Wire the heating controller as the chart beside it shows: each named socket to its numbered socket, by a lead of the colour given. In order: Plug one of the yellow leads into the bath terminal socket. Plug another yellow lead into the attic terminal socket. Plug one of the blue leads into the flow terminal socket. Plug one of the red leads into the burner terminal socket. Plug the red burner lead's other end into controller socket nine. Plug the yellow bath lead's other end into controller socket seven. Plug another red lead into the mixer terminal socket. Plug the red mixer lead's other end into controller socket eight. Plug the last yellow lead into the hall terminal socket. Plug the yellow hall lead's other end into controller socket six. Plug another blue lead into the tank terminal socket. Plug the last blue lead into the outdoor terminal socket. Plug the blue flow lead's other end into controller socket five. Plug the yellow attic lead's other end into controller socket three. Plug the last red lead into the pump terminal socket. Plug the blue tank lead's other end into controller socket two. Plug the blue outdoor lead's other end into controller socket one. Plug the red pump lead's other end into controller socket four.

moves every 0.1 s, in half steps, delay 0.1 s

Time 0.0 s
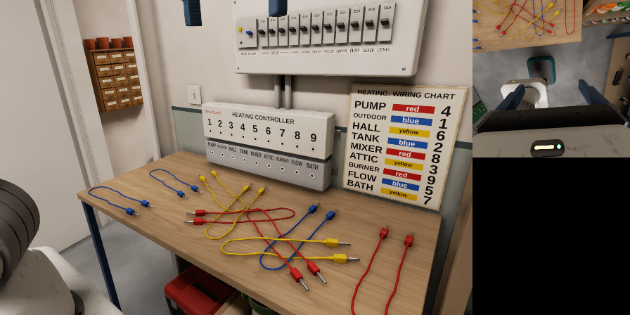C521 R499493340499600500579500439110e411445314

hold
B504500500
B513500501
B525500503
B534500505
B539500506
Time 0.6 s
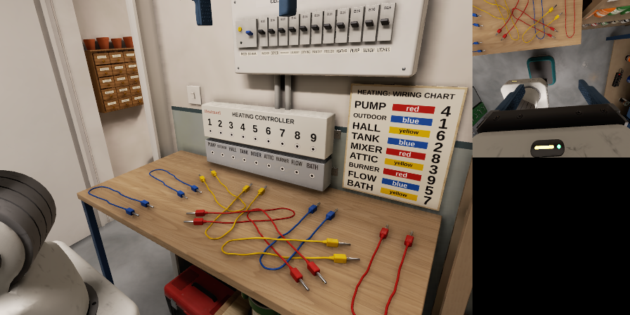C521 R503493346500600500579500439110e414445318

B540501508
B537501509
B529501507
B517501505
hold
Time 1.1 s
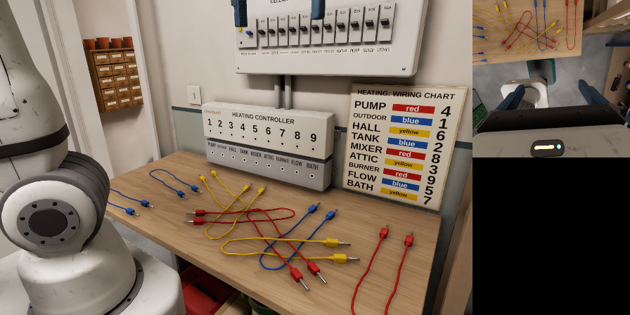C521 R515493362499600500580500440110e426445333

hold
hold
hold
hold
hold
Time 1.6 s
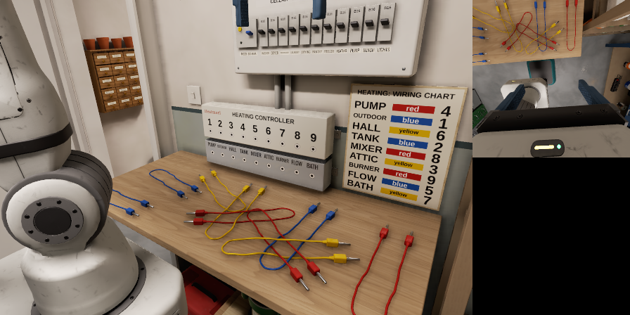C521 R515493362499600500580500440110e427445334

hold
hold
hold
hold
R500502500 B500500500
R500512500e500512500
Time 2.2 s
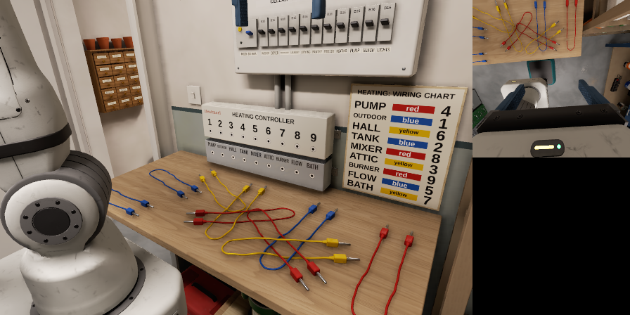C521 R514493362499600500580500440110e427445334

R500524500e500526500
R500536500e500538500
R500544500e500542500
R500554500e500544500
R500550500e500544500
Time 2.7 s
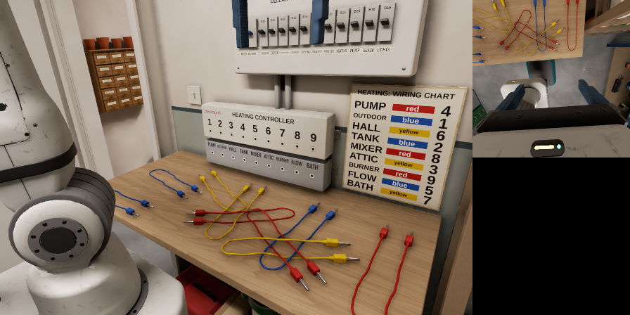C521 R514502362499600500580500440110e427452334

R500546500e500544500
R500542500e500544500
R500542500e500544500
R500542500e500544500
R500542500e500544500
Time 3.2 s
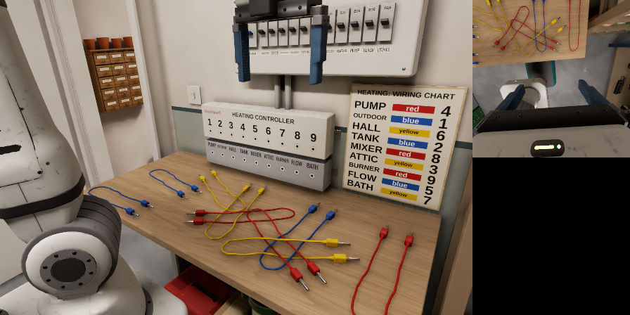C521 R514514362499600500580500440110e427463334

R500542500e500544500
R500544500e500544500
R500544500e500544500
R500544500e500544500
R500542500e500544500
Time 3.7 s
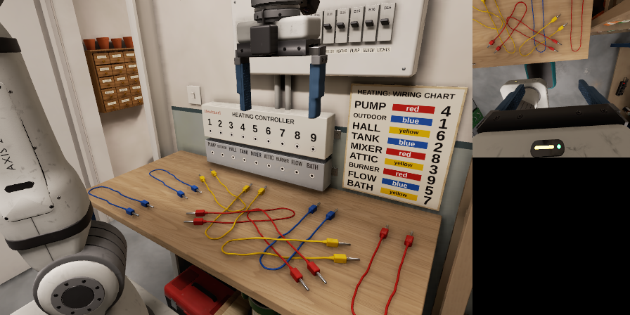C521 R514526362499600500580500440110e427475334

R500540500e500544500
R500532500e502544500
R500520500e502532500
R500508500
hold
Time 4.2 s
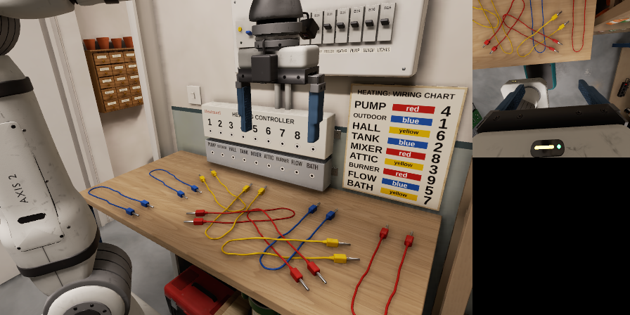C521 R514534362500600500580500440110e427486334

hold
hold
R500504504500500500492
R497514526506496495500
R496526555511492491477
R491540585517488486500
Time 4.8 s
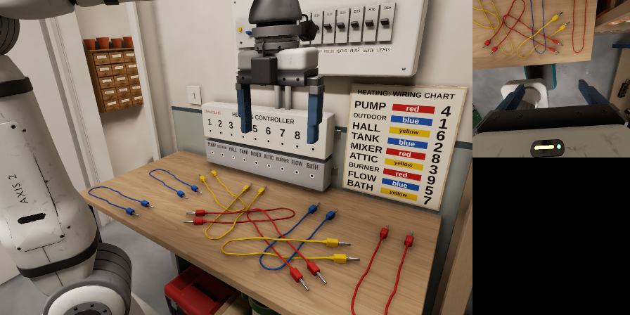C521 R514535364501600501581500441109e427486334

R489550606523486486472
R488556616527484485500
R488556618527484485475
R488556618529484485500
R488556618529484485478
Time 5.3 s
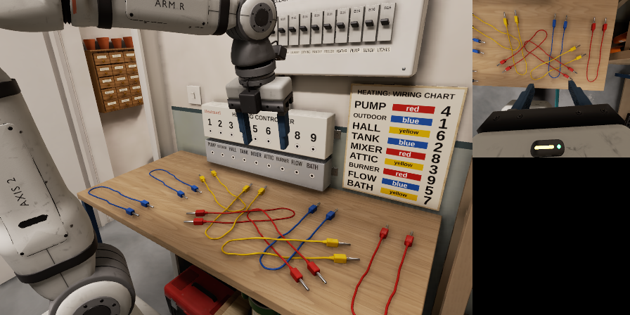C521 R511548391512597521587500451064e426486330

R488556618529484487500
R488556616529484489486
R490548598525486489500
R491536573519490492500
R496518541512494495500
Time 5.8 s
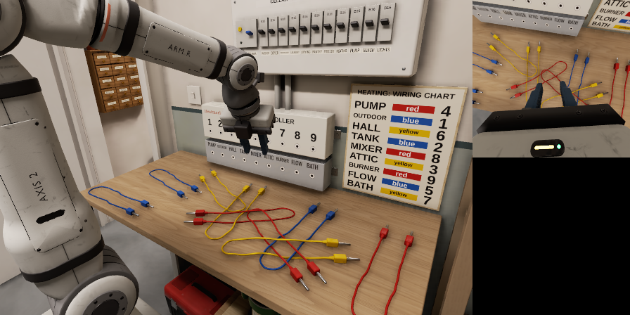C521 R508562420518588545593500464034e432486333

R499506514
hold
hold
hold
hold
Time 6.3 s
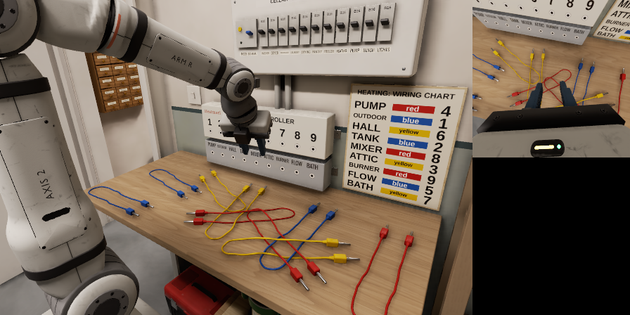C521 R508565425518585550594500466034e434485334

hold
R500518520498502502500
R502540540496504502500
R504564562494508503500
R504574574494510503500
R502580580494510503500
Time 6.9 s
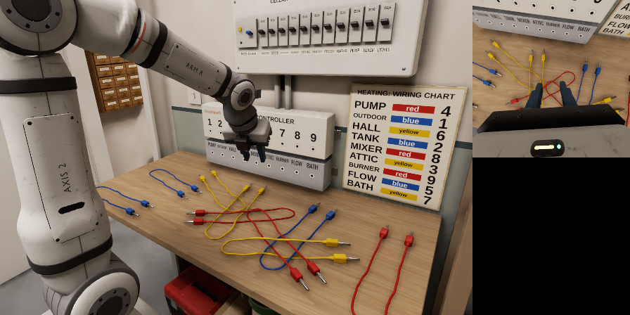C521 R508574434519587546593500462034e441485341

R502584582494510503500
R502582580494510503500
R504582578494508505500
R507580570496506502500
R510578557496506502500
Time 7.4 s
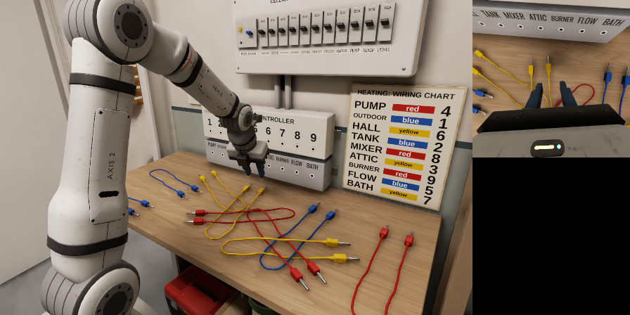C521 R509596455520590539589500455034e455490365

R508562539
R508546523
R505524510
R502508504
hold
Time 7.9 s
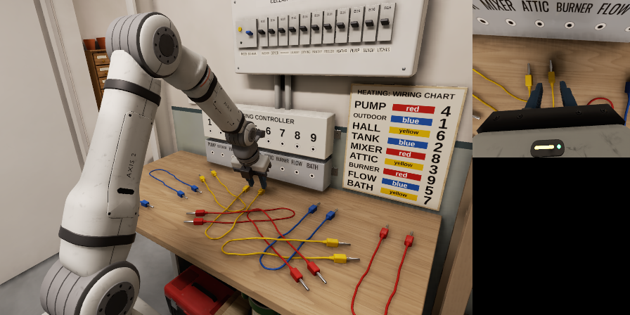C521 R511609463520590538588500453034e463497379

hold
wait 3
R505522508502500498500
R509542513504502498500
R510544515
R505526510
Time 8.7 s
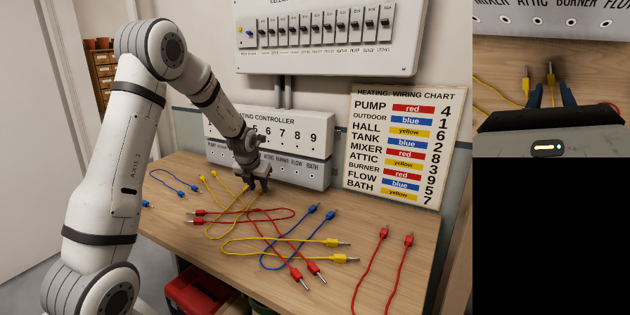C521 R512615465521590539588500452034e464499382

R502510504
hold
hold
R500500500500500500466
hold
hold
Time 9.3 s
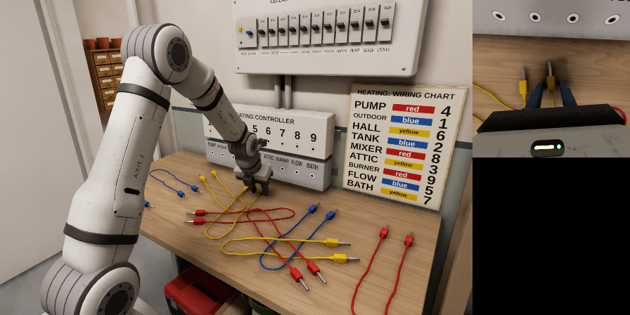C521 R513617466521590539588500452034e466501384

hold
hold
hold
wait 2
R500476496
R503454490
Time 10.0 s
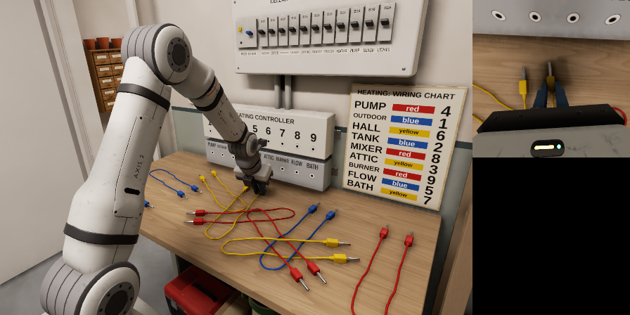C521 R513617466521590539588500452015e466501384

R527442471500504500500
R557446452500510500500
R582460437500514500500
R596476434500516500500
R601492447498516500500
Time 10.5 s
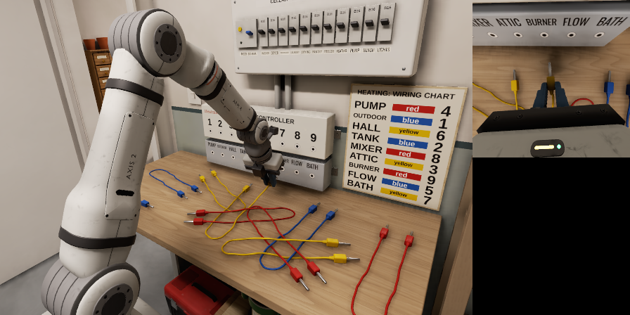C521 R523605457523590538585500447015e466496375

R595498468498512500500
R570502497500508498500
R544506518
R520504518
R505500508500500500500
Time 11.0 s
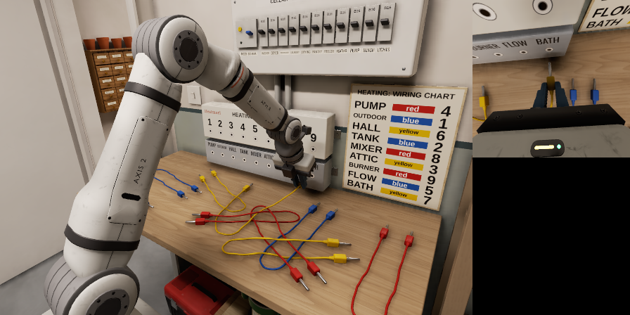C521 R544604451527590535579500439015e475500375

R498498500
hold
hold
hold
hold
R509500507
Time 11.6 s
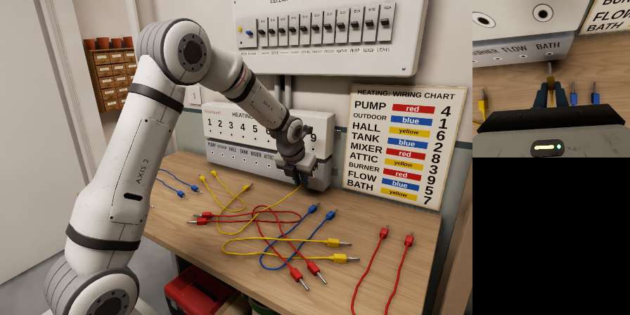C521 R544604452527590535579500439015e475500376

R516500516
R518500520
R516498520
R516498522
R521498528502500498500
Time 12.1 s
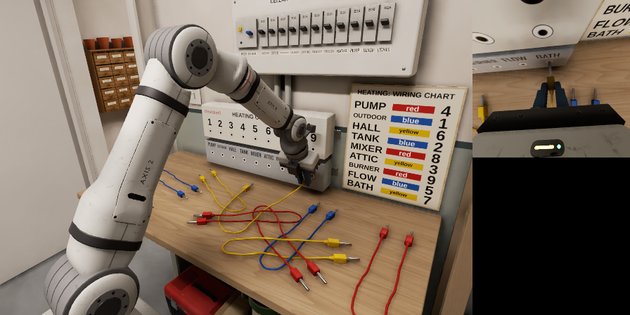C521 R547604456526590535579500439015e478503378

R530500539
R539502550
R535508545
R526502534
R521502530
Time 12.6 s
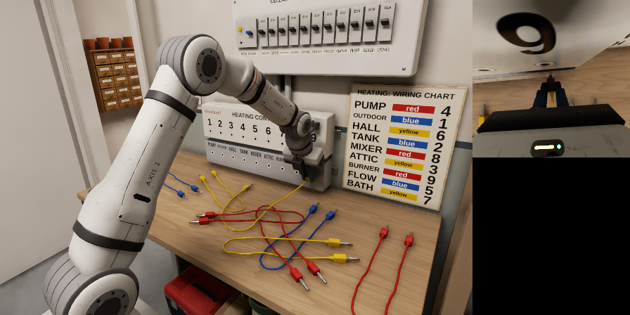C521 R552604462526590534579500439015e481507383

R516502522
hold
hold
R507502509
R498502500
R496502496
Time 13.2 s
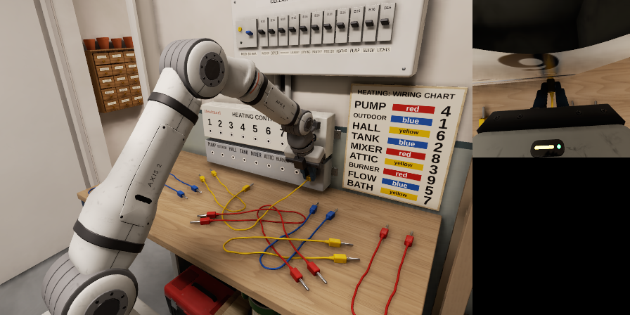C521 R553604462526591533580500439015e482507383

hold
hold
R498502498500500500516
R498502500
hold
hold
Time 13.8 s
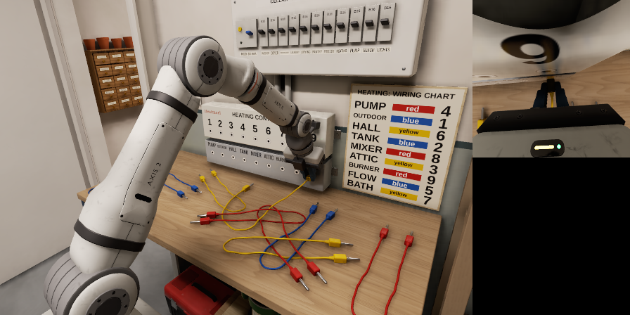C521 R553604462527590535579499439015e481507383

hold
hold
hold
hold
R495482490
R490464479500504500500
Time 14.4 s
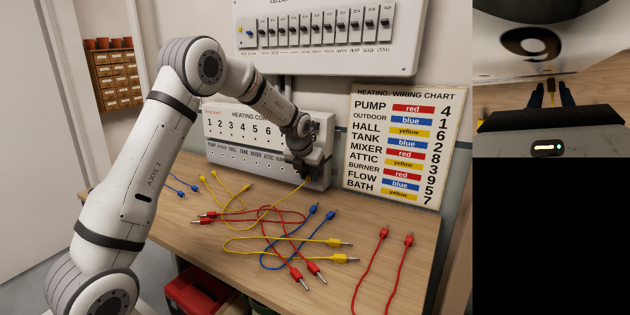C521 R552604462527590535580499439031e481507383

R483454451502516500500
R482460425502530500503
R484478405500542500500
R488496399500550500500
R490508399500554500500
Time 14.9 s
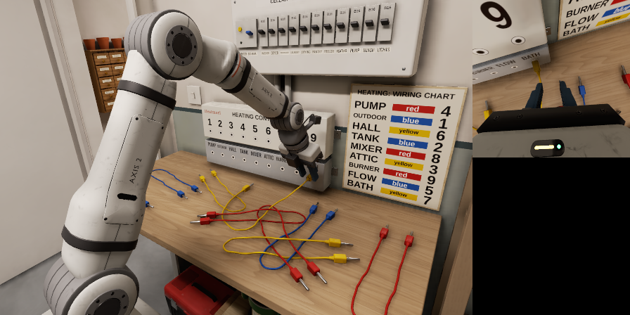C521 R548595445535589528563500422034e472498372

R491508396500554500500
R491508396500554500500
R491508396500554500500
R489510397500554500500
R492512398500552498500
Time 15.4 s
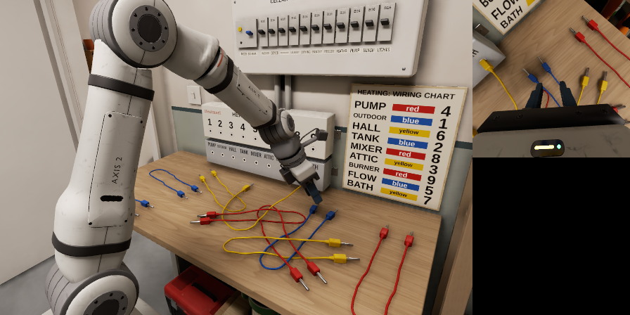C521 R546598418545589509518500402034e465492362

R501528407500548498500
R510544423500540500500
R517550450498524500500
R520544478498510500500
R512526495
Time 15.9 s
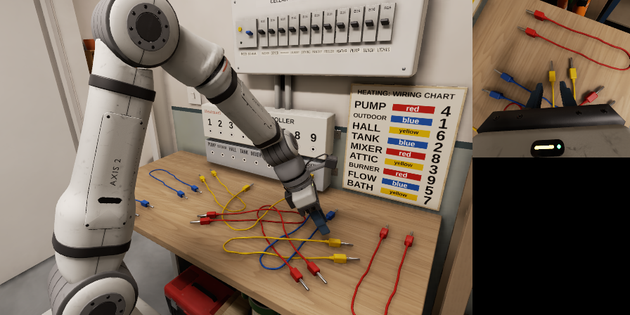C521 R548607398546588493485500401034e466492360

hold
hold
hold
hold
hold
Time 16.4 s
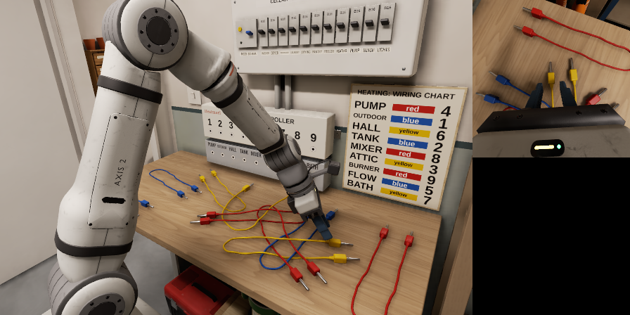C521 R549609398546588493485500401034e469493361

hold
R512522499500502498500
R522542498
R522544498
R514526497
R506510497
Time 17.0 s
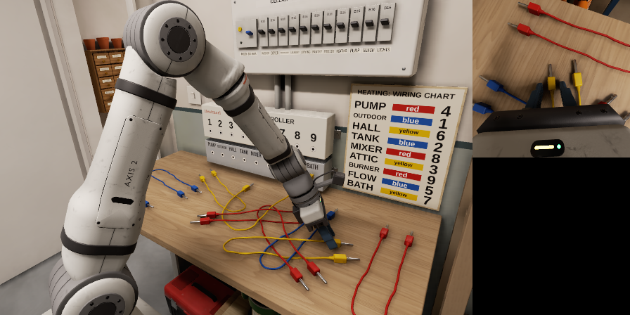C521 R553616398547588492484500401034e474496364

hold
hold
R498500500500500500466
hold
hold
R500498500
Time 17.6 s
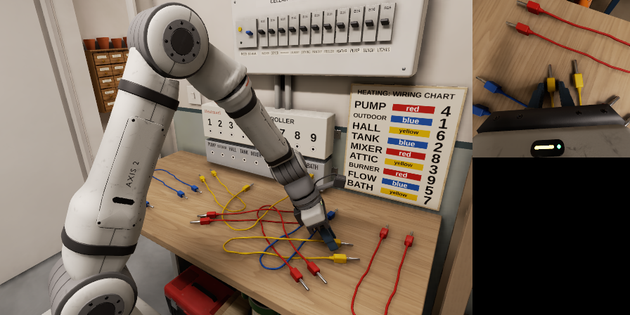C521 R553617397547588492484500401024e475496365

hold
hold
hold
hold
R496476502
R491450507500498500500
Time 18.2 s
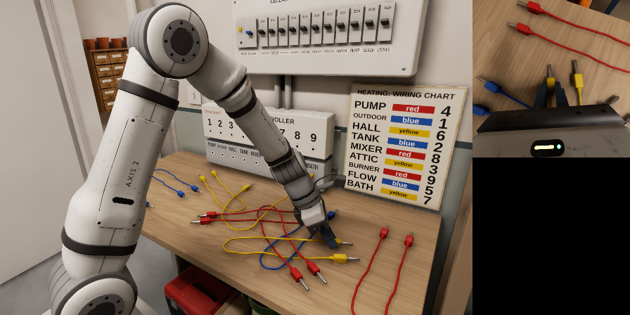C521 R553617397547588492484500401015e475496365

R473428531500488498500
R458424559500476498500
R445436586500464498500
R440454601500458498500
R437476611502454498500
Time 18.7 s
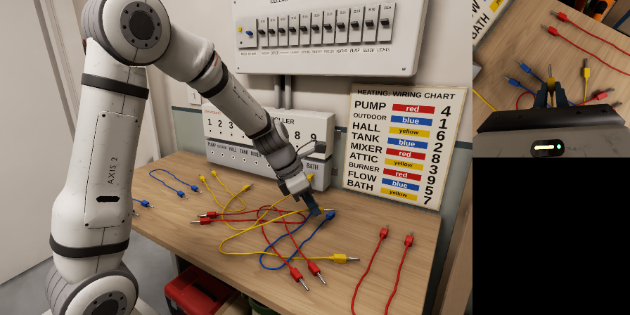C521 R543600411549587501504500400015e463491360

R433490613502452498500
R433496613502452496500
R431498614502452498500
R431500614502452498500
R433502613504452498500
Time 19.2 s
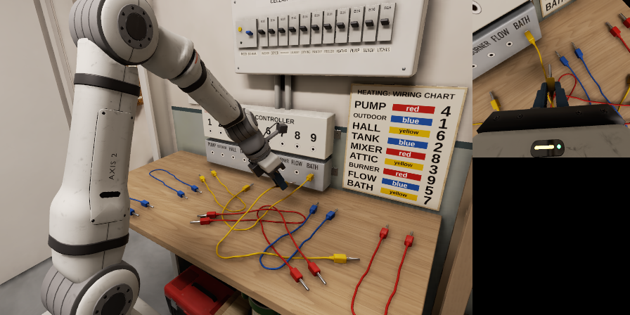C521 R525597441546586523545499411015e457491365

R433504613504452498500
R437508611502452498500
R455520607502460498500
R478530599504470500500
R501534572502482502500
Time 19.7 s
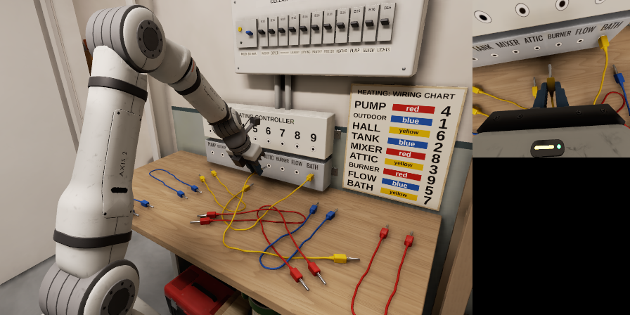C521 R510600469535584540576499435015e457495376

R515526545
R514516521
hold
hold
hold
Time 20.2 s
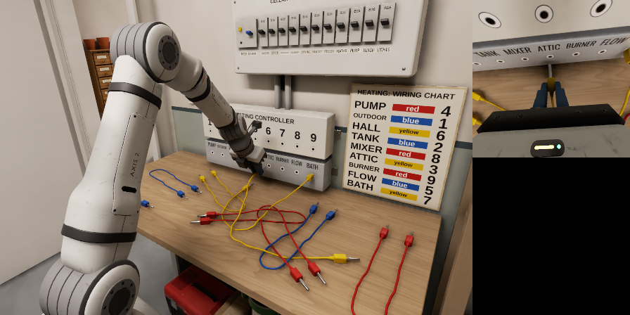C521 R512604478532584543579500439015e461500385

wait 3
R506498503
R513498511498500500500
R516500514
R514500519
R516498520
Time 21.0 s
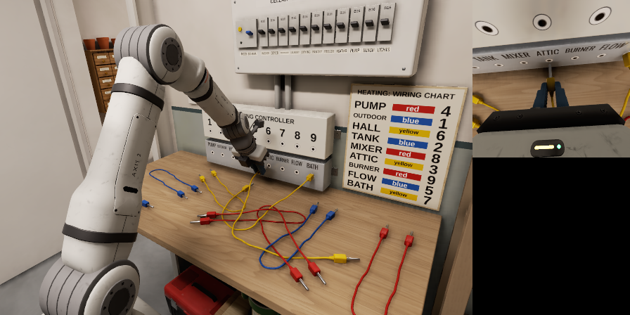C521 R514604480532585542579500439015e462501387

R519500524
R521500526
R521498528
R523498530
R525500532
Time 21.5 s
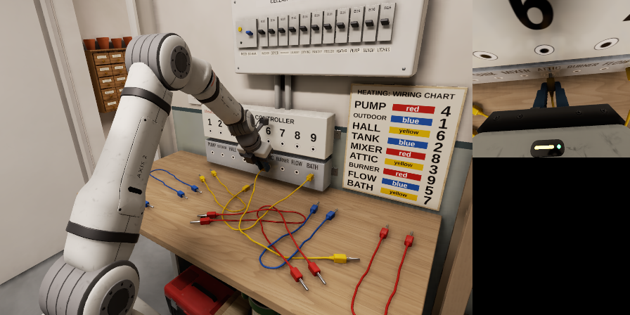C521 R519604486532585541579500439015e465505391

R521500524
R518498522
hold
hold
R509498509
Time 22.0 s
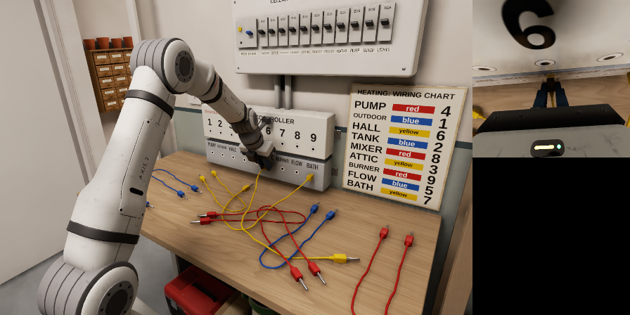C521 R520604487531587540579500439015e466507393

R500498498
R498498496
hold
hold
R500498498502500500516
R500498500
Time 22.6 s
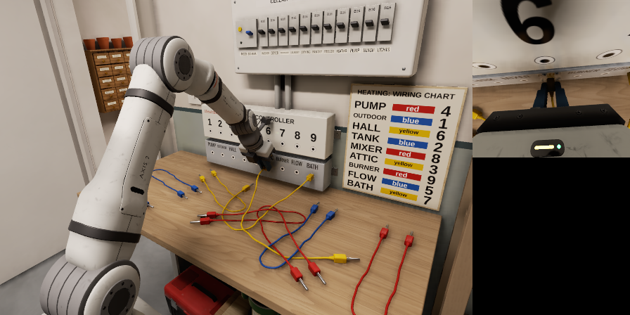C521 R520604487532585542579500439015e466506392

hold
hold
hold
hold
hold
R495480488
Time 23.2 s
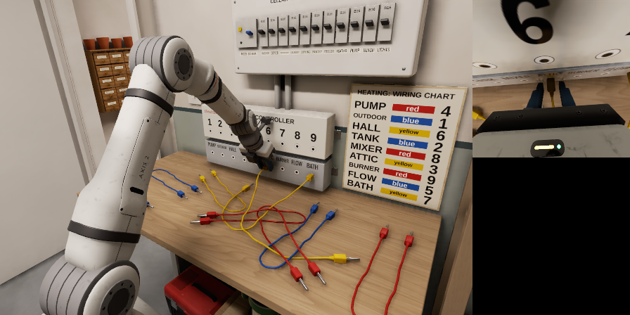C521 R520604487532585542579500439031e466506392

R491462473500500500503
R502454441500498498500
R519464414
R541482393500496500500
R553496388500494500500
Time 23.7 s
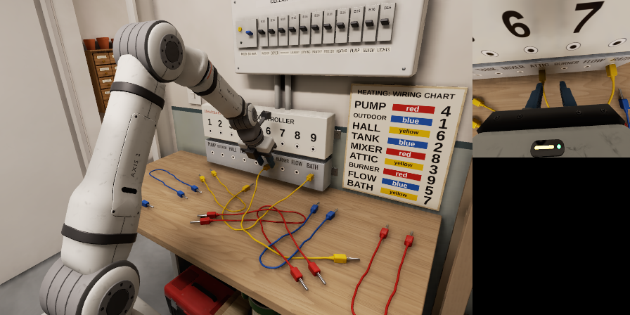C521 R521596476532585543580500440034e463499381

R559504385500494500500
R559506385500494500500
R559508385498494500500
R559516389498494500500
R558534404
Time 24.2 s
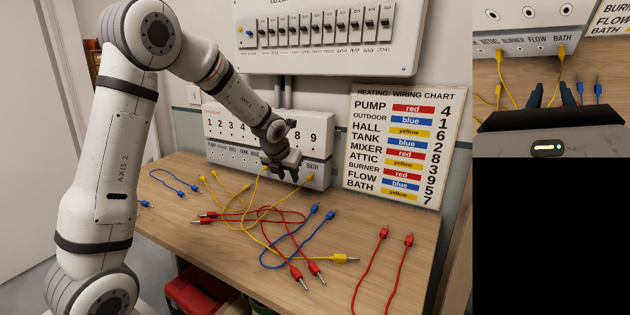C521 R535597446529585545583500444034e466493366

R555550426500496498500
R541556466
R526548497
R511528509
R503510506
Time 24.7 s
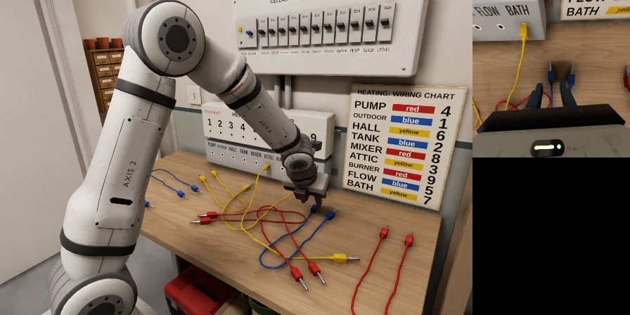C521 R547608431528584546585500447034e475496364

hold
hold
hold
hold
hold
R505520512
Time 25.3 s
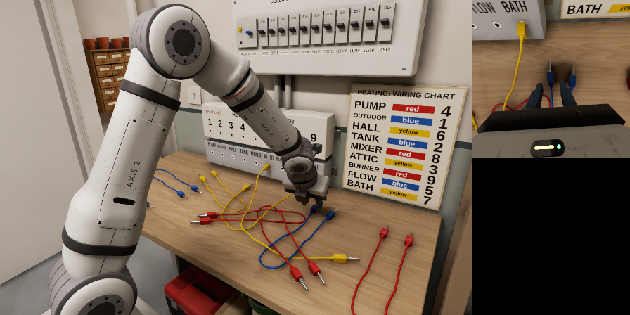C521 R548609432529584545585500447034e476497365

R510540521
R512542523
R507524513
R503508506500502500500
hold
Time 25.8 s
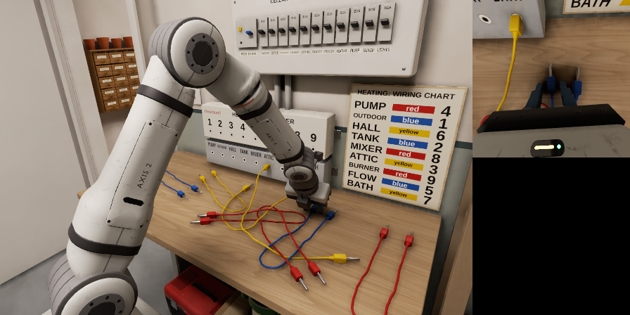C521 R550617436529584545585500447034e481501370

R500500500500500500500
R500498498500500500466
hold
R500500500
hold
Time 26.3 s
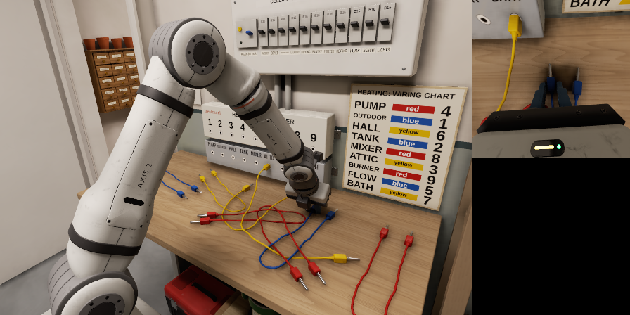C521 R550617436529585545584500446017e481501370

hold
hold
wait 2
R498478498
R494452499
R475426515500502500500
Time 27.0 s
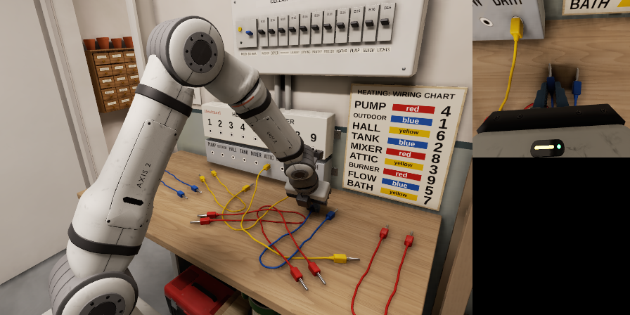C521 R550614436529585545584500446015e480500370

R455418535500504500500
R434432559500508500500
R423456576500510502500
R441492587500508502500
R466520582500506500500
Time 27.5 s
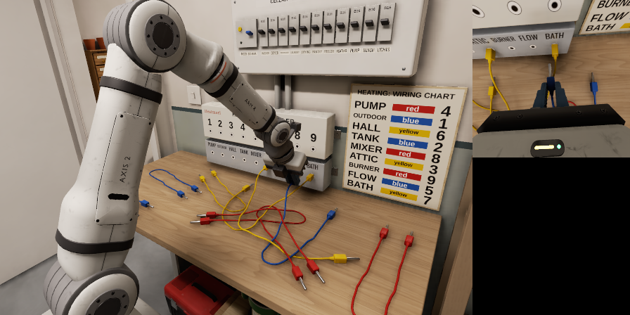C521 R535598449531585543581500441015e467494367

R494532563
R510526541
R512514519
hold
hold
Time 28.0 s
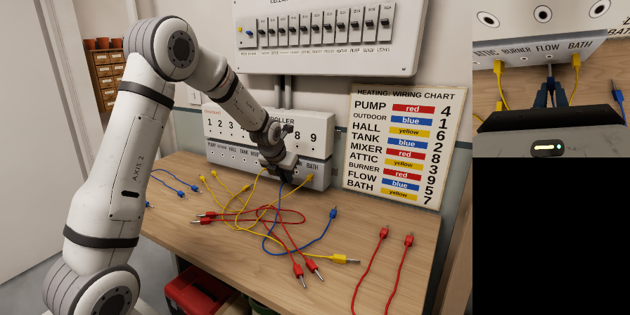C521 R534604461532585542580500440015e470499378

hold
hold
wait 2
R505498506500502500500
R509496511
R514498515
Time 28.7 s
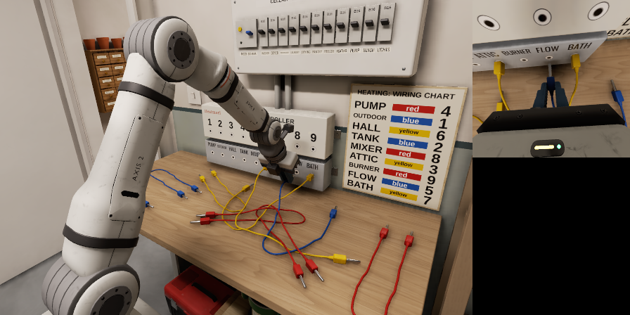C521 R535604462532585542579500439015e470499378

R514498517
R516500522
R519500526
R521500526
R523498528502500500500
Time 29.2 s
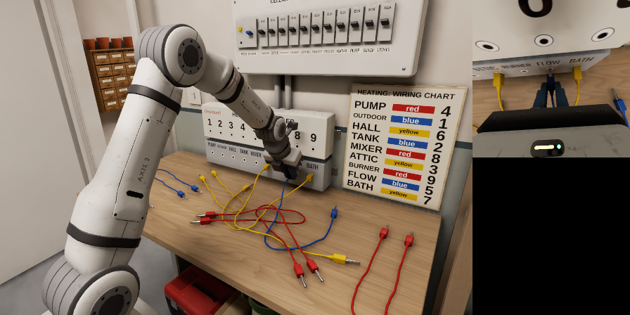C521 R539604467532585541579500439015e473502381

R525500532
R530500539
R523500530
hold
hold
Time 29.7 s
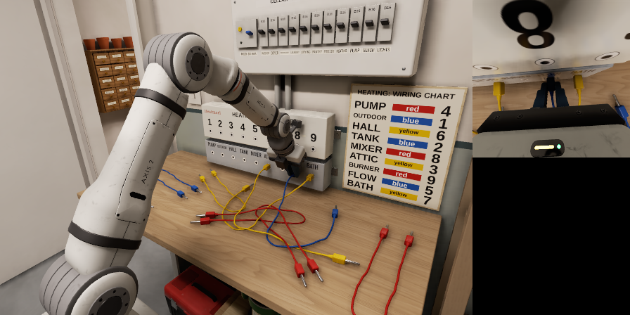C521 R541604470530587540579500439015e475505385

hold
R509500511
R500500500
R498500496
hold
hold
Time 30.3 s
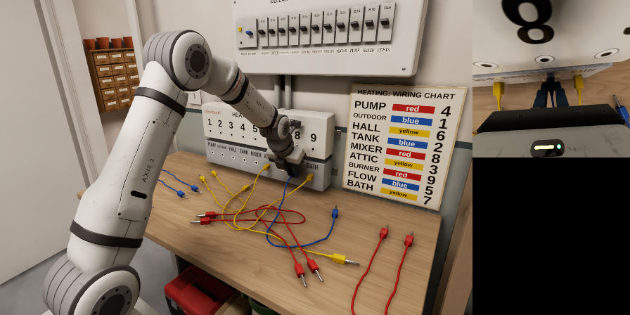C521 R541604470532585542579500439015e475504384

R500498498502500498516
R500498500
hold
hold
R500500500500500500500
hold
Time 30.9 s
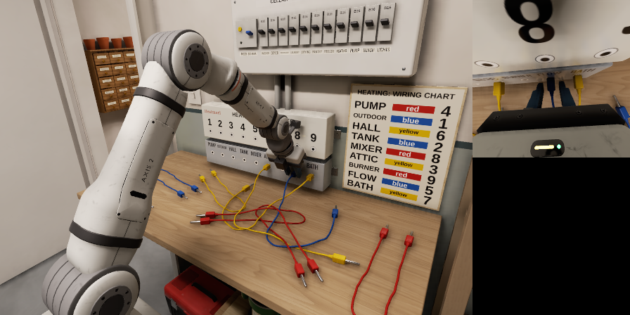C521 R541604470532585542579500439031e474504384

hold
hold
R493480487
R485460471500506500503
R480454446500526500500
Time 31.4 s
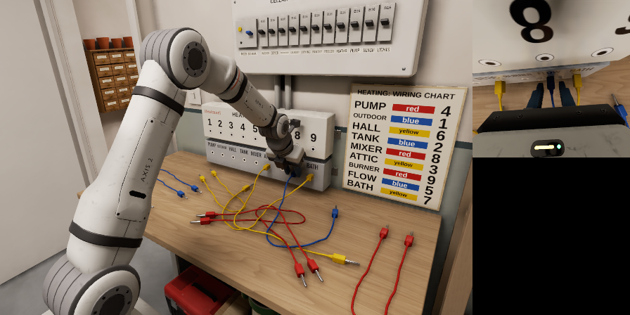C521 R541601469532585542579500439031e474503383

R480466428500546502500
R488484421500558502500
R494496420498564502500
R496504422498568502500
R496504418498570502500
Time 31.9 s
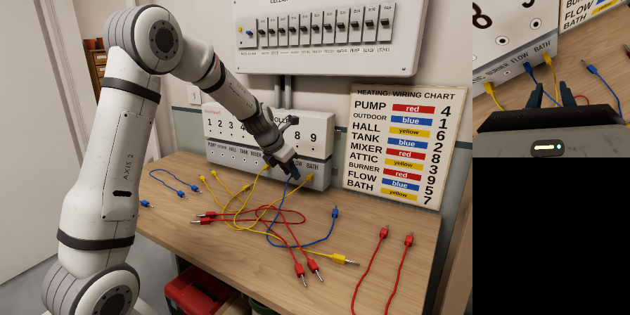C521 R537595450547585523544500410034e464495373

R495504416500572502500
R495504416500572502500
R495506416500572502500
R495506416500572502500
R495504416500572502500
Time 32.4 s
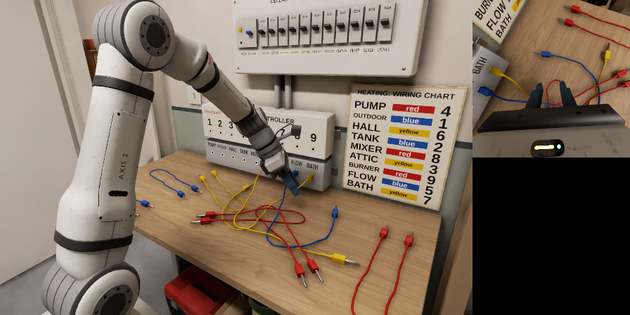C521 R536597427550586491481501402034e462494371

R495504416498572502500
R495504414500570502500
R495506416500570502500
R495508416500570502500
R495510416500570502500
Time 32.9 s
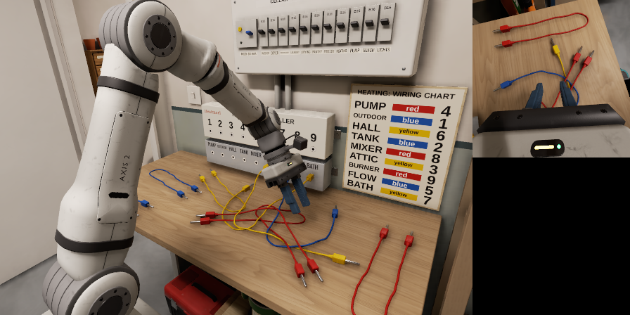C521 R535598405533587463425500434034e465494369

R497522416500566500500
R499538416500558500500
R503548433500538500500
R505546455500518500500
R504530478
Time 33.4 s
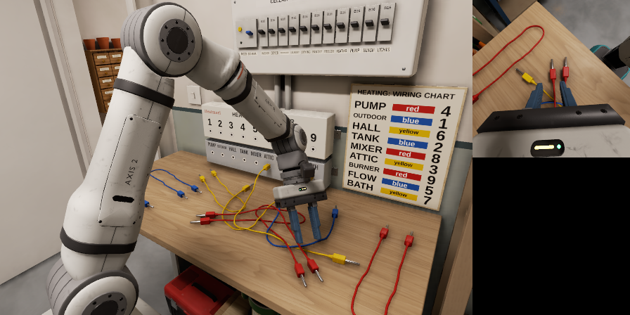C521 R535606385512587452403500476034e473496367

hold
hold
hold
hold
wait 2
R501522488500498500497
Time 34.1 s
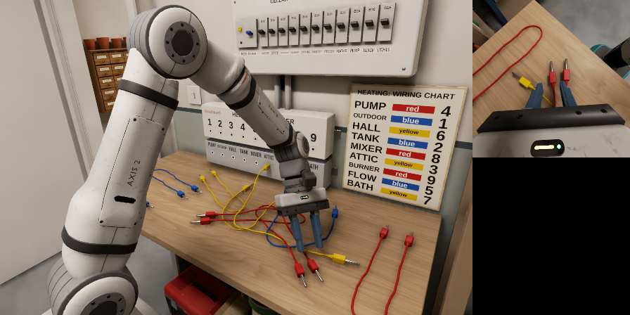C521 R535609383512587452403500477034e475497367

R504542476500494500497
R504540476
R503524486
R501510494
hold
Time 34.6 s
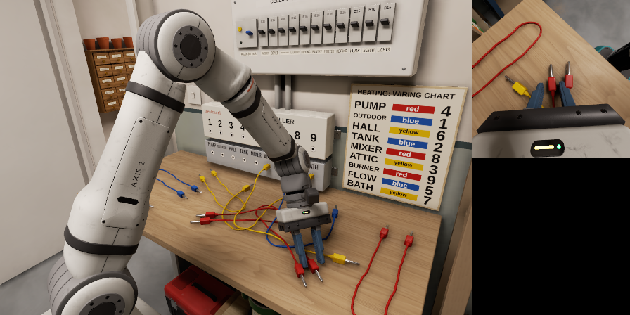C521 R536616379513587452403500474031e478498368

R500500500
R500500500500500500469
hold
hold
hold
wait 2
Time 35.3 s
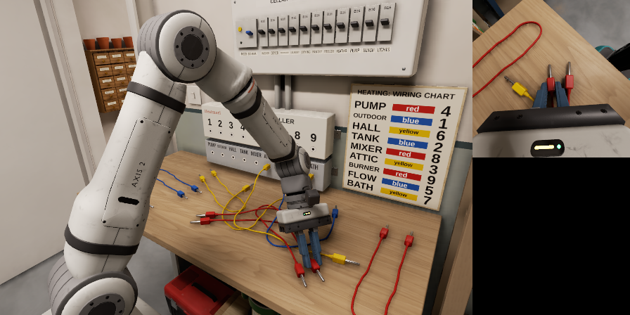C521 R536617379513587452403500474015e478498368

hold
hold
R498478504
R497454510500496500500
R491434531500480500500
R488430556500462500500
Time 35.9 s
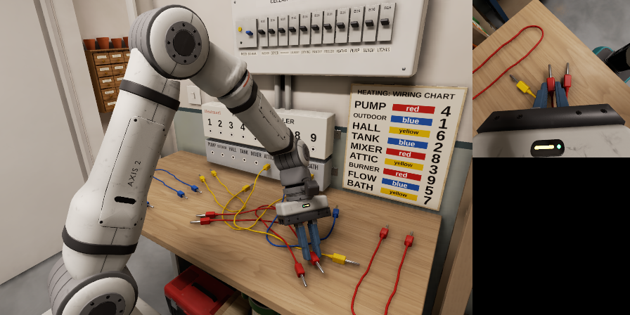C521 R536611381514587453404500472015e475497367

R485440574498448500500
R484456578498440500500
R482472582498436498500
R482482582500436498500
R483492584500436498500
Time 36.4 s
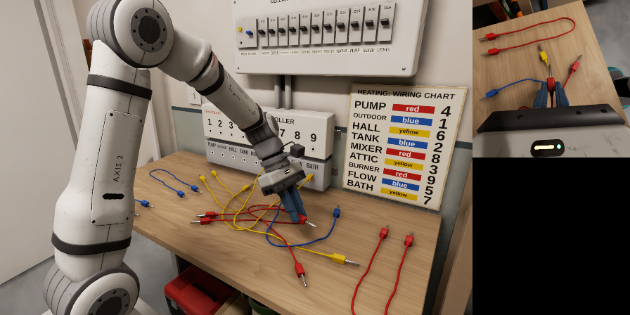C521 R531598400536586464430500428015e463492365

R485498584500434500500
R483498584500434500500
R482498582500436498500
R482498582502436498500
R483498584502434498500
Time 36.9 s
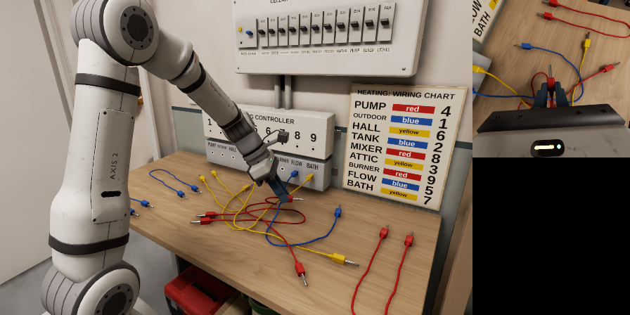C521 R527598422551585490482500402015e457491366

R484496582502434500500
R482498582500436498500
R483500584500436498500
R483500584502434498500
R485502584502434500500
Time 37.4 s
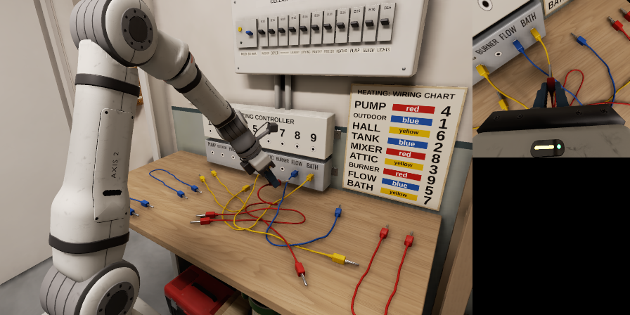C521 R522597445548585521541499409015e456491368

R488506582502438500500
R498516583502446498500
R510526577502458498500
R518528560500476500500
R520524538500490500500
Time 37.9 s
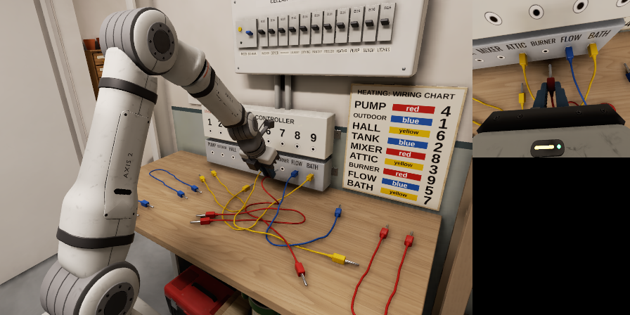C521 R522601466534584542578500438015e462496376

R512512517
hold
R500500500
hold
hold
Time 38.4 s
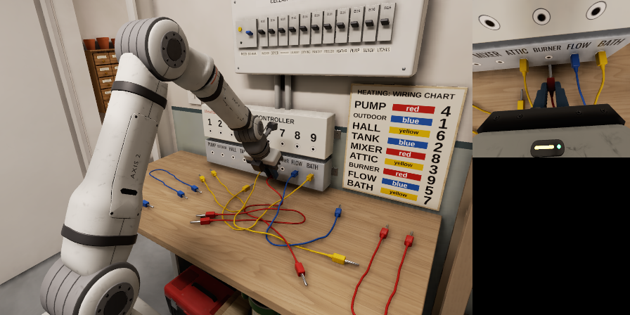C521 R524604469533584543579500439015e465499381

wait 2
R505498508
R509500513500498500500
R512500517
R514500519
R516500520
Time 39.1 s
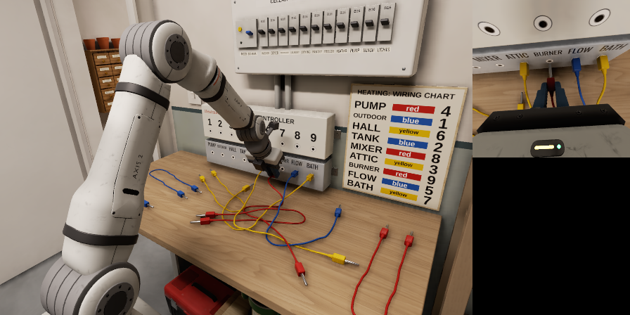C521 R525604472532584543580500440015e466500382

R521500524
R521500526
R521500528
R523500530
R528500533
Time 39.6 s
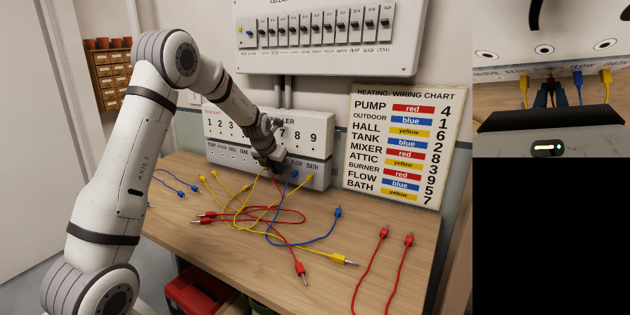C521 R529604477532585543580500440015e470504387

R521500524
R519498524
hold
hold
R509498511
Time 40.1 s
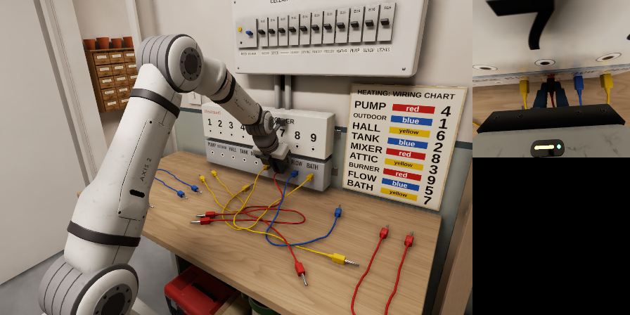C521 R531604479531586541580500440015e471506389

R500498500
R498498496
hold
hold
R500498498502500500516
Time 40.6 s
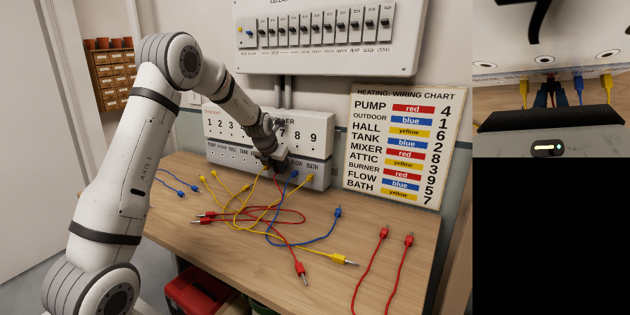C521 R531604479532585543580500440015e470504387

R500498500
hold
R500498500500500498500
hold
hold
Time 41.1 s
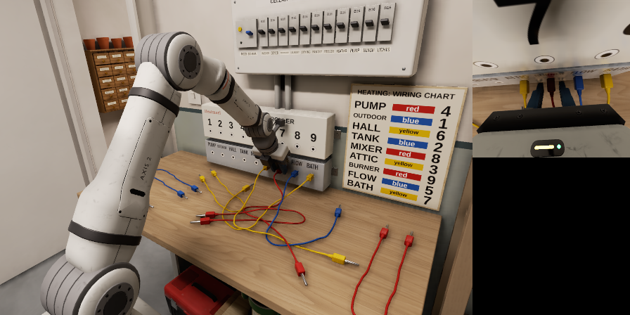C521 R531604479532584543580500440031e470504387

hold
hold
R493480489
R485462473500506500500
R482456446500524500500
R484466425500544502503
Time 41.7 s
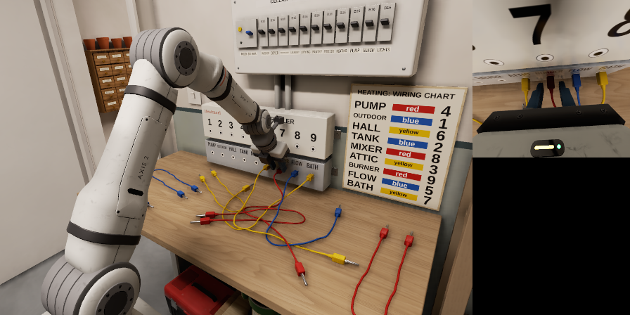C521 R529600476533584542579500439031e468502384

R491480416500558502500
R497494414498564502500
R501504413498568502500
R501504413498568502500
R499504414498568502500
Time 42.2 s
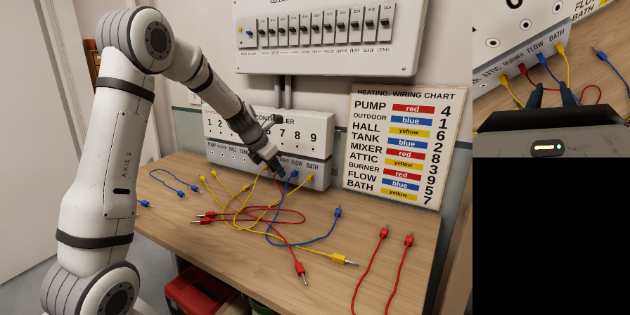C521 R527596455548585521539500408034e460495375

R499504414500568502500
R499506414500568502500
R501504413500568502500
R501504413498568502500
R501504413500568502500
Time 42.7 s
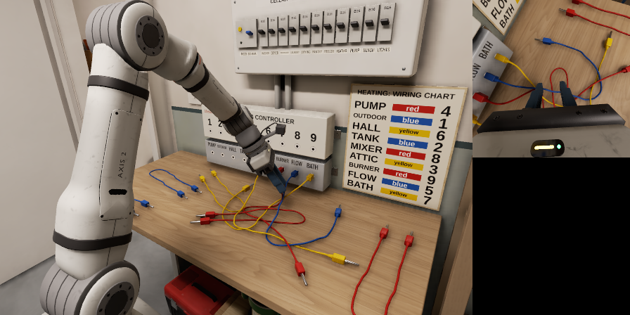C521 R528596432550586490479501402034e459494372

R499504414500568502500
R499504414500568502500
R499504414500568502500
R501504413500568502500
R501506413502566502500
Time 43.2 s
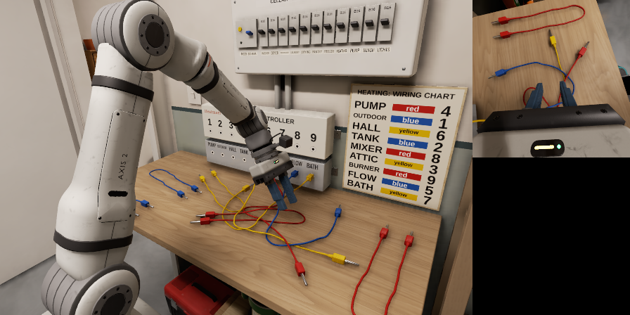C521 R528598409534587463426500433034e462494370

R501512415502566502500
R501526415500560502500
R502540419500550500500
R502546438500532500500
R502542460500514500500
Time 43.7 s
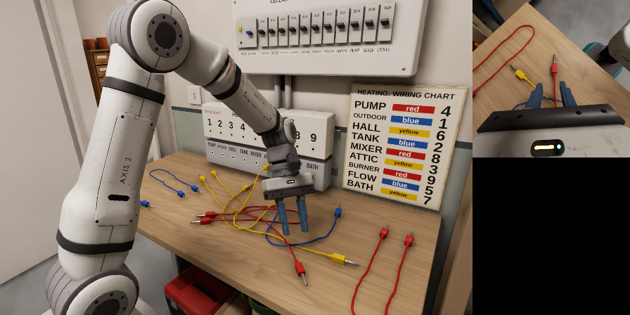C521 R528603387508587452401500483034e469494366

R502526482
R499508494
hold
R500500500
hold
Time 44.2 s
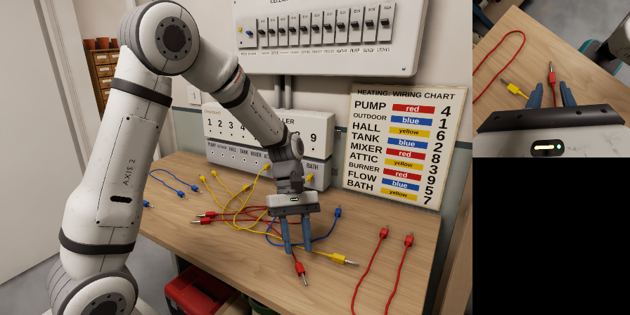C521 R528609381505587452401500489034e472495366

hold
hold
R499514492500496500500
R498526484498494500500
R500532480
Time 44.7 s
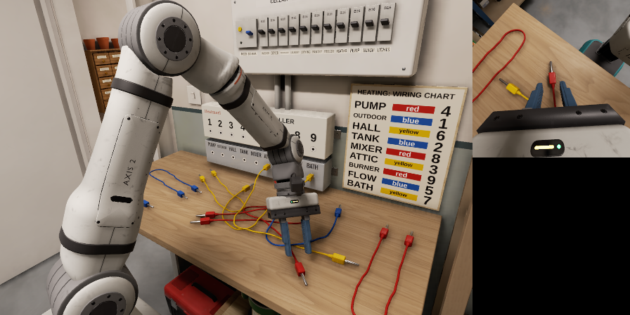C521 R528611380506587452401500487034e472495366

R500530484500498500500
R501522486500498500500
R501514492
hold
hold
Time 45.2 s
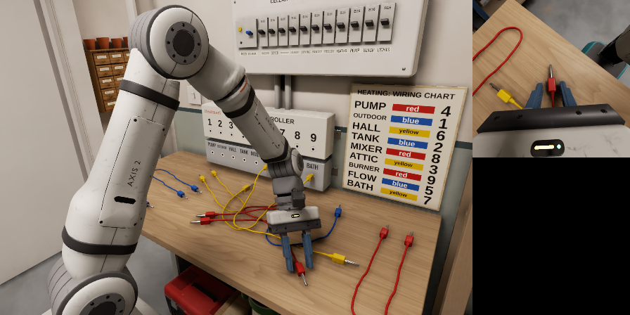C521 R528617377507587451401500486034e475497367

hold
R500500500500500500466
hold
hold
hold
hold
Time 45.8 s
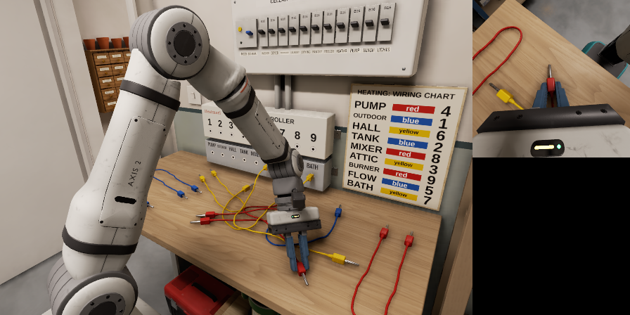C521 R528617377507587451401500486016e475497367

hold
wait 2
R498478502
R499454510500496500500
R503432528500478500500
R507424546498460500500
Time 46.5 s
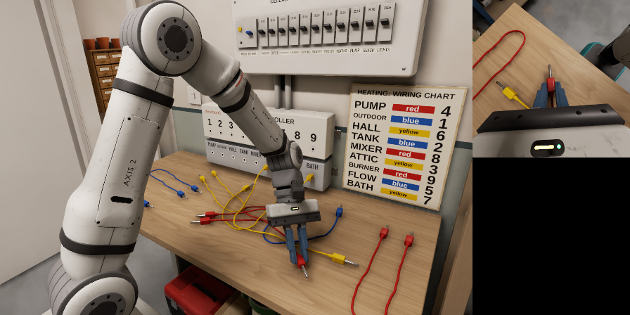C521 R528611378508587452401500483015e473496365

R508432557498446498500
R511448563498438498500
R513462567500436500500
R513472567500434500500
R513476567500434498500
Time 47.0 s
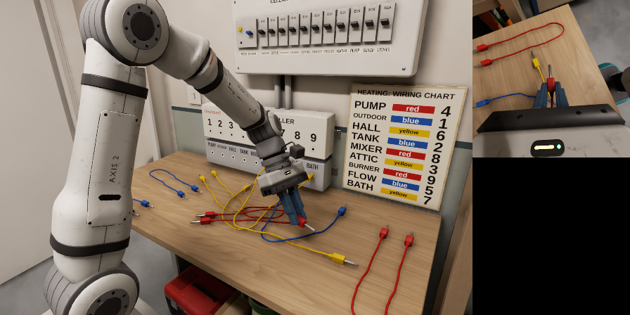C521 R531596395532586461423500436015e462491362

R511476567500434498500
R513476567500434498500
R513476565500432498500
R513478565500432498500
R511478567500432498500
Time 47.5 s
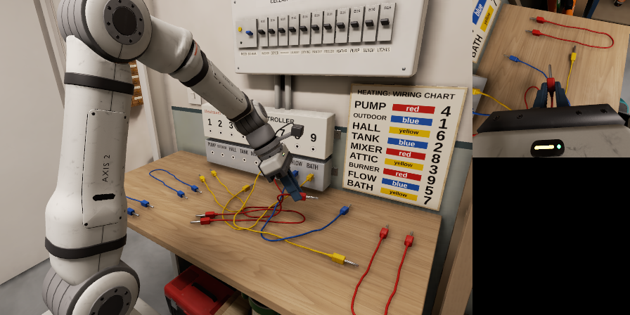C521 R534590412550586487475500403015e456489360

R511476567500434498500
R513476567500434498500
R513478567502434498500
R513478565502432500500
R513478563500434498500
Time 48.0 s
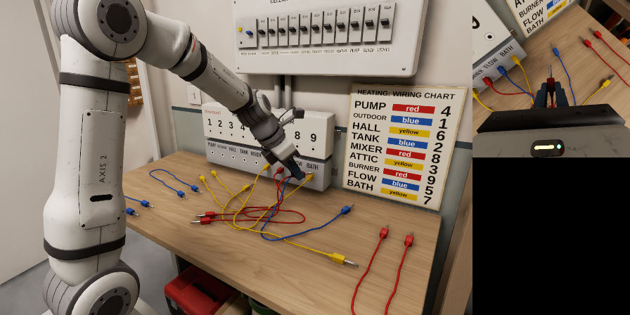C521 R537584430549585519535500406015e455489358

R513478563500438498500
R519484566500442498500
R527488572502448498500
R531496565502464500500
R525502548500482500500
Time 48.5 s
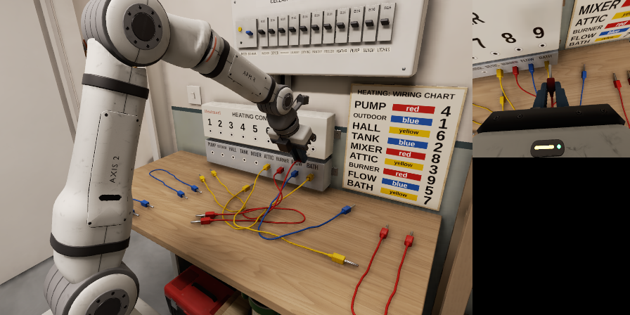C521 R543580448535584541576500436015e462491362

R515502527
hold
hold
hold
hold
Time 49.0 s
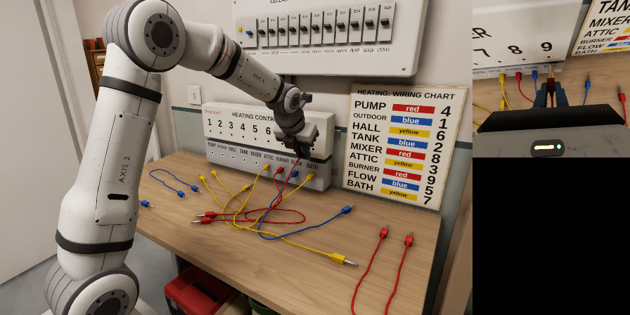C521 R545581453533584543579500439015e467494367

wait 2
R505500506
R509500513
R512500519
R514500519
R516498520500500500500
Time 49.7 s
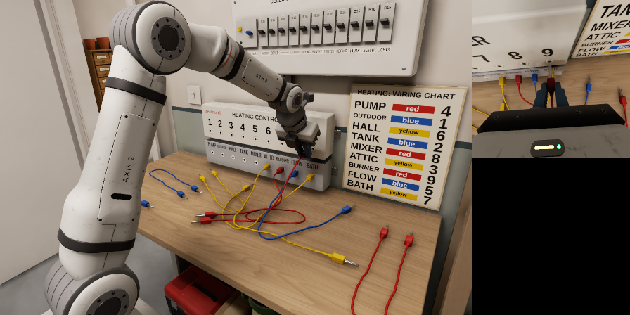C521 R547581456533585542579500439015e468495369

R521500524
R521498528
R521498526
R525498532
R528498535
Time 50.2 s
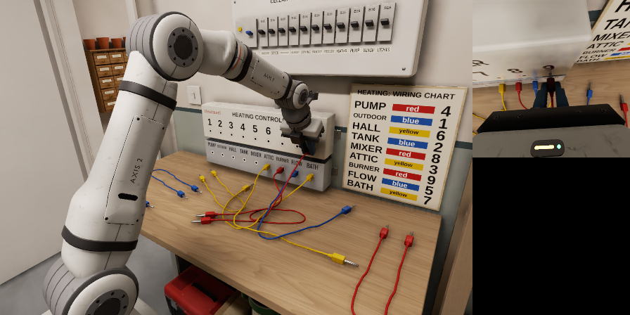C521 R551581460531586541579500439015e473498373

R530498539
R523498530
hold
hold
R505498508
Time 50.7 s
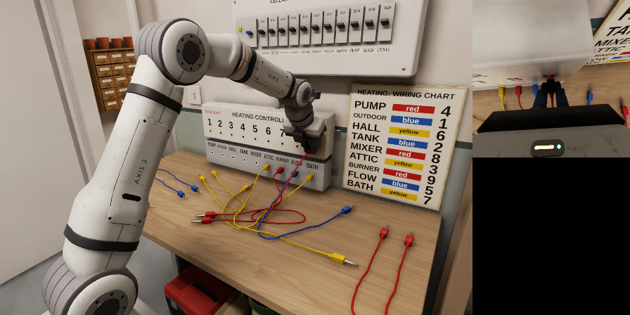C521 R553581463531586540579500439015e475501376

R498498498
R498498496
hold
hold
R498496498500500500516
R500496500
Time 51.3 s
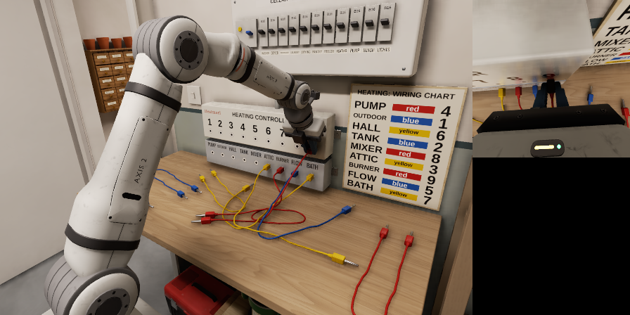C521 R553581463532585542579500439015e474499375

hold
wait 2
R500500500
hold
hold
R491478489
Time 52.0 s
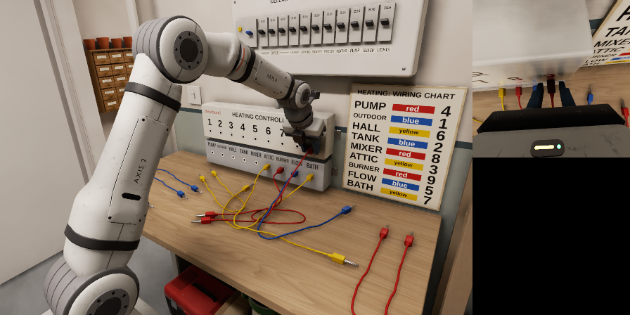C521 R553581463532585542579500439031e474499375

R474460481500500500503
R436456484
R399470496
R374488509
R367508516498502502500
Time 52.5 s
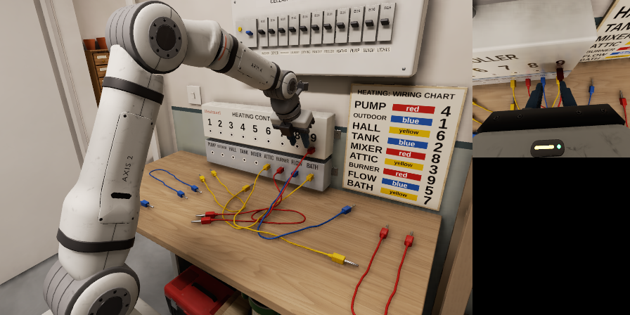C521 R541573461532585542579500439034e465494369

R371536519
R379560518498502502500
R391582515
R405596516
R428606520500502502500
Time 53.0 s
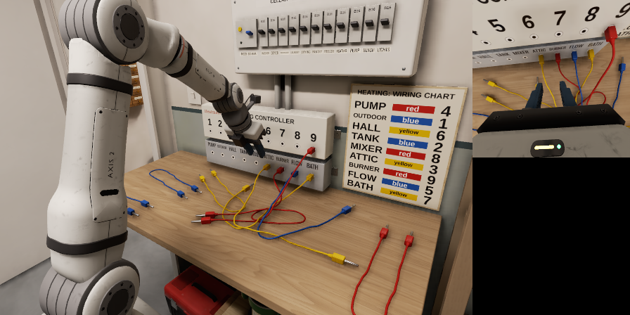C521 R508584464533585540578499438034e453491367

R450604523
R476588525
R498562520
R505530512
R504508504
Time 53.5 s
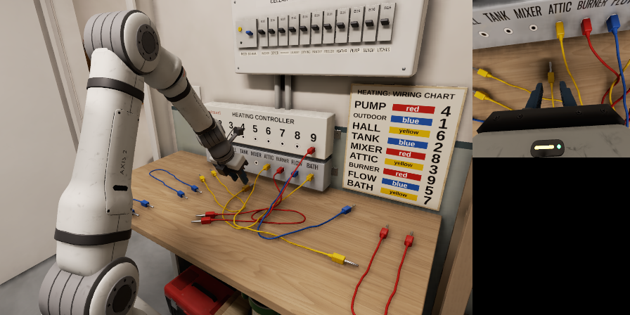C521 R497608470533586540578500437034e454496381

hold
hold
R500500500
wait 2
R505522508
R512540515502502500500
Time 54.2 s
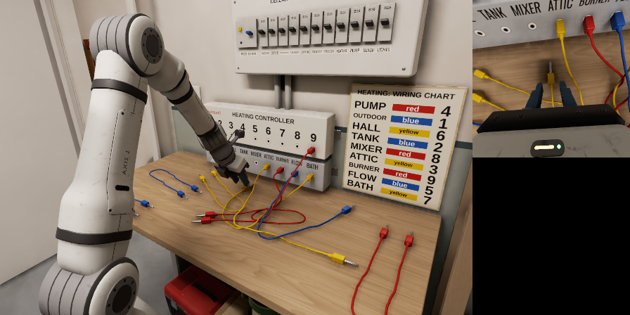C521 R498609470532586540578500437034e455497382

R514540515
R509524509
R502510504
hold
hold
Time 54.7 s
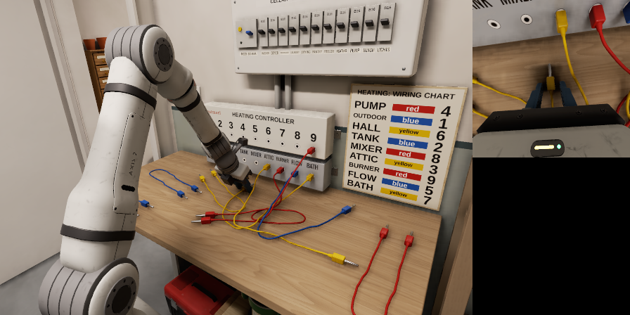C521 R500617473533585541577501436034e458501388

R500498500500500498466
hold
hold
hold
hold
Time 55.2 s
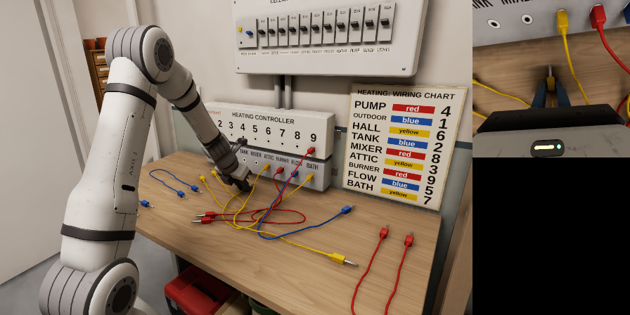C521 R500617473534585541577500436016e457501388

hold
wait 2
R498478496
R497454494
R505426489
R515406486
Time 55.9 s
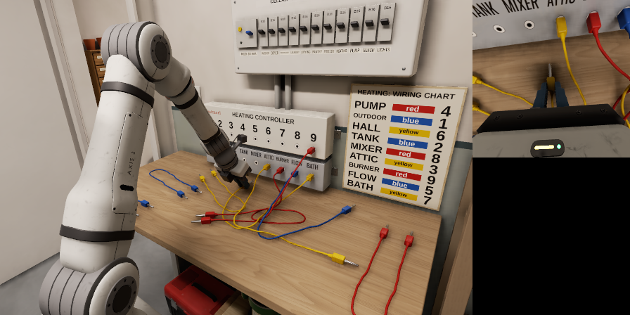C521 R500612473534585541577500436015e456499385

R528394481500498500500
R542392476
R555398472500496500500
R564408473
R571440487500496498500
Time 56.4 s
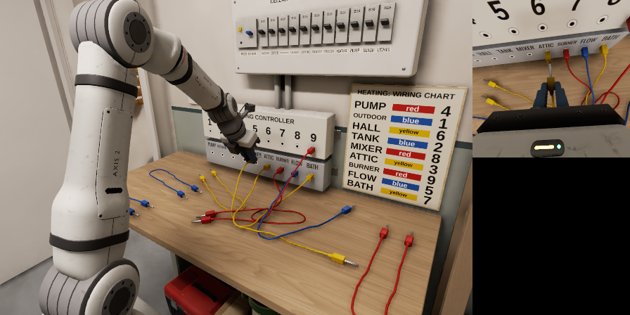C521 R508586468533585541578500438015e454492370

R571476503
R554506519
R533516523
R514512517
hold
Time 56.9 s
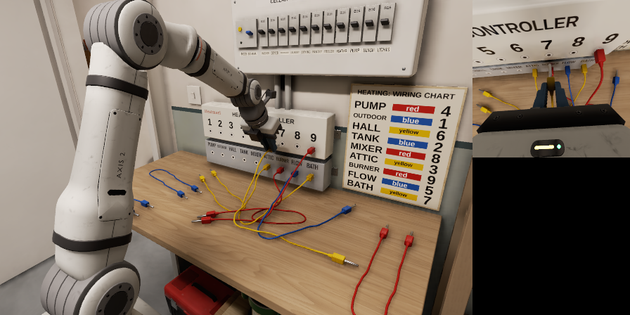C521 R523580469532585542579500439015e459493371

hold
hold
hold
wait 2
R505498506
R509498513500500502500
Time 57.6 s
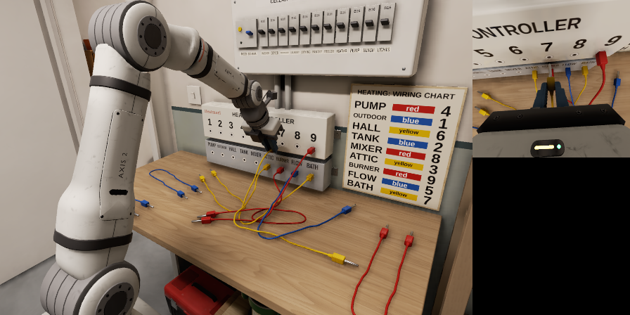C521 R524580470533585542579500439015e460494372

R514500517
R514500519
R516498520
R519500524
R521500526
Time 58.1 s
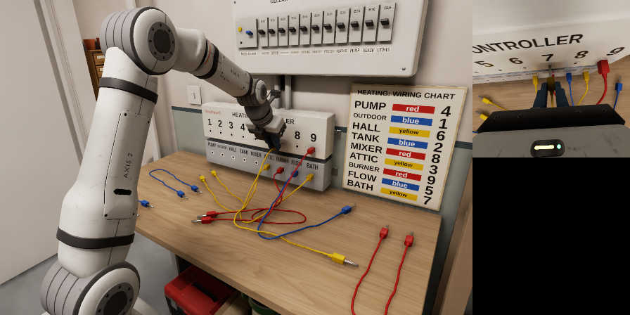C521 R527580474532585542579500439015e463496376

R523500528
R525500532
R528500537
R521500526
hold
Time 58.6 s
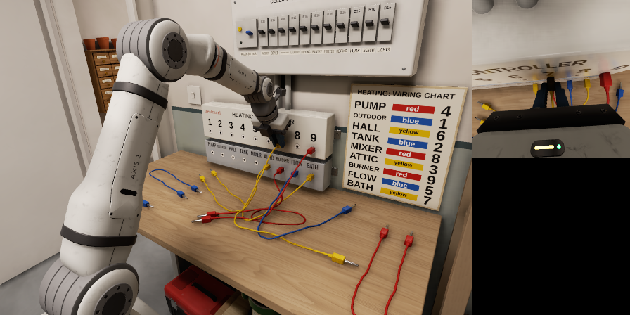C521 R530580479530587540579500439015e466500382

hold
R509500511
R500500500
R498500496
hold
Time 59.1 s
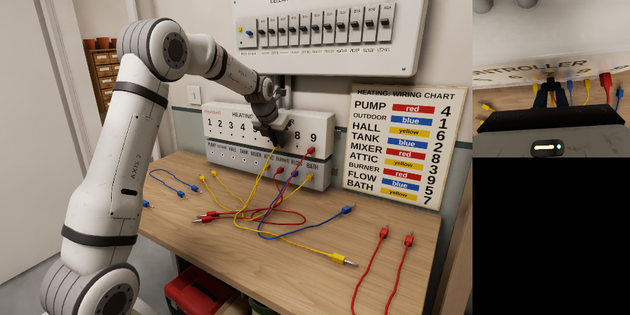C521 R530580479531586541579500439015e466499381

hold
R498498498500500498516
R500498500
hold
hold
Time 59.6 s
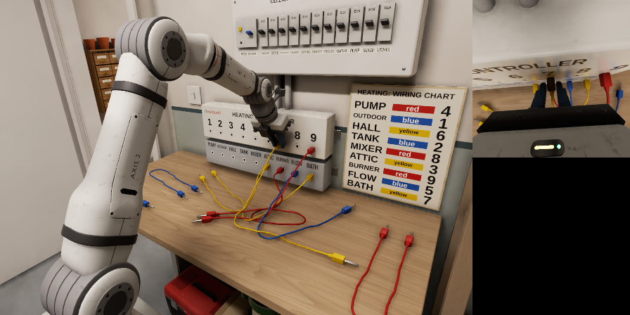C521 R530580479532585541579500439024e465499380

R500500500
hold
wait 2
R491480489
R482462478500494500503
R466456461500474500500
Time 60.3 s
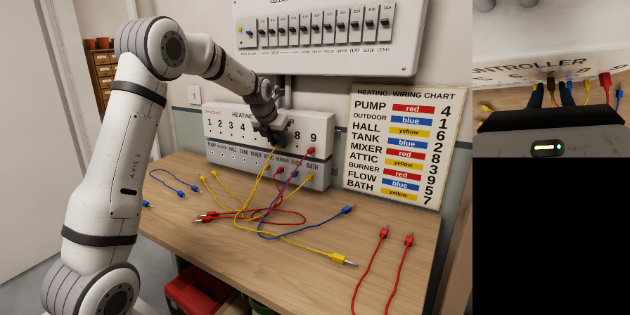C521 R530579478532585541579500439031e465498379

R455466450500452500500
R452482449500438500500
R453496453498432500500
R454508459498430500500
R454510459498428500500
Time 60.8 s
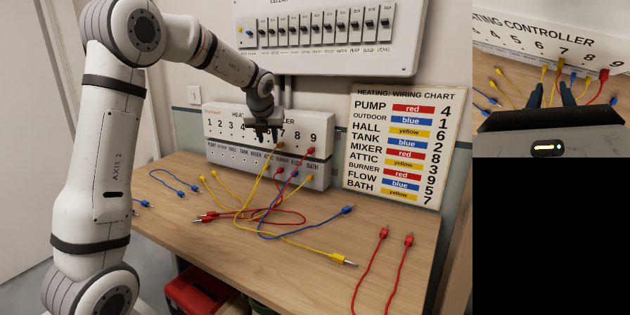C521 R519572466512585551597500477034e460492366

R453512457498428500500
R455518456498428500500
R455528456500428500500
R453536457500430500500
R453540457498430498500
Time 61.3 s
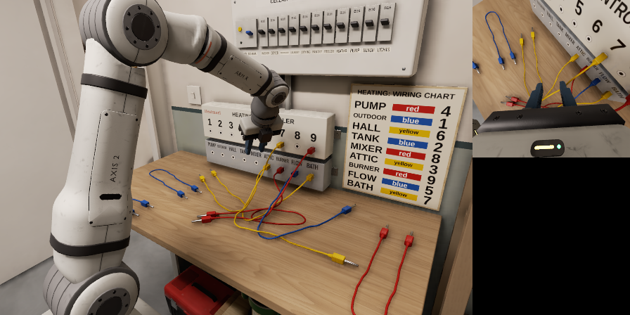C521 R507576455479585547591500541034e462491363

R454542459498430498500
R456546458500430500500
R456550458500430500500
R456554458498430500500
R454558459498432498500
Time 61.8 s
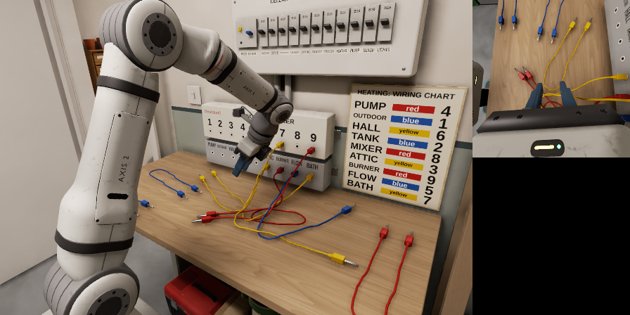C521 R495588444455586526549499587034e466494368

R452568463500440498500
R449574469500452500500
R458566482500470500500
R469552493500486500500
R484528498
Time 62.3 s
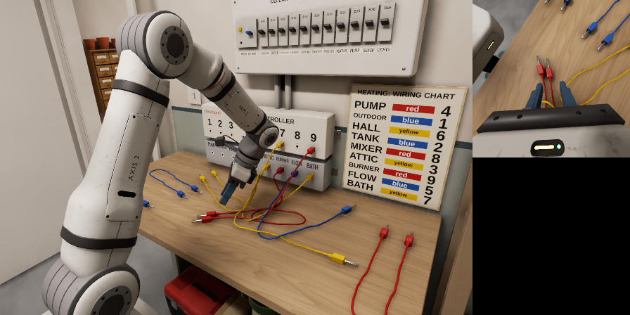C521 R482605435449586502503500600034e468498376

hold
hold
R500498500
hold
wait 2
R480502500500498498492
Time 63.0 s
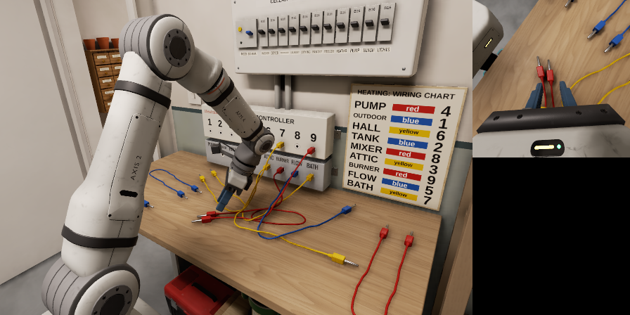C521 R480609435449586501501500600034e468498377

R460504498500498498483
R445504498500498498500
R446506500500496498484
R450512499500496498500
R458518498500498498500
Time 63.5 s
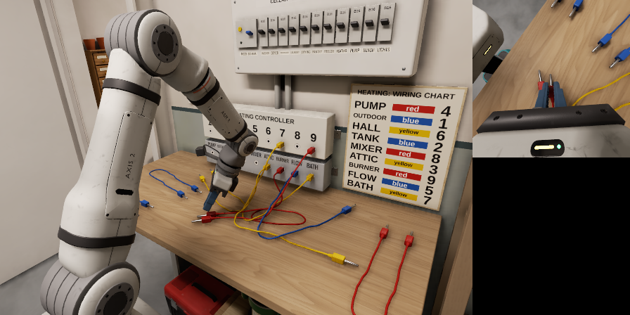C521 R469610435451587499499500600010e463497377

R474524499
R490528501
R498524500
R500516500
hold
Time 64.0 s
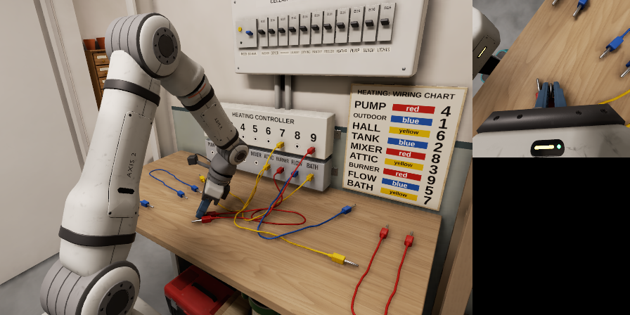C521 R464617434451587499498500600010e462497379

hold
hold
R500500500500500500490
hold
hold
hold
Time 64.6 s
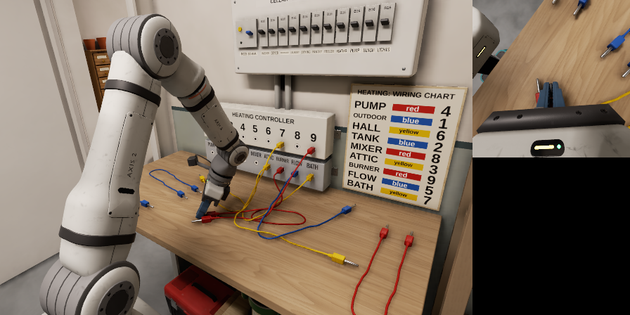C521 R464617434451587499498500600005e462498380

hold
hold
R491498509
R482498520
R479500526
R480502524500500500529
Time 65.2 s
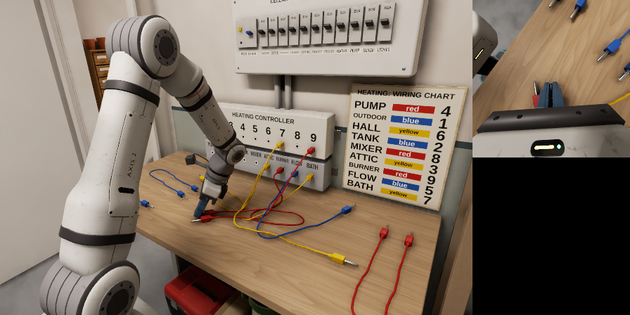C521 R462617437451587499498500600005e462498381

R488500515
hold
hold
R500500500
hold
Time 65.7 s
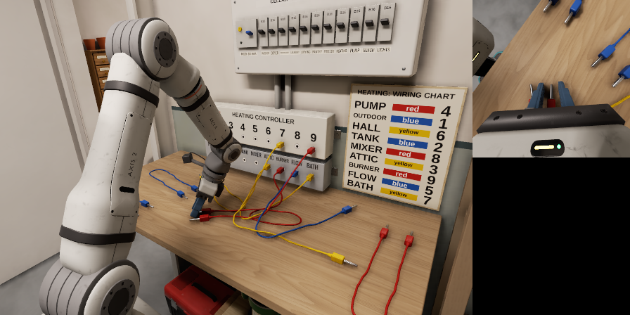C521 R460617440451587499498500600032e461499383

hold
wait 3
R516498498500502500500
R534498499500506500500
R544498497500508502500
R542496500500508502500
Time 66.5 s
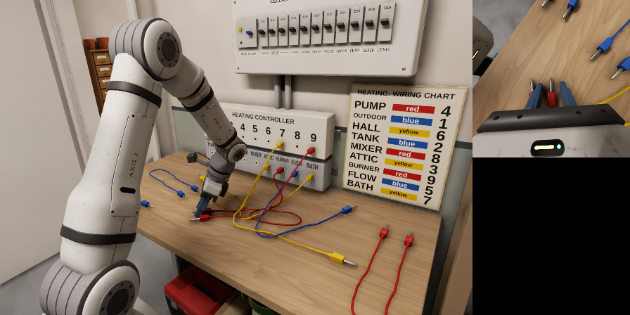C521 R464617440451587500501500600034e462499383

R534496501500506502500
R522498500500504500500
R512500499
hold
hold
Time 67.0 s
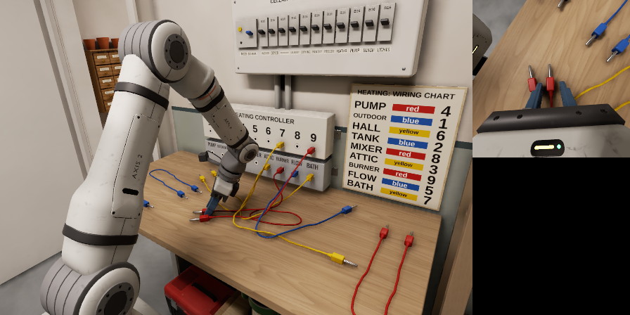C521 R471616440450587502505500600034e466500382

R498500500500500500466
hold
hold
hold
hold
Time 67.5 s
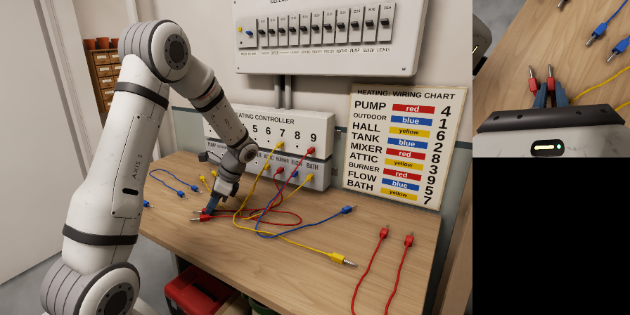C521 R471616440450587502505500600015e466500382

hold
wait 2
R504476500500502500500
R508450503500506500500
R515426512500522500500
R523416524500540502500
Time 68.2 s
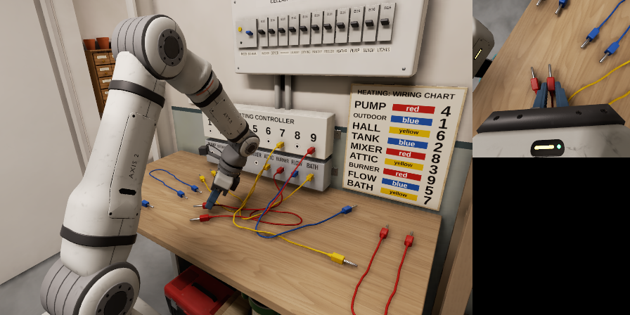C521 R472610440451587504509500600015e465498379

R526418534502556502500
R526430540502564502500
R527444544500568502500
R529452545500568502500
R527458546502570502500
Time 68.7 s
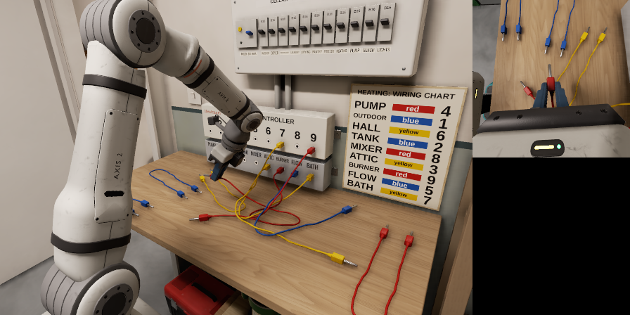C521 R479591450459586530559500581015e459492368

R527464544502570502500
R527468544502570500500
R527476544502570500500
R527490544502570500500
R527508546502570502500
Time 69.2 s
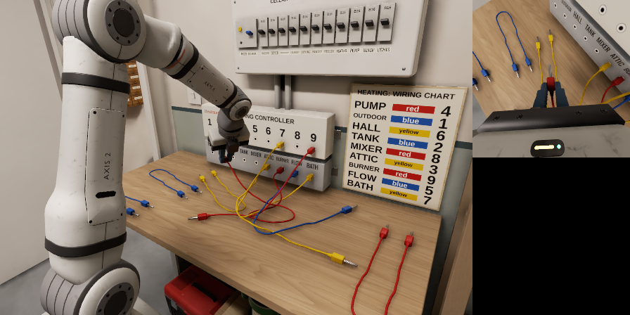C521 R486583462485585550596500529015e453490362

R527526544502568500500
R524540540502564500500
R522544536502556500500
R519542532502550500500
R517540528502546500500
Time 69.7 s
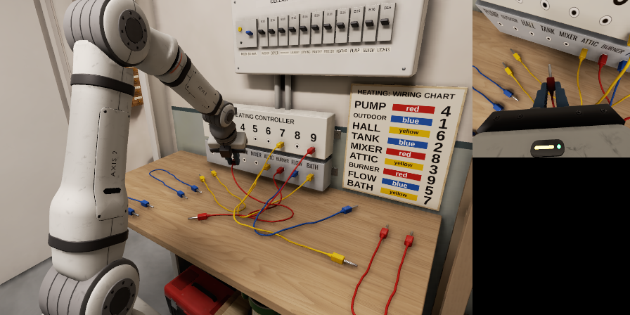C521 R493592473514585551596500474015e453492370

R522542536502546500500
R531546547502546500500
R535542551502536500500
R533526543502520500500
R523510528500508500500
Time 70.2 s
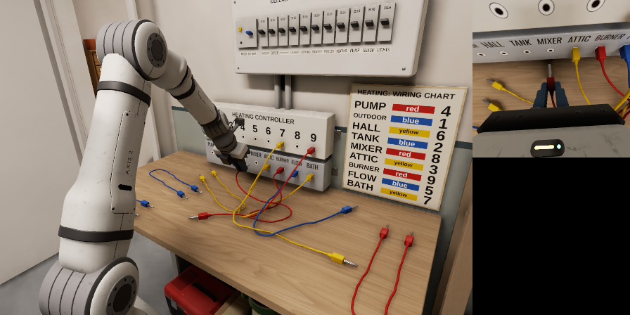C521 R500603484532584543581500441015e455499385

R511502511
hold
hold
hold
hold
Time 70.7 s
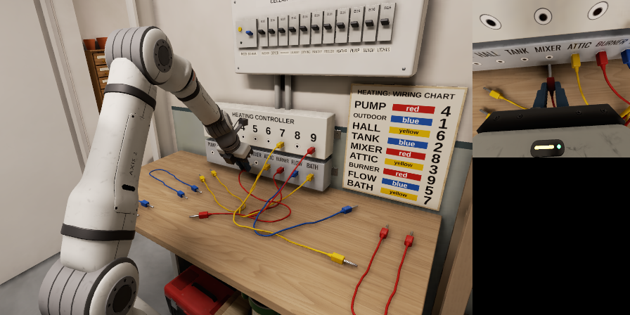C521 R502604486533584543580500440015e457501389

hold
hold
hold
hold
hold
R505498506500502502500
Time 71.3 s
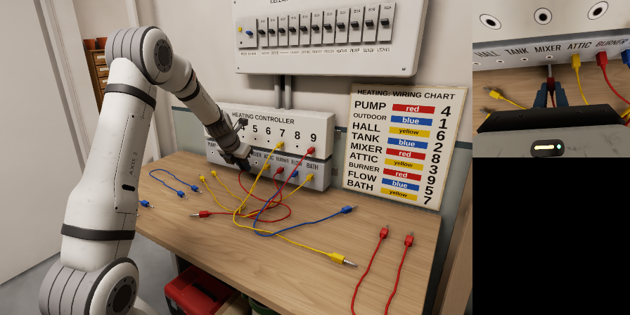C521 R502604486533584543580500440015e457501389

R511498513
R514500517500502500500
R516500518
R516498522
R519498524
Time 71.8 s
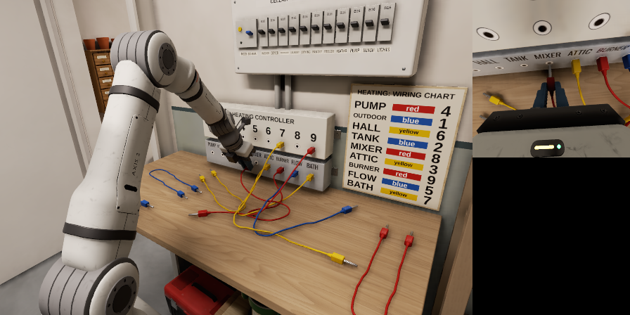C521 R504603489533585542579500439015e458503391

R521500526
R521500526
R525500530
R528500533
R521500526
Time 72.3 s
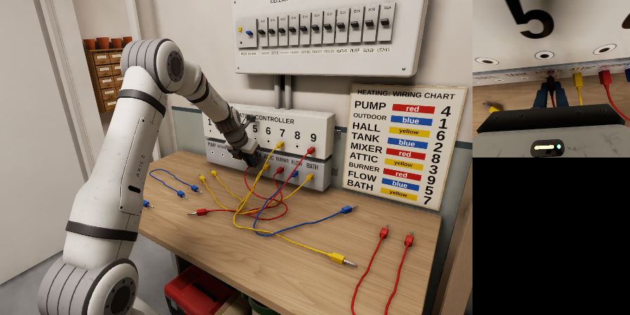C521 R509603495532585541579500439015e461507396

R521498524
hold
hold
hold
hold
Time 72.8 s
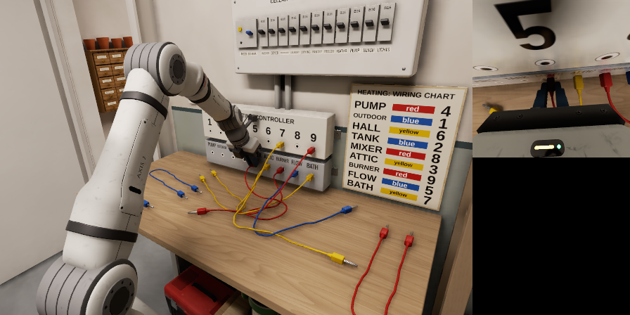C521 R509604495531586540579500439015e462508397

hold
R509498511
R500498498
R498498496
hold
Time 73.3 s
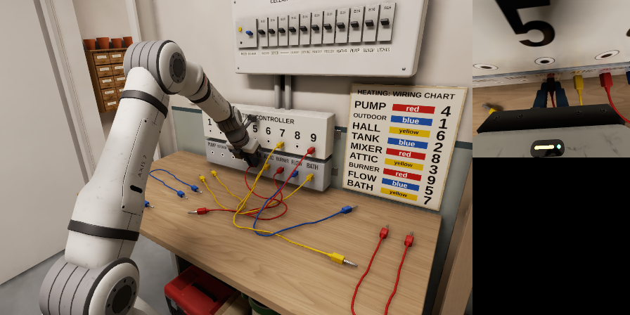C521 R509604495532585542579500439015e461507396

hold
R500498498502502500516
R500498500
hold
hold
hold
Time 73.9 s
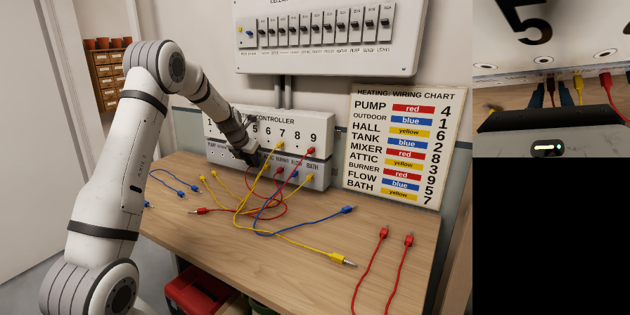C521 R509604495533585542579500438031e461507396

hold
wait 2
R493478489500498500500
R484456478500494500500
R474430460500480500500
R469420449498462500503
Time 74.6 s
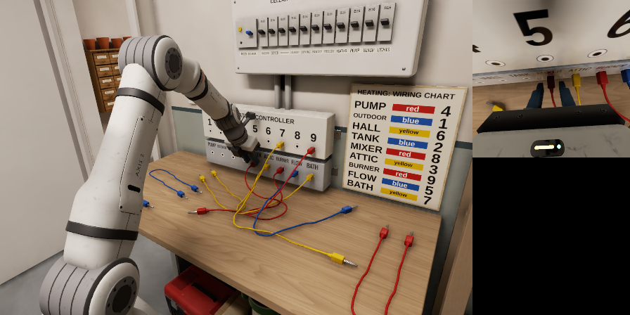C521 R507599493532584543580501440031e460504392

R470424447498450500500
R475436450500444500500
R475448452498440500500
R472450447498434500500
R468460445500428500500
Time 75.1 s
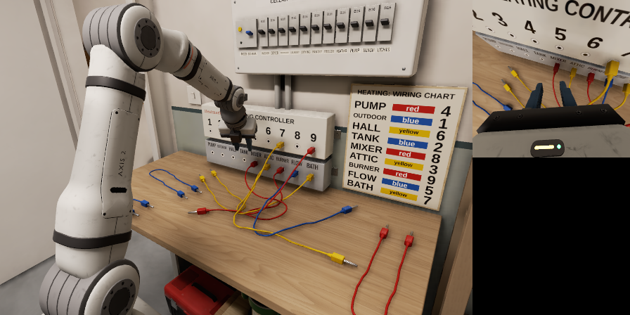C521 R500581480511585552598500479034e456494374

R468476445500426500500
R470498445498426498500
R470520443498428498500
R468534443498428500500
R468542443500428500500
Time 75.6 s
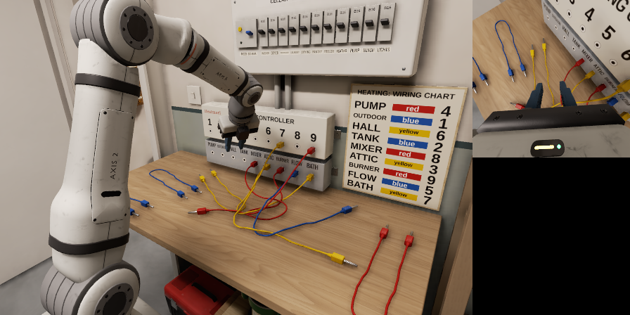C521 R492577465478585547590500543034e457491366

R470548445500428500500
R470550445498428498500
R470552445498430498500
R470556443500430498500
R466566447500434500500
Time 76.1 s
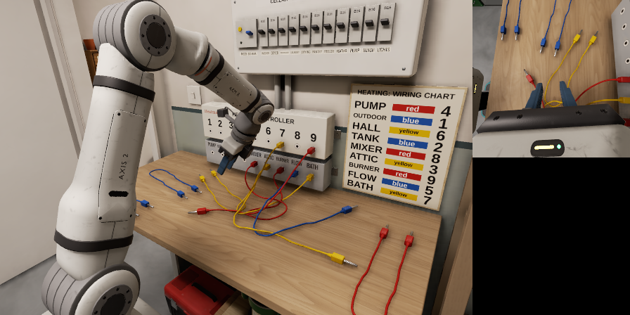C521 R483589450454585524546500589034e463494371

R459576456498442500500
R461574470498458498500
R466560483500478498500
R477538494
R490516499
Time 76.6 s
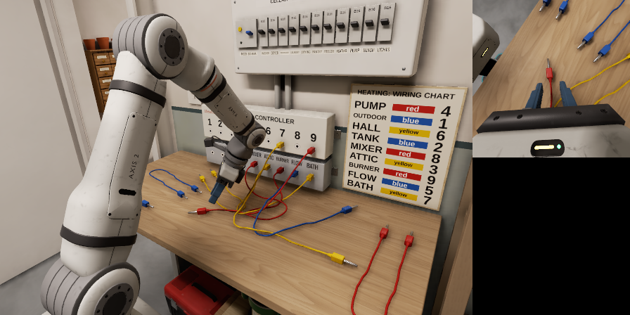C521 R474607440448586502503500600034e465498379

hold
hold
hold
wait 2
R488510499500496498500
R476522498499494494500
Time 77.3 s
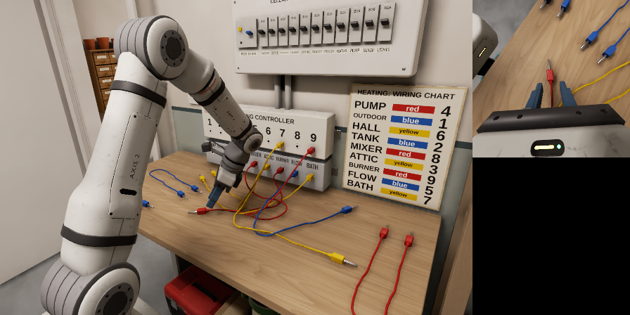C521 R473609440449586502503500600034e465498380

R472528499499496494500
R478526500500498496500
R484522500
R490514501
R496506500
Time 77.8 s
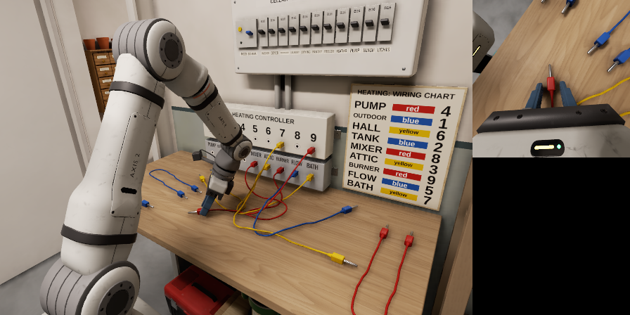C521 R467616440452588499500500600034e463499382

hold
hold
R500500500500500500466
hold
hold
hold
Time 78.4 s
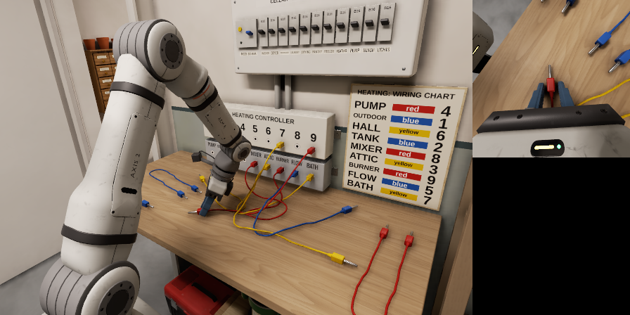C521 R467616440452588500500500600023e463500383

hold
hold
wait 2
R504474500
R512448501500506500500
R530426503502524500500
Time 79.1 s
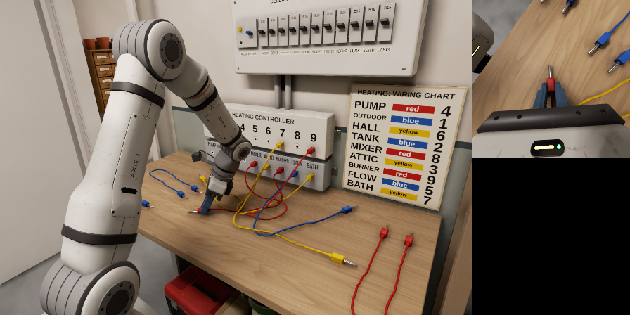C521 R467615440452587500500500600015e463499382

R547420509500542502500
R560424512500558502500
R564438514500566502500
R566448513502570502500
R568454515502570502500
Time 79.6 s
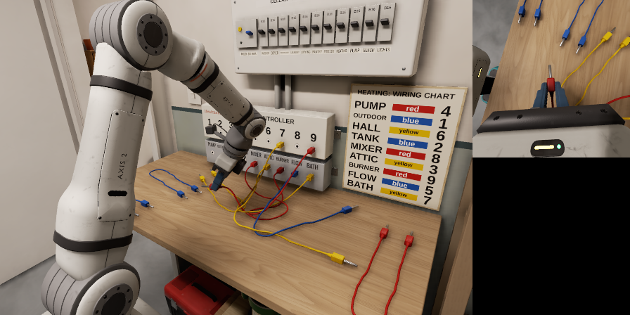C521 R479596443455587519539500592015e461493369

R568456517502570502500
R568458517502572502500
R568458515502572502500
R568460515502570502500
R568460515502570500500
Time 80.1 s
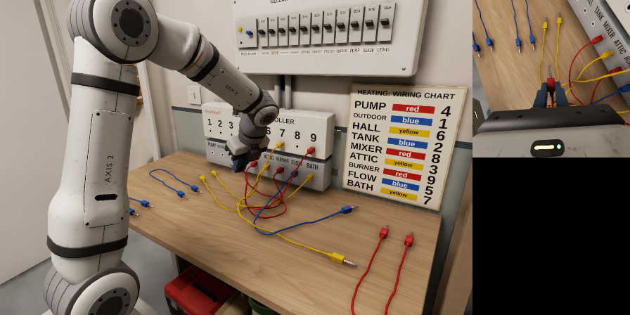C521 R497585447475586545587500549015e458490360

R568462515502572500500
R566464515504572500500
R568470515504572500500
R568482517502572500500
R568494519502570500500
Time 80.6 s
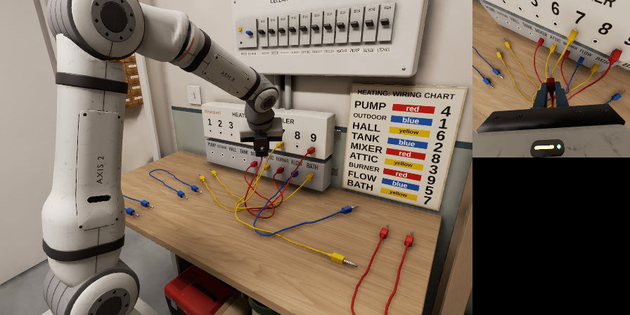C521 R515575451507585553599500486015e455488356

R569512529502564500500
R568526535502552500500
R552530537502532500500
R533526531
R516514516
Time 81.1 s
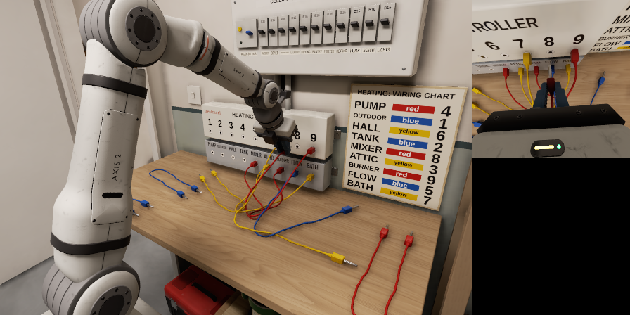C521 R532579459532584544580500440015e461492366

R505506506
hold
hold
hold
hold
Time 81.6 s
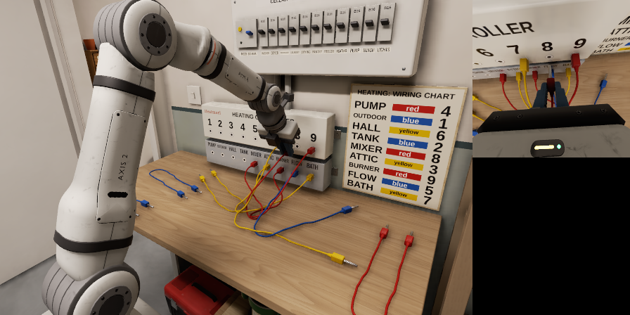C521 R534581461532584544580500440015e463494369

hold
R505498506500502498500
R511498513500504498500
R514498519
R514500519
R516500522
R519500524
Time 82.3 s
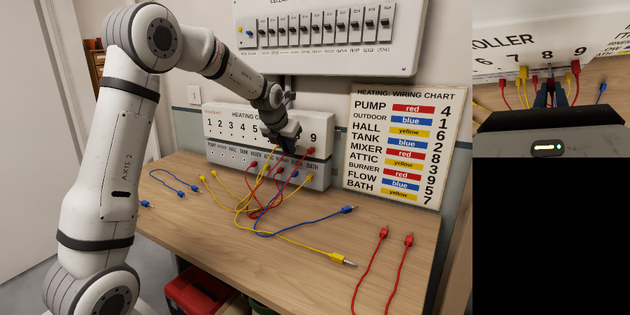C521 R537580465534584543579500438015e465495372

R521500526
R521498526
R525500532
R530500535
R526500534
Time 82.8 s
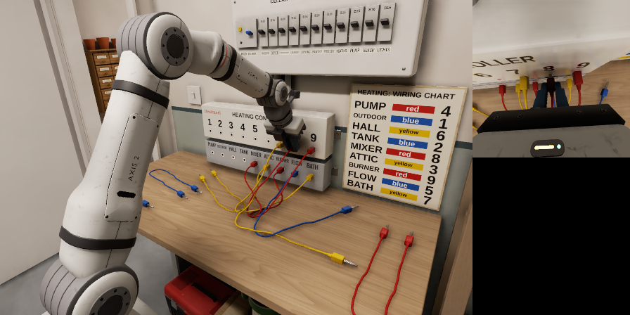C521 R541580469533585542579500439015e469498377

hold
hold
R507498509
R500498498
R498498496
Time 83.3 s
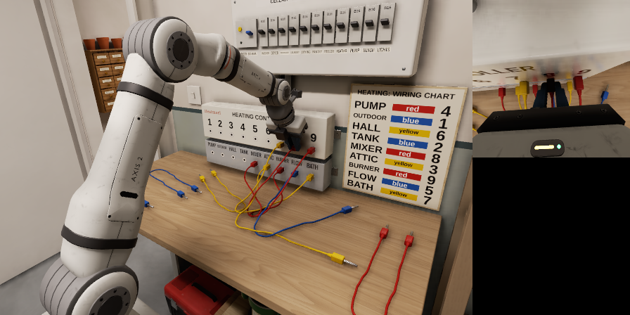C521 R542581471532585541579500439015e470499378

R498498496
hold
hold
R500498498502500500516
R500498500
hold
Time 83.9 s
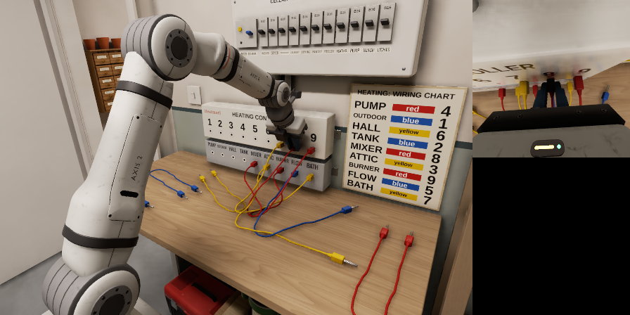C521 R542581471533584543579500439018e469498377

hold
hold
hold
hold
R491480491
R476462482500498500503
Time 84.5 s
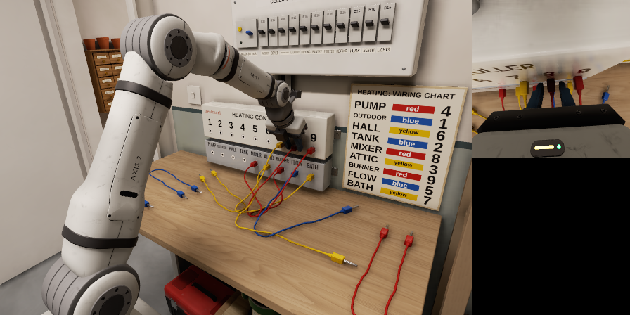C521 R542580471533584543579500439031e469498377

R444456488500484500500
R416466505502468498500
R398482525502456498500
R391496537502452500500
R392504547502448500500
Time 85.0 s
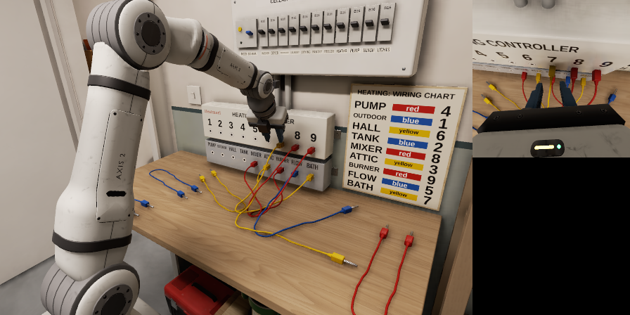C521 R523572472523583551591500460034e461493370

R393508551502448500500
R395520551502448500500
R400538548502450500500
R408562548502454502500
R416580545502458502500
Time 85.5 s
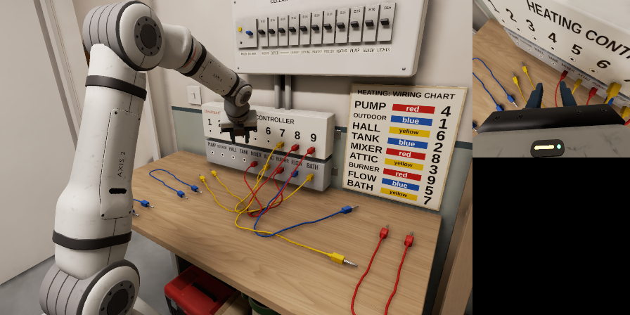C521 R495578484498582557600499504034e457494373

R424590546502460502500
R431590549502460502500
R439586553502468500500
R451582551502476500500
R464566544502486500500
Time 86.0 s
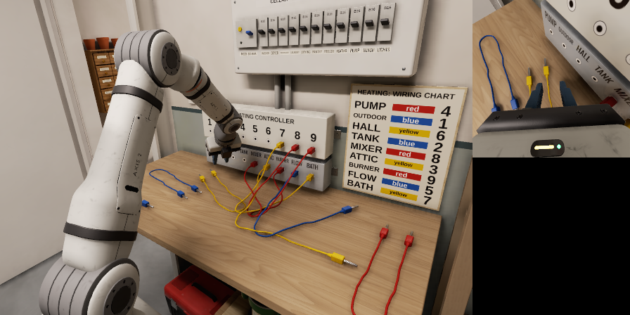C521 R477601497479581555593500537034e460503390

R481548532
R492524517500498500500
hold
hold
R500498498
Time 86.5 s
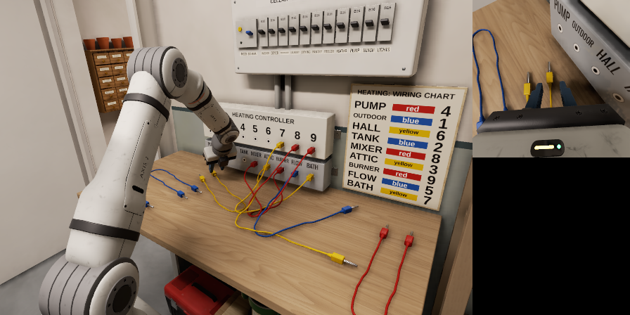C521 R473610503476581554591500541034e461510399

hold
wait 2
R493510509496500498500
R488522517492502497500
R486530522492502497500
R490528517494500497500
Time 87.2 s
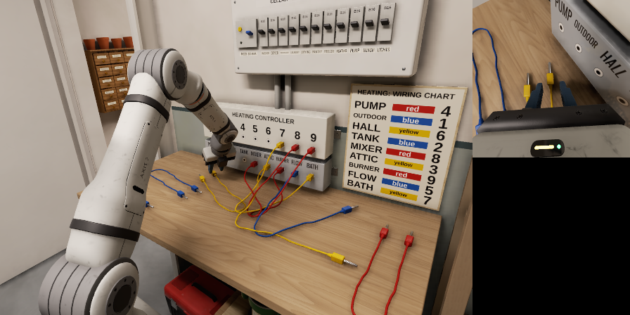C521 R472612505477583551591500541034e460511402

R493522513
R497514508
R498506504
hold
hold
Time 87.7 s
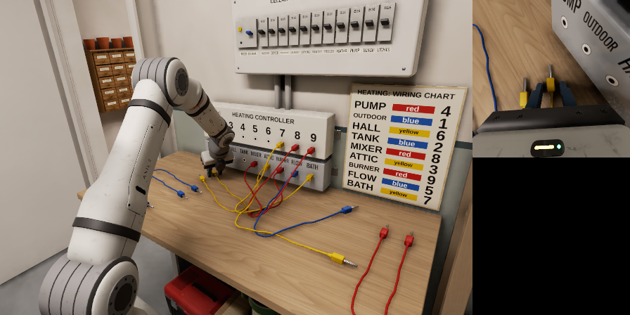C521 R470617508478584549591500541034e460515406

R500500498500500500466
hold
hold
hold
hold
hold
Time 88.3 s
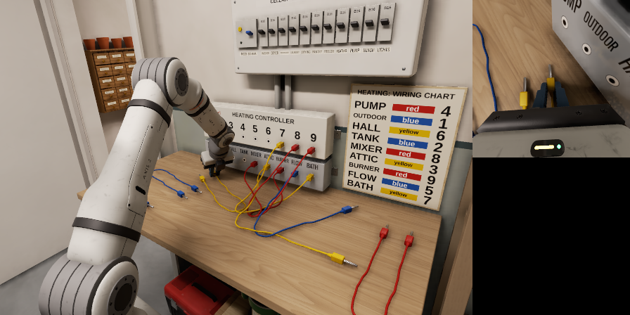C521 R470617508478584549591500541015e460515406

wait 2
R497478494
R497456486500504500500
R498430478500518500500
R502420476500536500500
R506428477500550500500
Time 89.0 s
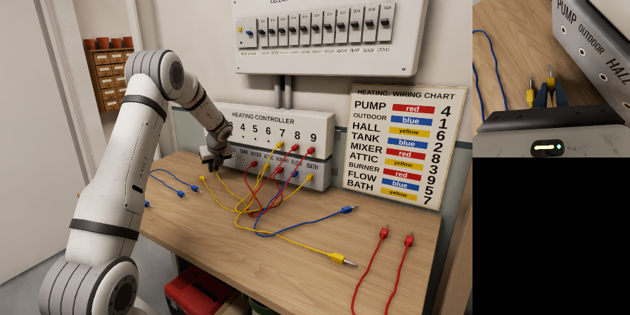C521 R470609505481584550593500536015e458510401

R508448481500558500500
R511472485500558502500
R511486485500556502500
R509496485498554500500
R509500487498554500500
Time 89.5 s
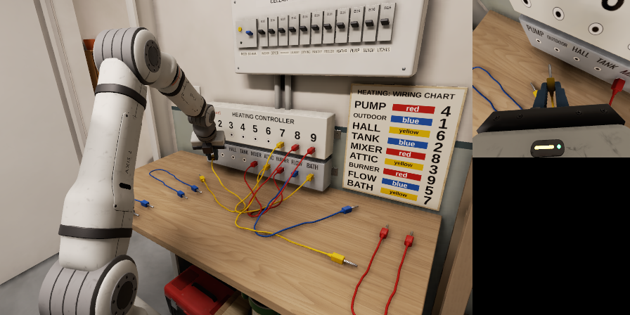C521 R472597500506584553599500488015e451501390

R511506489500556500500
R522518500500554502500
R530530515500548500500
R533532525500530500500
R525524526500512500500
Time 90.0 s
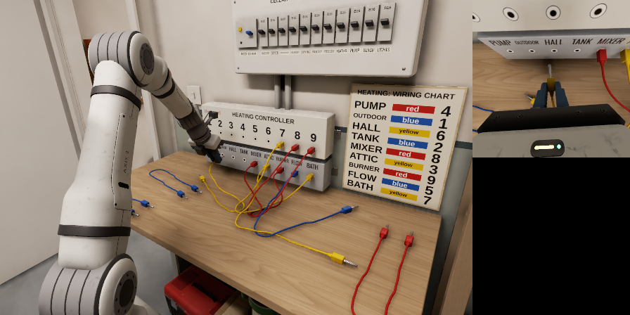C521 R476601499530585544583500444015e447503395

R514512515
hold
hold
hold
hold
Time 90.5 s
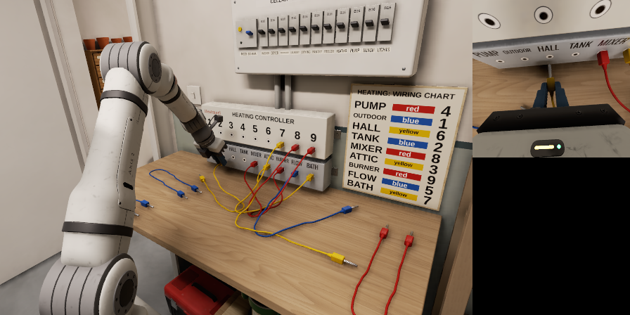C521 R480604503532585542580500439015e448507399

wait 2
R507498505500502500500
R513498513
R516498516500502500500
R514500519
R516498520
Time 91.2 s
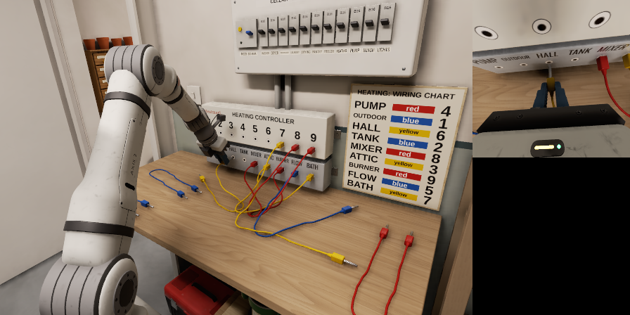C521 R482604506533585541579500438015e449508401

R519500524
R521500526
R521498528
R523500530
R528500533
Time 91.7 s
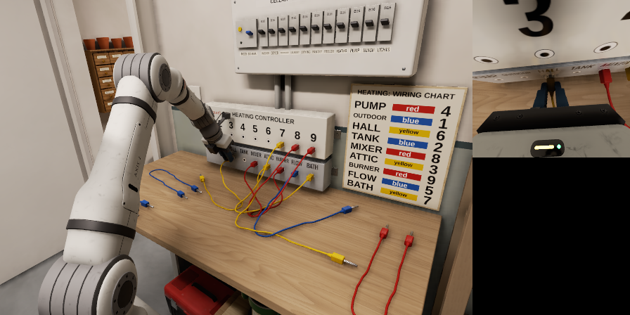C521 R486604511532586540579500438015e452512405

R521500526
hold
hold
hold
R509498511
R500498500
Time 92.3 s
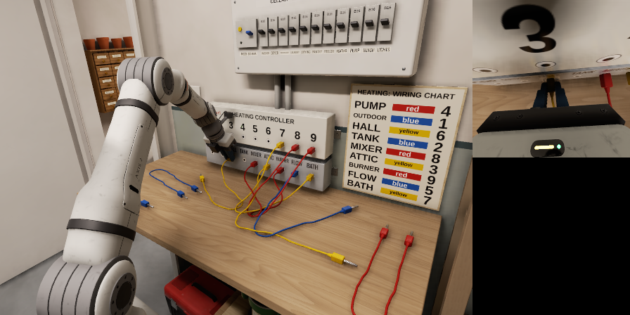C521 R487604512531587539579499439015e453515407

R498498498
hold
R498498498
hold
R500498498502500500516
hold
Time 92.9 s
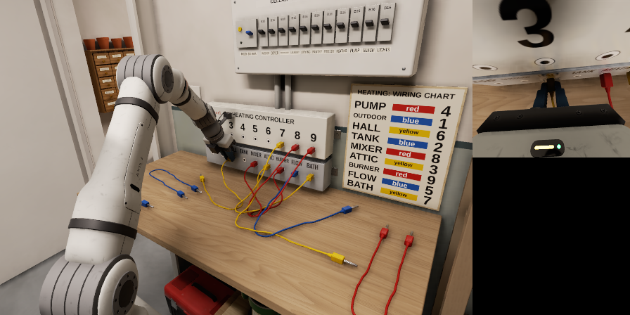C521 R487604512532585541579500439015e452513406

R500498500
hold
hold
hold
hold
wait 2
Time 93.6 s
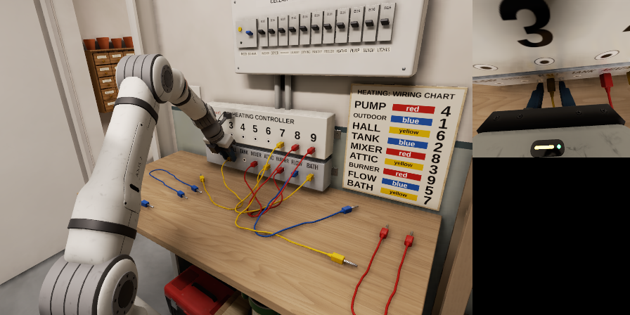C521 R487604512532585542579500439031e452513406

R493480489
R482462478500496500503
R464454460502476500500
R452468449500454498500
R452484449500442498500
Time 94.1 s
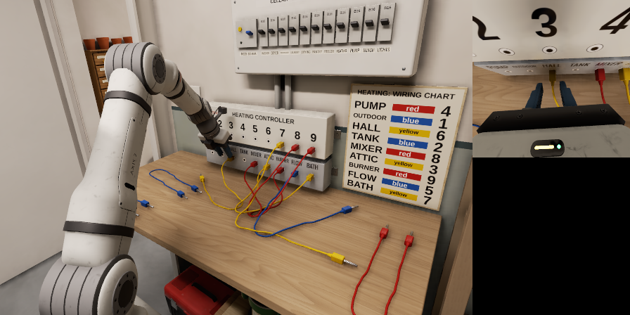C521 R482597506527585546586500448034e451507400

R455498454500440500500
R458508460500442500500
R460510460500444500500
R460516462500444500500
R457532468502442500500
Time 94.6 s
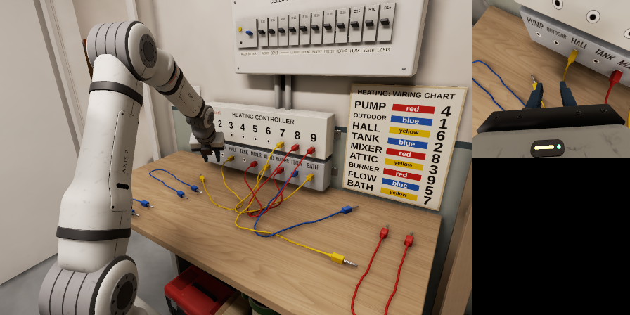C521 R470597494501584554600500498034e451499387

R454548479502444500500
R464554498500462500500
R479548514500482500500
R489530513500494500500
hold
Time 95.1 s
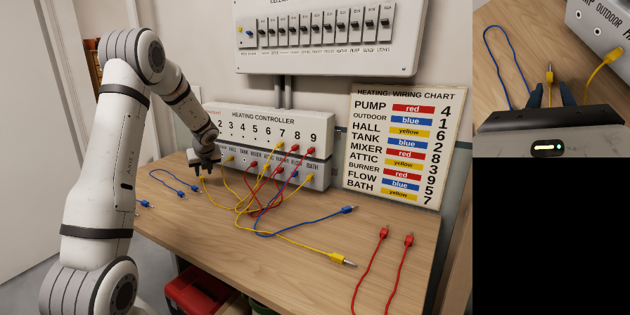C521 R462609492483584552595500531034e453502391

R500498500
hold
hold
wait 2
R495520511498506500500
R490538521498512500500
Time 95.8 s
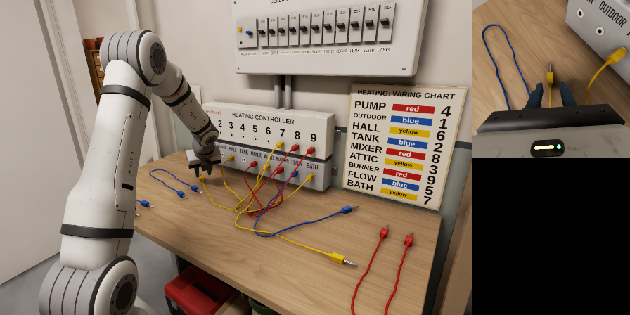C521 R462609493483584552595500531034e453502392

R490538521
R493524513500504500500
R499510506
hold
hold
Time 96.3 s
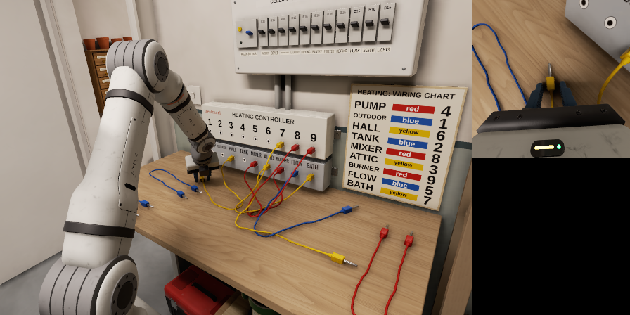C521 R460617497486585552597500526034e452506398

R500498498500500500466
hold
hold
hold
hold
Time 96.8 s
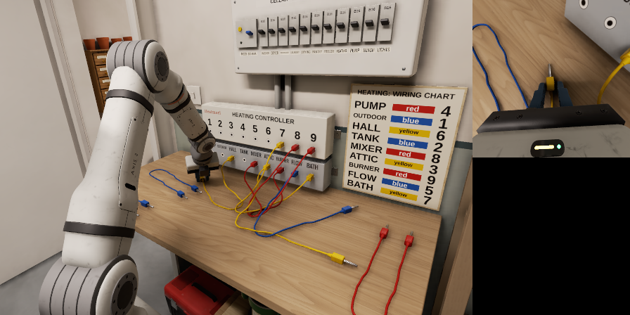C521 R460617497486585552597500526020e452506398

hold
hold
hold
R502478498
R505454493500502500500
R522428482500512500500
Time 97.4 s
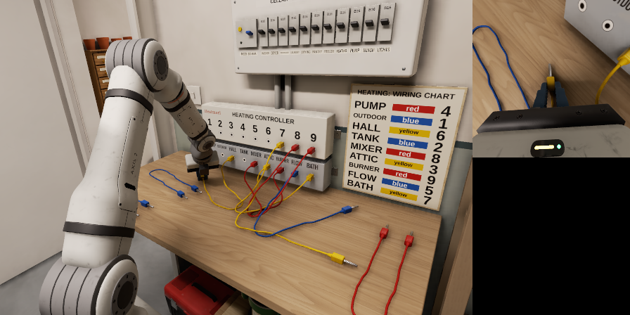C521 R460614497486584552597500525015e452506397

R541416472500522500500
R563414463500534500500
R574420458500542500500
R580424458498544500500
R582424457498546500500
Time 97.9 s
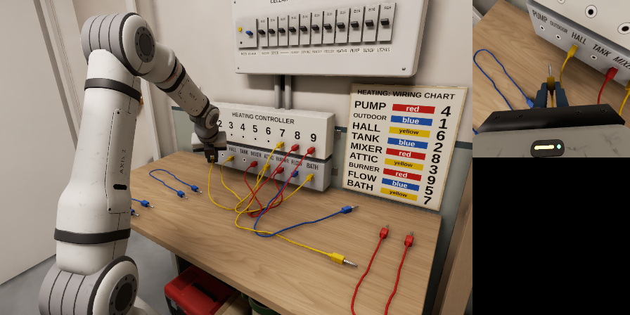C521 R474593488500584554600500499015e451496382

R582424457500546500500
R584428457500546500500
R588444455500548500500
R592466456500550500500
R588496475500544498500
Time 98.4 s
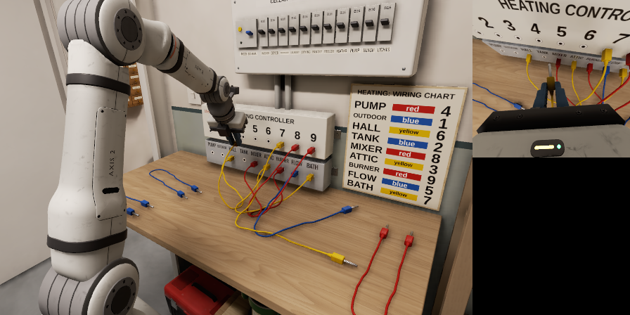C521 R497576476522585548591501457015e451491369

R580522496498534500500
R558534516498520500500
R534526523
R514514515
hold
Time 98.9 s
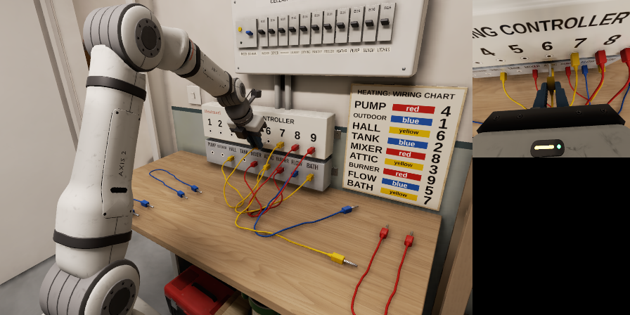C521 R512580478532585542580500440015e456494375

R500500500
R498498500
hold
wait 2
R505498506500502500500
R509498513498504502500
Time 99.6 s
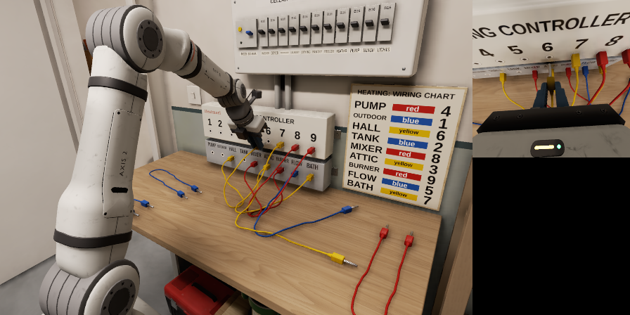C521 R513580478532585542580500440015e457495376

R512498517
R514500519500500500500
R516498520
R519498524
R523502530
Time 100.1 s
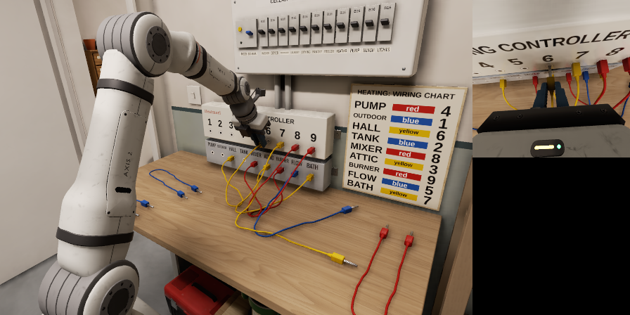C521 R516580483532585541579500439015e459497380

R521502528
R523500530
R526502536
R521500526
R519500526
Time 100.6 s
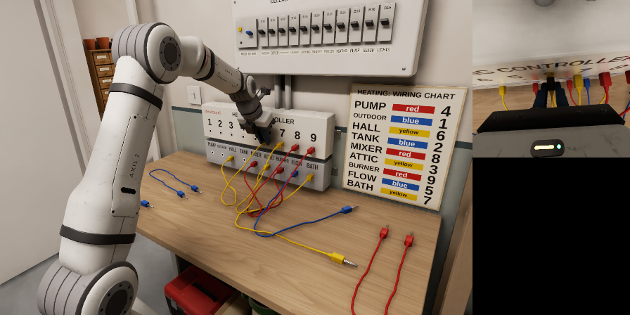C521 R520580487530587539579500439015e463501386

R519500526
hold
R516500522
R507500511
R498500500
R496500496
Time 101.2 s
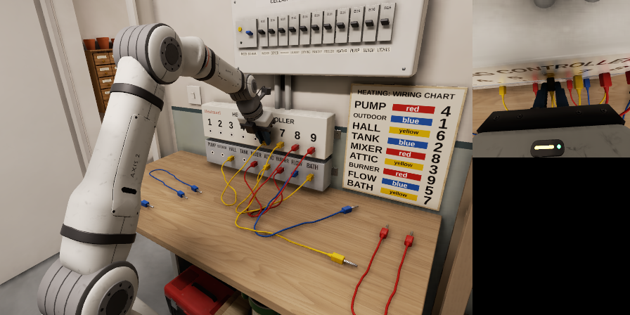C521 R520580487530587539579500439015e463501386

hold
hold
R498500500500500500516
hold
R500500500
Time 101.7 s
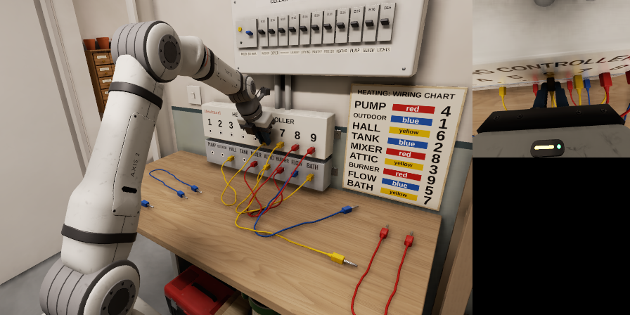C521 R520580487532586541579500439016e462500384

R500498500
hold
hold
R500500500
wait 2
R491480491500502500500
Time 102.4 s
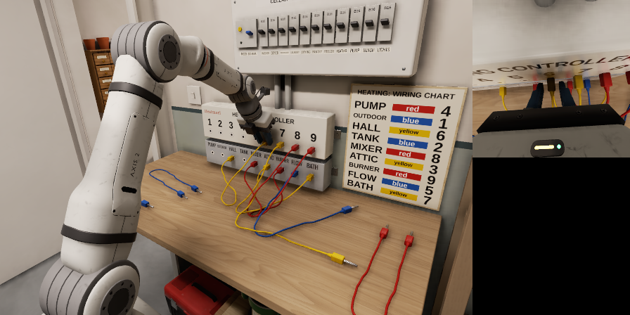C521 R520580487532586541579500439031e462500384

R478462482502506500503
R452456481502522500500
R428466485500542500500
R415484497498556500500
R414500503500564500500
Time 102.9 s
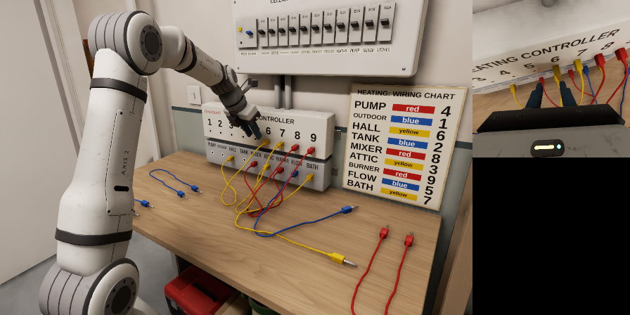C521 R508572483540585534564500423034e455496380

R416510507500566500500
R416512509500566500500
R414518507500566500500
R414528507500566500500
R416538507500566500500
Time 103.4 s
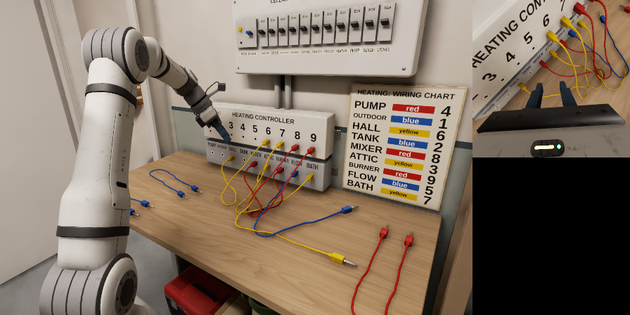C521 R486575485553585505510500401034e446501391

R418546506500566500500
R418554506500564500500
R418562506500562500500
R420564506500562500500
R422566506500560500500
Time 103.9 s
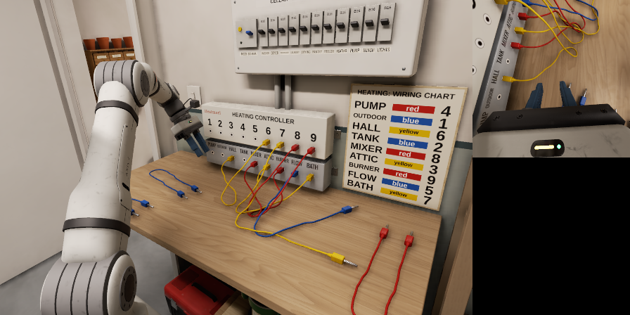C521 R464589487547584475453500412034e438515410

R434574499500556500500
R449578489500548500500
R476570482502530502500
R498552480502514502500
R507526487
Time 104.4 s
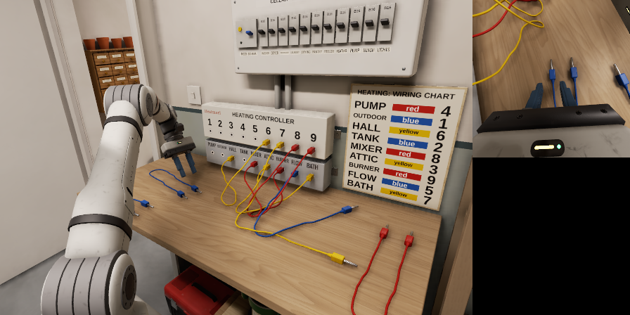C521 R451607485534584458422500437034e435529421

R504508496500500500500
R500500500
hold
hold
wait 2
R511520487500498500500
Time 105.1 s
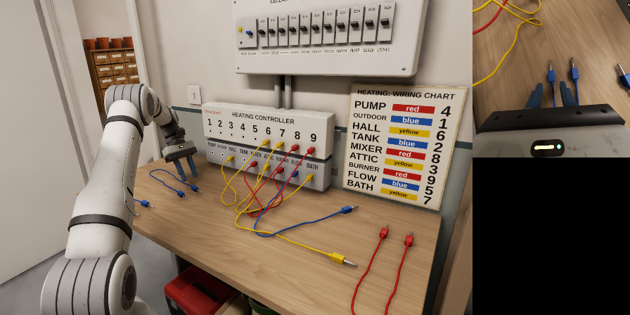C521 R452609484533585458422500438034e436529421

R518538476500494500500
R518538478
R511524487
R505512493
hold
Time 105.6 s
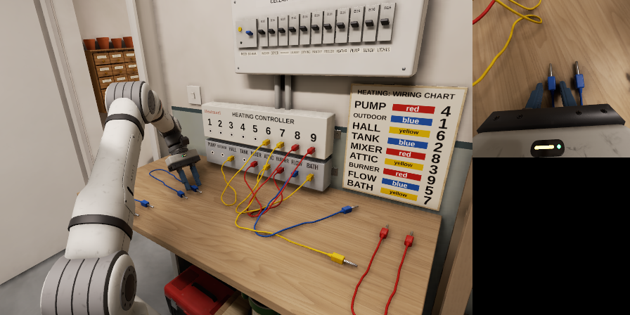C521 R455617479535584459423500436034e437527420

hold
R500500500500500500466
hold
hold
hold
hold
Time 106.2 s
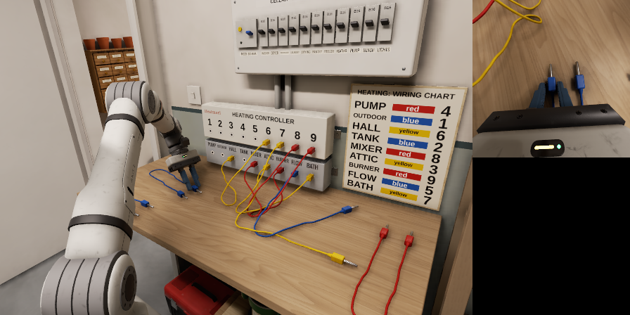C521 R455617479535584459423500436020e437527420

hold
hold
hold
R498478502
R499452506500496500500
R507426509500480500500
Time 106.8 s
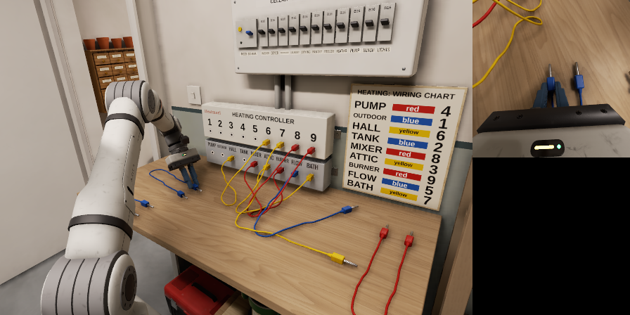C521 R455614480535584459424500435015e437527419

R519414510500462500500
R531418509500446500500
R537430508500438500500
R539442508500436498500
R541450508500434498500
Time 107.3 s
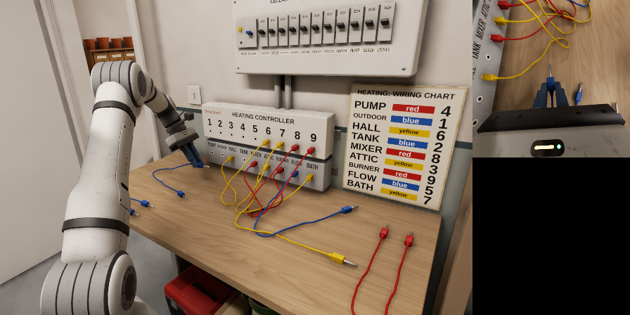C521 R462594482548585477457500410015e436516410

R541458508500434500500
R541468510500434500500
R541484510500434500500
R541500510500432500500
R541514508500432500500
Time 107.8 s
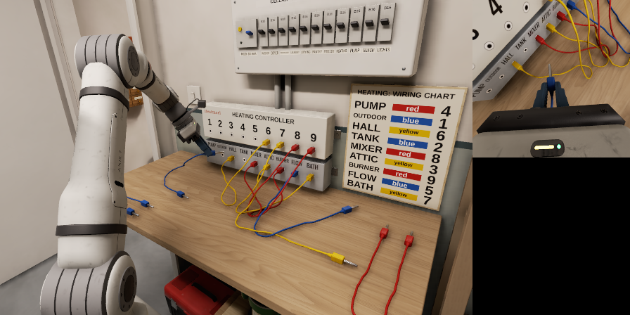C521 R473587485552585508516500401015e439503395

R541524508500434500500
R541534510500434500500
R541544512500436500500
R544550522500446500500
R545552532500458500500
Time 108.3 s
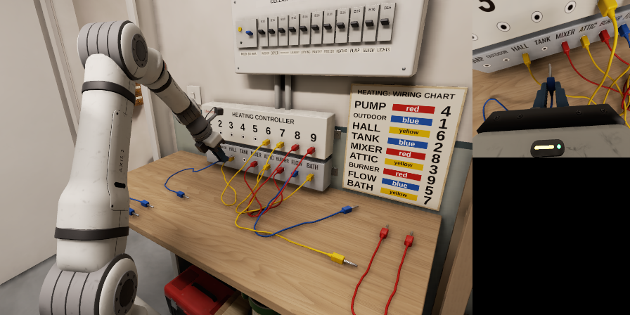C521 R484595488538585536569500428015e446499387

R538544534500474500500
R527528529
R514512517
R505504506
hold
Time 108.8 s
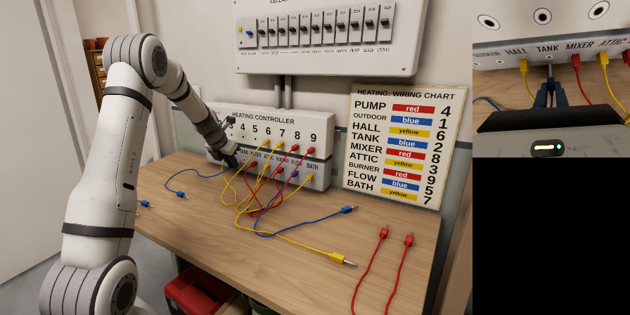C521 R491604495532585542579500439015e453504394

hold
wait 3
R505498506
R509498511498500502500
R512500517
R514500519
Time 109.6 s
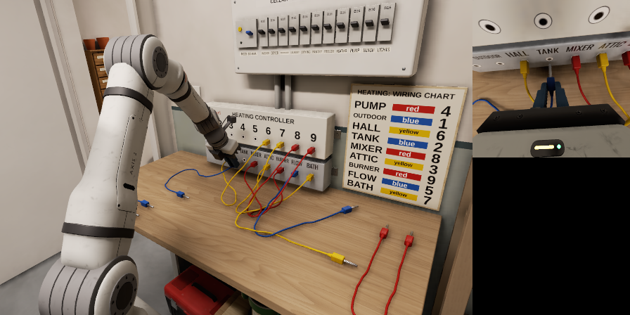C521 R492604496532585541579500439015e454505395

R516500520
R521500524
R521500526
R521500528
R523500532
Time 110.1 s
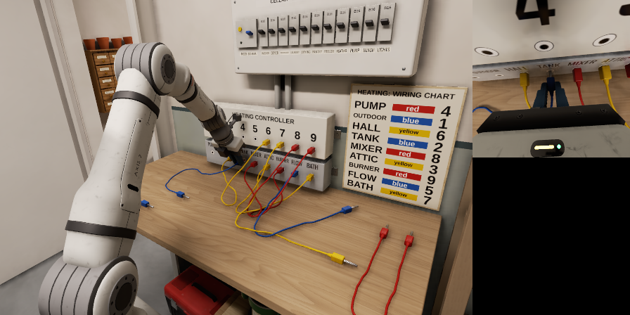C521 R496604501531586541579500439015e456508399

R528500537
R523500528504500498500
hold
hold
R509500511
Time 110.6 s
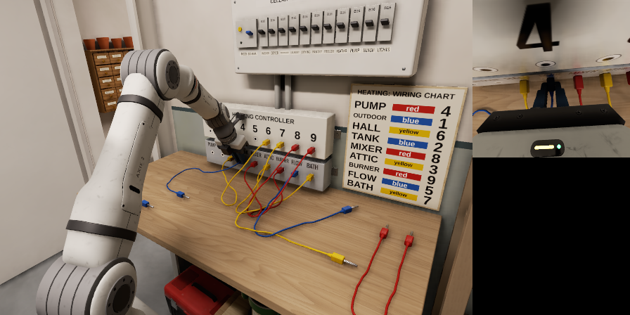C521 R498604504530587538579499439015e458511402

R500500500
R498500498
R498498498
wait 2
R500498500502500500516
hold
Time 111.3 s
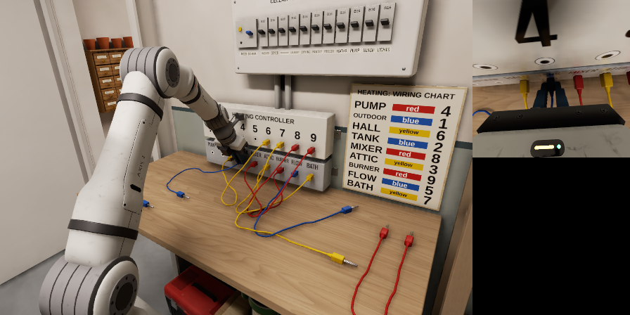C521 R498604504531586541579500439015e457510401

R500498502
hold
R500500500
hold
hold
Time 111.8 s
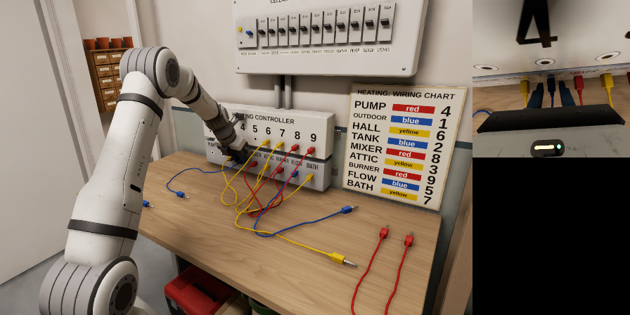C521 R498604504531586541579500439031e457510401

hold
R491478489
R480456478500504500500
R459428468500514500500
R436416464500524500503
R416422460500538500500
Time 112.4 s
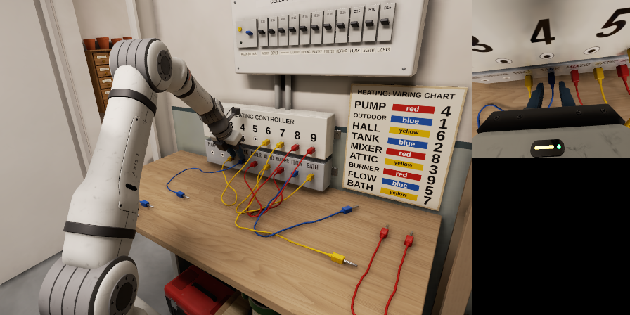C521 R494595500533586540577500436031e453505395

R405438457500548500500
R397474458500554500500
R391506455500558500500
R387526455498560500500
R387532455498558500500
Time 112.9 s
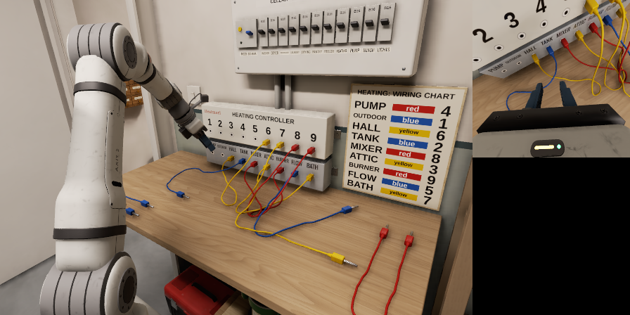C521 R469584488547585523543501410034e440499389

R389534455500558500500
R389534455500558500500
R389534455498560500500
R389534455498560502500
R389534455500558502500
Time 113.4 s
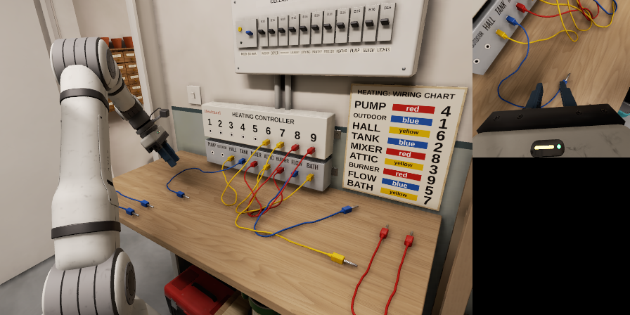C521 R439592476553585495491500400034e426505396

R391534453500558500500
R403544452498554500500
R421554454498548502500
R460556462500532502500
R495550472500516502500
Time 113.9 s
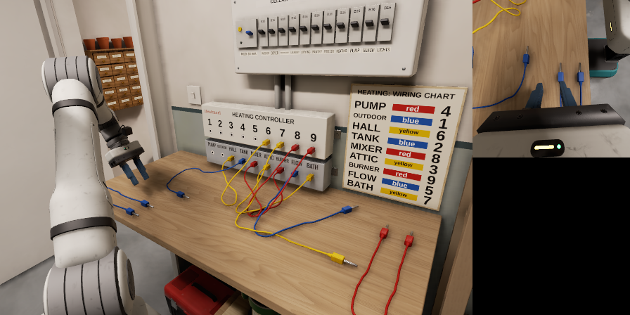C521 R413602464545584470445500417034e415512403

R509530485
hold
hold
hold
hold
R500500500
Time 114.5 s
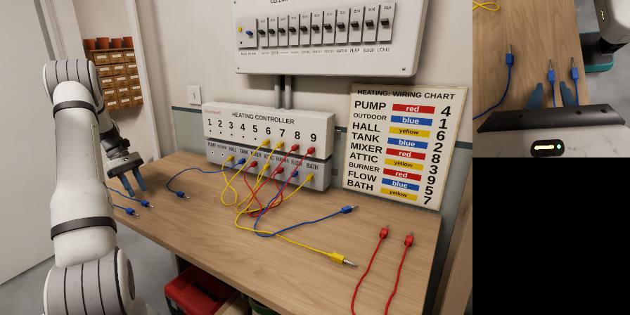C521 R413609460542585468439500421034e415513403

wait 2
R507512493500498500500
R515524486500496498500
R519530486500496498500
R517528488
R511522491
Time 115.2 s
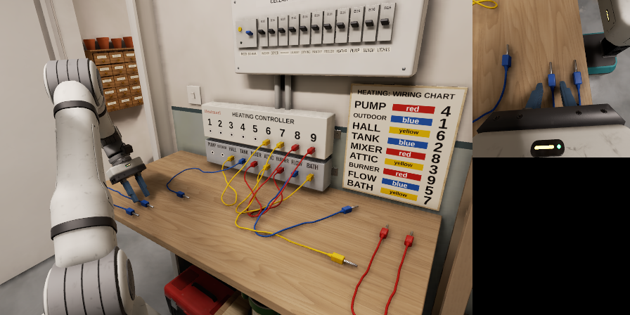C521 R416614458543584468441500420034e416513403

R507514493
hold
hold
hold
R500500500500500500466
R500500500
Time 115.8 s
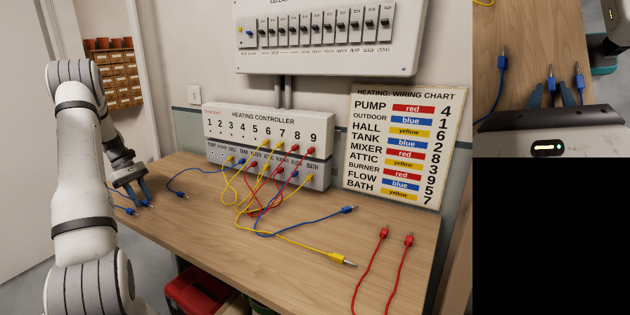C521 R417617457543584468441500420034e416513404

hold
hold
hold
hold
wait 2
R498476502500498500500
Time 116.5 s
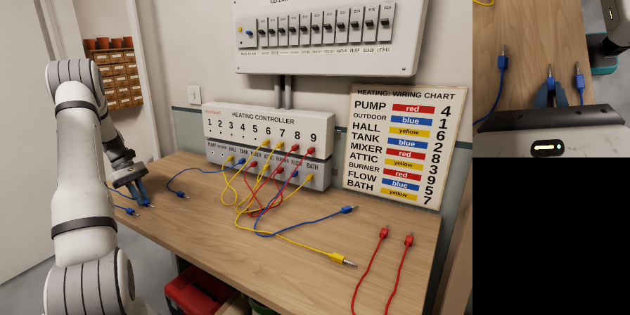C521 R417617457543584468441500420015e416513404

R499450508500494500500
R517430524500480500500
R539428544500462500500
R556440559500446500500
R565456564500438500500
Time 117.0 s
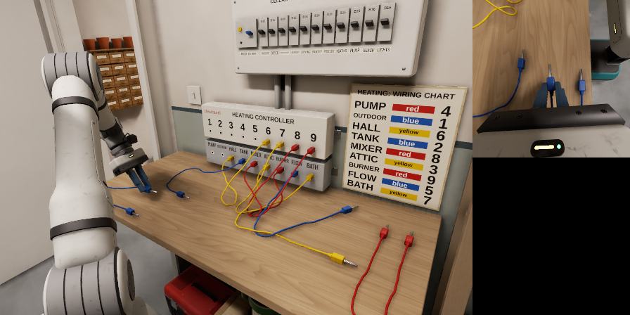C521 R421604462547585475453500412015e418509400

R569474567500436500500
R571486569500434500500
R571494569502434498500
R571496567502434500500
R571500567500434500500
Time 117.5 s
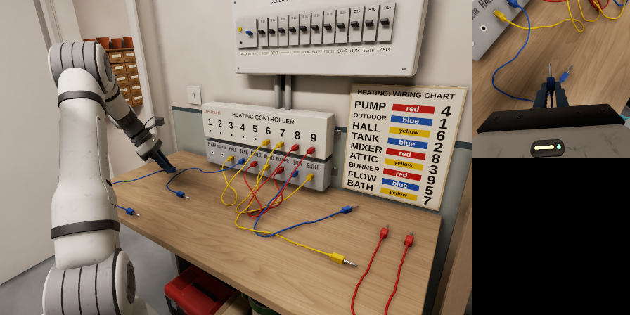C521 R439598480553585505510500400015e426505397

R571504569500434500500
R569510569502434500500
R569518569502436500500
R569524569502444500500
R567524569500454500500
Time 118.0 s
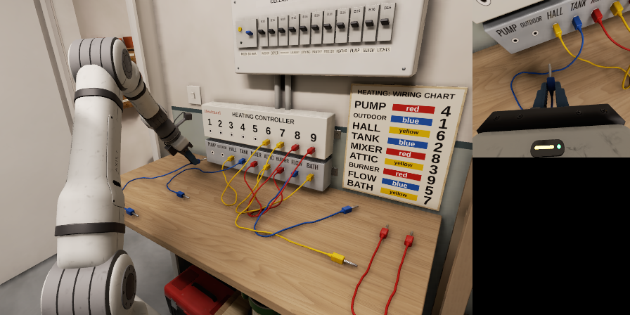C521 R457599498541585534564499423015e436505397

R552520557500472500500
R537512542
R516506522502498500500
hold
hold
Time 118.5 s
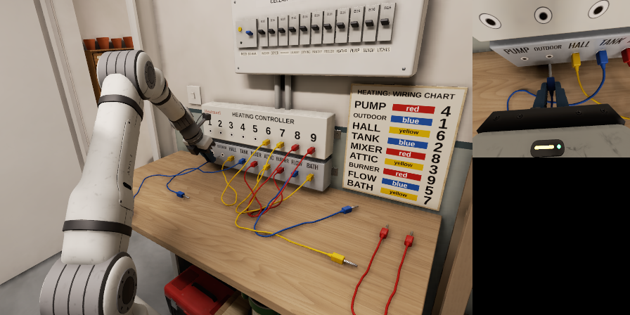C521 R469604511533585542579500439015e444511404

hold
R500500500
hold
hold
R505498506498500502500
R509498513
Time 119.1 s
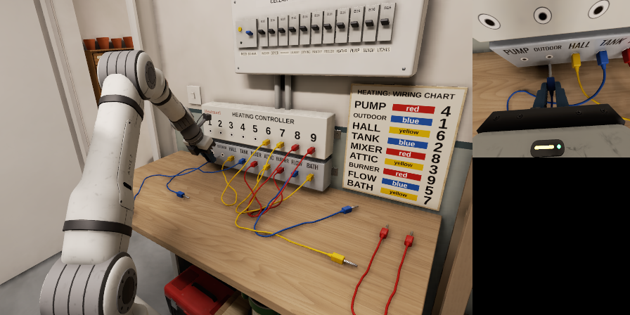C521 R469604511532585542579500439015e444511404

R514498517
R514500519
R518498520
R521500524
R521500526
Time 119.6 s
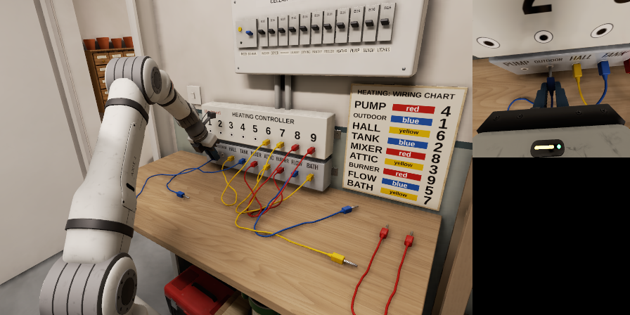C521 R473603516532585541579500439015e446514408

R521500528
R525500532
R530500539
R525500532
hold
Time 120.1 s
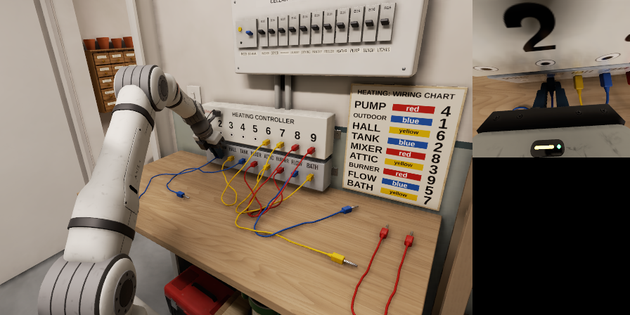C521 R476604520531587539579499439015e448519412

hold
R507500511
R500500500
R498500498
R498498498
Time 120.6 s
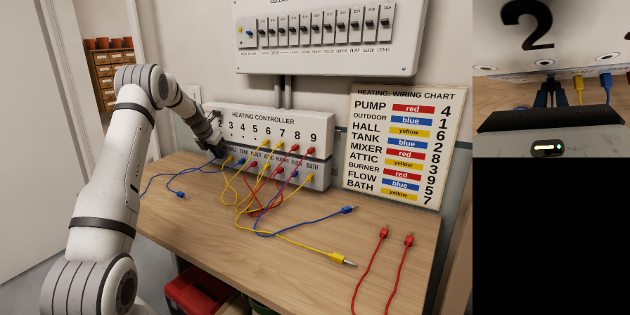C521 R476604520531586541579500439015e448518411

hold
hold
R500498500500500500516
R500498502
hold
hold
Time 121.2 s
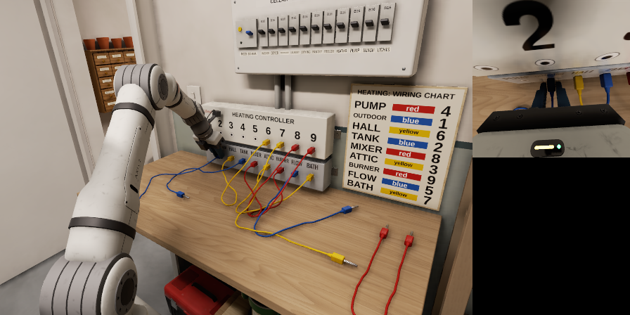C521 R476603520531586541579500439023e448518411

hold
hold
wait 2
R493480491
R490458477
R501432454502504500500
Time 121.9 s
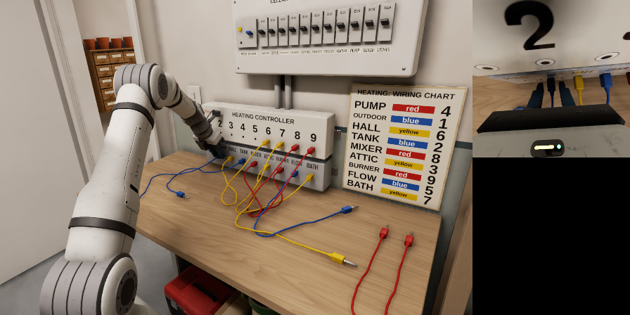C521 R476602520531586541579500439031e447517410

R522422435500508500503
R546420423500512500500
R564424419500514498500
R574430420500516498500
R580436421500516500500
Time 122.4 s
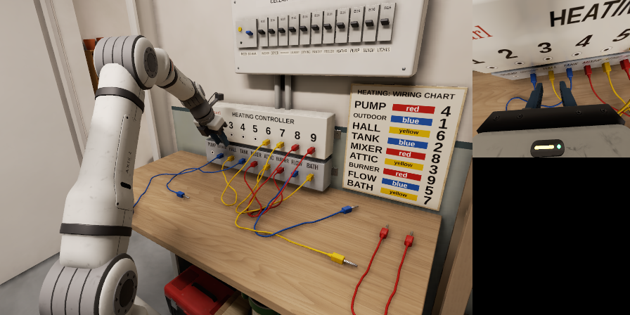C521 R483583503535585539575500433034e448503394

R588456419500516500500
R594476414500518498500
R595490412500518498500
R595496412500518498500
R595500412500518498500
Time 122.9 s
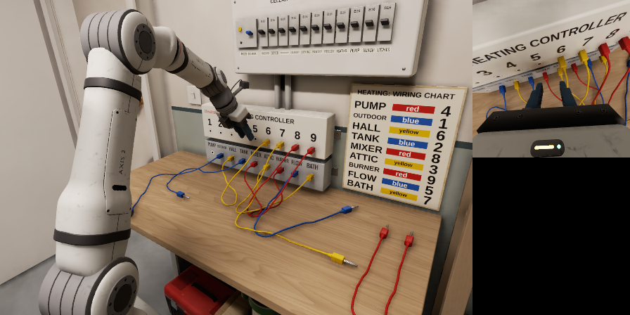C521 R507573481541585534564500423034e453495378

R595500412500518498500
R595500412500518498500
R595502412500520498500
R593510412500520498500
R592524414500518498500
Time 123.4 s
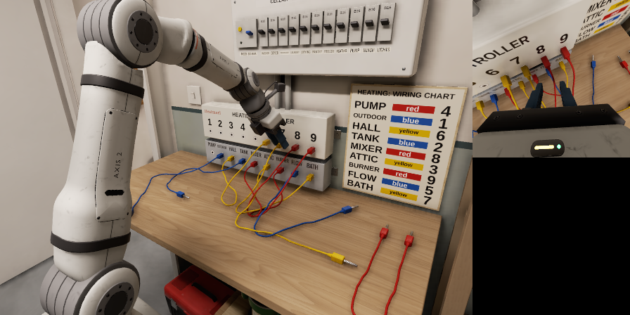C521 R532574458547584527550500413034e458492369

R586546419500516500500
R579566428500514500500
R572582434500514498500
R564594441500512498500
R558598458500510498500
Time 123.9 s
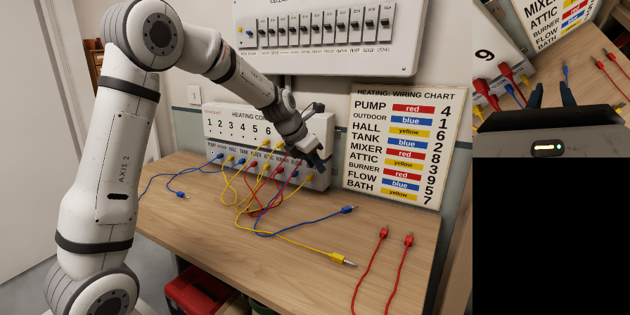C521 R554587438551584520537500407034e467494367

R554592474500506498500
R543574490500504500500
R532550499
R516524502
R504508502
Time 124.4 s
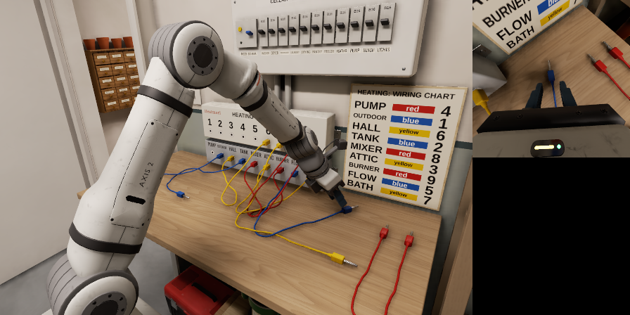C521 R567608432552584518532500405034e481502374

hold
hold
hold
R500498500
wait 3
R510512503500492500500
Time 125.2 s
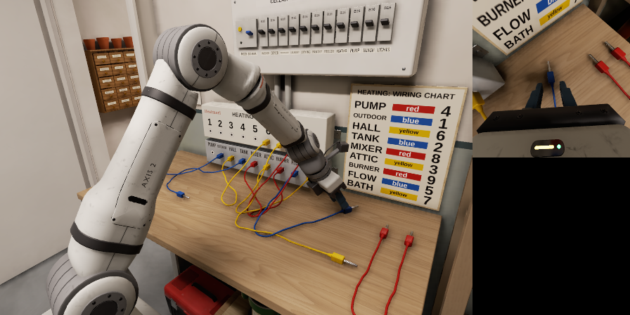C521 R568609432552584518532500405034e482503374

R519524506500486502500
R523532508498486502500
R519528506
R513520505500496500500
R508514503
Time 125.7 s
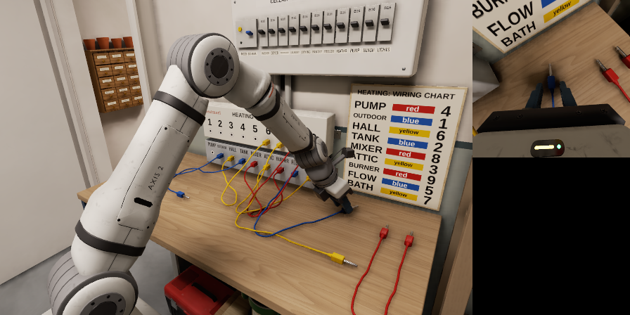C521 R572615433550584521540500408034e487506376

hold
hold
hold
R500500500500500500466
hold
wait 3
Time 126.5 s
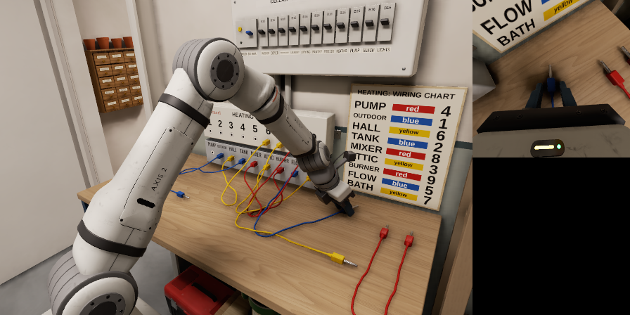C521 R573617434549584522541500409034e488508377

hold
hold
hold
hold
hold
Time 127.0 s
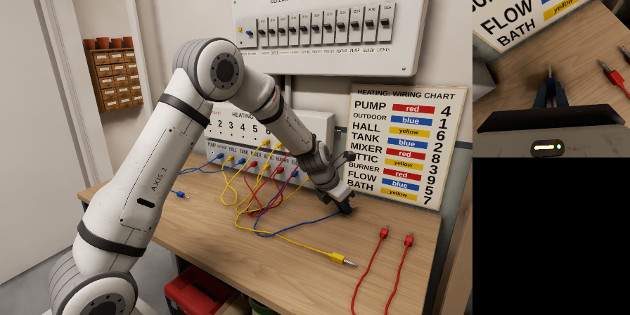C521 R573617434549584522540500409015e488508377

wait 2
R496476498
R488448497
R472418499500496500500
R456400506500494500500
R441388516500492500500
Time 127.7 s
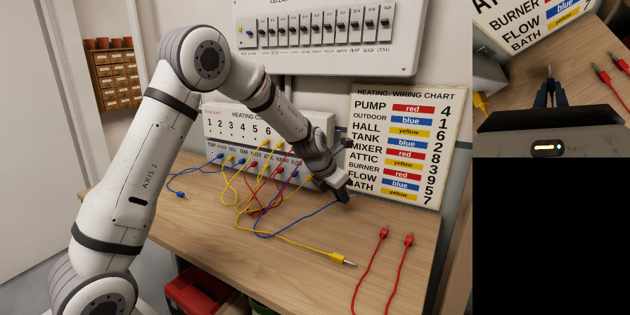C521 R569605434549584523542500409015e483503373

R430388523498490500500
R423398532498486502500
R416408543500484502500
R407430558500482502500
R400452569500480500500
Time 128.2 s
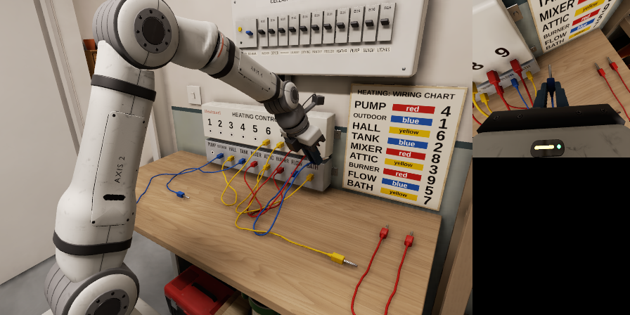C521 R549578442546584528552500415015e465493364

R395476577500478500500
R391492578500478502500
R392500580500478502500
R394502581500478502500
R392504581500478502500
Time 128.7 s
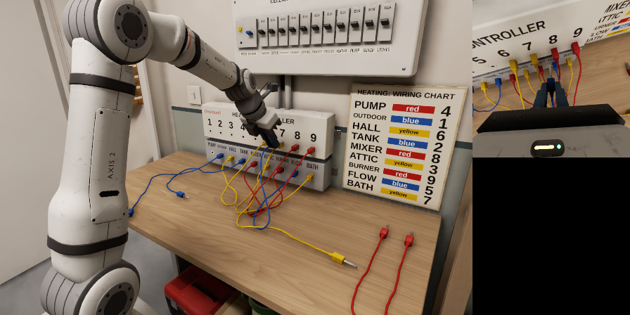C521 R521573462539585536568500426015e455491365

R396508579500478502500
R418518581500480500500
R448528580500484500500
R484532564
R508526541502496502500
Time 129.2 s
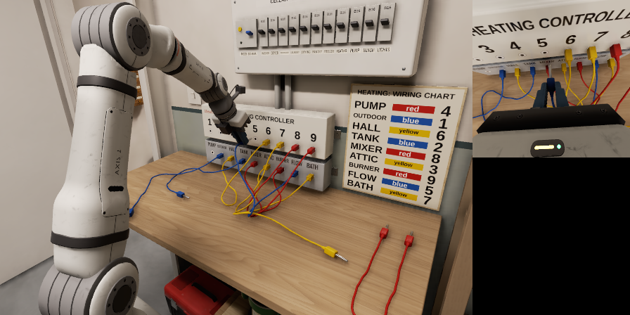C521 R500578483533585541579499439015e452494375

R512514517
hold
hold
hold
hold
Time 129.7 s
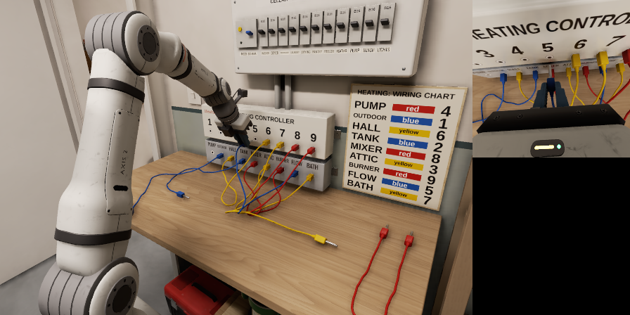C521 R502580486532585542580500440015e454496380

R500500500
hold
hold
hold
hold
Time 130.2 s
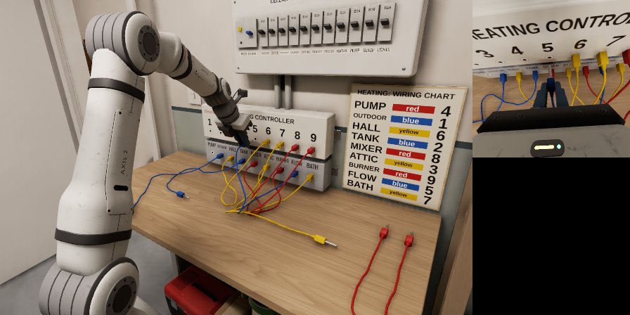C521 R502581486532585542580500439015e454496380

hold
hold
hold
hold
hold
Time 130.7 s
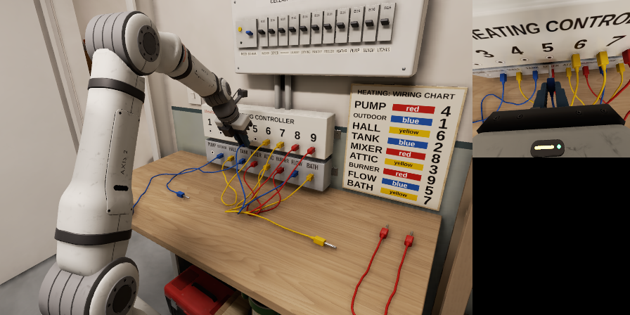C521 R502581486532585542580500439015e454496380

hold
hold
hold
R505498506498502500500
R511498511
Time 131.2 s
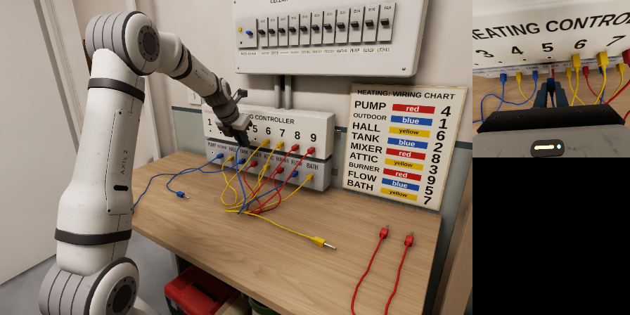C521 R502580486532585542580500439015e454496380

R514498517
R514498519498500500500
R516500522
R519500524
R521500526
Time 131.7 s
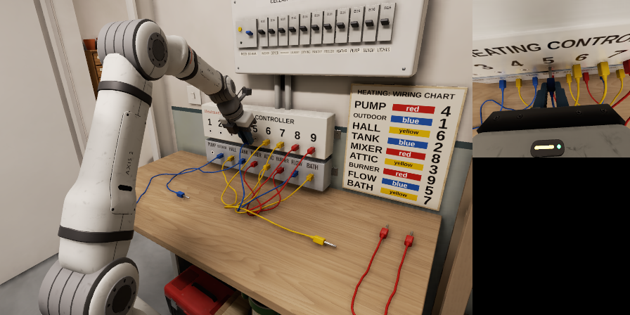C521 R506580491532586540579499439015e456499385

R523498528
R528500533
R530500537
R532500539
R519500524506500497500
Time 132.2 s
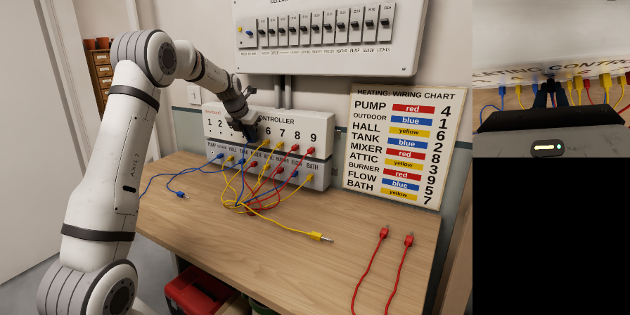C521 R509580496531587539579499439016e459503391

R514498519
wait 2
R507498509
R500498500
R498498498
hold
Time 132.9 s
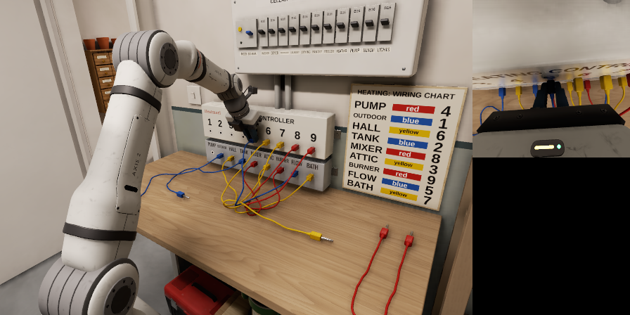C521 R510580496531587539579500439015e459503390

hold
R500498500502500500516
R500498502
hold
R500498500
hold
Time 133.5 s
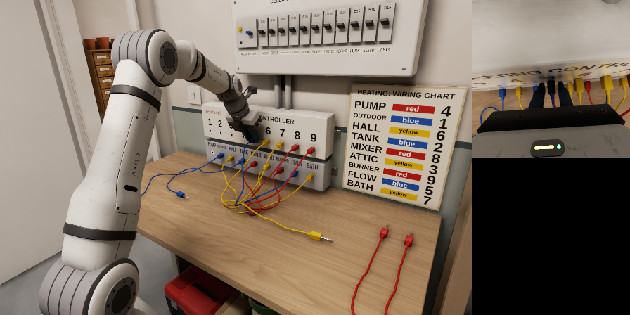C521 R510580497531586541579500439030e459502390

hold
hold
hold
R493480489
R489462473500504500503
R496456440500520500500
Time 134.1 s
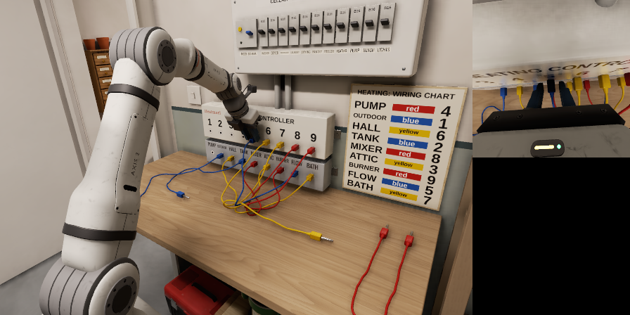C521 R509578495531586541579500439031e459502389

R511466412500536500500
R525482395500548500500
R535496388500554500500
R541506387498558500500
R541508387498558500500
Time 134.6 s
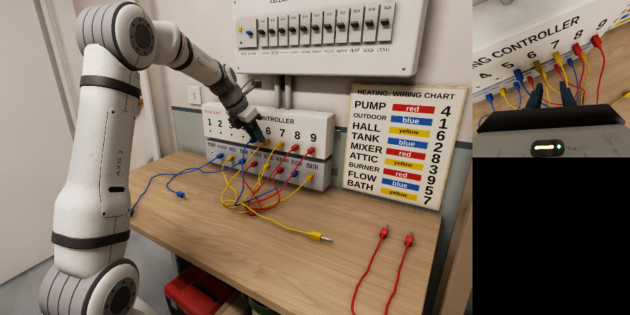C521 R514572470544586527551501414034e454494375

R541510387498558500500
R541514387500558500500
R541524387500558500500
R539534389498556500500
R539544393498554500500
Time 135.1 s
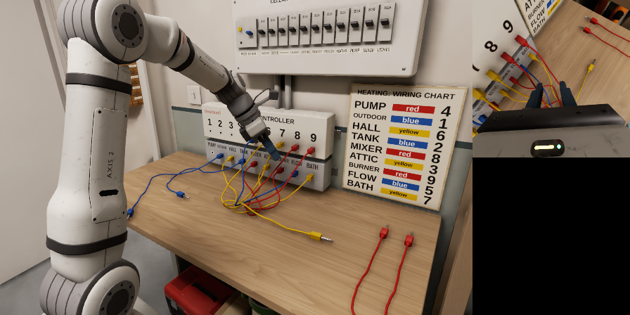C521 R525576441551586501501501400034e453490366

R538554396500554500500
R534572402500550502500
R531586412498544502500
R533594428498536500500
R532590442500526500500
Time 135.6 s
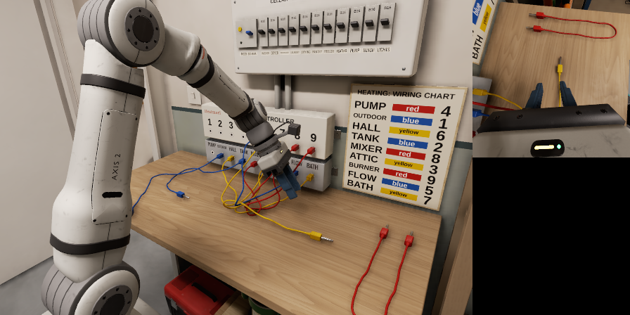C521 R534595415546586478457500410034e459492366

R528574459500514500500
R524552475
R513528489
R506510497500500500500
R500500500
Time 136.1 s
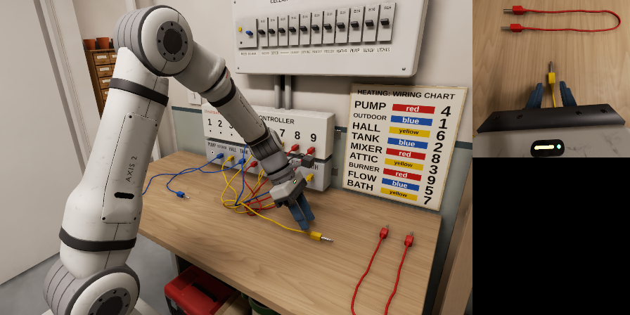C521 R540609408544586474449500414034e469496371

hold
hold
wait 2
R508520495498502498500
R515538490498504496500
R517538490498504496500
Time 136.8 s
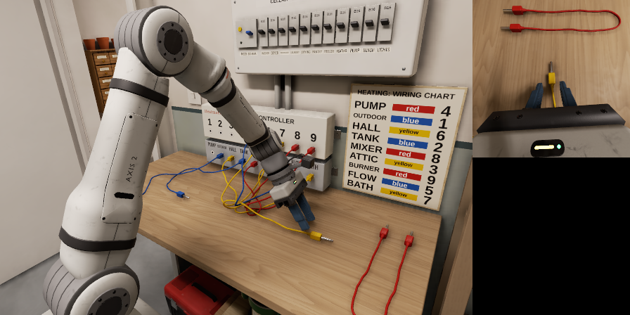C521 R540610407544586473449500414034e470497372

R511524493
R506510495
hold
R500500500
R498500500500500500466
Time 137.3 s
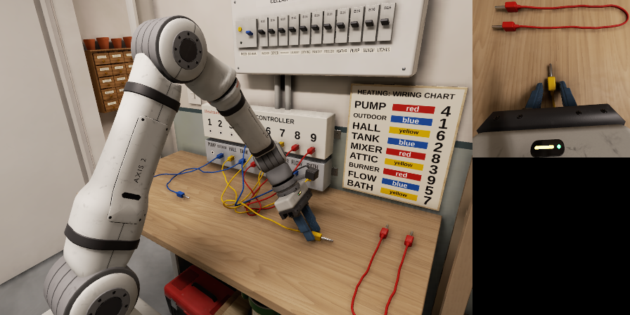C521 R543616406545585472447500415034e473499375

hold
R500498500
hold
hold
hold
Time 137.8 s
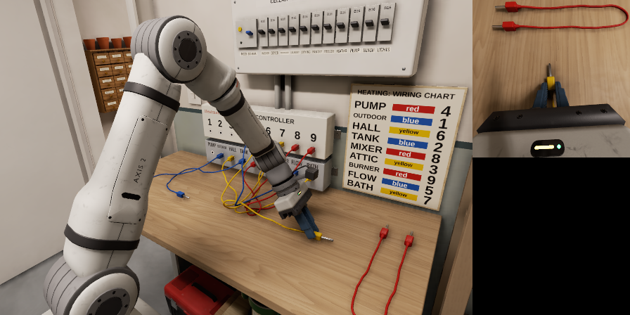C521 R543616406545585472447500415015e473499375

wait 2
R487494509
R474482517
R468450521500498500500
R470418525500494500500
R466398540500484500500
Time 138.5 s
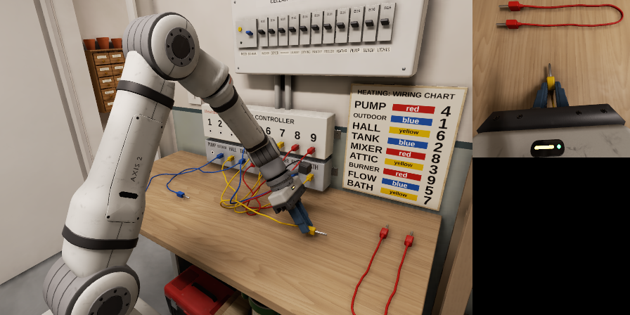C521 R539612409545585472448500415015e469497374

R457396555500474500500
R449404570500466500500
R444418580500462500500
R437442589500458500500
R432462598500454500500
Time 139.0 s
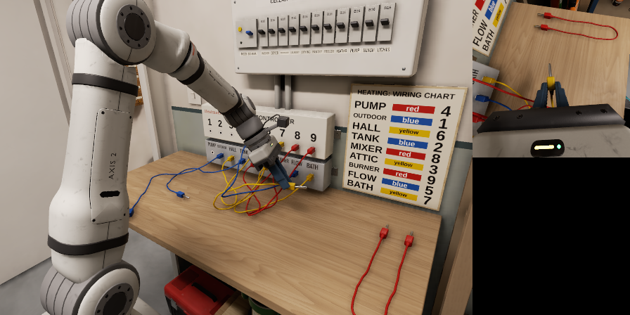C521 R527586424551585484470500405015e455490365

R428472600500452500500
R428472600500450502500
R428474600500450502500
R430474600502450500500
R428478602502452500500
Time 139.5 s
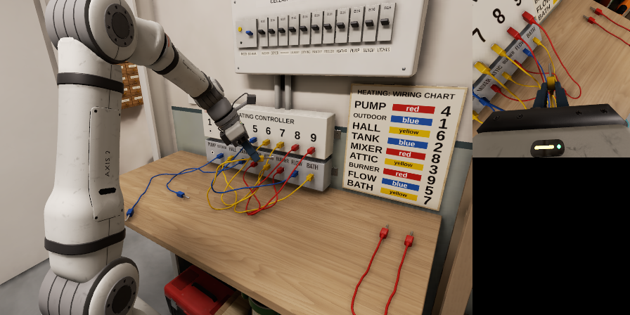C521 R508578450553585506513499401015e449490366

R428480600500452500500
R428488602500450500500
R428494602500450500500
R428500602502450502500
R432506601502452502500
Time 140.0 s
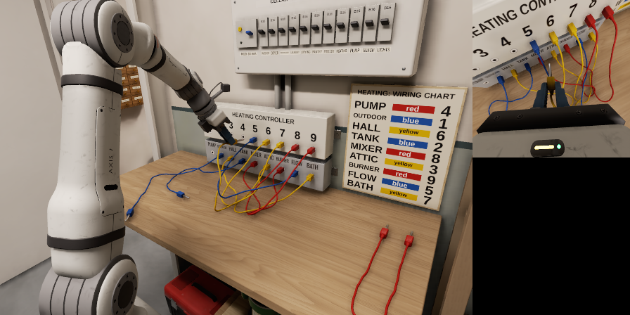C521 R489573477545585529555499417015e446492374

R452518597500458500500
R475528591500468500500
R499532568502482502500
R514526543
R514514519
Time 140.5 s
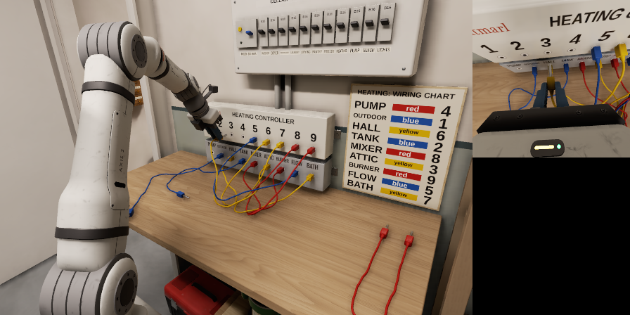C521 R478579501532585542579500439015e446499389

R507506505500500500500
hold
hold
hold
hold
hold
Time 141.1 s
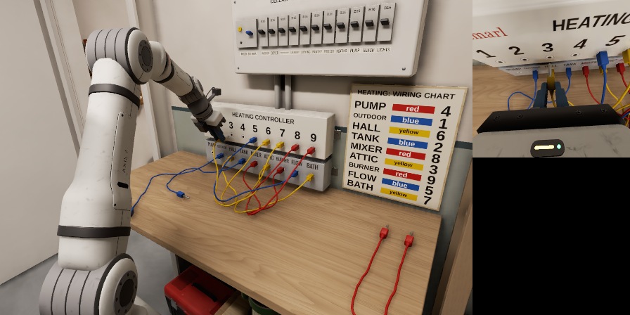C521 R480580503532585542579500439015e447501391

hold
R505498506
R511496511
R514498515
R514500517
R516500520
R519498526
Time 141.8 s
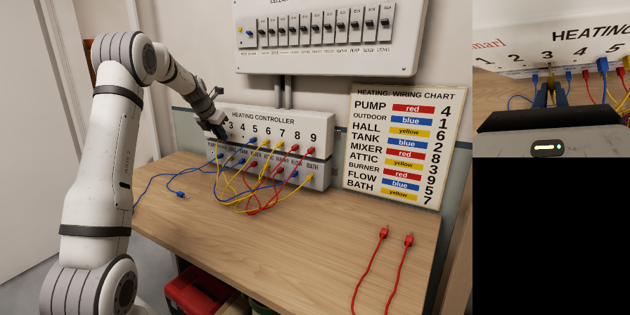C521 R482580506532585542579500439015e448503394

R523502530
R523500528
R525500532
R532502541
R528502533
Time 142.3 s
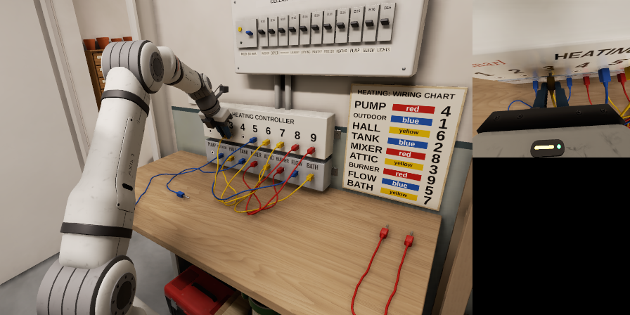C521 R486580511531586540579500439015e451507399

hold
hold
hold
R509502511
R500502500
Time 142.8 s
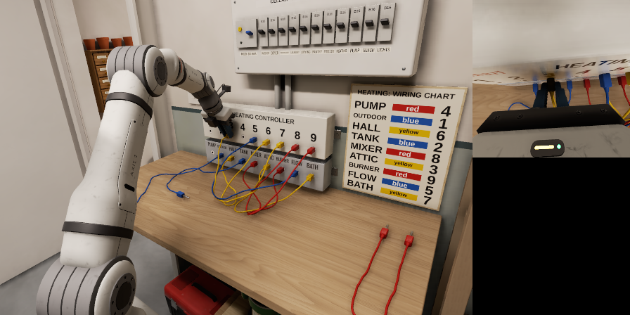C521 R487580512530587539579500439015e452509401

R498502496
hold
hold
R500500498500500498516
R502500500
hold
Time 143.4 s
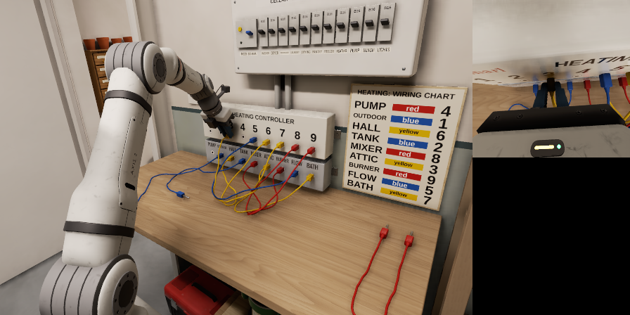C521 R487580512532585542579500439015e451507399

R500500500500500500500
hold
hold
hold
hold
R495480490
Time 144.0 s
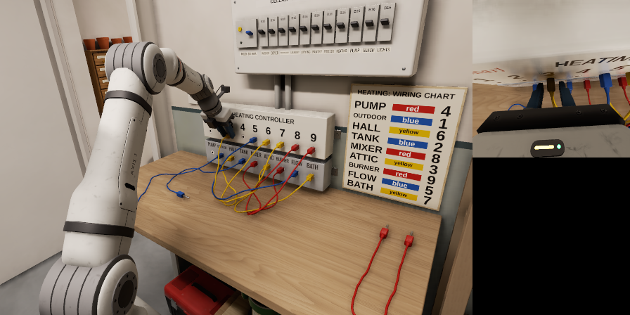C521 R487580512532585542579500439031e451507399

R491462475500500500503
R510454445
R538464420
R565480407
R577494404
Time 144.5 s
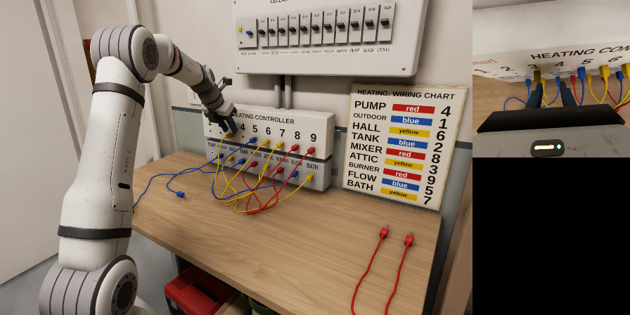C521 R492572499532585542580500439034e451500389

R583502403
R586502401
R586502401
R585502403
R585502405498500500500
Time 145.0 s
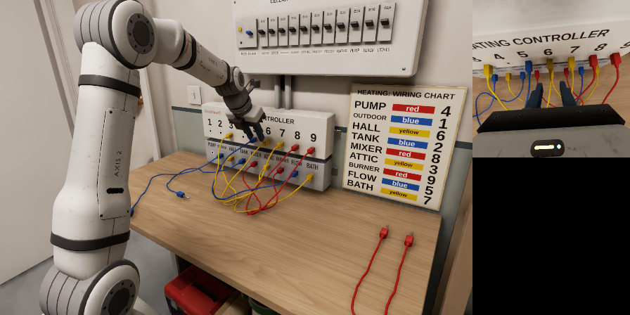C521 R514572473532585542580500440034e455493372

R585502403
R587502403
R584502401
R584502401
R585502403
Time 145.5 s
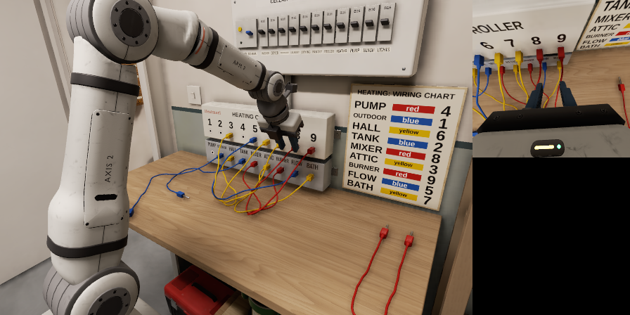C521 R536573448531585542580500440034e458490361

R585504403
R585508403
R585518405498500498500
R581534407
R576554414498500500500
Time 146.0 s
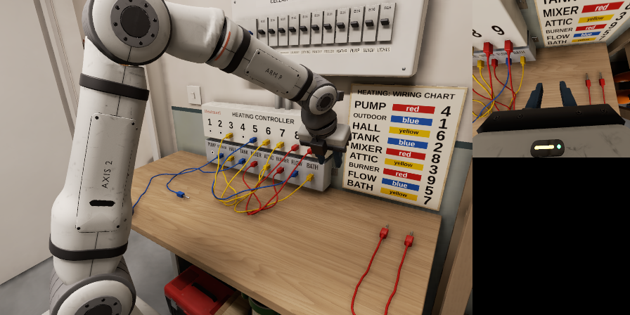C521 R559576423531585542580500440034e465490355

R570570418
R566580423
R565582427
R563584443
R555584464
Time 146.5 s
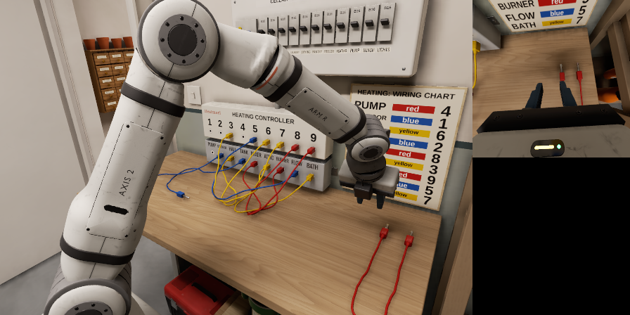C521 R577595402531586542580500440034e481496353

R541570488
R525552506
R511526509
hold
hold
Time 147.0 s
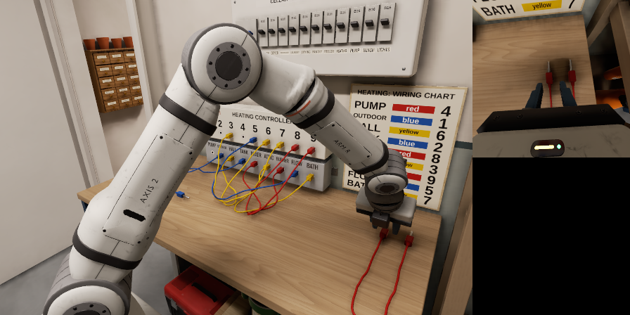C521 R585609401531586541580500440034e495504354

R498500500
hold
hold
R500498500
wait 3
R505522512502500498500
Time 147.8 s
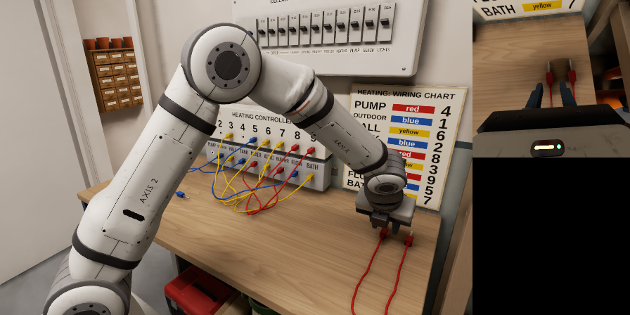C521 R585609401531586541580500440034e494504354

R510542523504500496500
R512542523
R509524513
R503510506
hold
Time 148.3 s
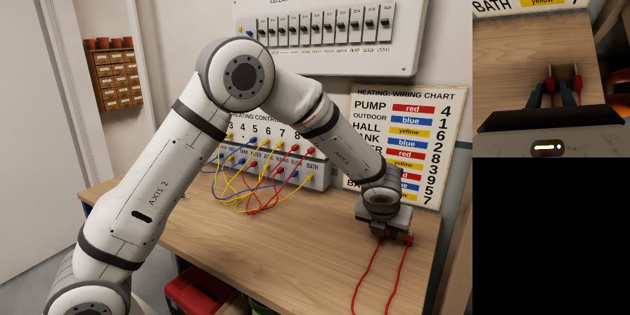C521 R587617405533584543580499440034e499508357

hold
R500498498500500500466
hold
hold
hold
hold
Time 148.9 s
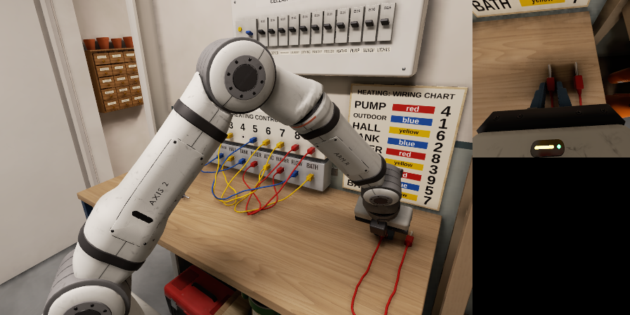C521 R587617405533584543580499440017e499508357

hold
hold
hold
R495478494
R485456488500498500500
R451444477498496502500
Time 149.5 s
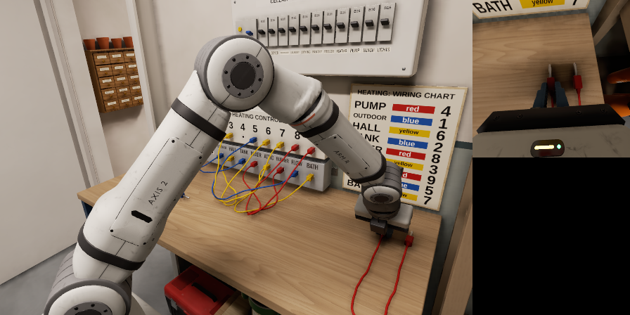C521 R586614404533584543580499440015e498508357

R419448472494492505500
R392462471491490507500
R378480470491488507500
R370490471489486507500
R369490475489486507500
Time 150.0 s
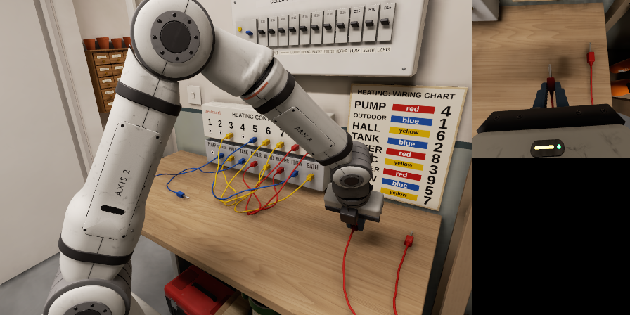C521 R561604397526588540585499447015e480495351

R368490483489488507500
R366492492491488507500
R365494502491488507500
R366494512491490507500
R368494524492490505500
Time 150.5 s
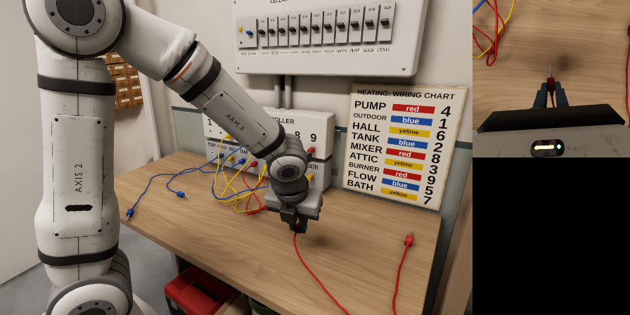C521 R527602394518592534590499456015e455487345

R369496534494490505500
R372496543494492505500
R377496555496494504500
R384496568
R392496581500496502500
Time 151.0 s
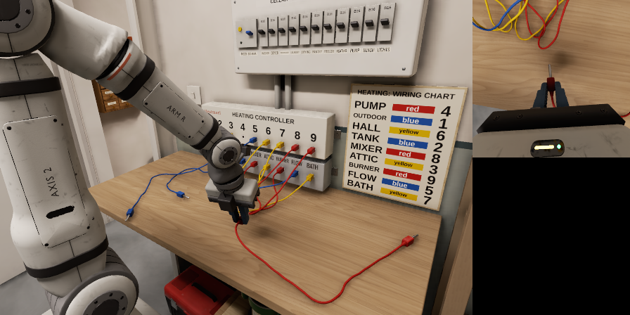C521 R494601404513594530592499462015e437485337

R403494596500498502500
R415492607502500502500
R430492618504504502500
R440492625506506499500
R455492631508506499500
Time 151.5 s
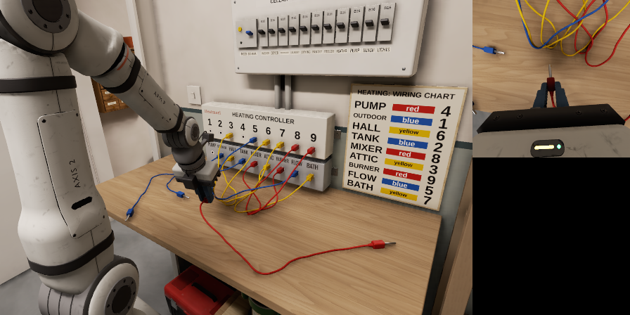C521 R472599430514594530592499461015e440485342

R463490632510506499500
R470492634510508497500
R472492636510508497500
R474496635510510497500
R474498635510510497500
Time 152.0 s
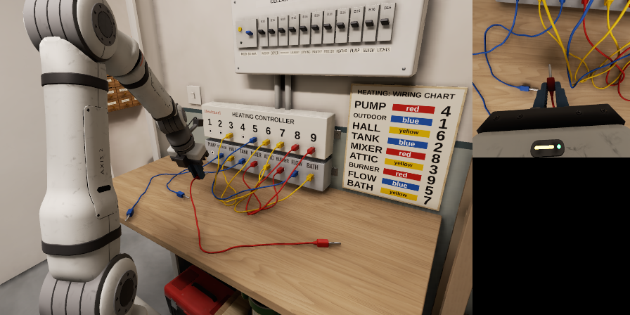C521 R463597464519592536589499454015e442489365

R472500634510512495500
R472504634510512495500
R472508634512514495500
R473514631512514495500
R484520620510512495500
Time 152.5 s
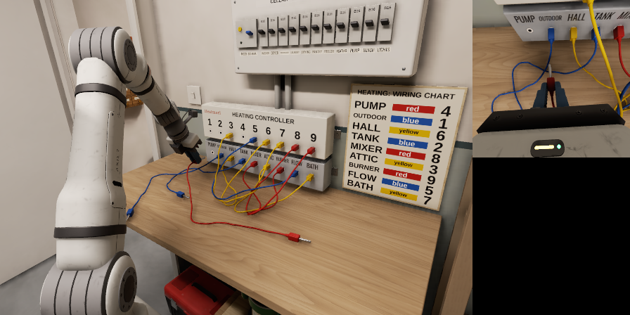C521 R456598498527588540583500444015e440500391

R501526604508510495500
R514526577
R517524549
R512512523
R505504508
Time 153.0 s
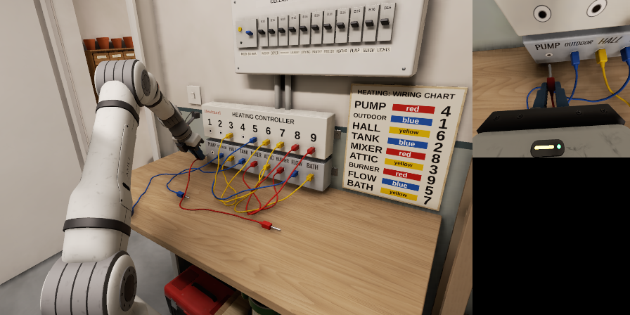C521 R458604519532585541580500439015e439515409

hold
hold
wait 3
R507498507
R511498513500502500500
R516500516
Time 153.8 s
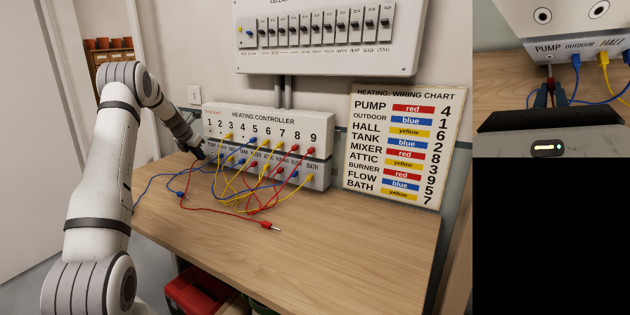C521 R458604520532585542580500440015e439516410

R514498519
R516498522
R519500524
R523504528
R523500528
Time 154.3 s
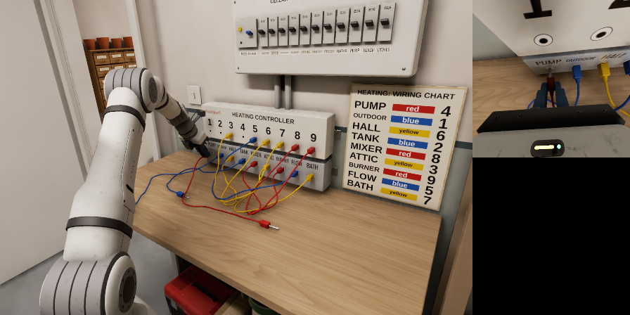C521 R462603525532585541579500439015e441520414

R525500532502500498500
R532500537
R525500530
hold
hold
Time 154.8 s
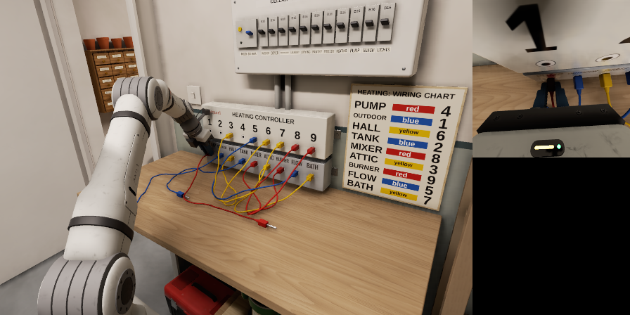C521 R465603529531587539579499439015e443525418

hold
R509500509
R502500500
R500500496
R500500496
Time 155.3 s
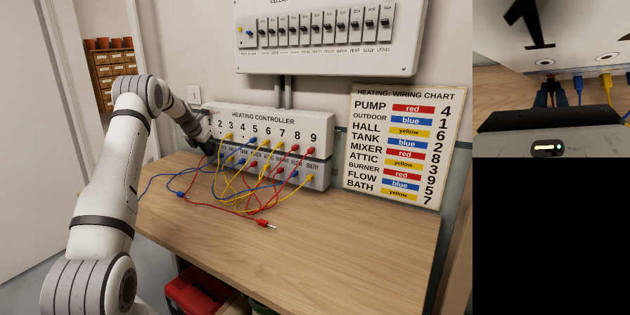C521 R465603529532585541579500439015e443524417

hold
hold
R500500498500500500516
R502500500
hold
hold
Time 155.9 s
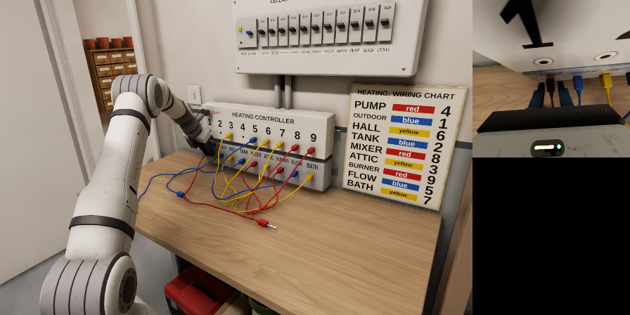C521 R466604529532585541579500439030e443523417

hold
hold
hold
R493482491
R484460480500504500500
R474434462500516500500
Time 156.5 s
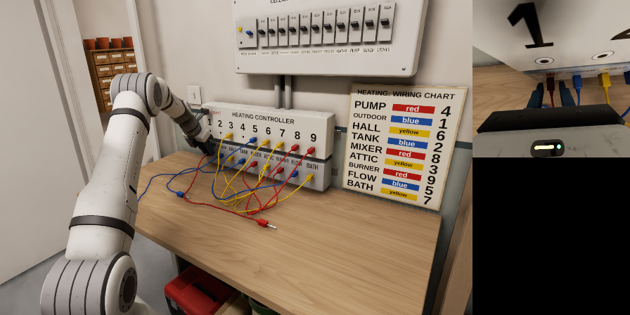C521 R465601527532585541579500439031e442522416

R469422453500528500503
R466420445500542500500
R466426441500554500500
R466438439500560500500
R465452435500562500500
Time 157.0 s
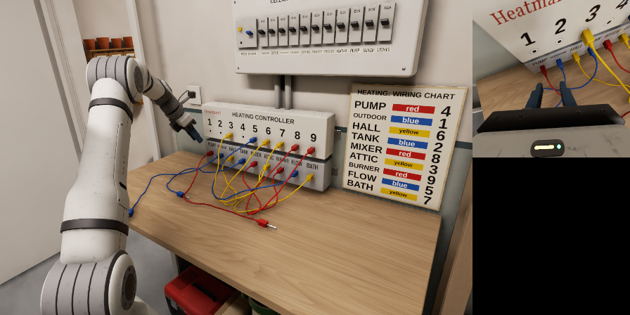C521 R456582514545585528554500416034e436513407

R465470435500564500500
R463490433498566500500
R463516435498566500500
R465534435498564500500
R465550435498562500500
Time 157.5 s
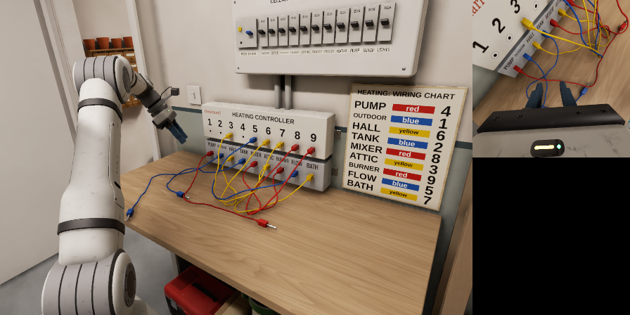C521 R447579497553585499498500400034e429513406

R465560437500562500500
R468570439500560500500
R470574441498558500500
R480580444498548500500
R493582450500538500500
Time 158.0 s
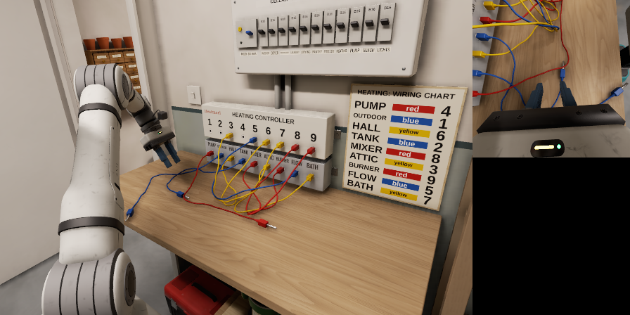C521 R439596480545584471447500415034e427517410

R506568461500524500500
R513550474
R511528487500502502500
hold
hold
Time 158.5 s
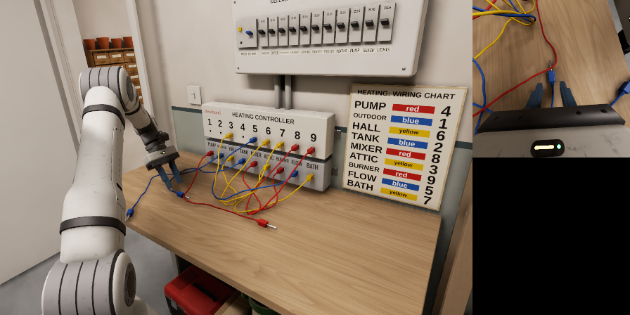C521 R440610473541584465435500424034e428518411

hold
hold
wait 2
R511518489500498500500
R522536480500494500500
R520536482
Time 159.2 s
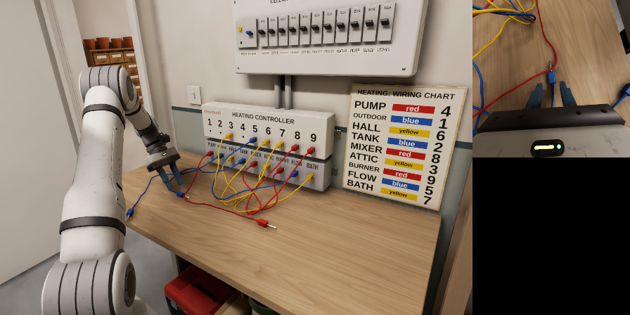C521 R442612472541585466436500423034e429518411

R511524489
R505512493
R504504498
hold
R500500500500500500466
hold
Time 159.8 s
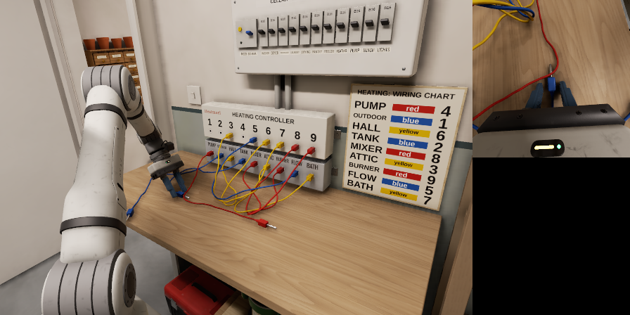C521 R444617469541585466437500422034e430518411

hold
R500498500
hold
hold
hold
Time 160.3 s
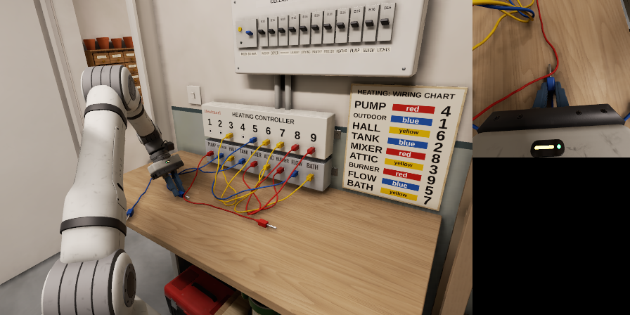C521 R444617469541585466437500422015e430518411

hold
R487498511
R472496523
R459484532
R457466535500498500500
R477434531500488500500
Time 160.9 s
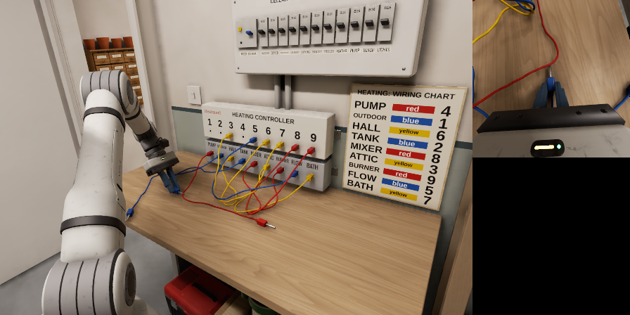C521 R438614475542585466438500422015e427520413

R501408528500474500500
R523396530502456500500
R536404535500444500500
R542418538500436498500
R544430540500432498500
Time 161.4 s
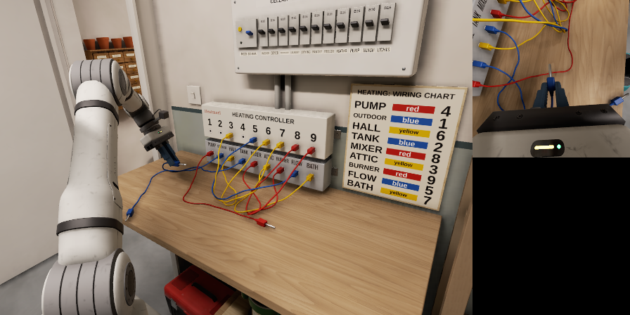C521 R441591483550585483468500405015e427514407

R542440540500430500500
R544450542500430500500
R546458541500430500500
R544462542502430500500
R544478542502428500500
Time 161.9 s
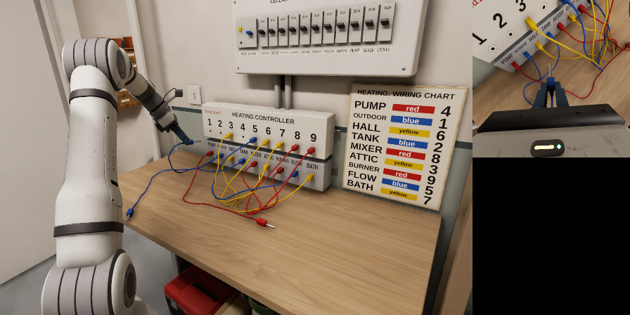C521 R453578494550585516531499405015e432505397

R546498541500430500500
R551516549500436498500
R554524555500444498500
R545522550500464500500
R532514541
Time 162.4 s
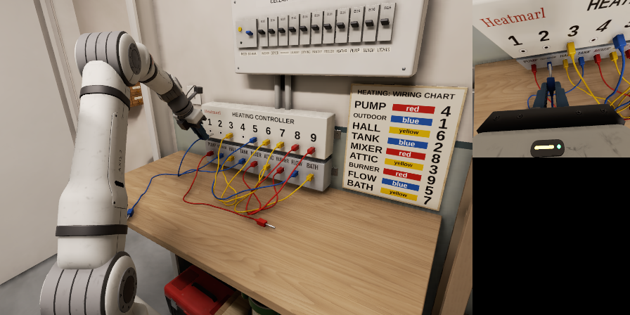C521 R466579507534585541577499437015e441502394

R516506522500496500500
hold
hold
hold
hold
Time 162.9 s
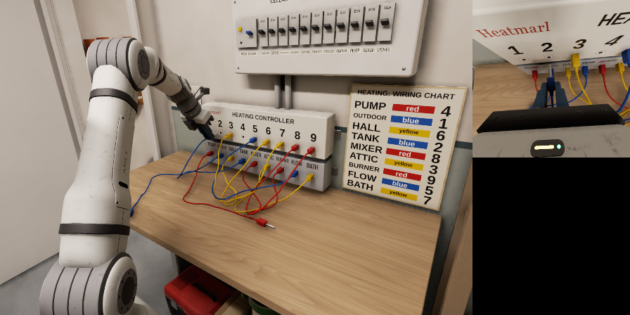C521 R469581511532585542580500439015e443505398

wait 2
R505500506
R509498513498500502500
R514500517
R514500519
R516498520
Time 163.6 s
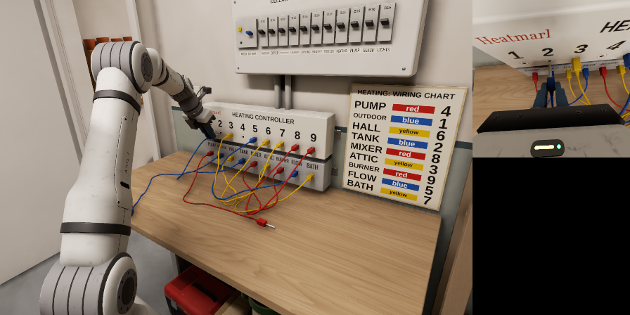C521 R471581513531586541580500439015e444507400

R521498524
R523502530
R521500528
R523500530
R530502539
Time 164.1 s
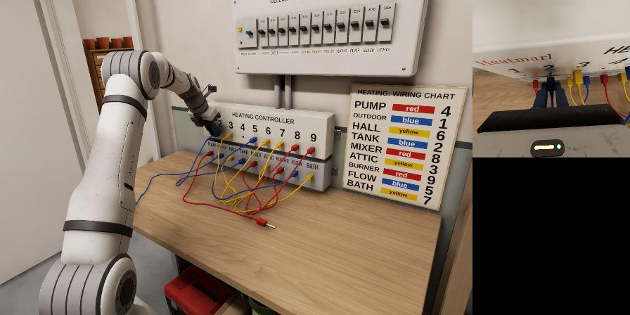C521 R474580518531586540579500439015e446511405

R525502532
hold
hold
hold
R509500511
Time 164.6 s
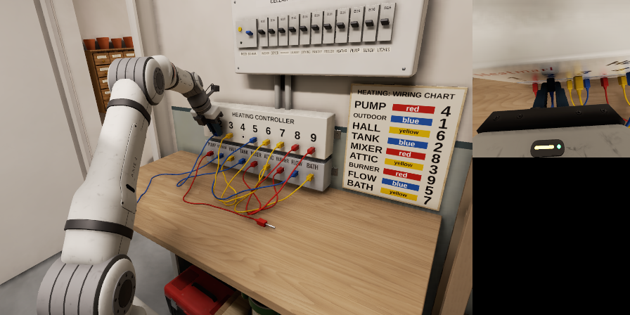C521 R476580520530587538580499439015e448514408

R500500500
R498500498
R498500498
R498500498502500498500
hold
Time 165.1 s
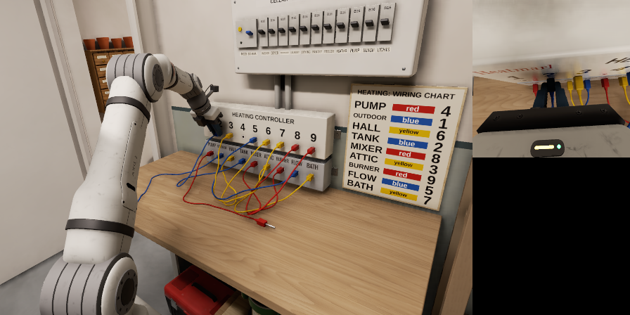C521 R476580520531586541580500439015e447512406

hold
R500500498500500500516
R500500500
hold
hold
hold
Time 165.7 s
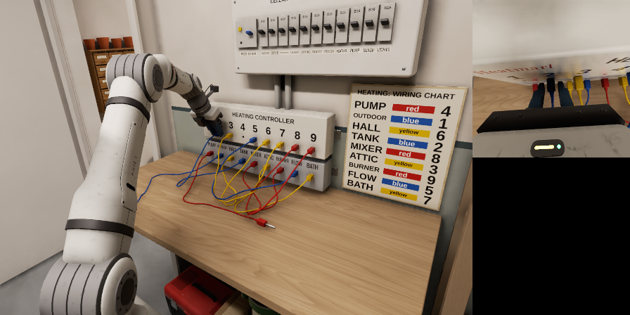C521 R476581520531586541580500439031e447513406

hold
hold
R491478489
R482460478500494500503
R466454461502472500500
R457468452500448500500
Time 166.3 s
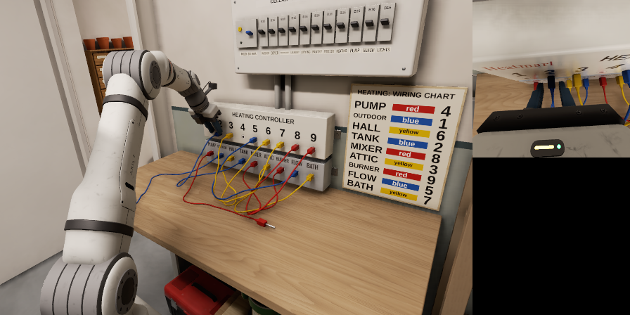C521 R474576518531586541580500441031e446510403

R455482450500436500500
R455498456500430500500
R457508458500428498500
R459508458500426498500
R457508458498426500500
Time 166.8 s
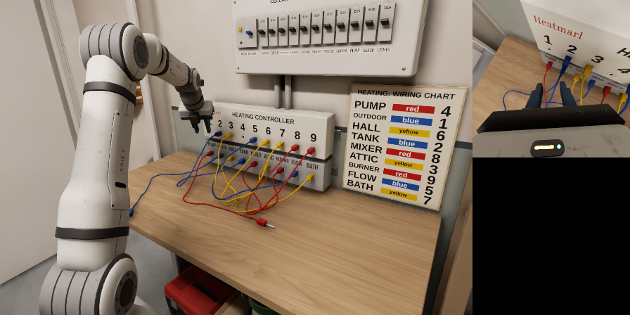C521 R463573506504585552600500493034e446499387

R457512458498426500500
R456518460500426500500
R457520458500426500500
R457524458500426500500
R457524458500426500500
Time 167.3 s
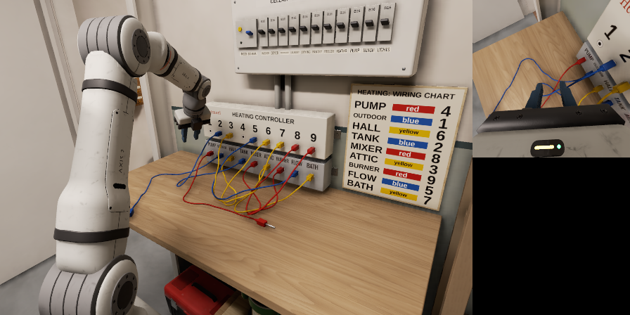C521 R452577495471585543583500556034e449497384

R456524458500426500500
R457524458498426500500
R457526458498426500500
R457526458500428500500
R457526458500428500500
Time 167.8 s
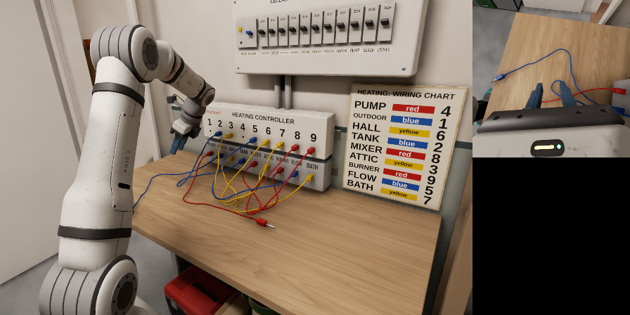C521 R440583484450585515529500596034e450501390

R456526458500428500500
R456526458500428500500
R457526458500428500500
R457524458500426500500
R457524458500426498500
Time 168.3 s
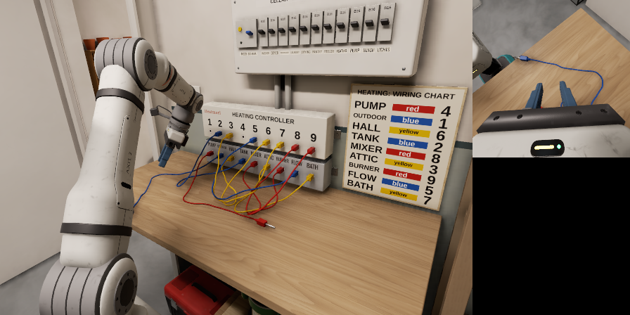C521 R429590473451585482465500593034e447506398

R457524458500428498500
R457524458498428500500
R456526458498428500500
R456528458500430500500
R459536452500434500500
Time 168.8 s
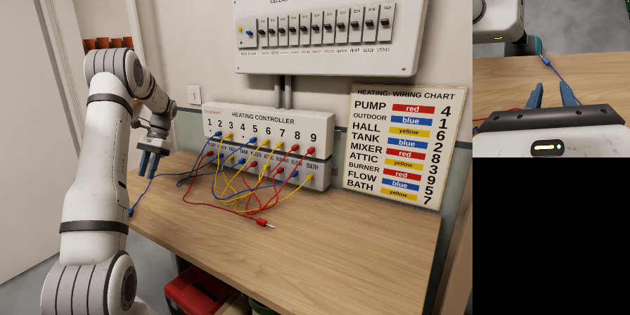C521 R418597462474585455414500551034e436509403

R465546449500442500500
R475550454500464500500
R488546465500484500500
R498528482
hold
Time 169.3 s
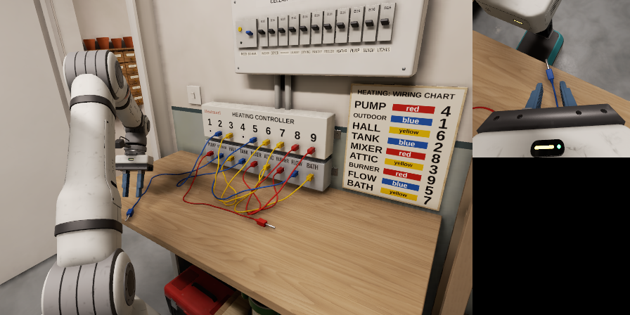C521 R410608450494585448401500511034e427510403

hold
hold
hold
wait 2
R499520486498496500500
R499538474498494500500
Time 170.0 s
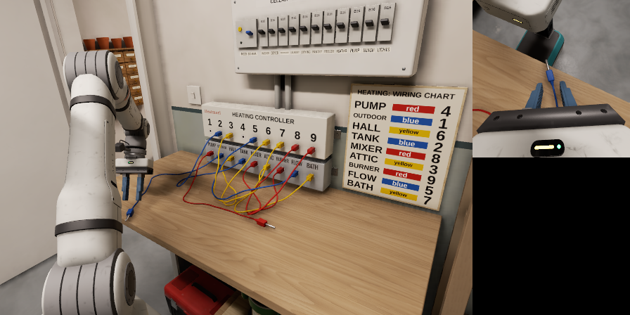C521 R410610449494585448401500511034e427510403

R500536476498494500500
R500522484
R499512492
hold
hold
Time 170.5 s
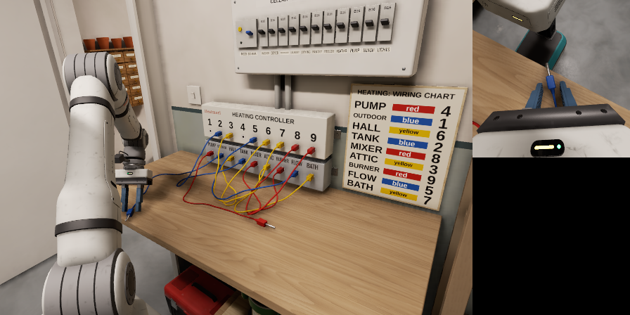C521 R410617445496584446400500508034e426511403

R500498500500500500466
hold
hold
hold
hold
hold
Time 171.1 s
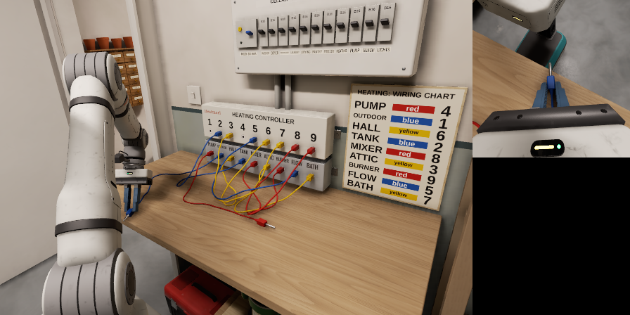C521 R410616445496584446400500508015e426511403

hold
hold
R500478504500502500500
R503454510500506500500
R510432521500522500500
R519426532500542500500
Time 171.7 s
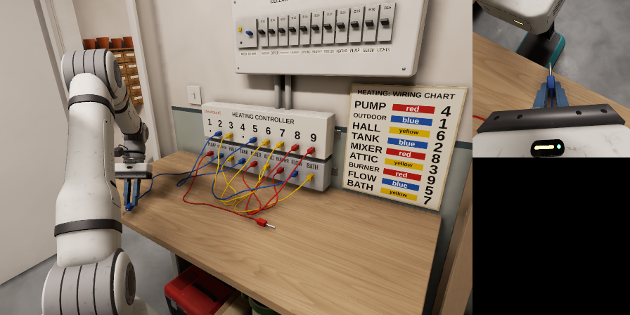C521 R410610446494585447401500511015e427509402

R524436540500558500500
R526454540500566500500
R526468542500568500500
R529474543500568500500
R528478541500568502500
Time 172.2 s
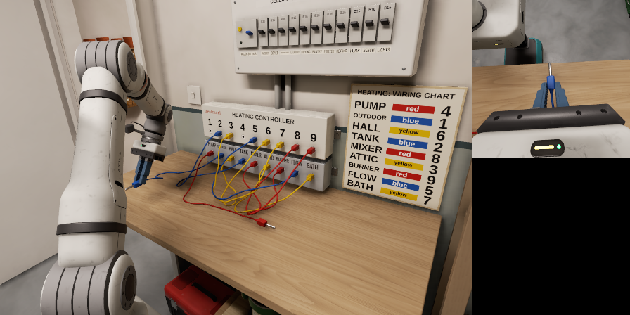C521 R417597457467585458421500562015e437506399

R528480541500570502500
R526480542502570500500
R527478544502568500500
R526480542500568500500
R528480541500568500500
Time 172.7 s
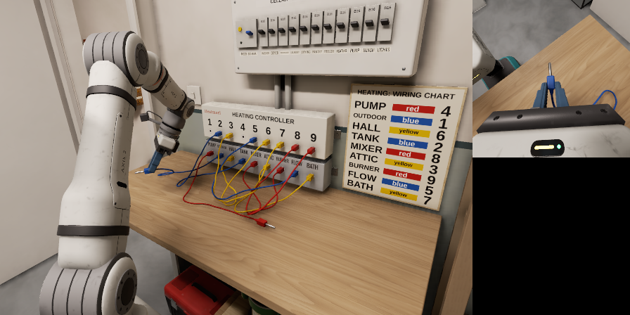C521 R424591468448585486474500596015e444502394

R528478541500568500500
R529478543500570500500
R529480543500570500500
R526480542502568498500
R526478542502568498500
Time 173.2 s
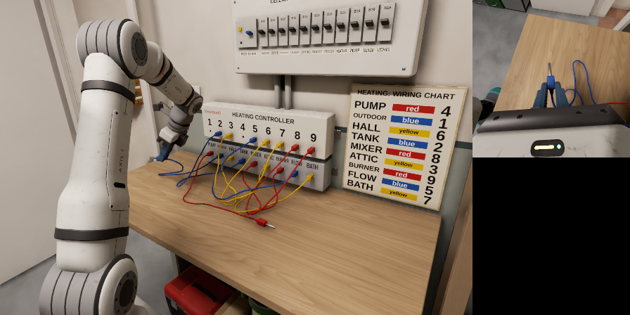C521 R432586479450585519536501593015e447498386

R526478542500570500500
R529478543500570500500
R528478541500568500500
R526478542500568500500
R526478542500570500500
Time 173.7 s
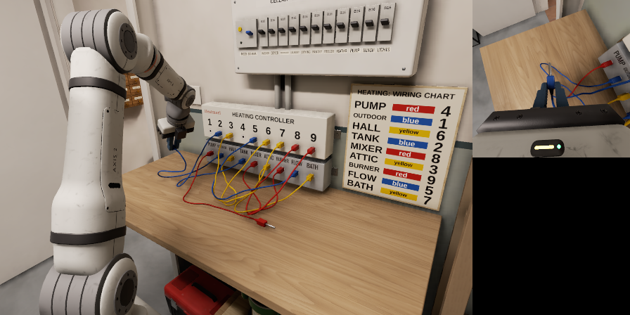C521 R439581491471585544584500554015e445495380

R527478544502570500500
R525478544502570500500
R527480544500570502500
R527484544500570502500
R528498541500570500500
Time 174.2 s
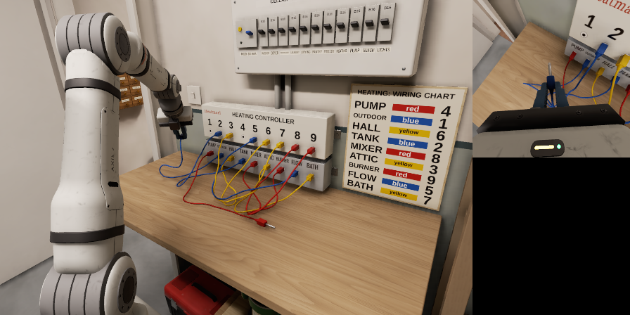C521 R446575502503585553600500494015e441496382

R529512543500570500500
R535522551502564500500
R542528556502554500500
R537522550500534500500
R530514539500516500500
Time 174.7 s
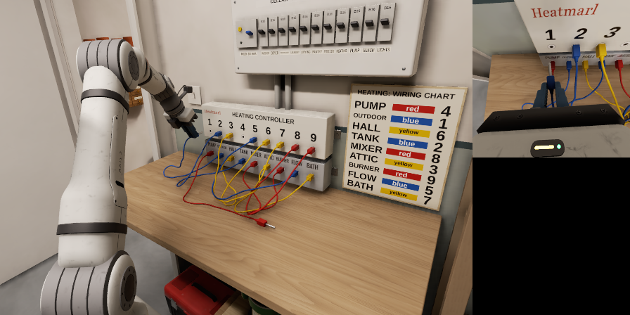C521 R455580515531585543582500442015e438505398

R518504520
hold
hold
hold
hold
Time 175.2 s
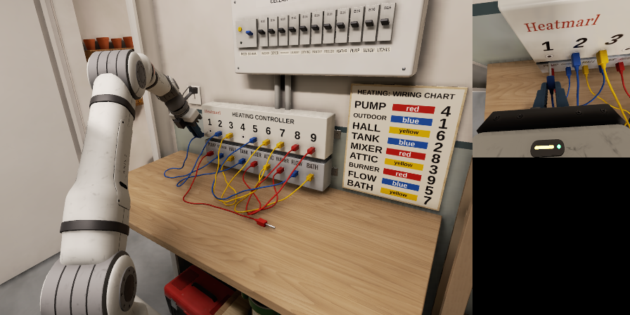C521 R458581519532585542579500439015e439510404

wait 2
R505498506500502500500
R509498511
R514500517
R516498518
R516500522
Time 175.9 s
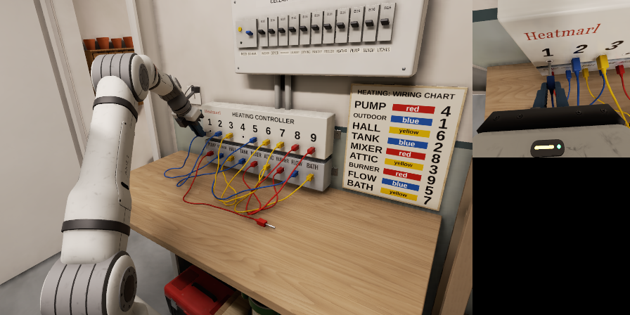C521 R460580522533585541579500439015e439512406

R519498526
R521502528
R523500530
R526500534
R532500541
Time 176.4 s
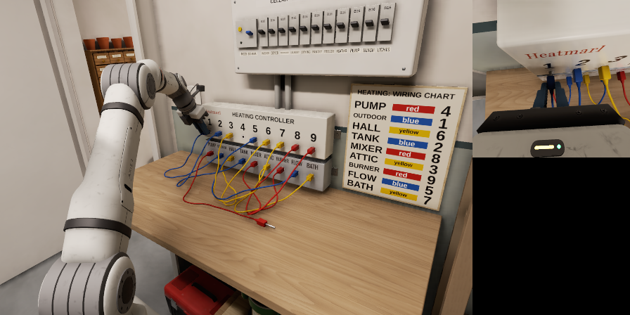C521 R463580526532586540579499438015e441517411

R525502532
hold
hold
hold
R509502511
R500502500
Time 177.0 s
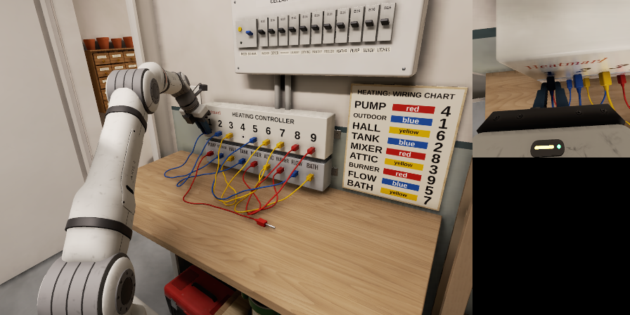C521 R465580528531587539579499438015e443520414

R498502496
hold
hold
R498500498500502498516
R500500500
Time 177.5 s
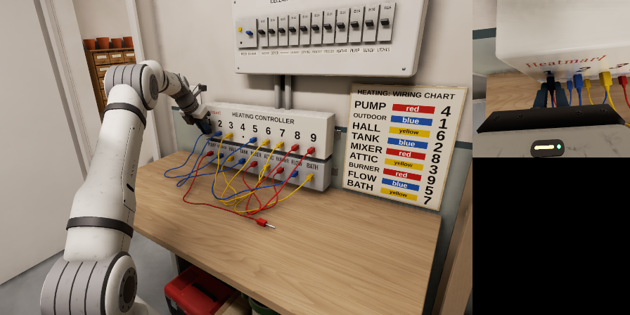C521 R465580528532585542579500439015e442518412

hold
R500500500502500500500
hold
hold
hold
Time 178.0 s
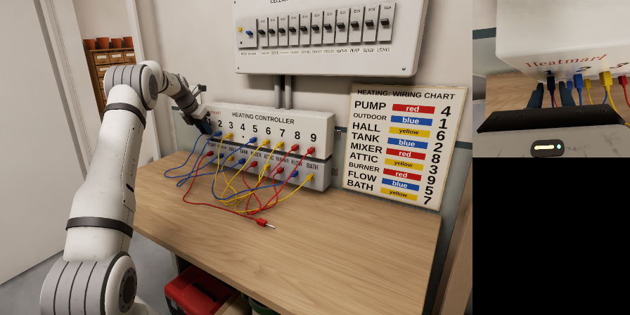C521 R465580528533585542579500438031e442518412

hold
R493480489
R489460473500504500503
R502454439500516500500
R525466409500530500500
R547482391500540500500
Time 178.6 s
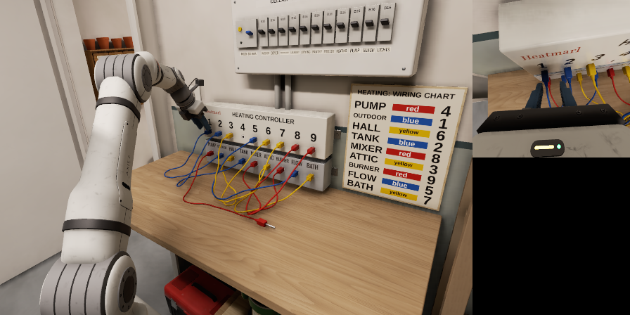C521 R465574519536585539574500432034e441512406

R559496385498544500500
R563506387498546502500
R565506387498548500500
R565504385500548500500
R563506385500548500500
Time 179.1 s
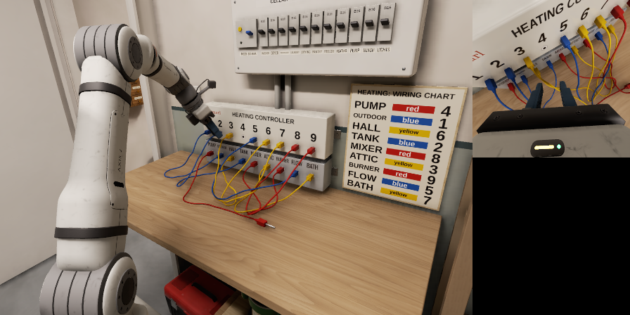C521 R480573490548585522541500409034e443500389

R565508385498548500500
R563512387498548500500
R563520387498548500500
R563526387498548500500
R563530389500548502500
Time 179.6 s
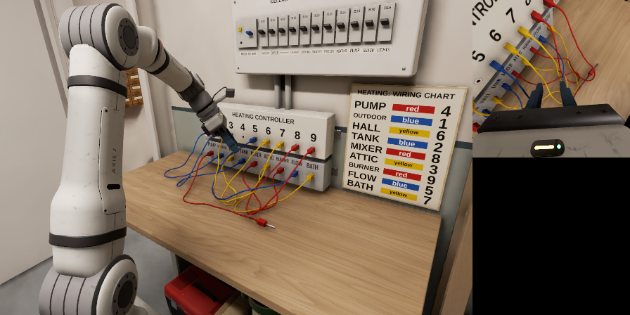C521 R497577460553585500499500400034e447493376

R563530389500546502500
R561530387500546500500
R561530387498546500500
R561530389498546500500
R561534393500544500500
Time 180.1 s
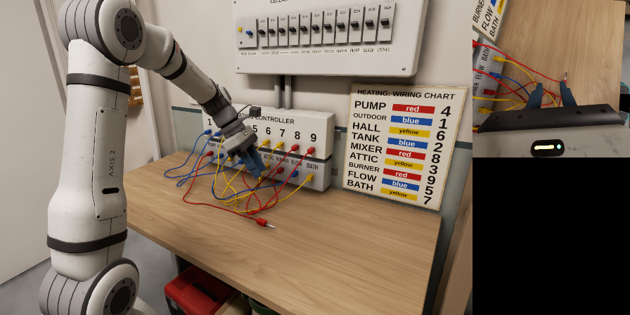C521 R513585430547586478458500409034e452491369

R551552408500538500500
R537574430500530500500
R520592462498518500500
R505598489
R485586512
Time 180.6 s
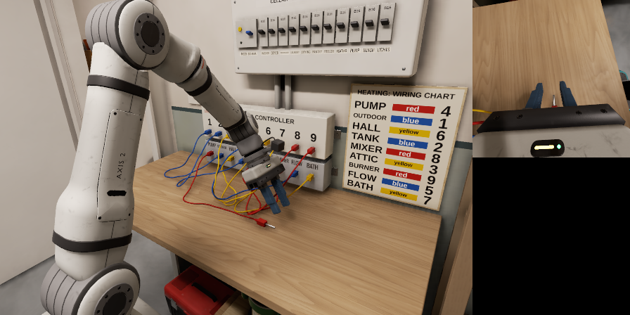C521 R524603412539586466435500424034e460493370

R472566525
R468540525
R474520523
R485506512
R494502505
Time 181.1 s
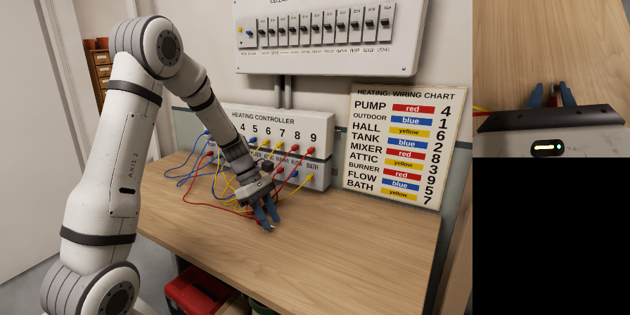C521 R517615417540585466435500424034e463498381

hold
hold
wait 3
R489500509
R478502516500500498500
R472504523
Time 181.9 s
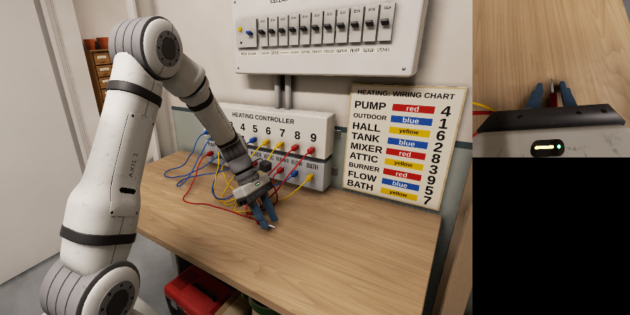C521 R516616419540585466435500424034e462498381

R472506521498500498500
R478504516
R485502512
R493500507
hold
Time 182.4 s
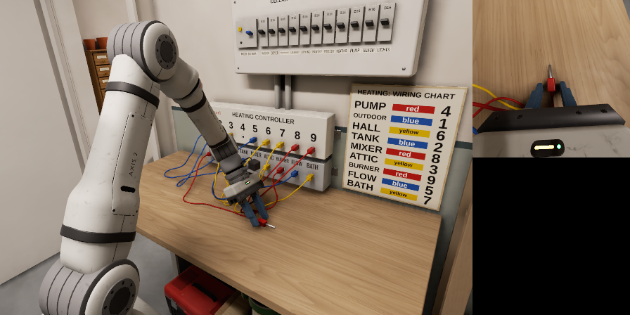C521 R510616423541584465435500424034e460500385

R500500500500498500500
R500500498500498500466
hold
R500500500
hold
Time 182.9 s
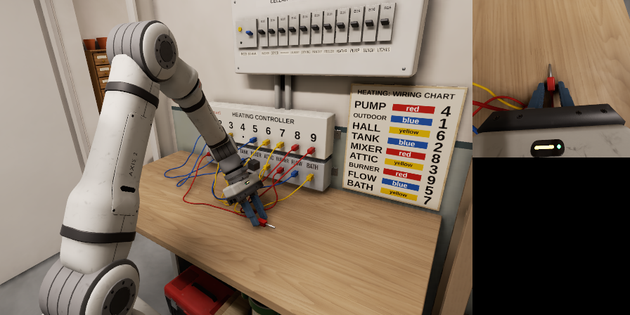C521 R510617423541585466436500423023e460500385

hold
hold
hold
hold
R490494485
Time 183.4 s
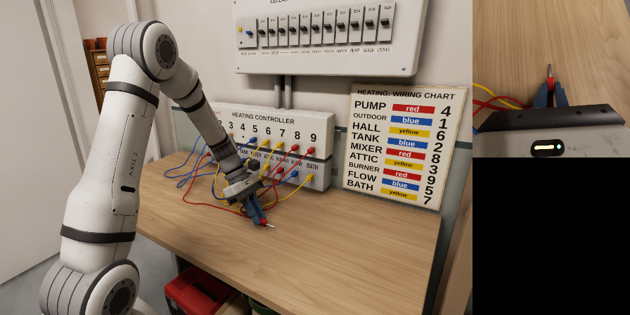C521 R510617423541585466436500423015e460500385

R477484468
R459468454500494500500
R449452457500484500500
R446432485500468500500
R448418521500454500500
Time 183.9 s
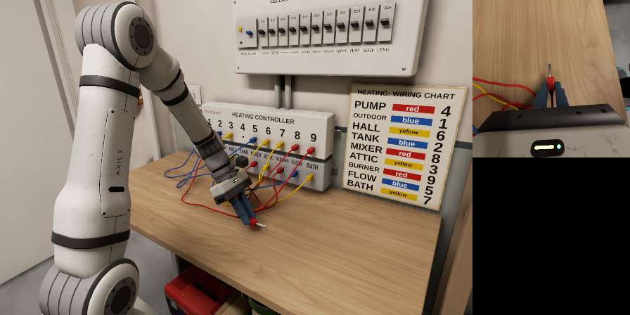C521 R501609415544585470443500418015e453493375

R460422556498446500500
R472436579498444500500
R482448596500444500500
R484452600500444500500
R486454602500444500500
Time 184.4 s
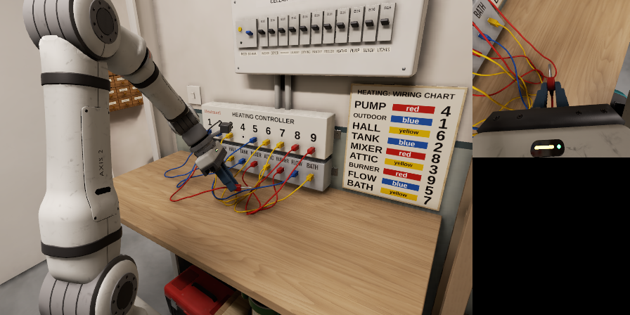C521 R493591433553585494489500401015e444489362

R489456604502444500500
R489456604502444500500
R486454602500444500500
R486456602500444500500
R488460602500444500500
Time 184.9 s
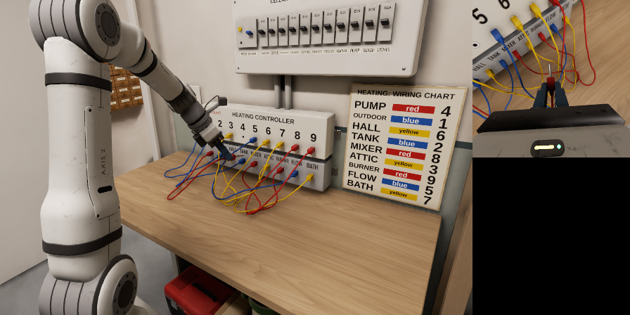C521 R489579460549585520539499408015e444489366

R489472604500444500500
R491488605502444500500
R500510599502454500500
R513524587500466500500
R521530564500480500500
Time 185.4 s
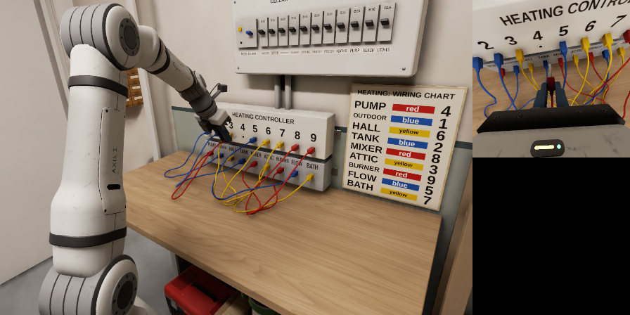C521 R487576487535585540576500435015e447493376

R522526540
R514512517
R504504504
hold
hold
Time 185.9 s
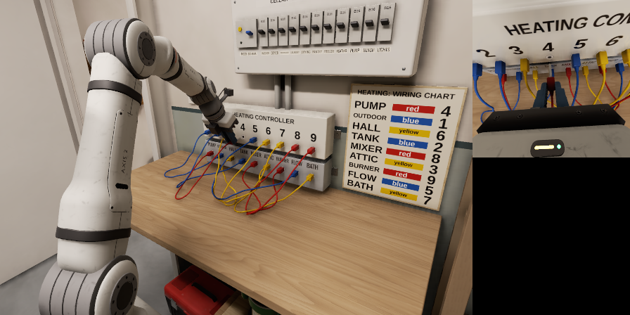C521 R491580494532585542580500439015e451498385

hold
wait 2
R505498506498500502500
R509498513
R514500519
R516500518
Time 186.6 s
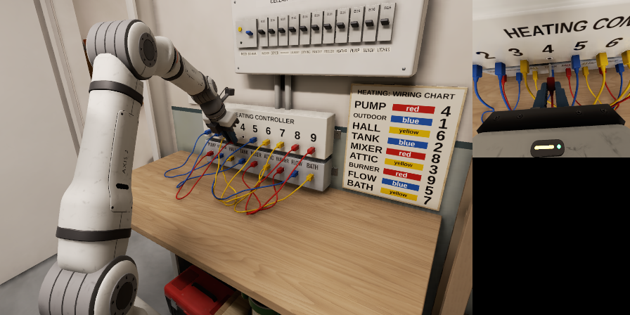C521 R492580496531585541580500439015e451499387

R518498520
R519500524
R521500526
R521500528
R523500532
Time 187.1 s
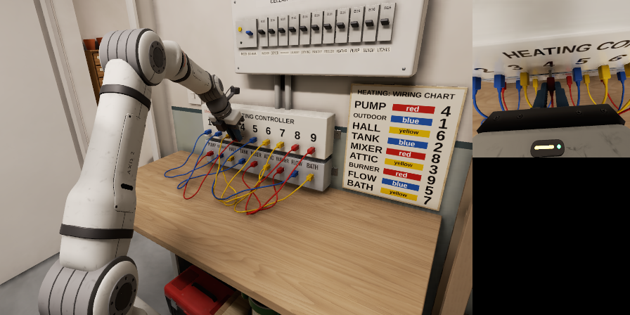C521 R496580501531586541579500439015e454502392

R530502539
R526502534
R519500524
hold
hold
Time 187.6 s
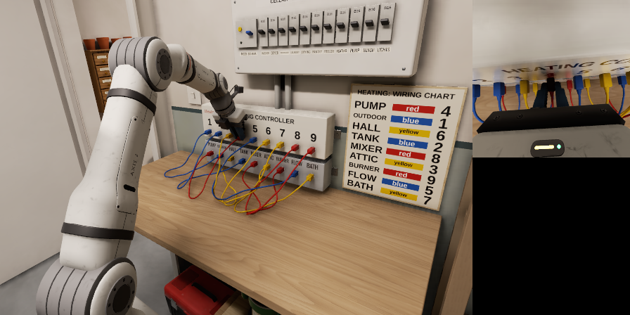C521 R498580504530587539579500439015e456506396

R507500511
R500500500
R498500496
hold
hold
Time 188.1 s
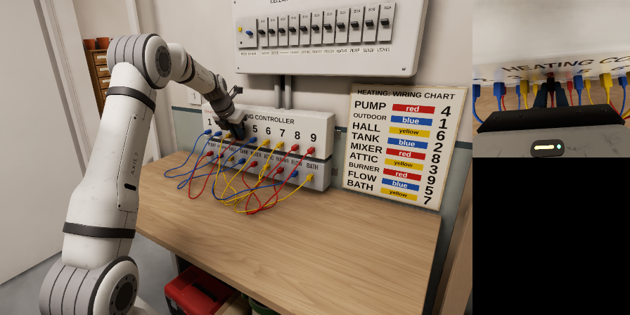C521 R498580504531586541579500439015e455504394

R498500500500500500516
R500500500
hold
hold
R500498500
hold
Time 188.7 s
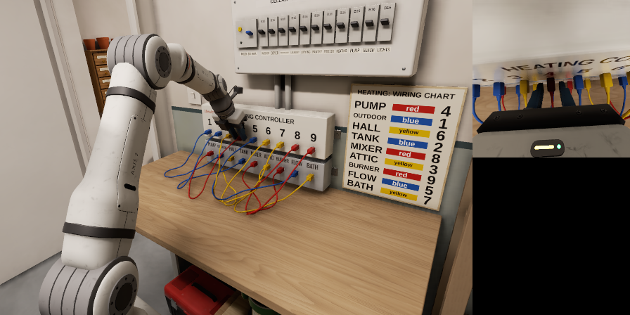C521 R498580504531586541579500439031e455504394

hold
hold
R493480491
R484456478
R469432457
R459420438
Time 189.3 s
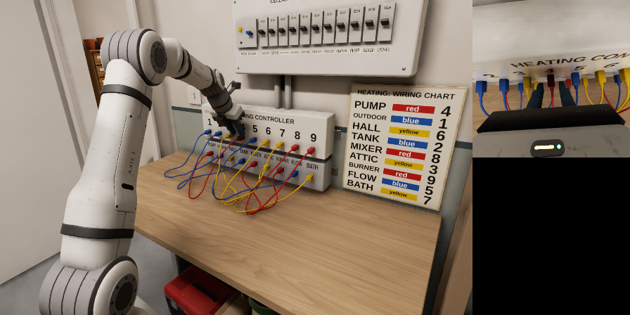C521 R496574501531586541579500439031e454502391

R449420419496500502500
R446424405494500505503
R445428399494500505500
R446432401494500505500
R451442415494500505500
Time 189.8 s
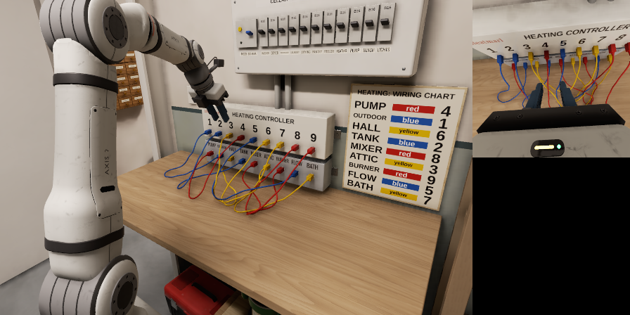C521 R482554478529587539580500439034e446490368

R463456435494500503500
R480476466
R493494489
R500502500
hold
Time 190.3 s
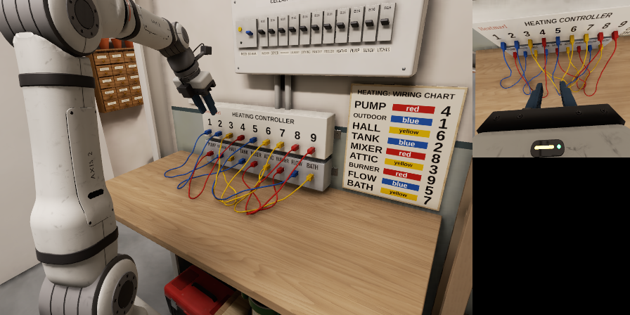C521 R476547466528589537580500440034e442487354

hold
hold
hold
hold
hold
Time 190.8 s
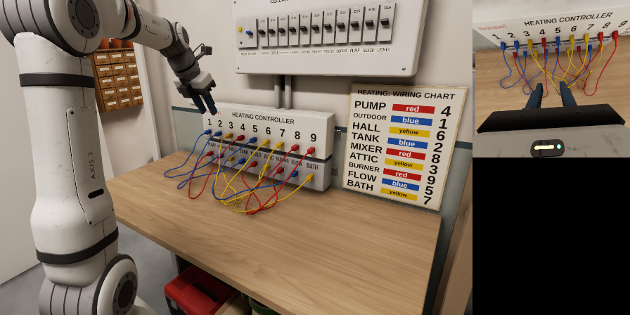C521 R476547466528589536580500439034e442487354

hold
hold
hold
hold
hold
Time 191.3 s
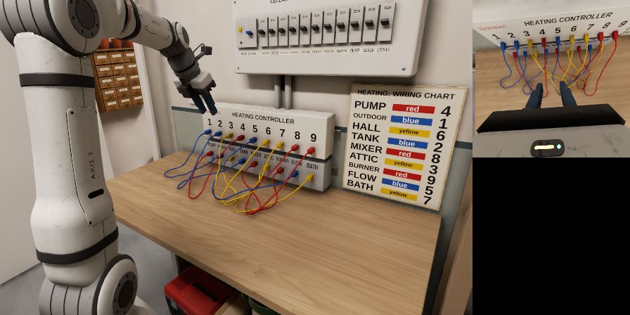C521 R476547466528589536580500439034e442487354

done
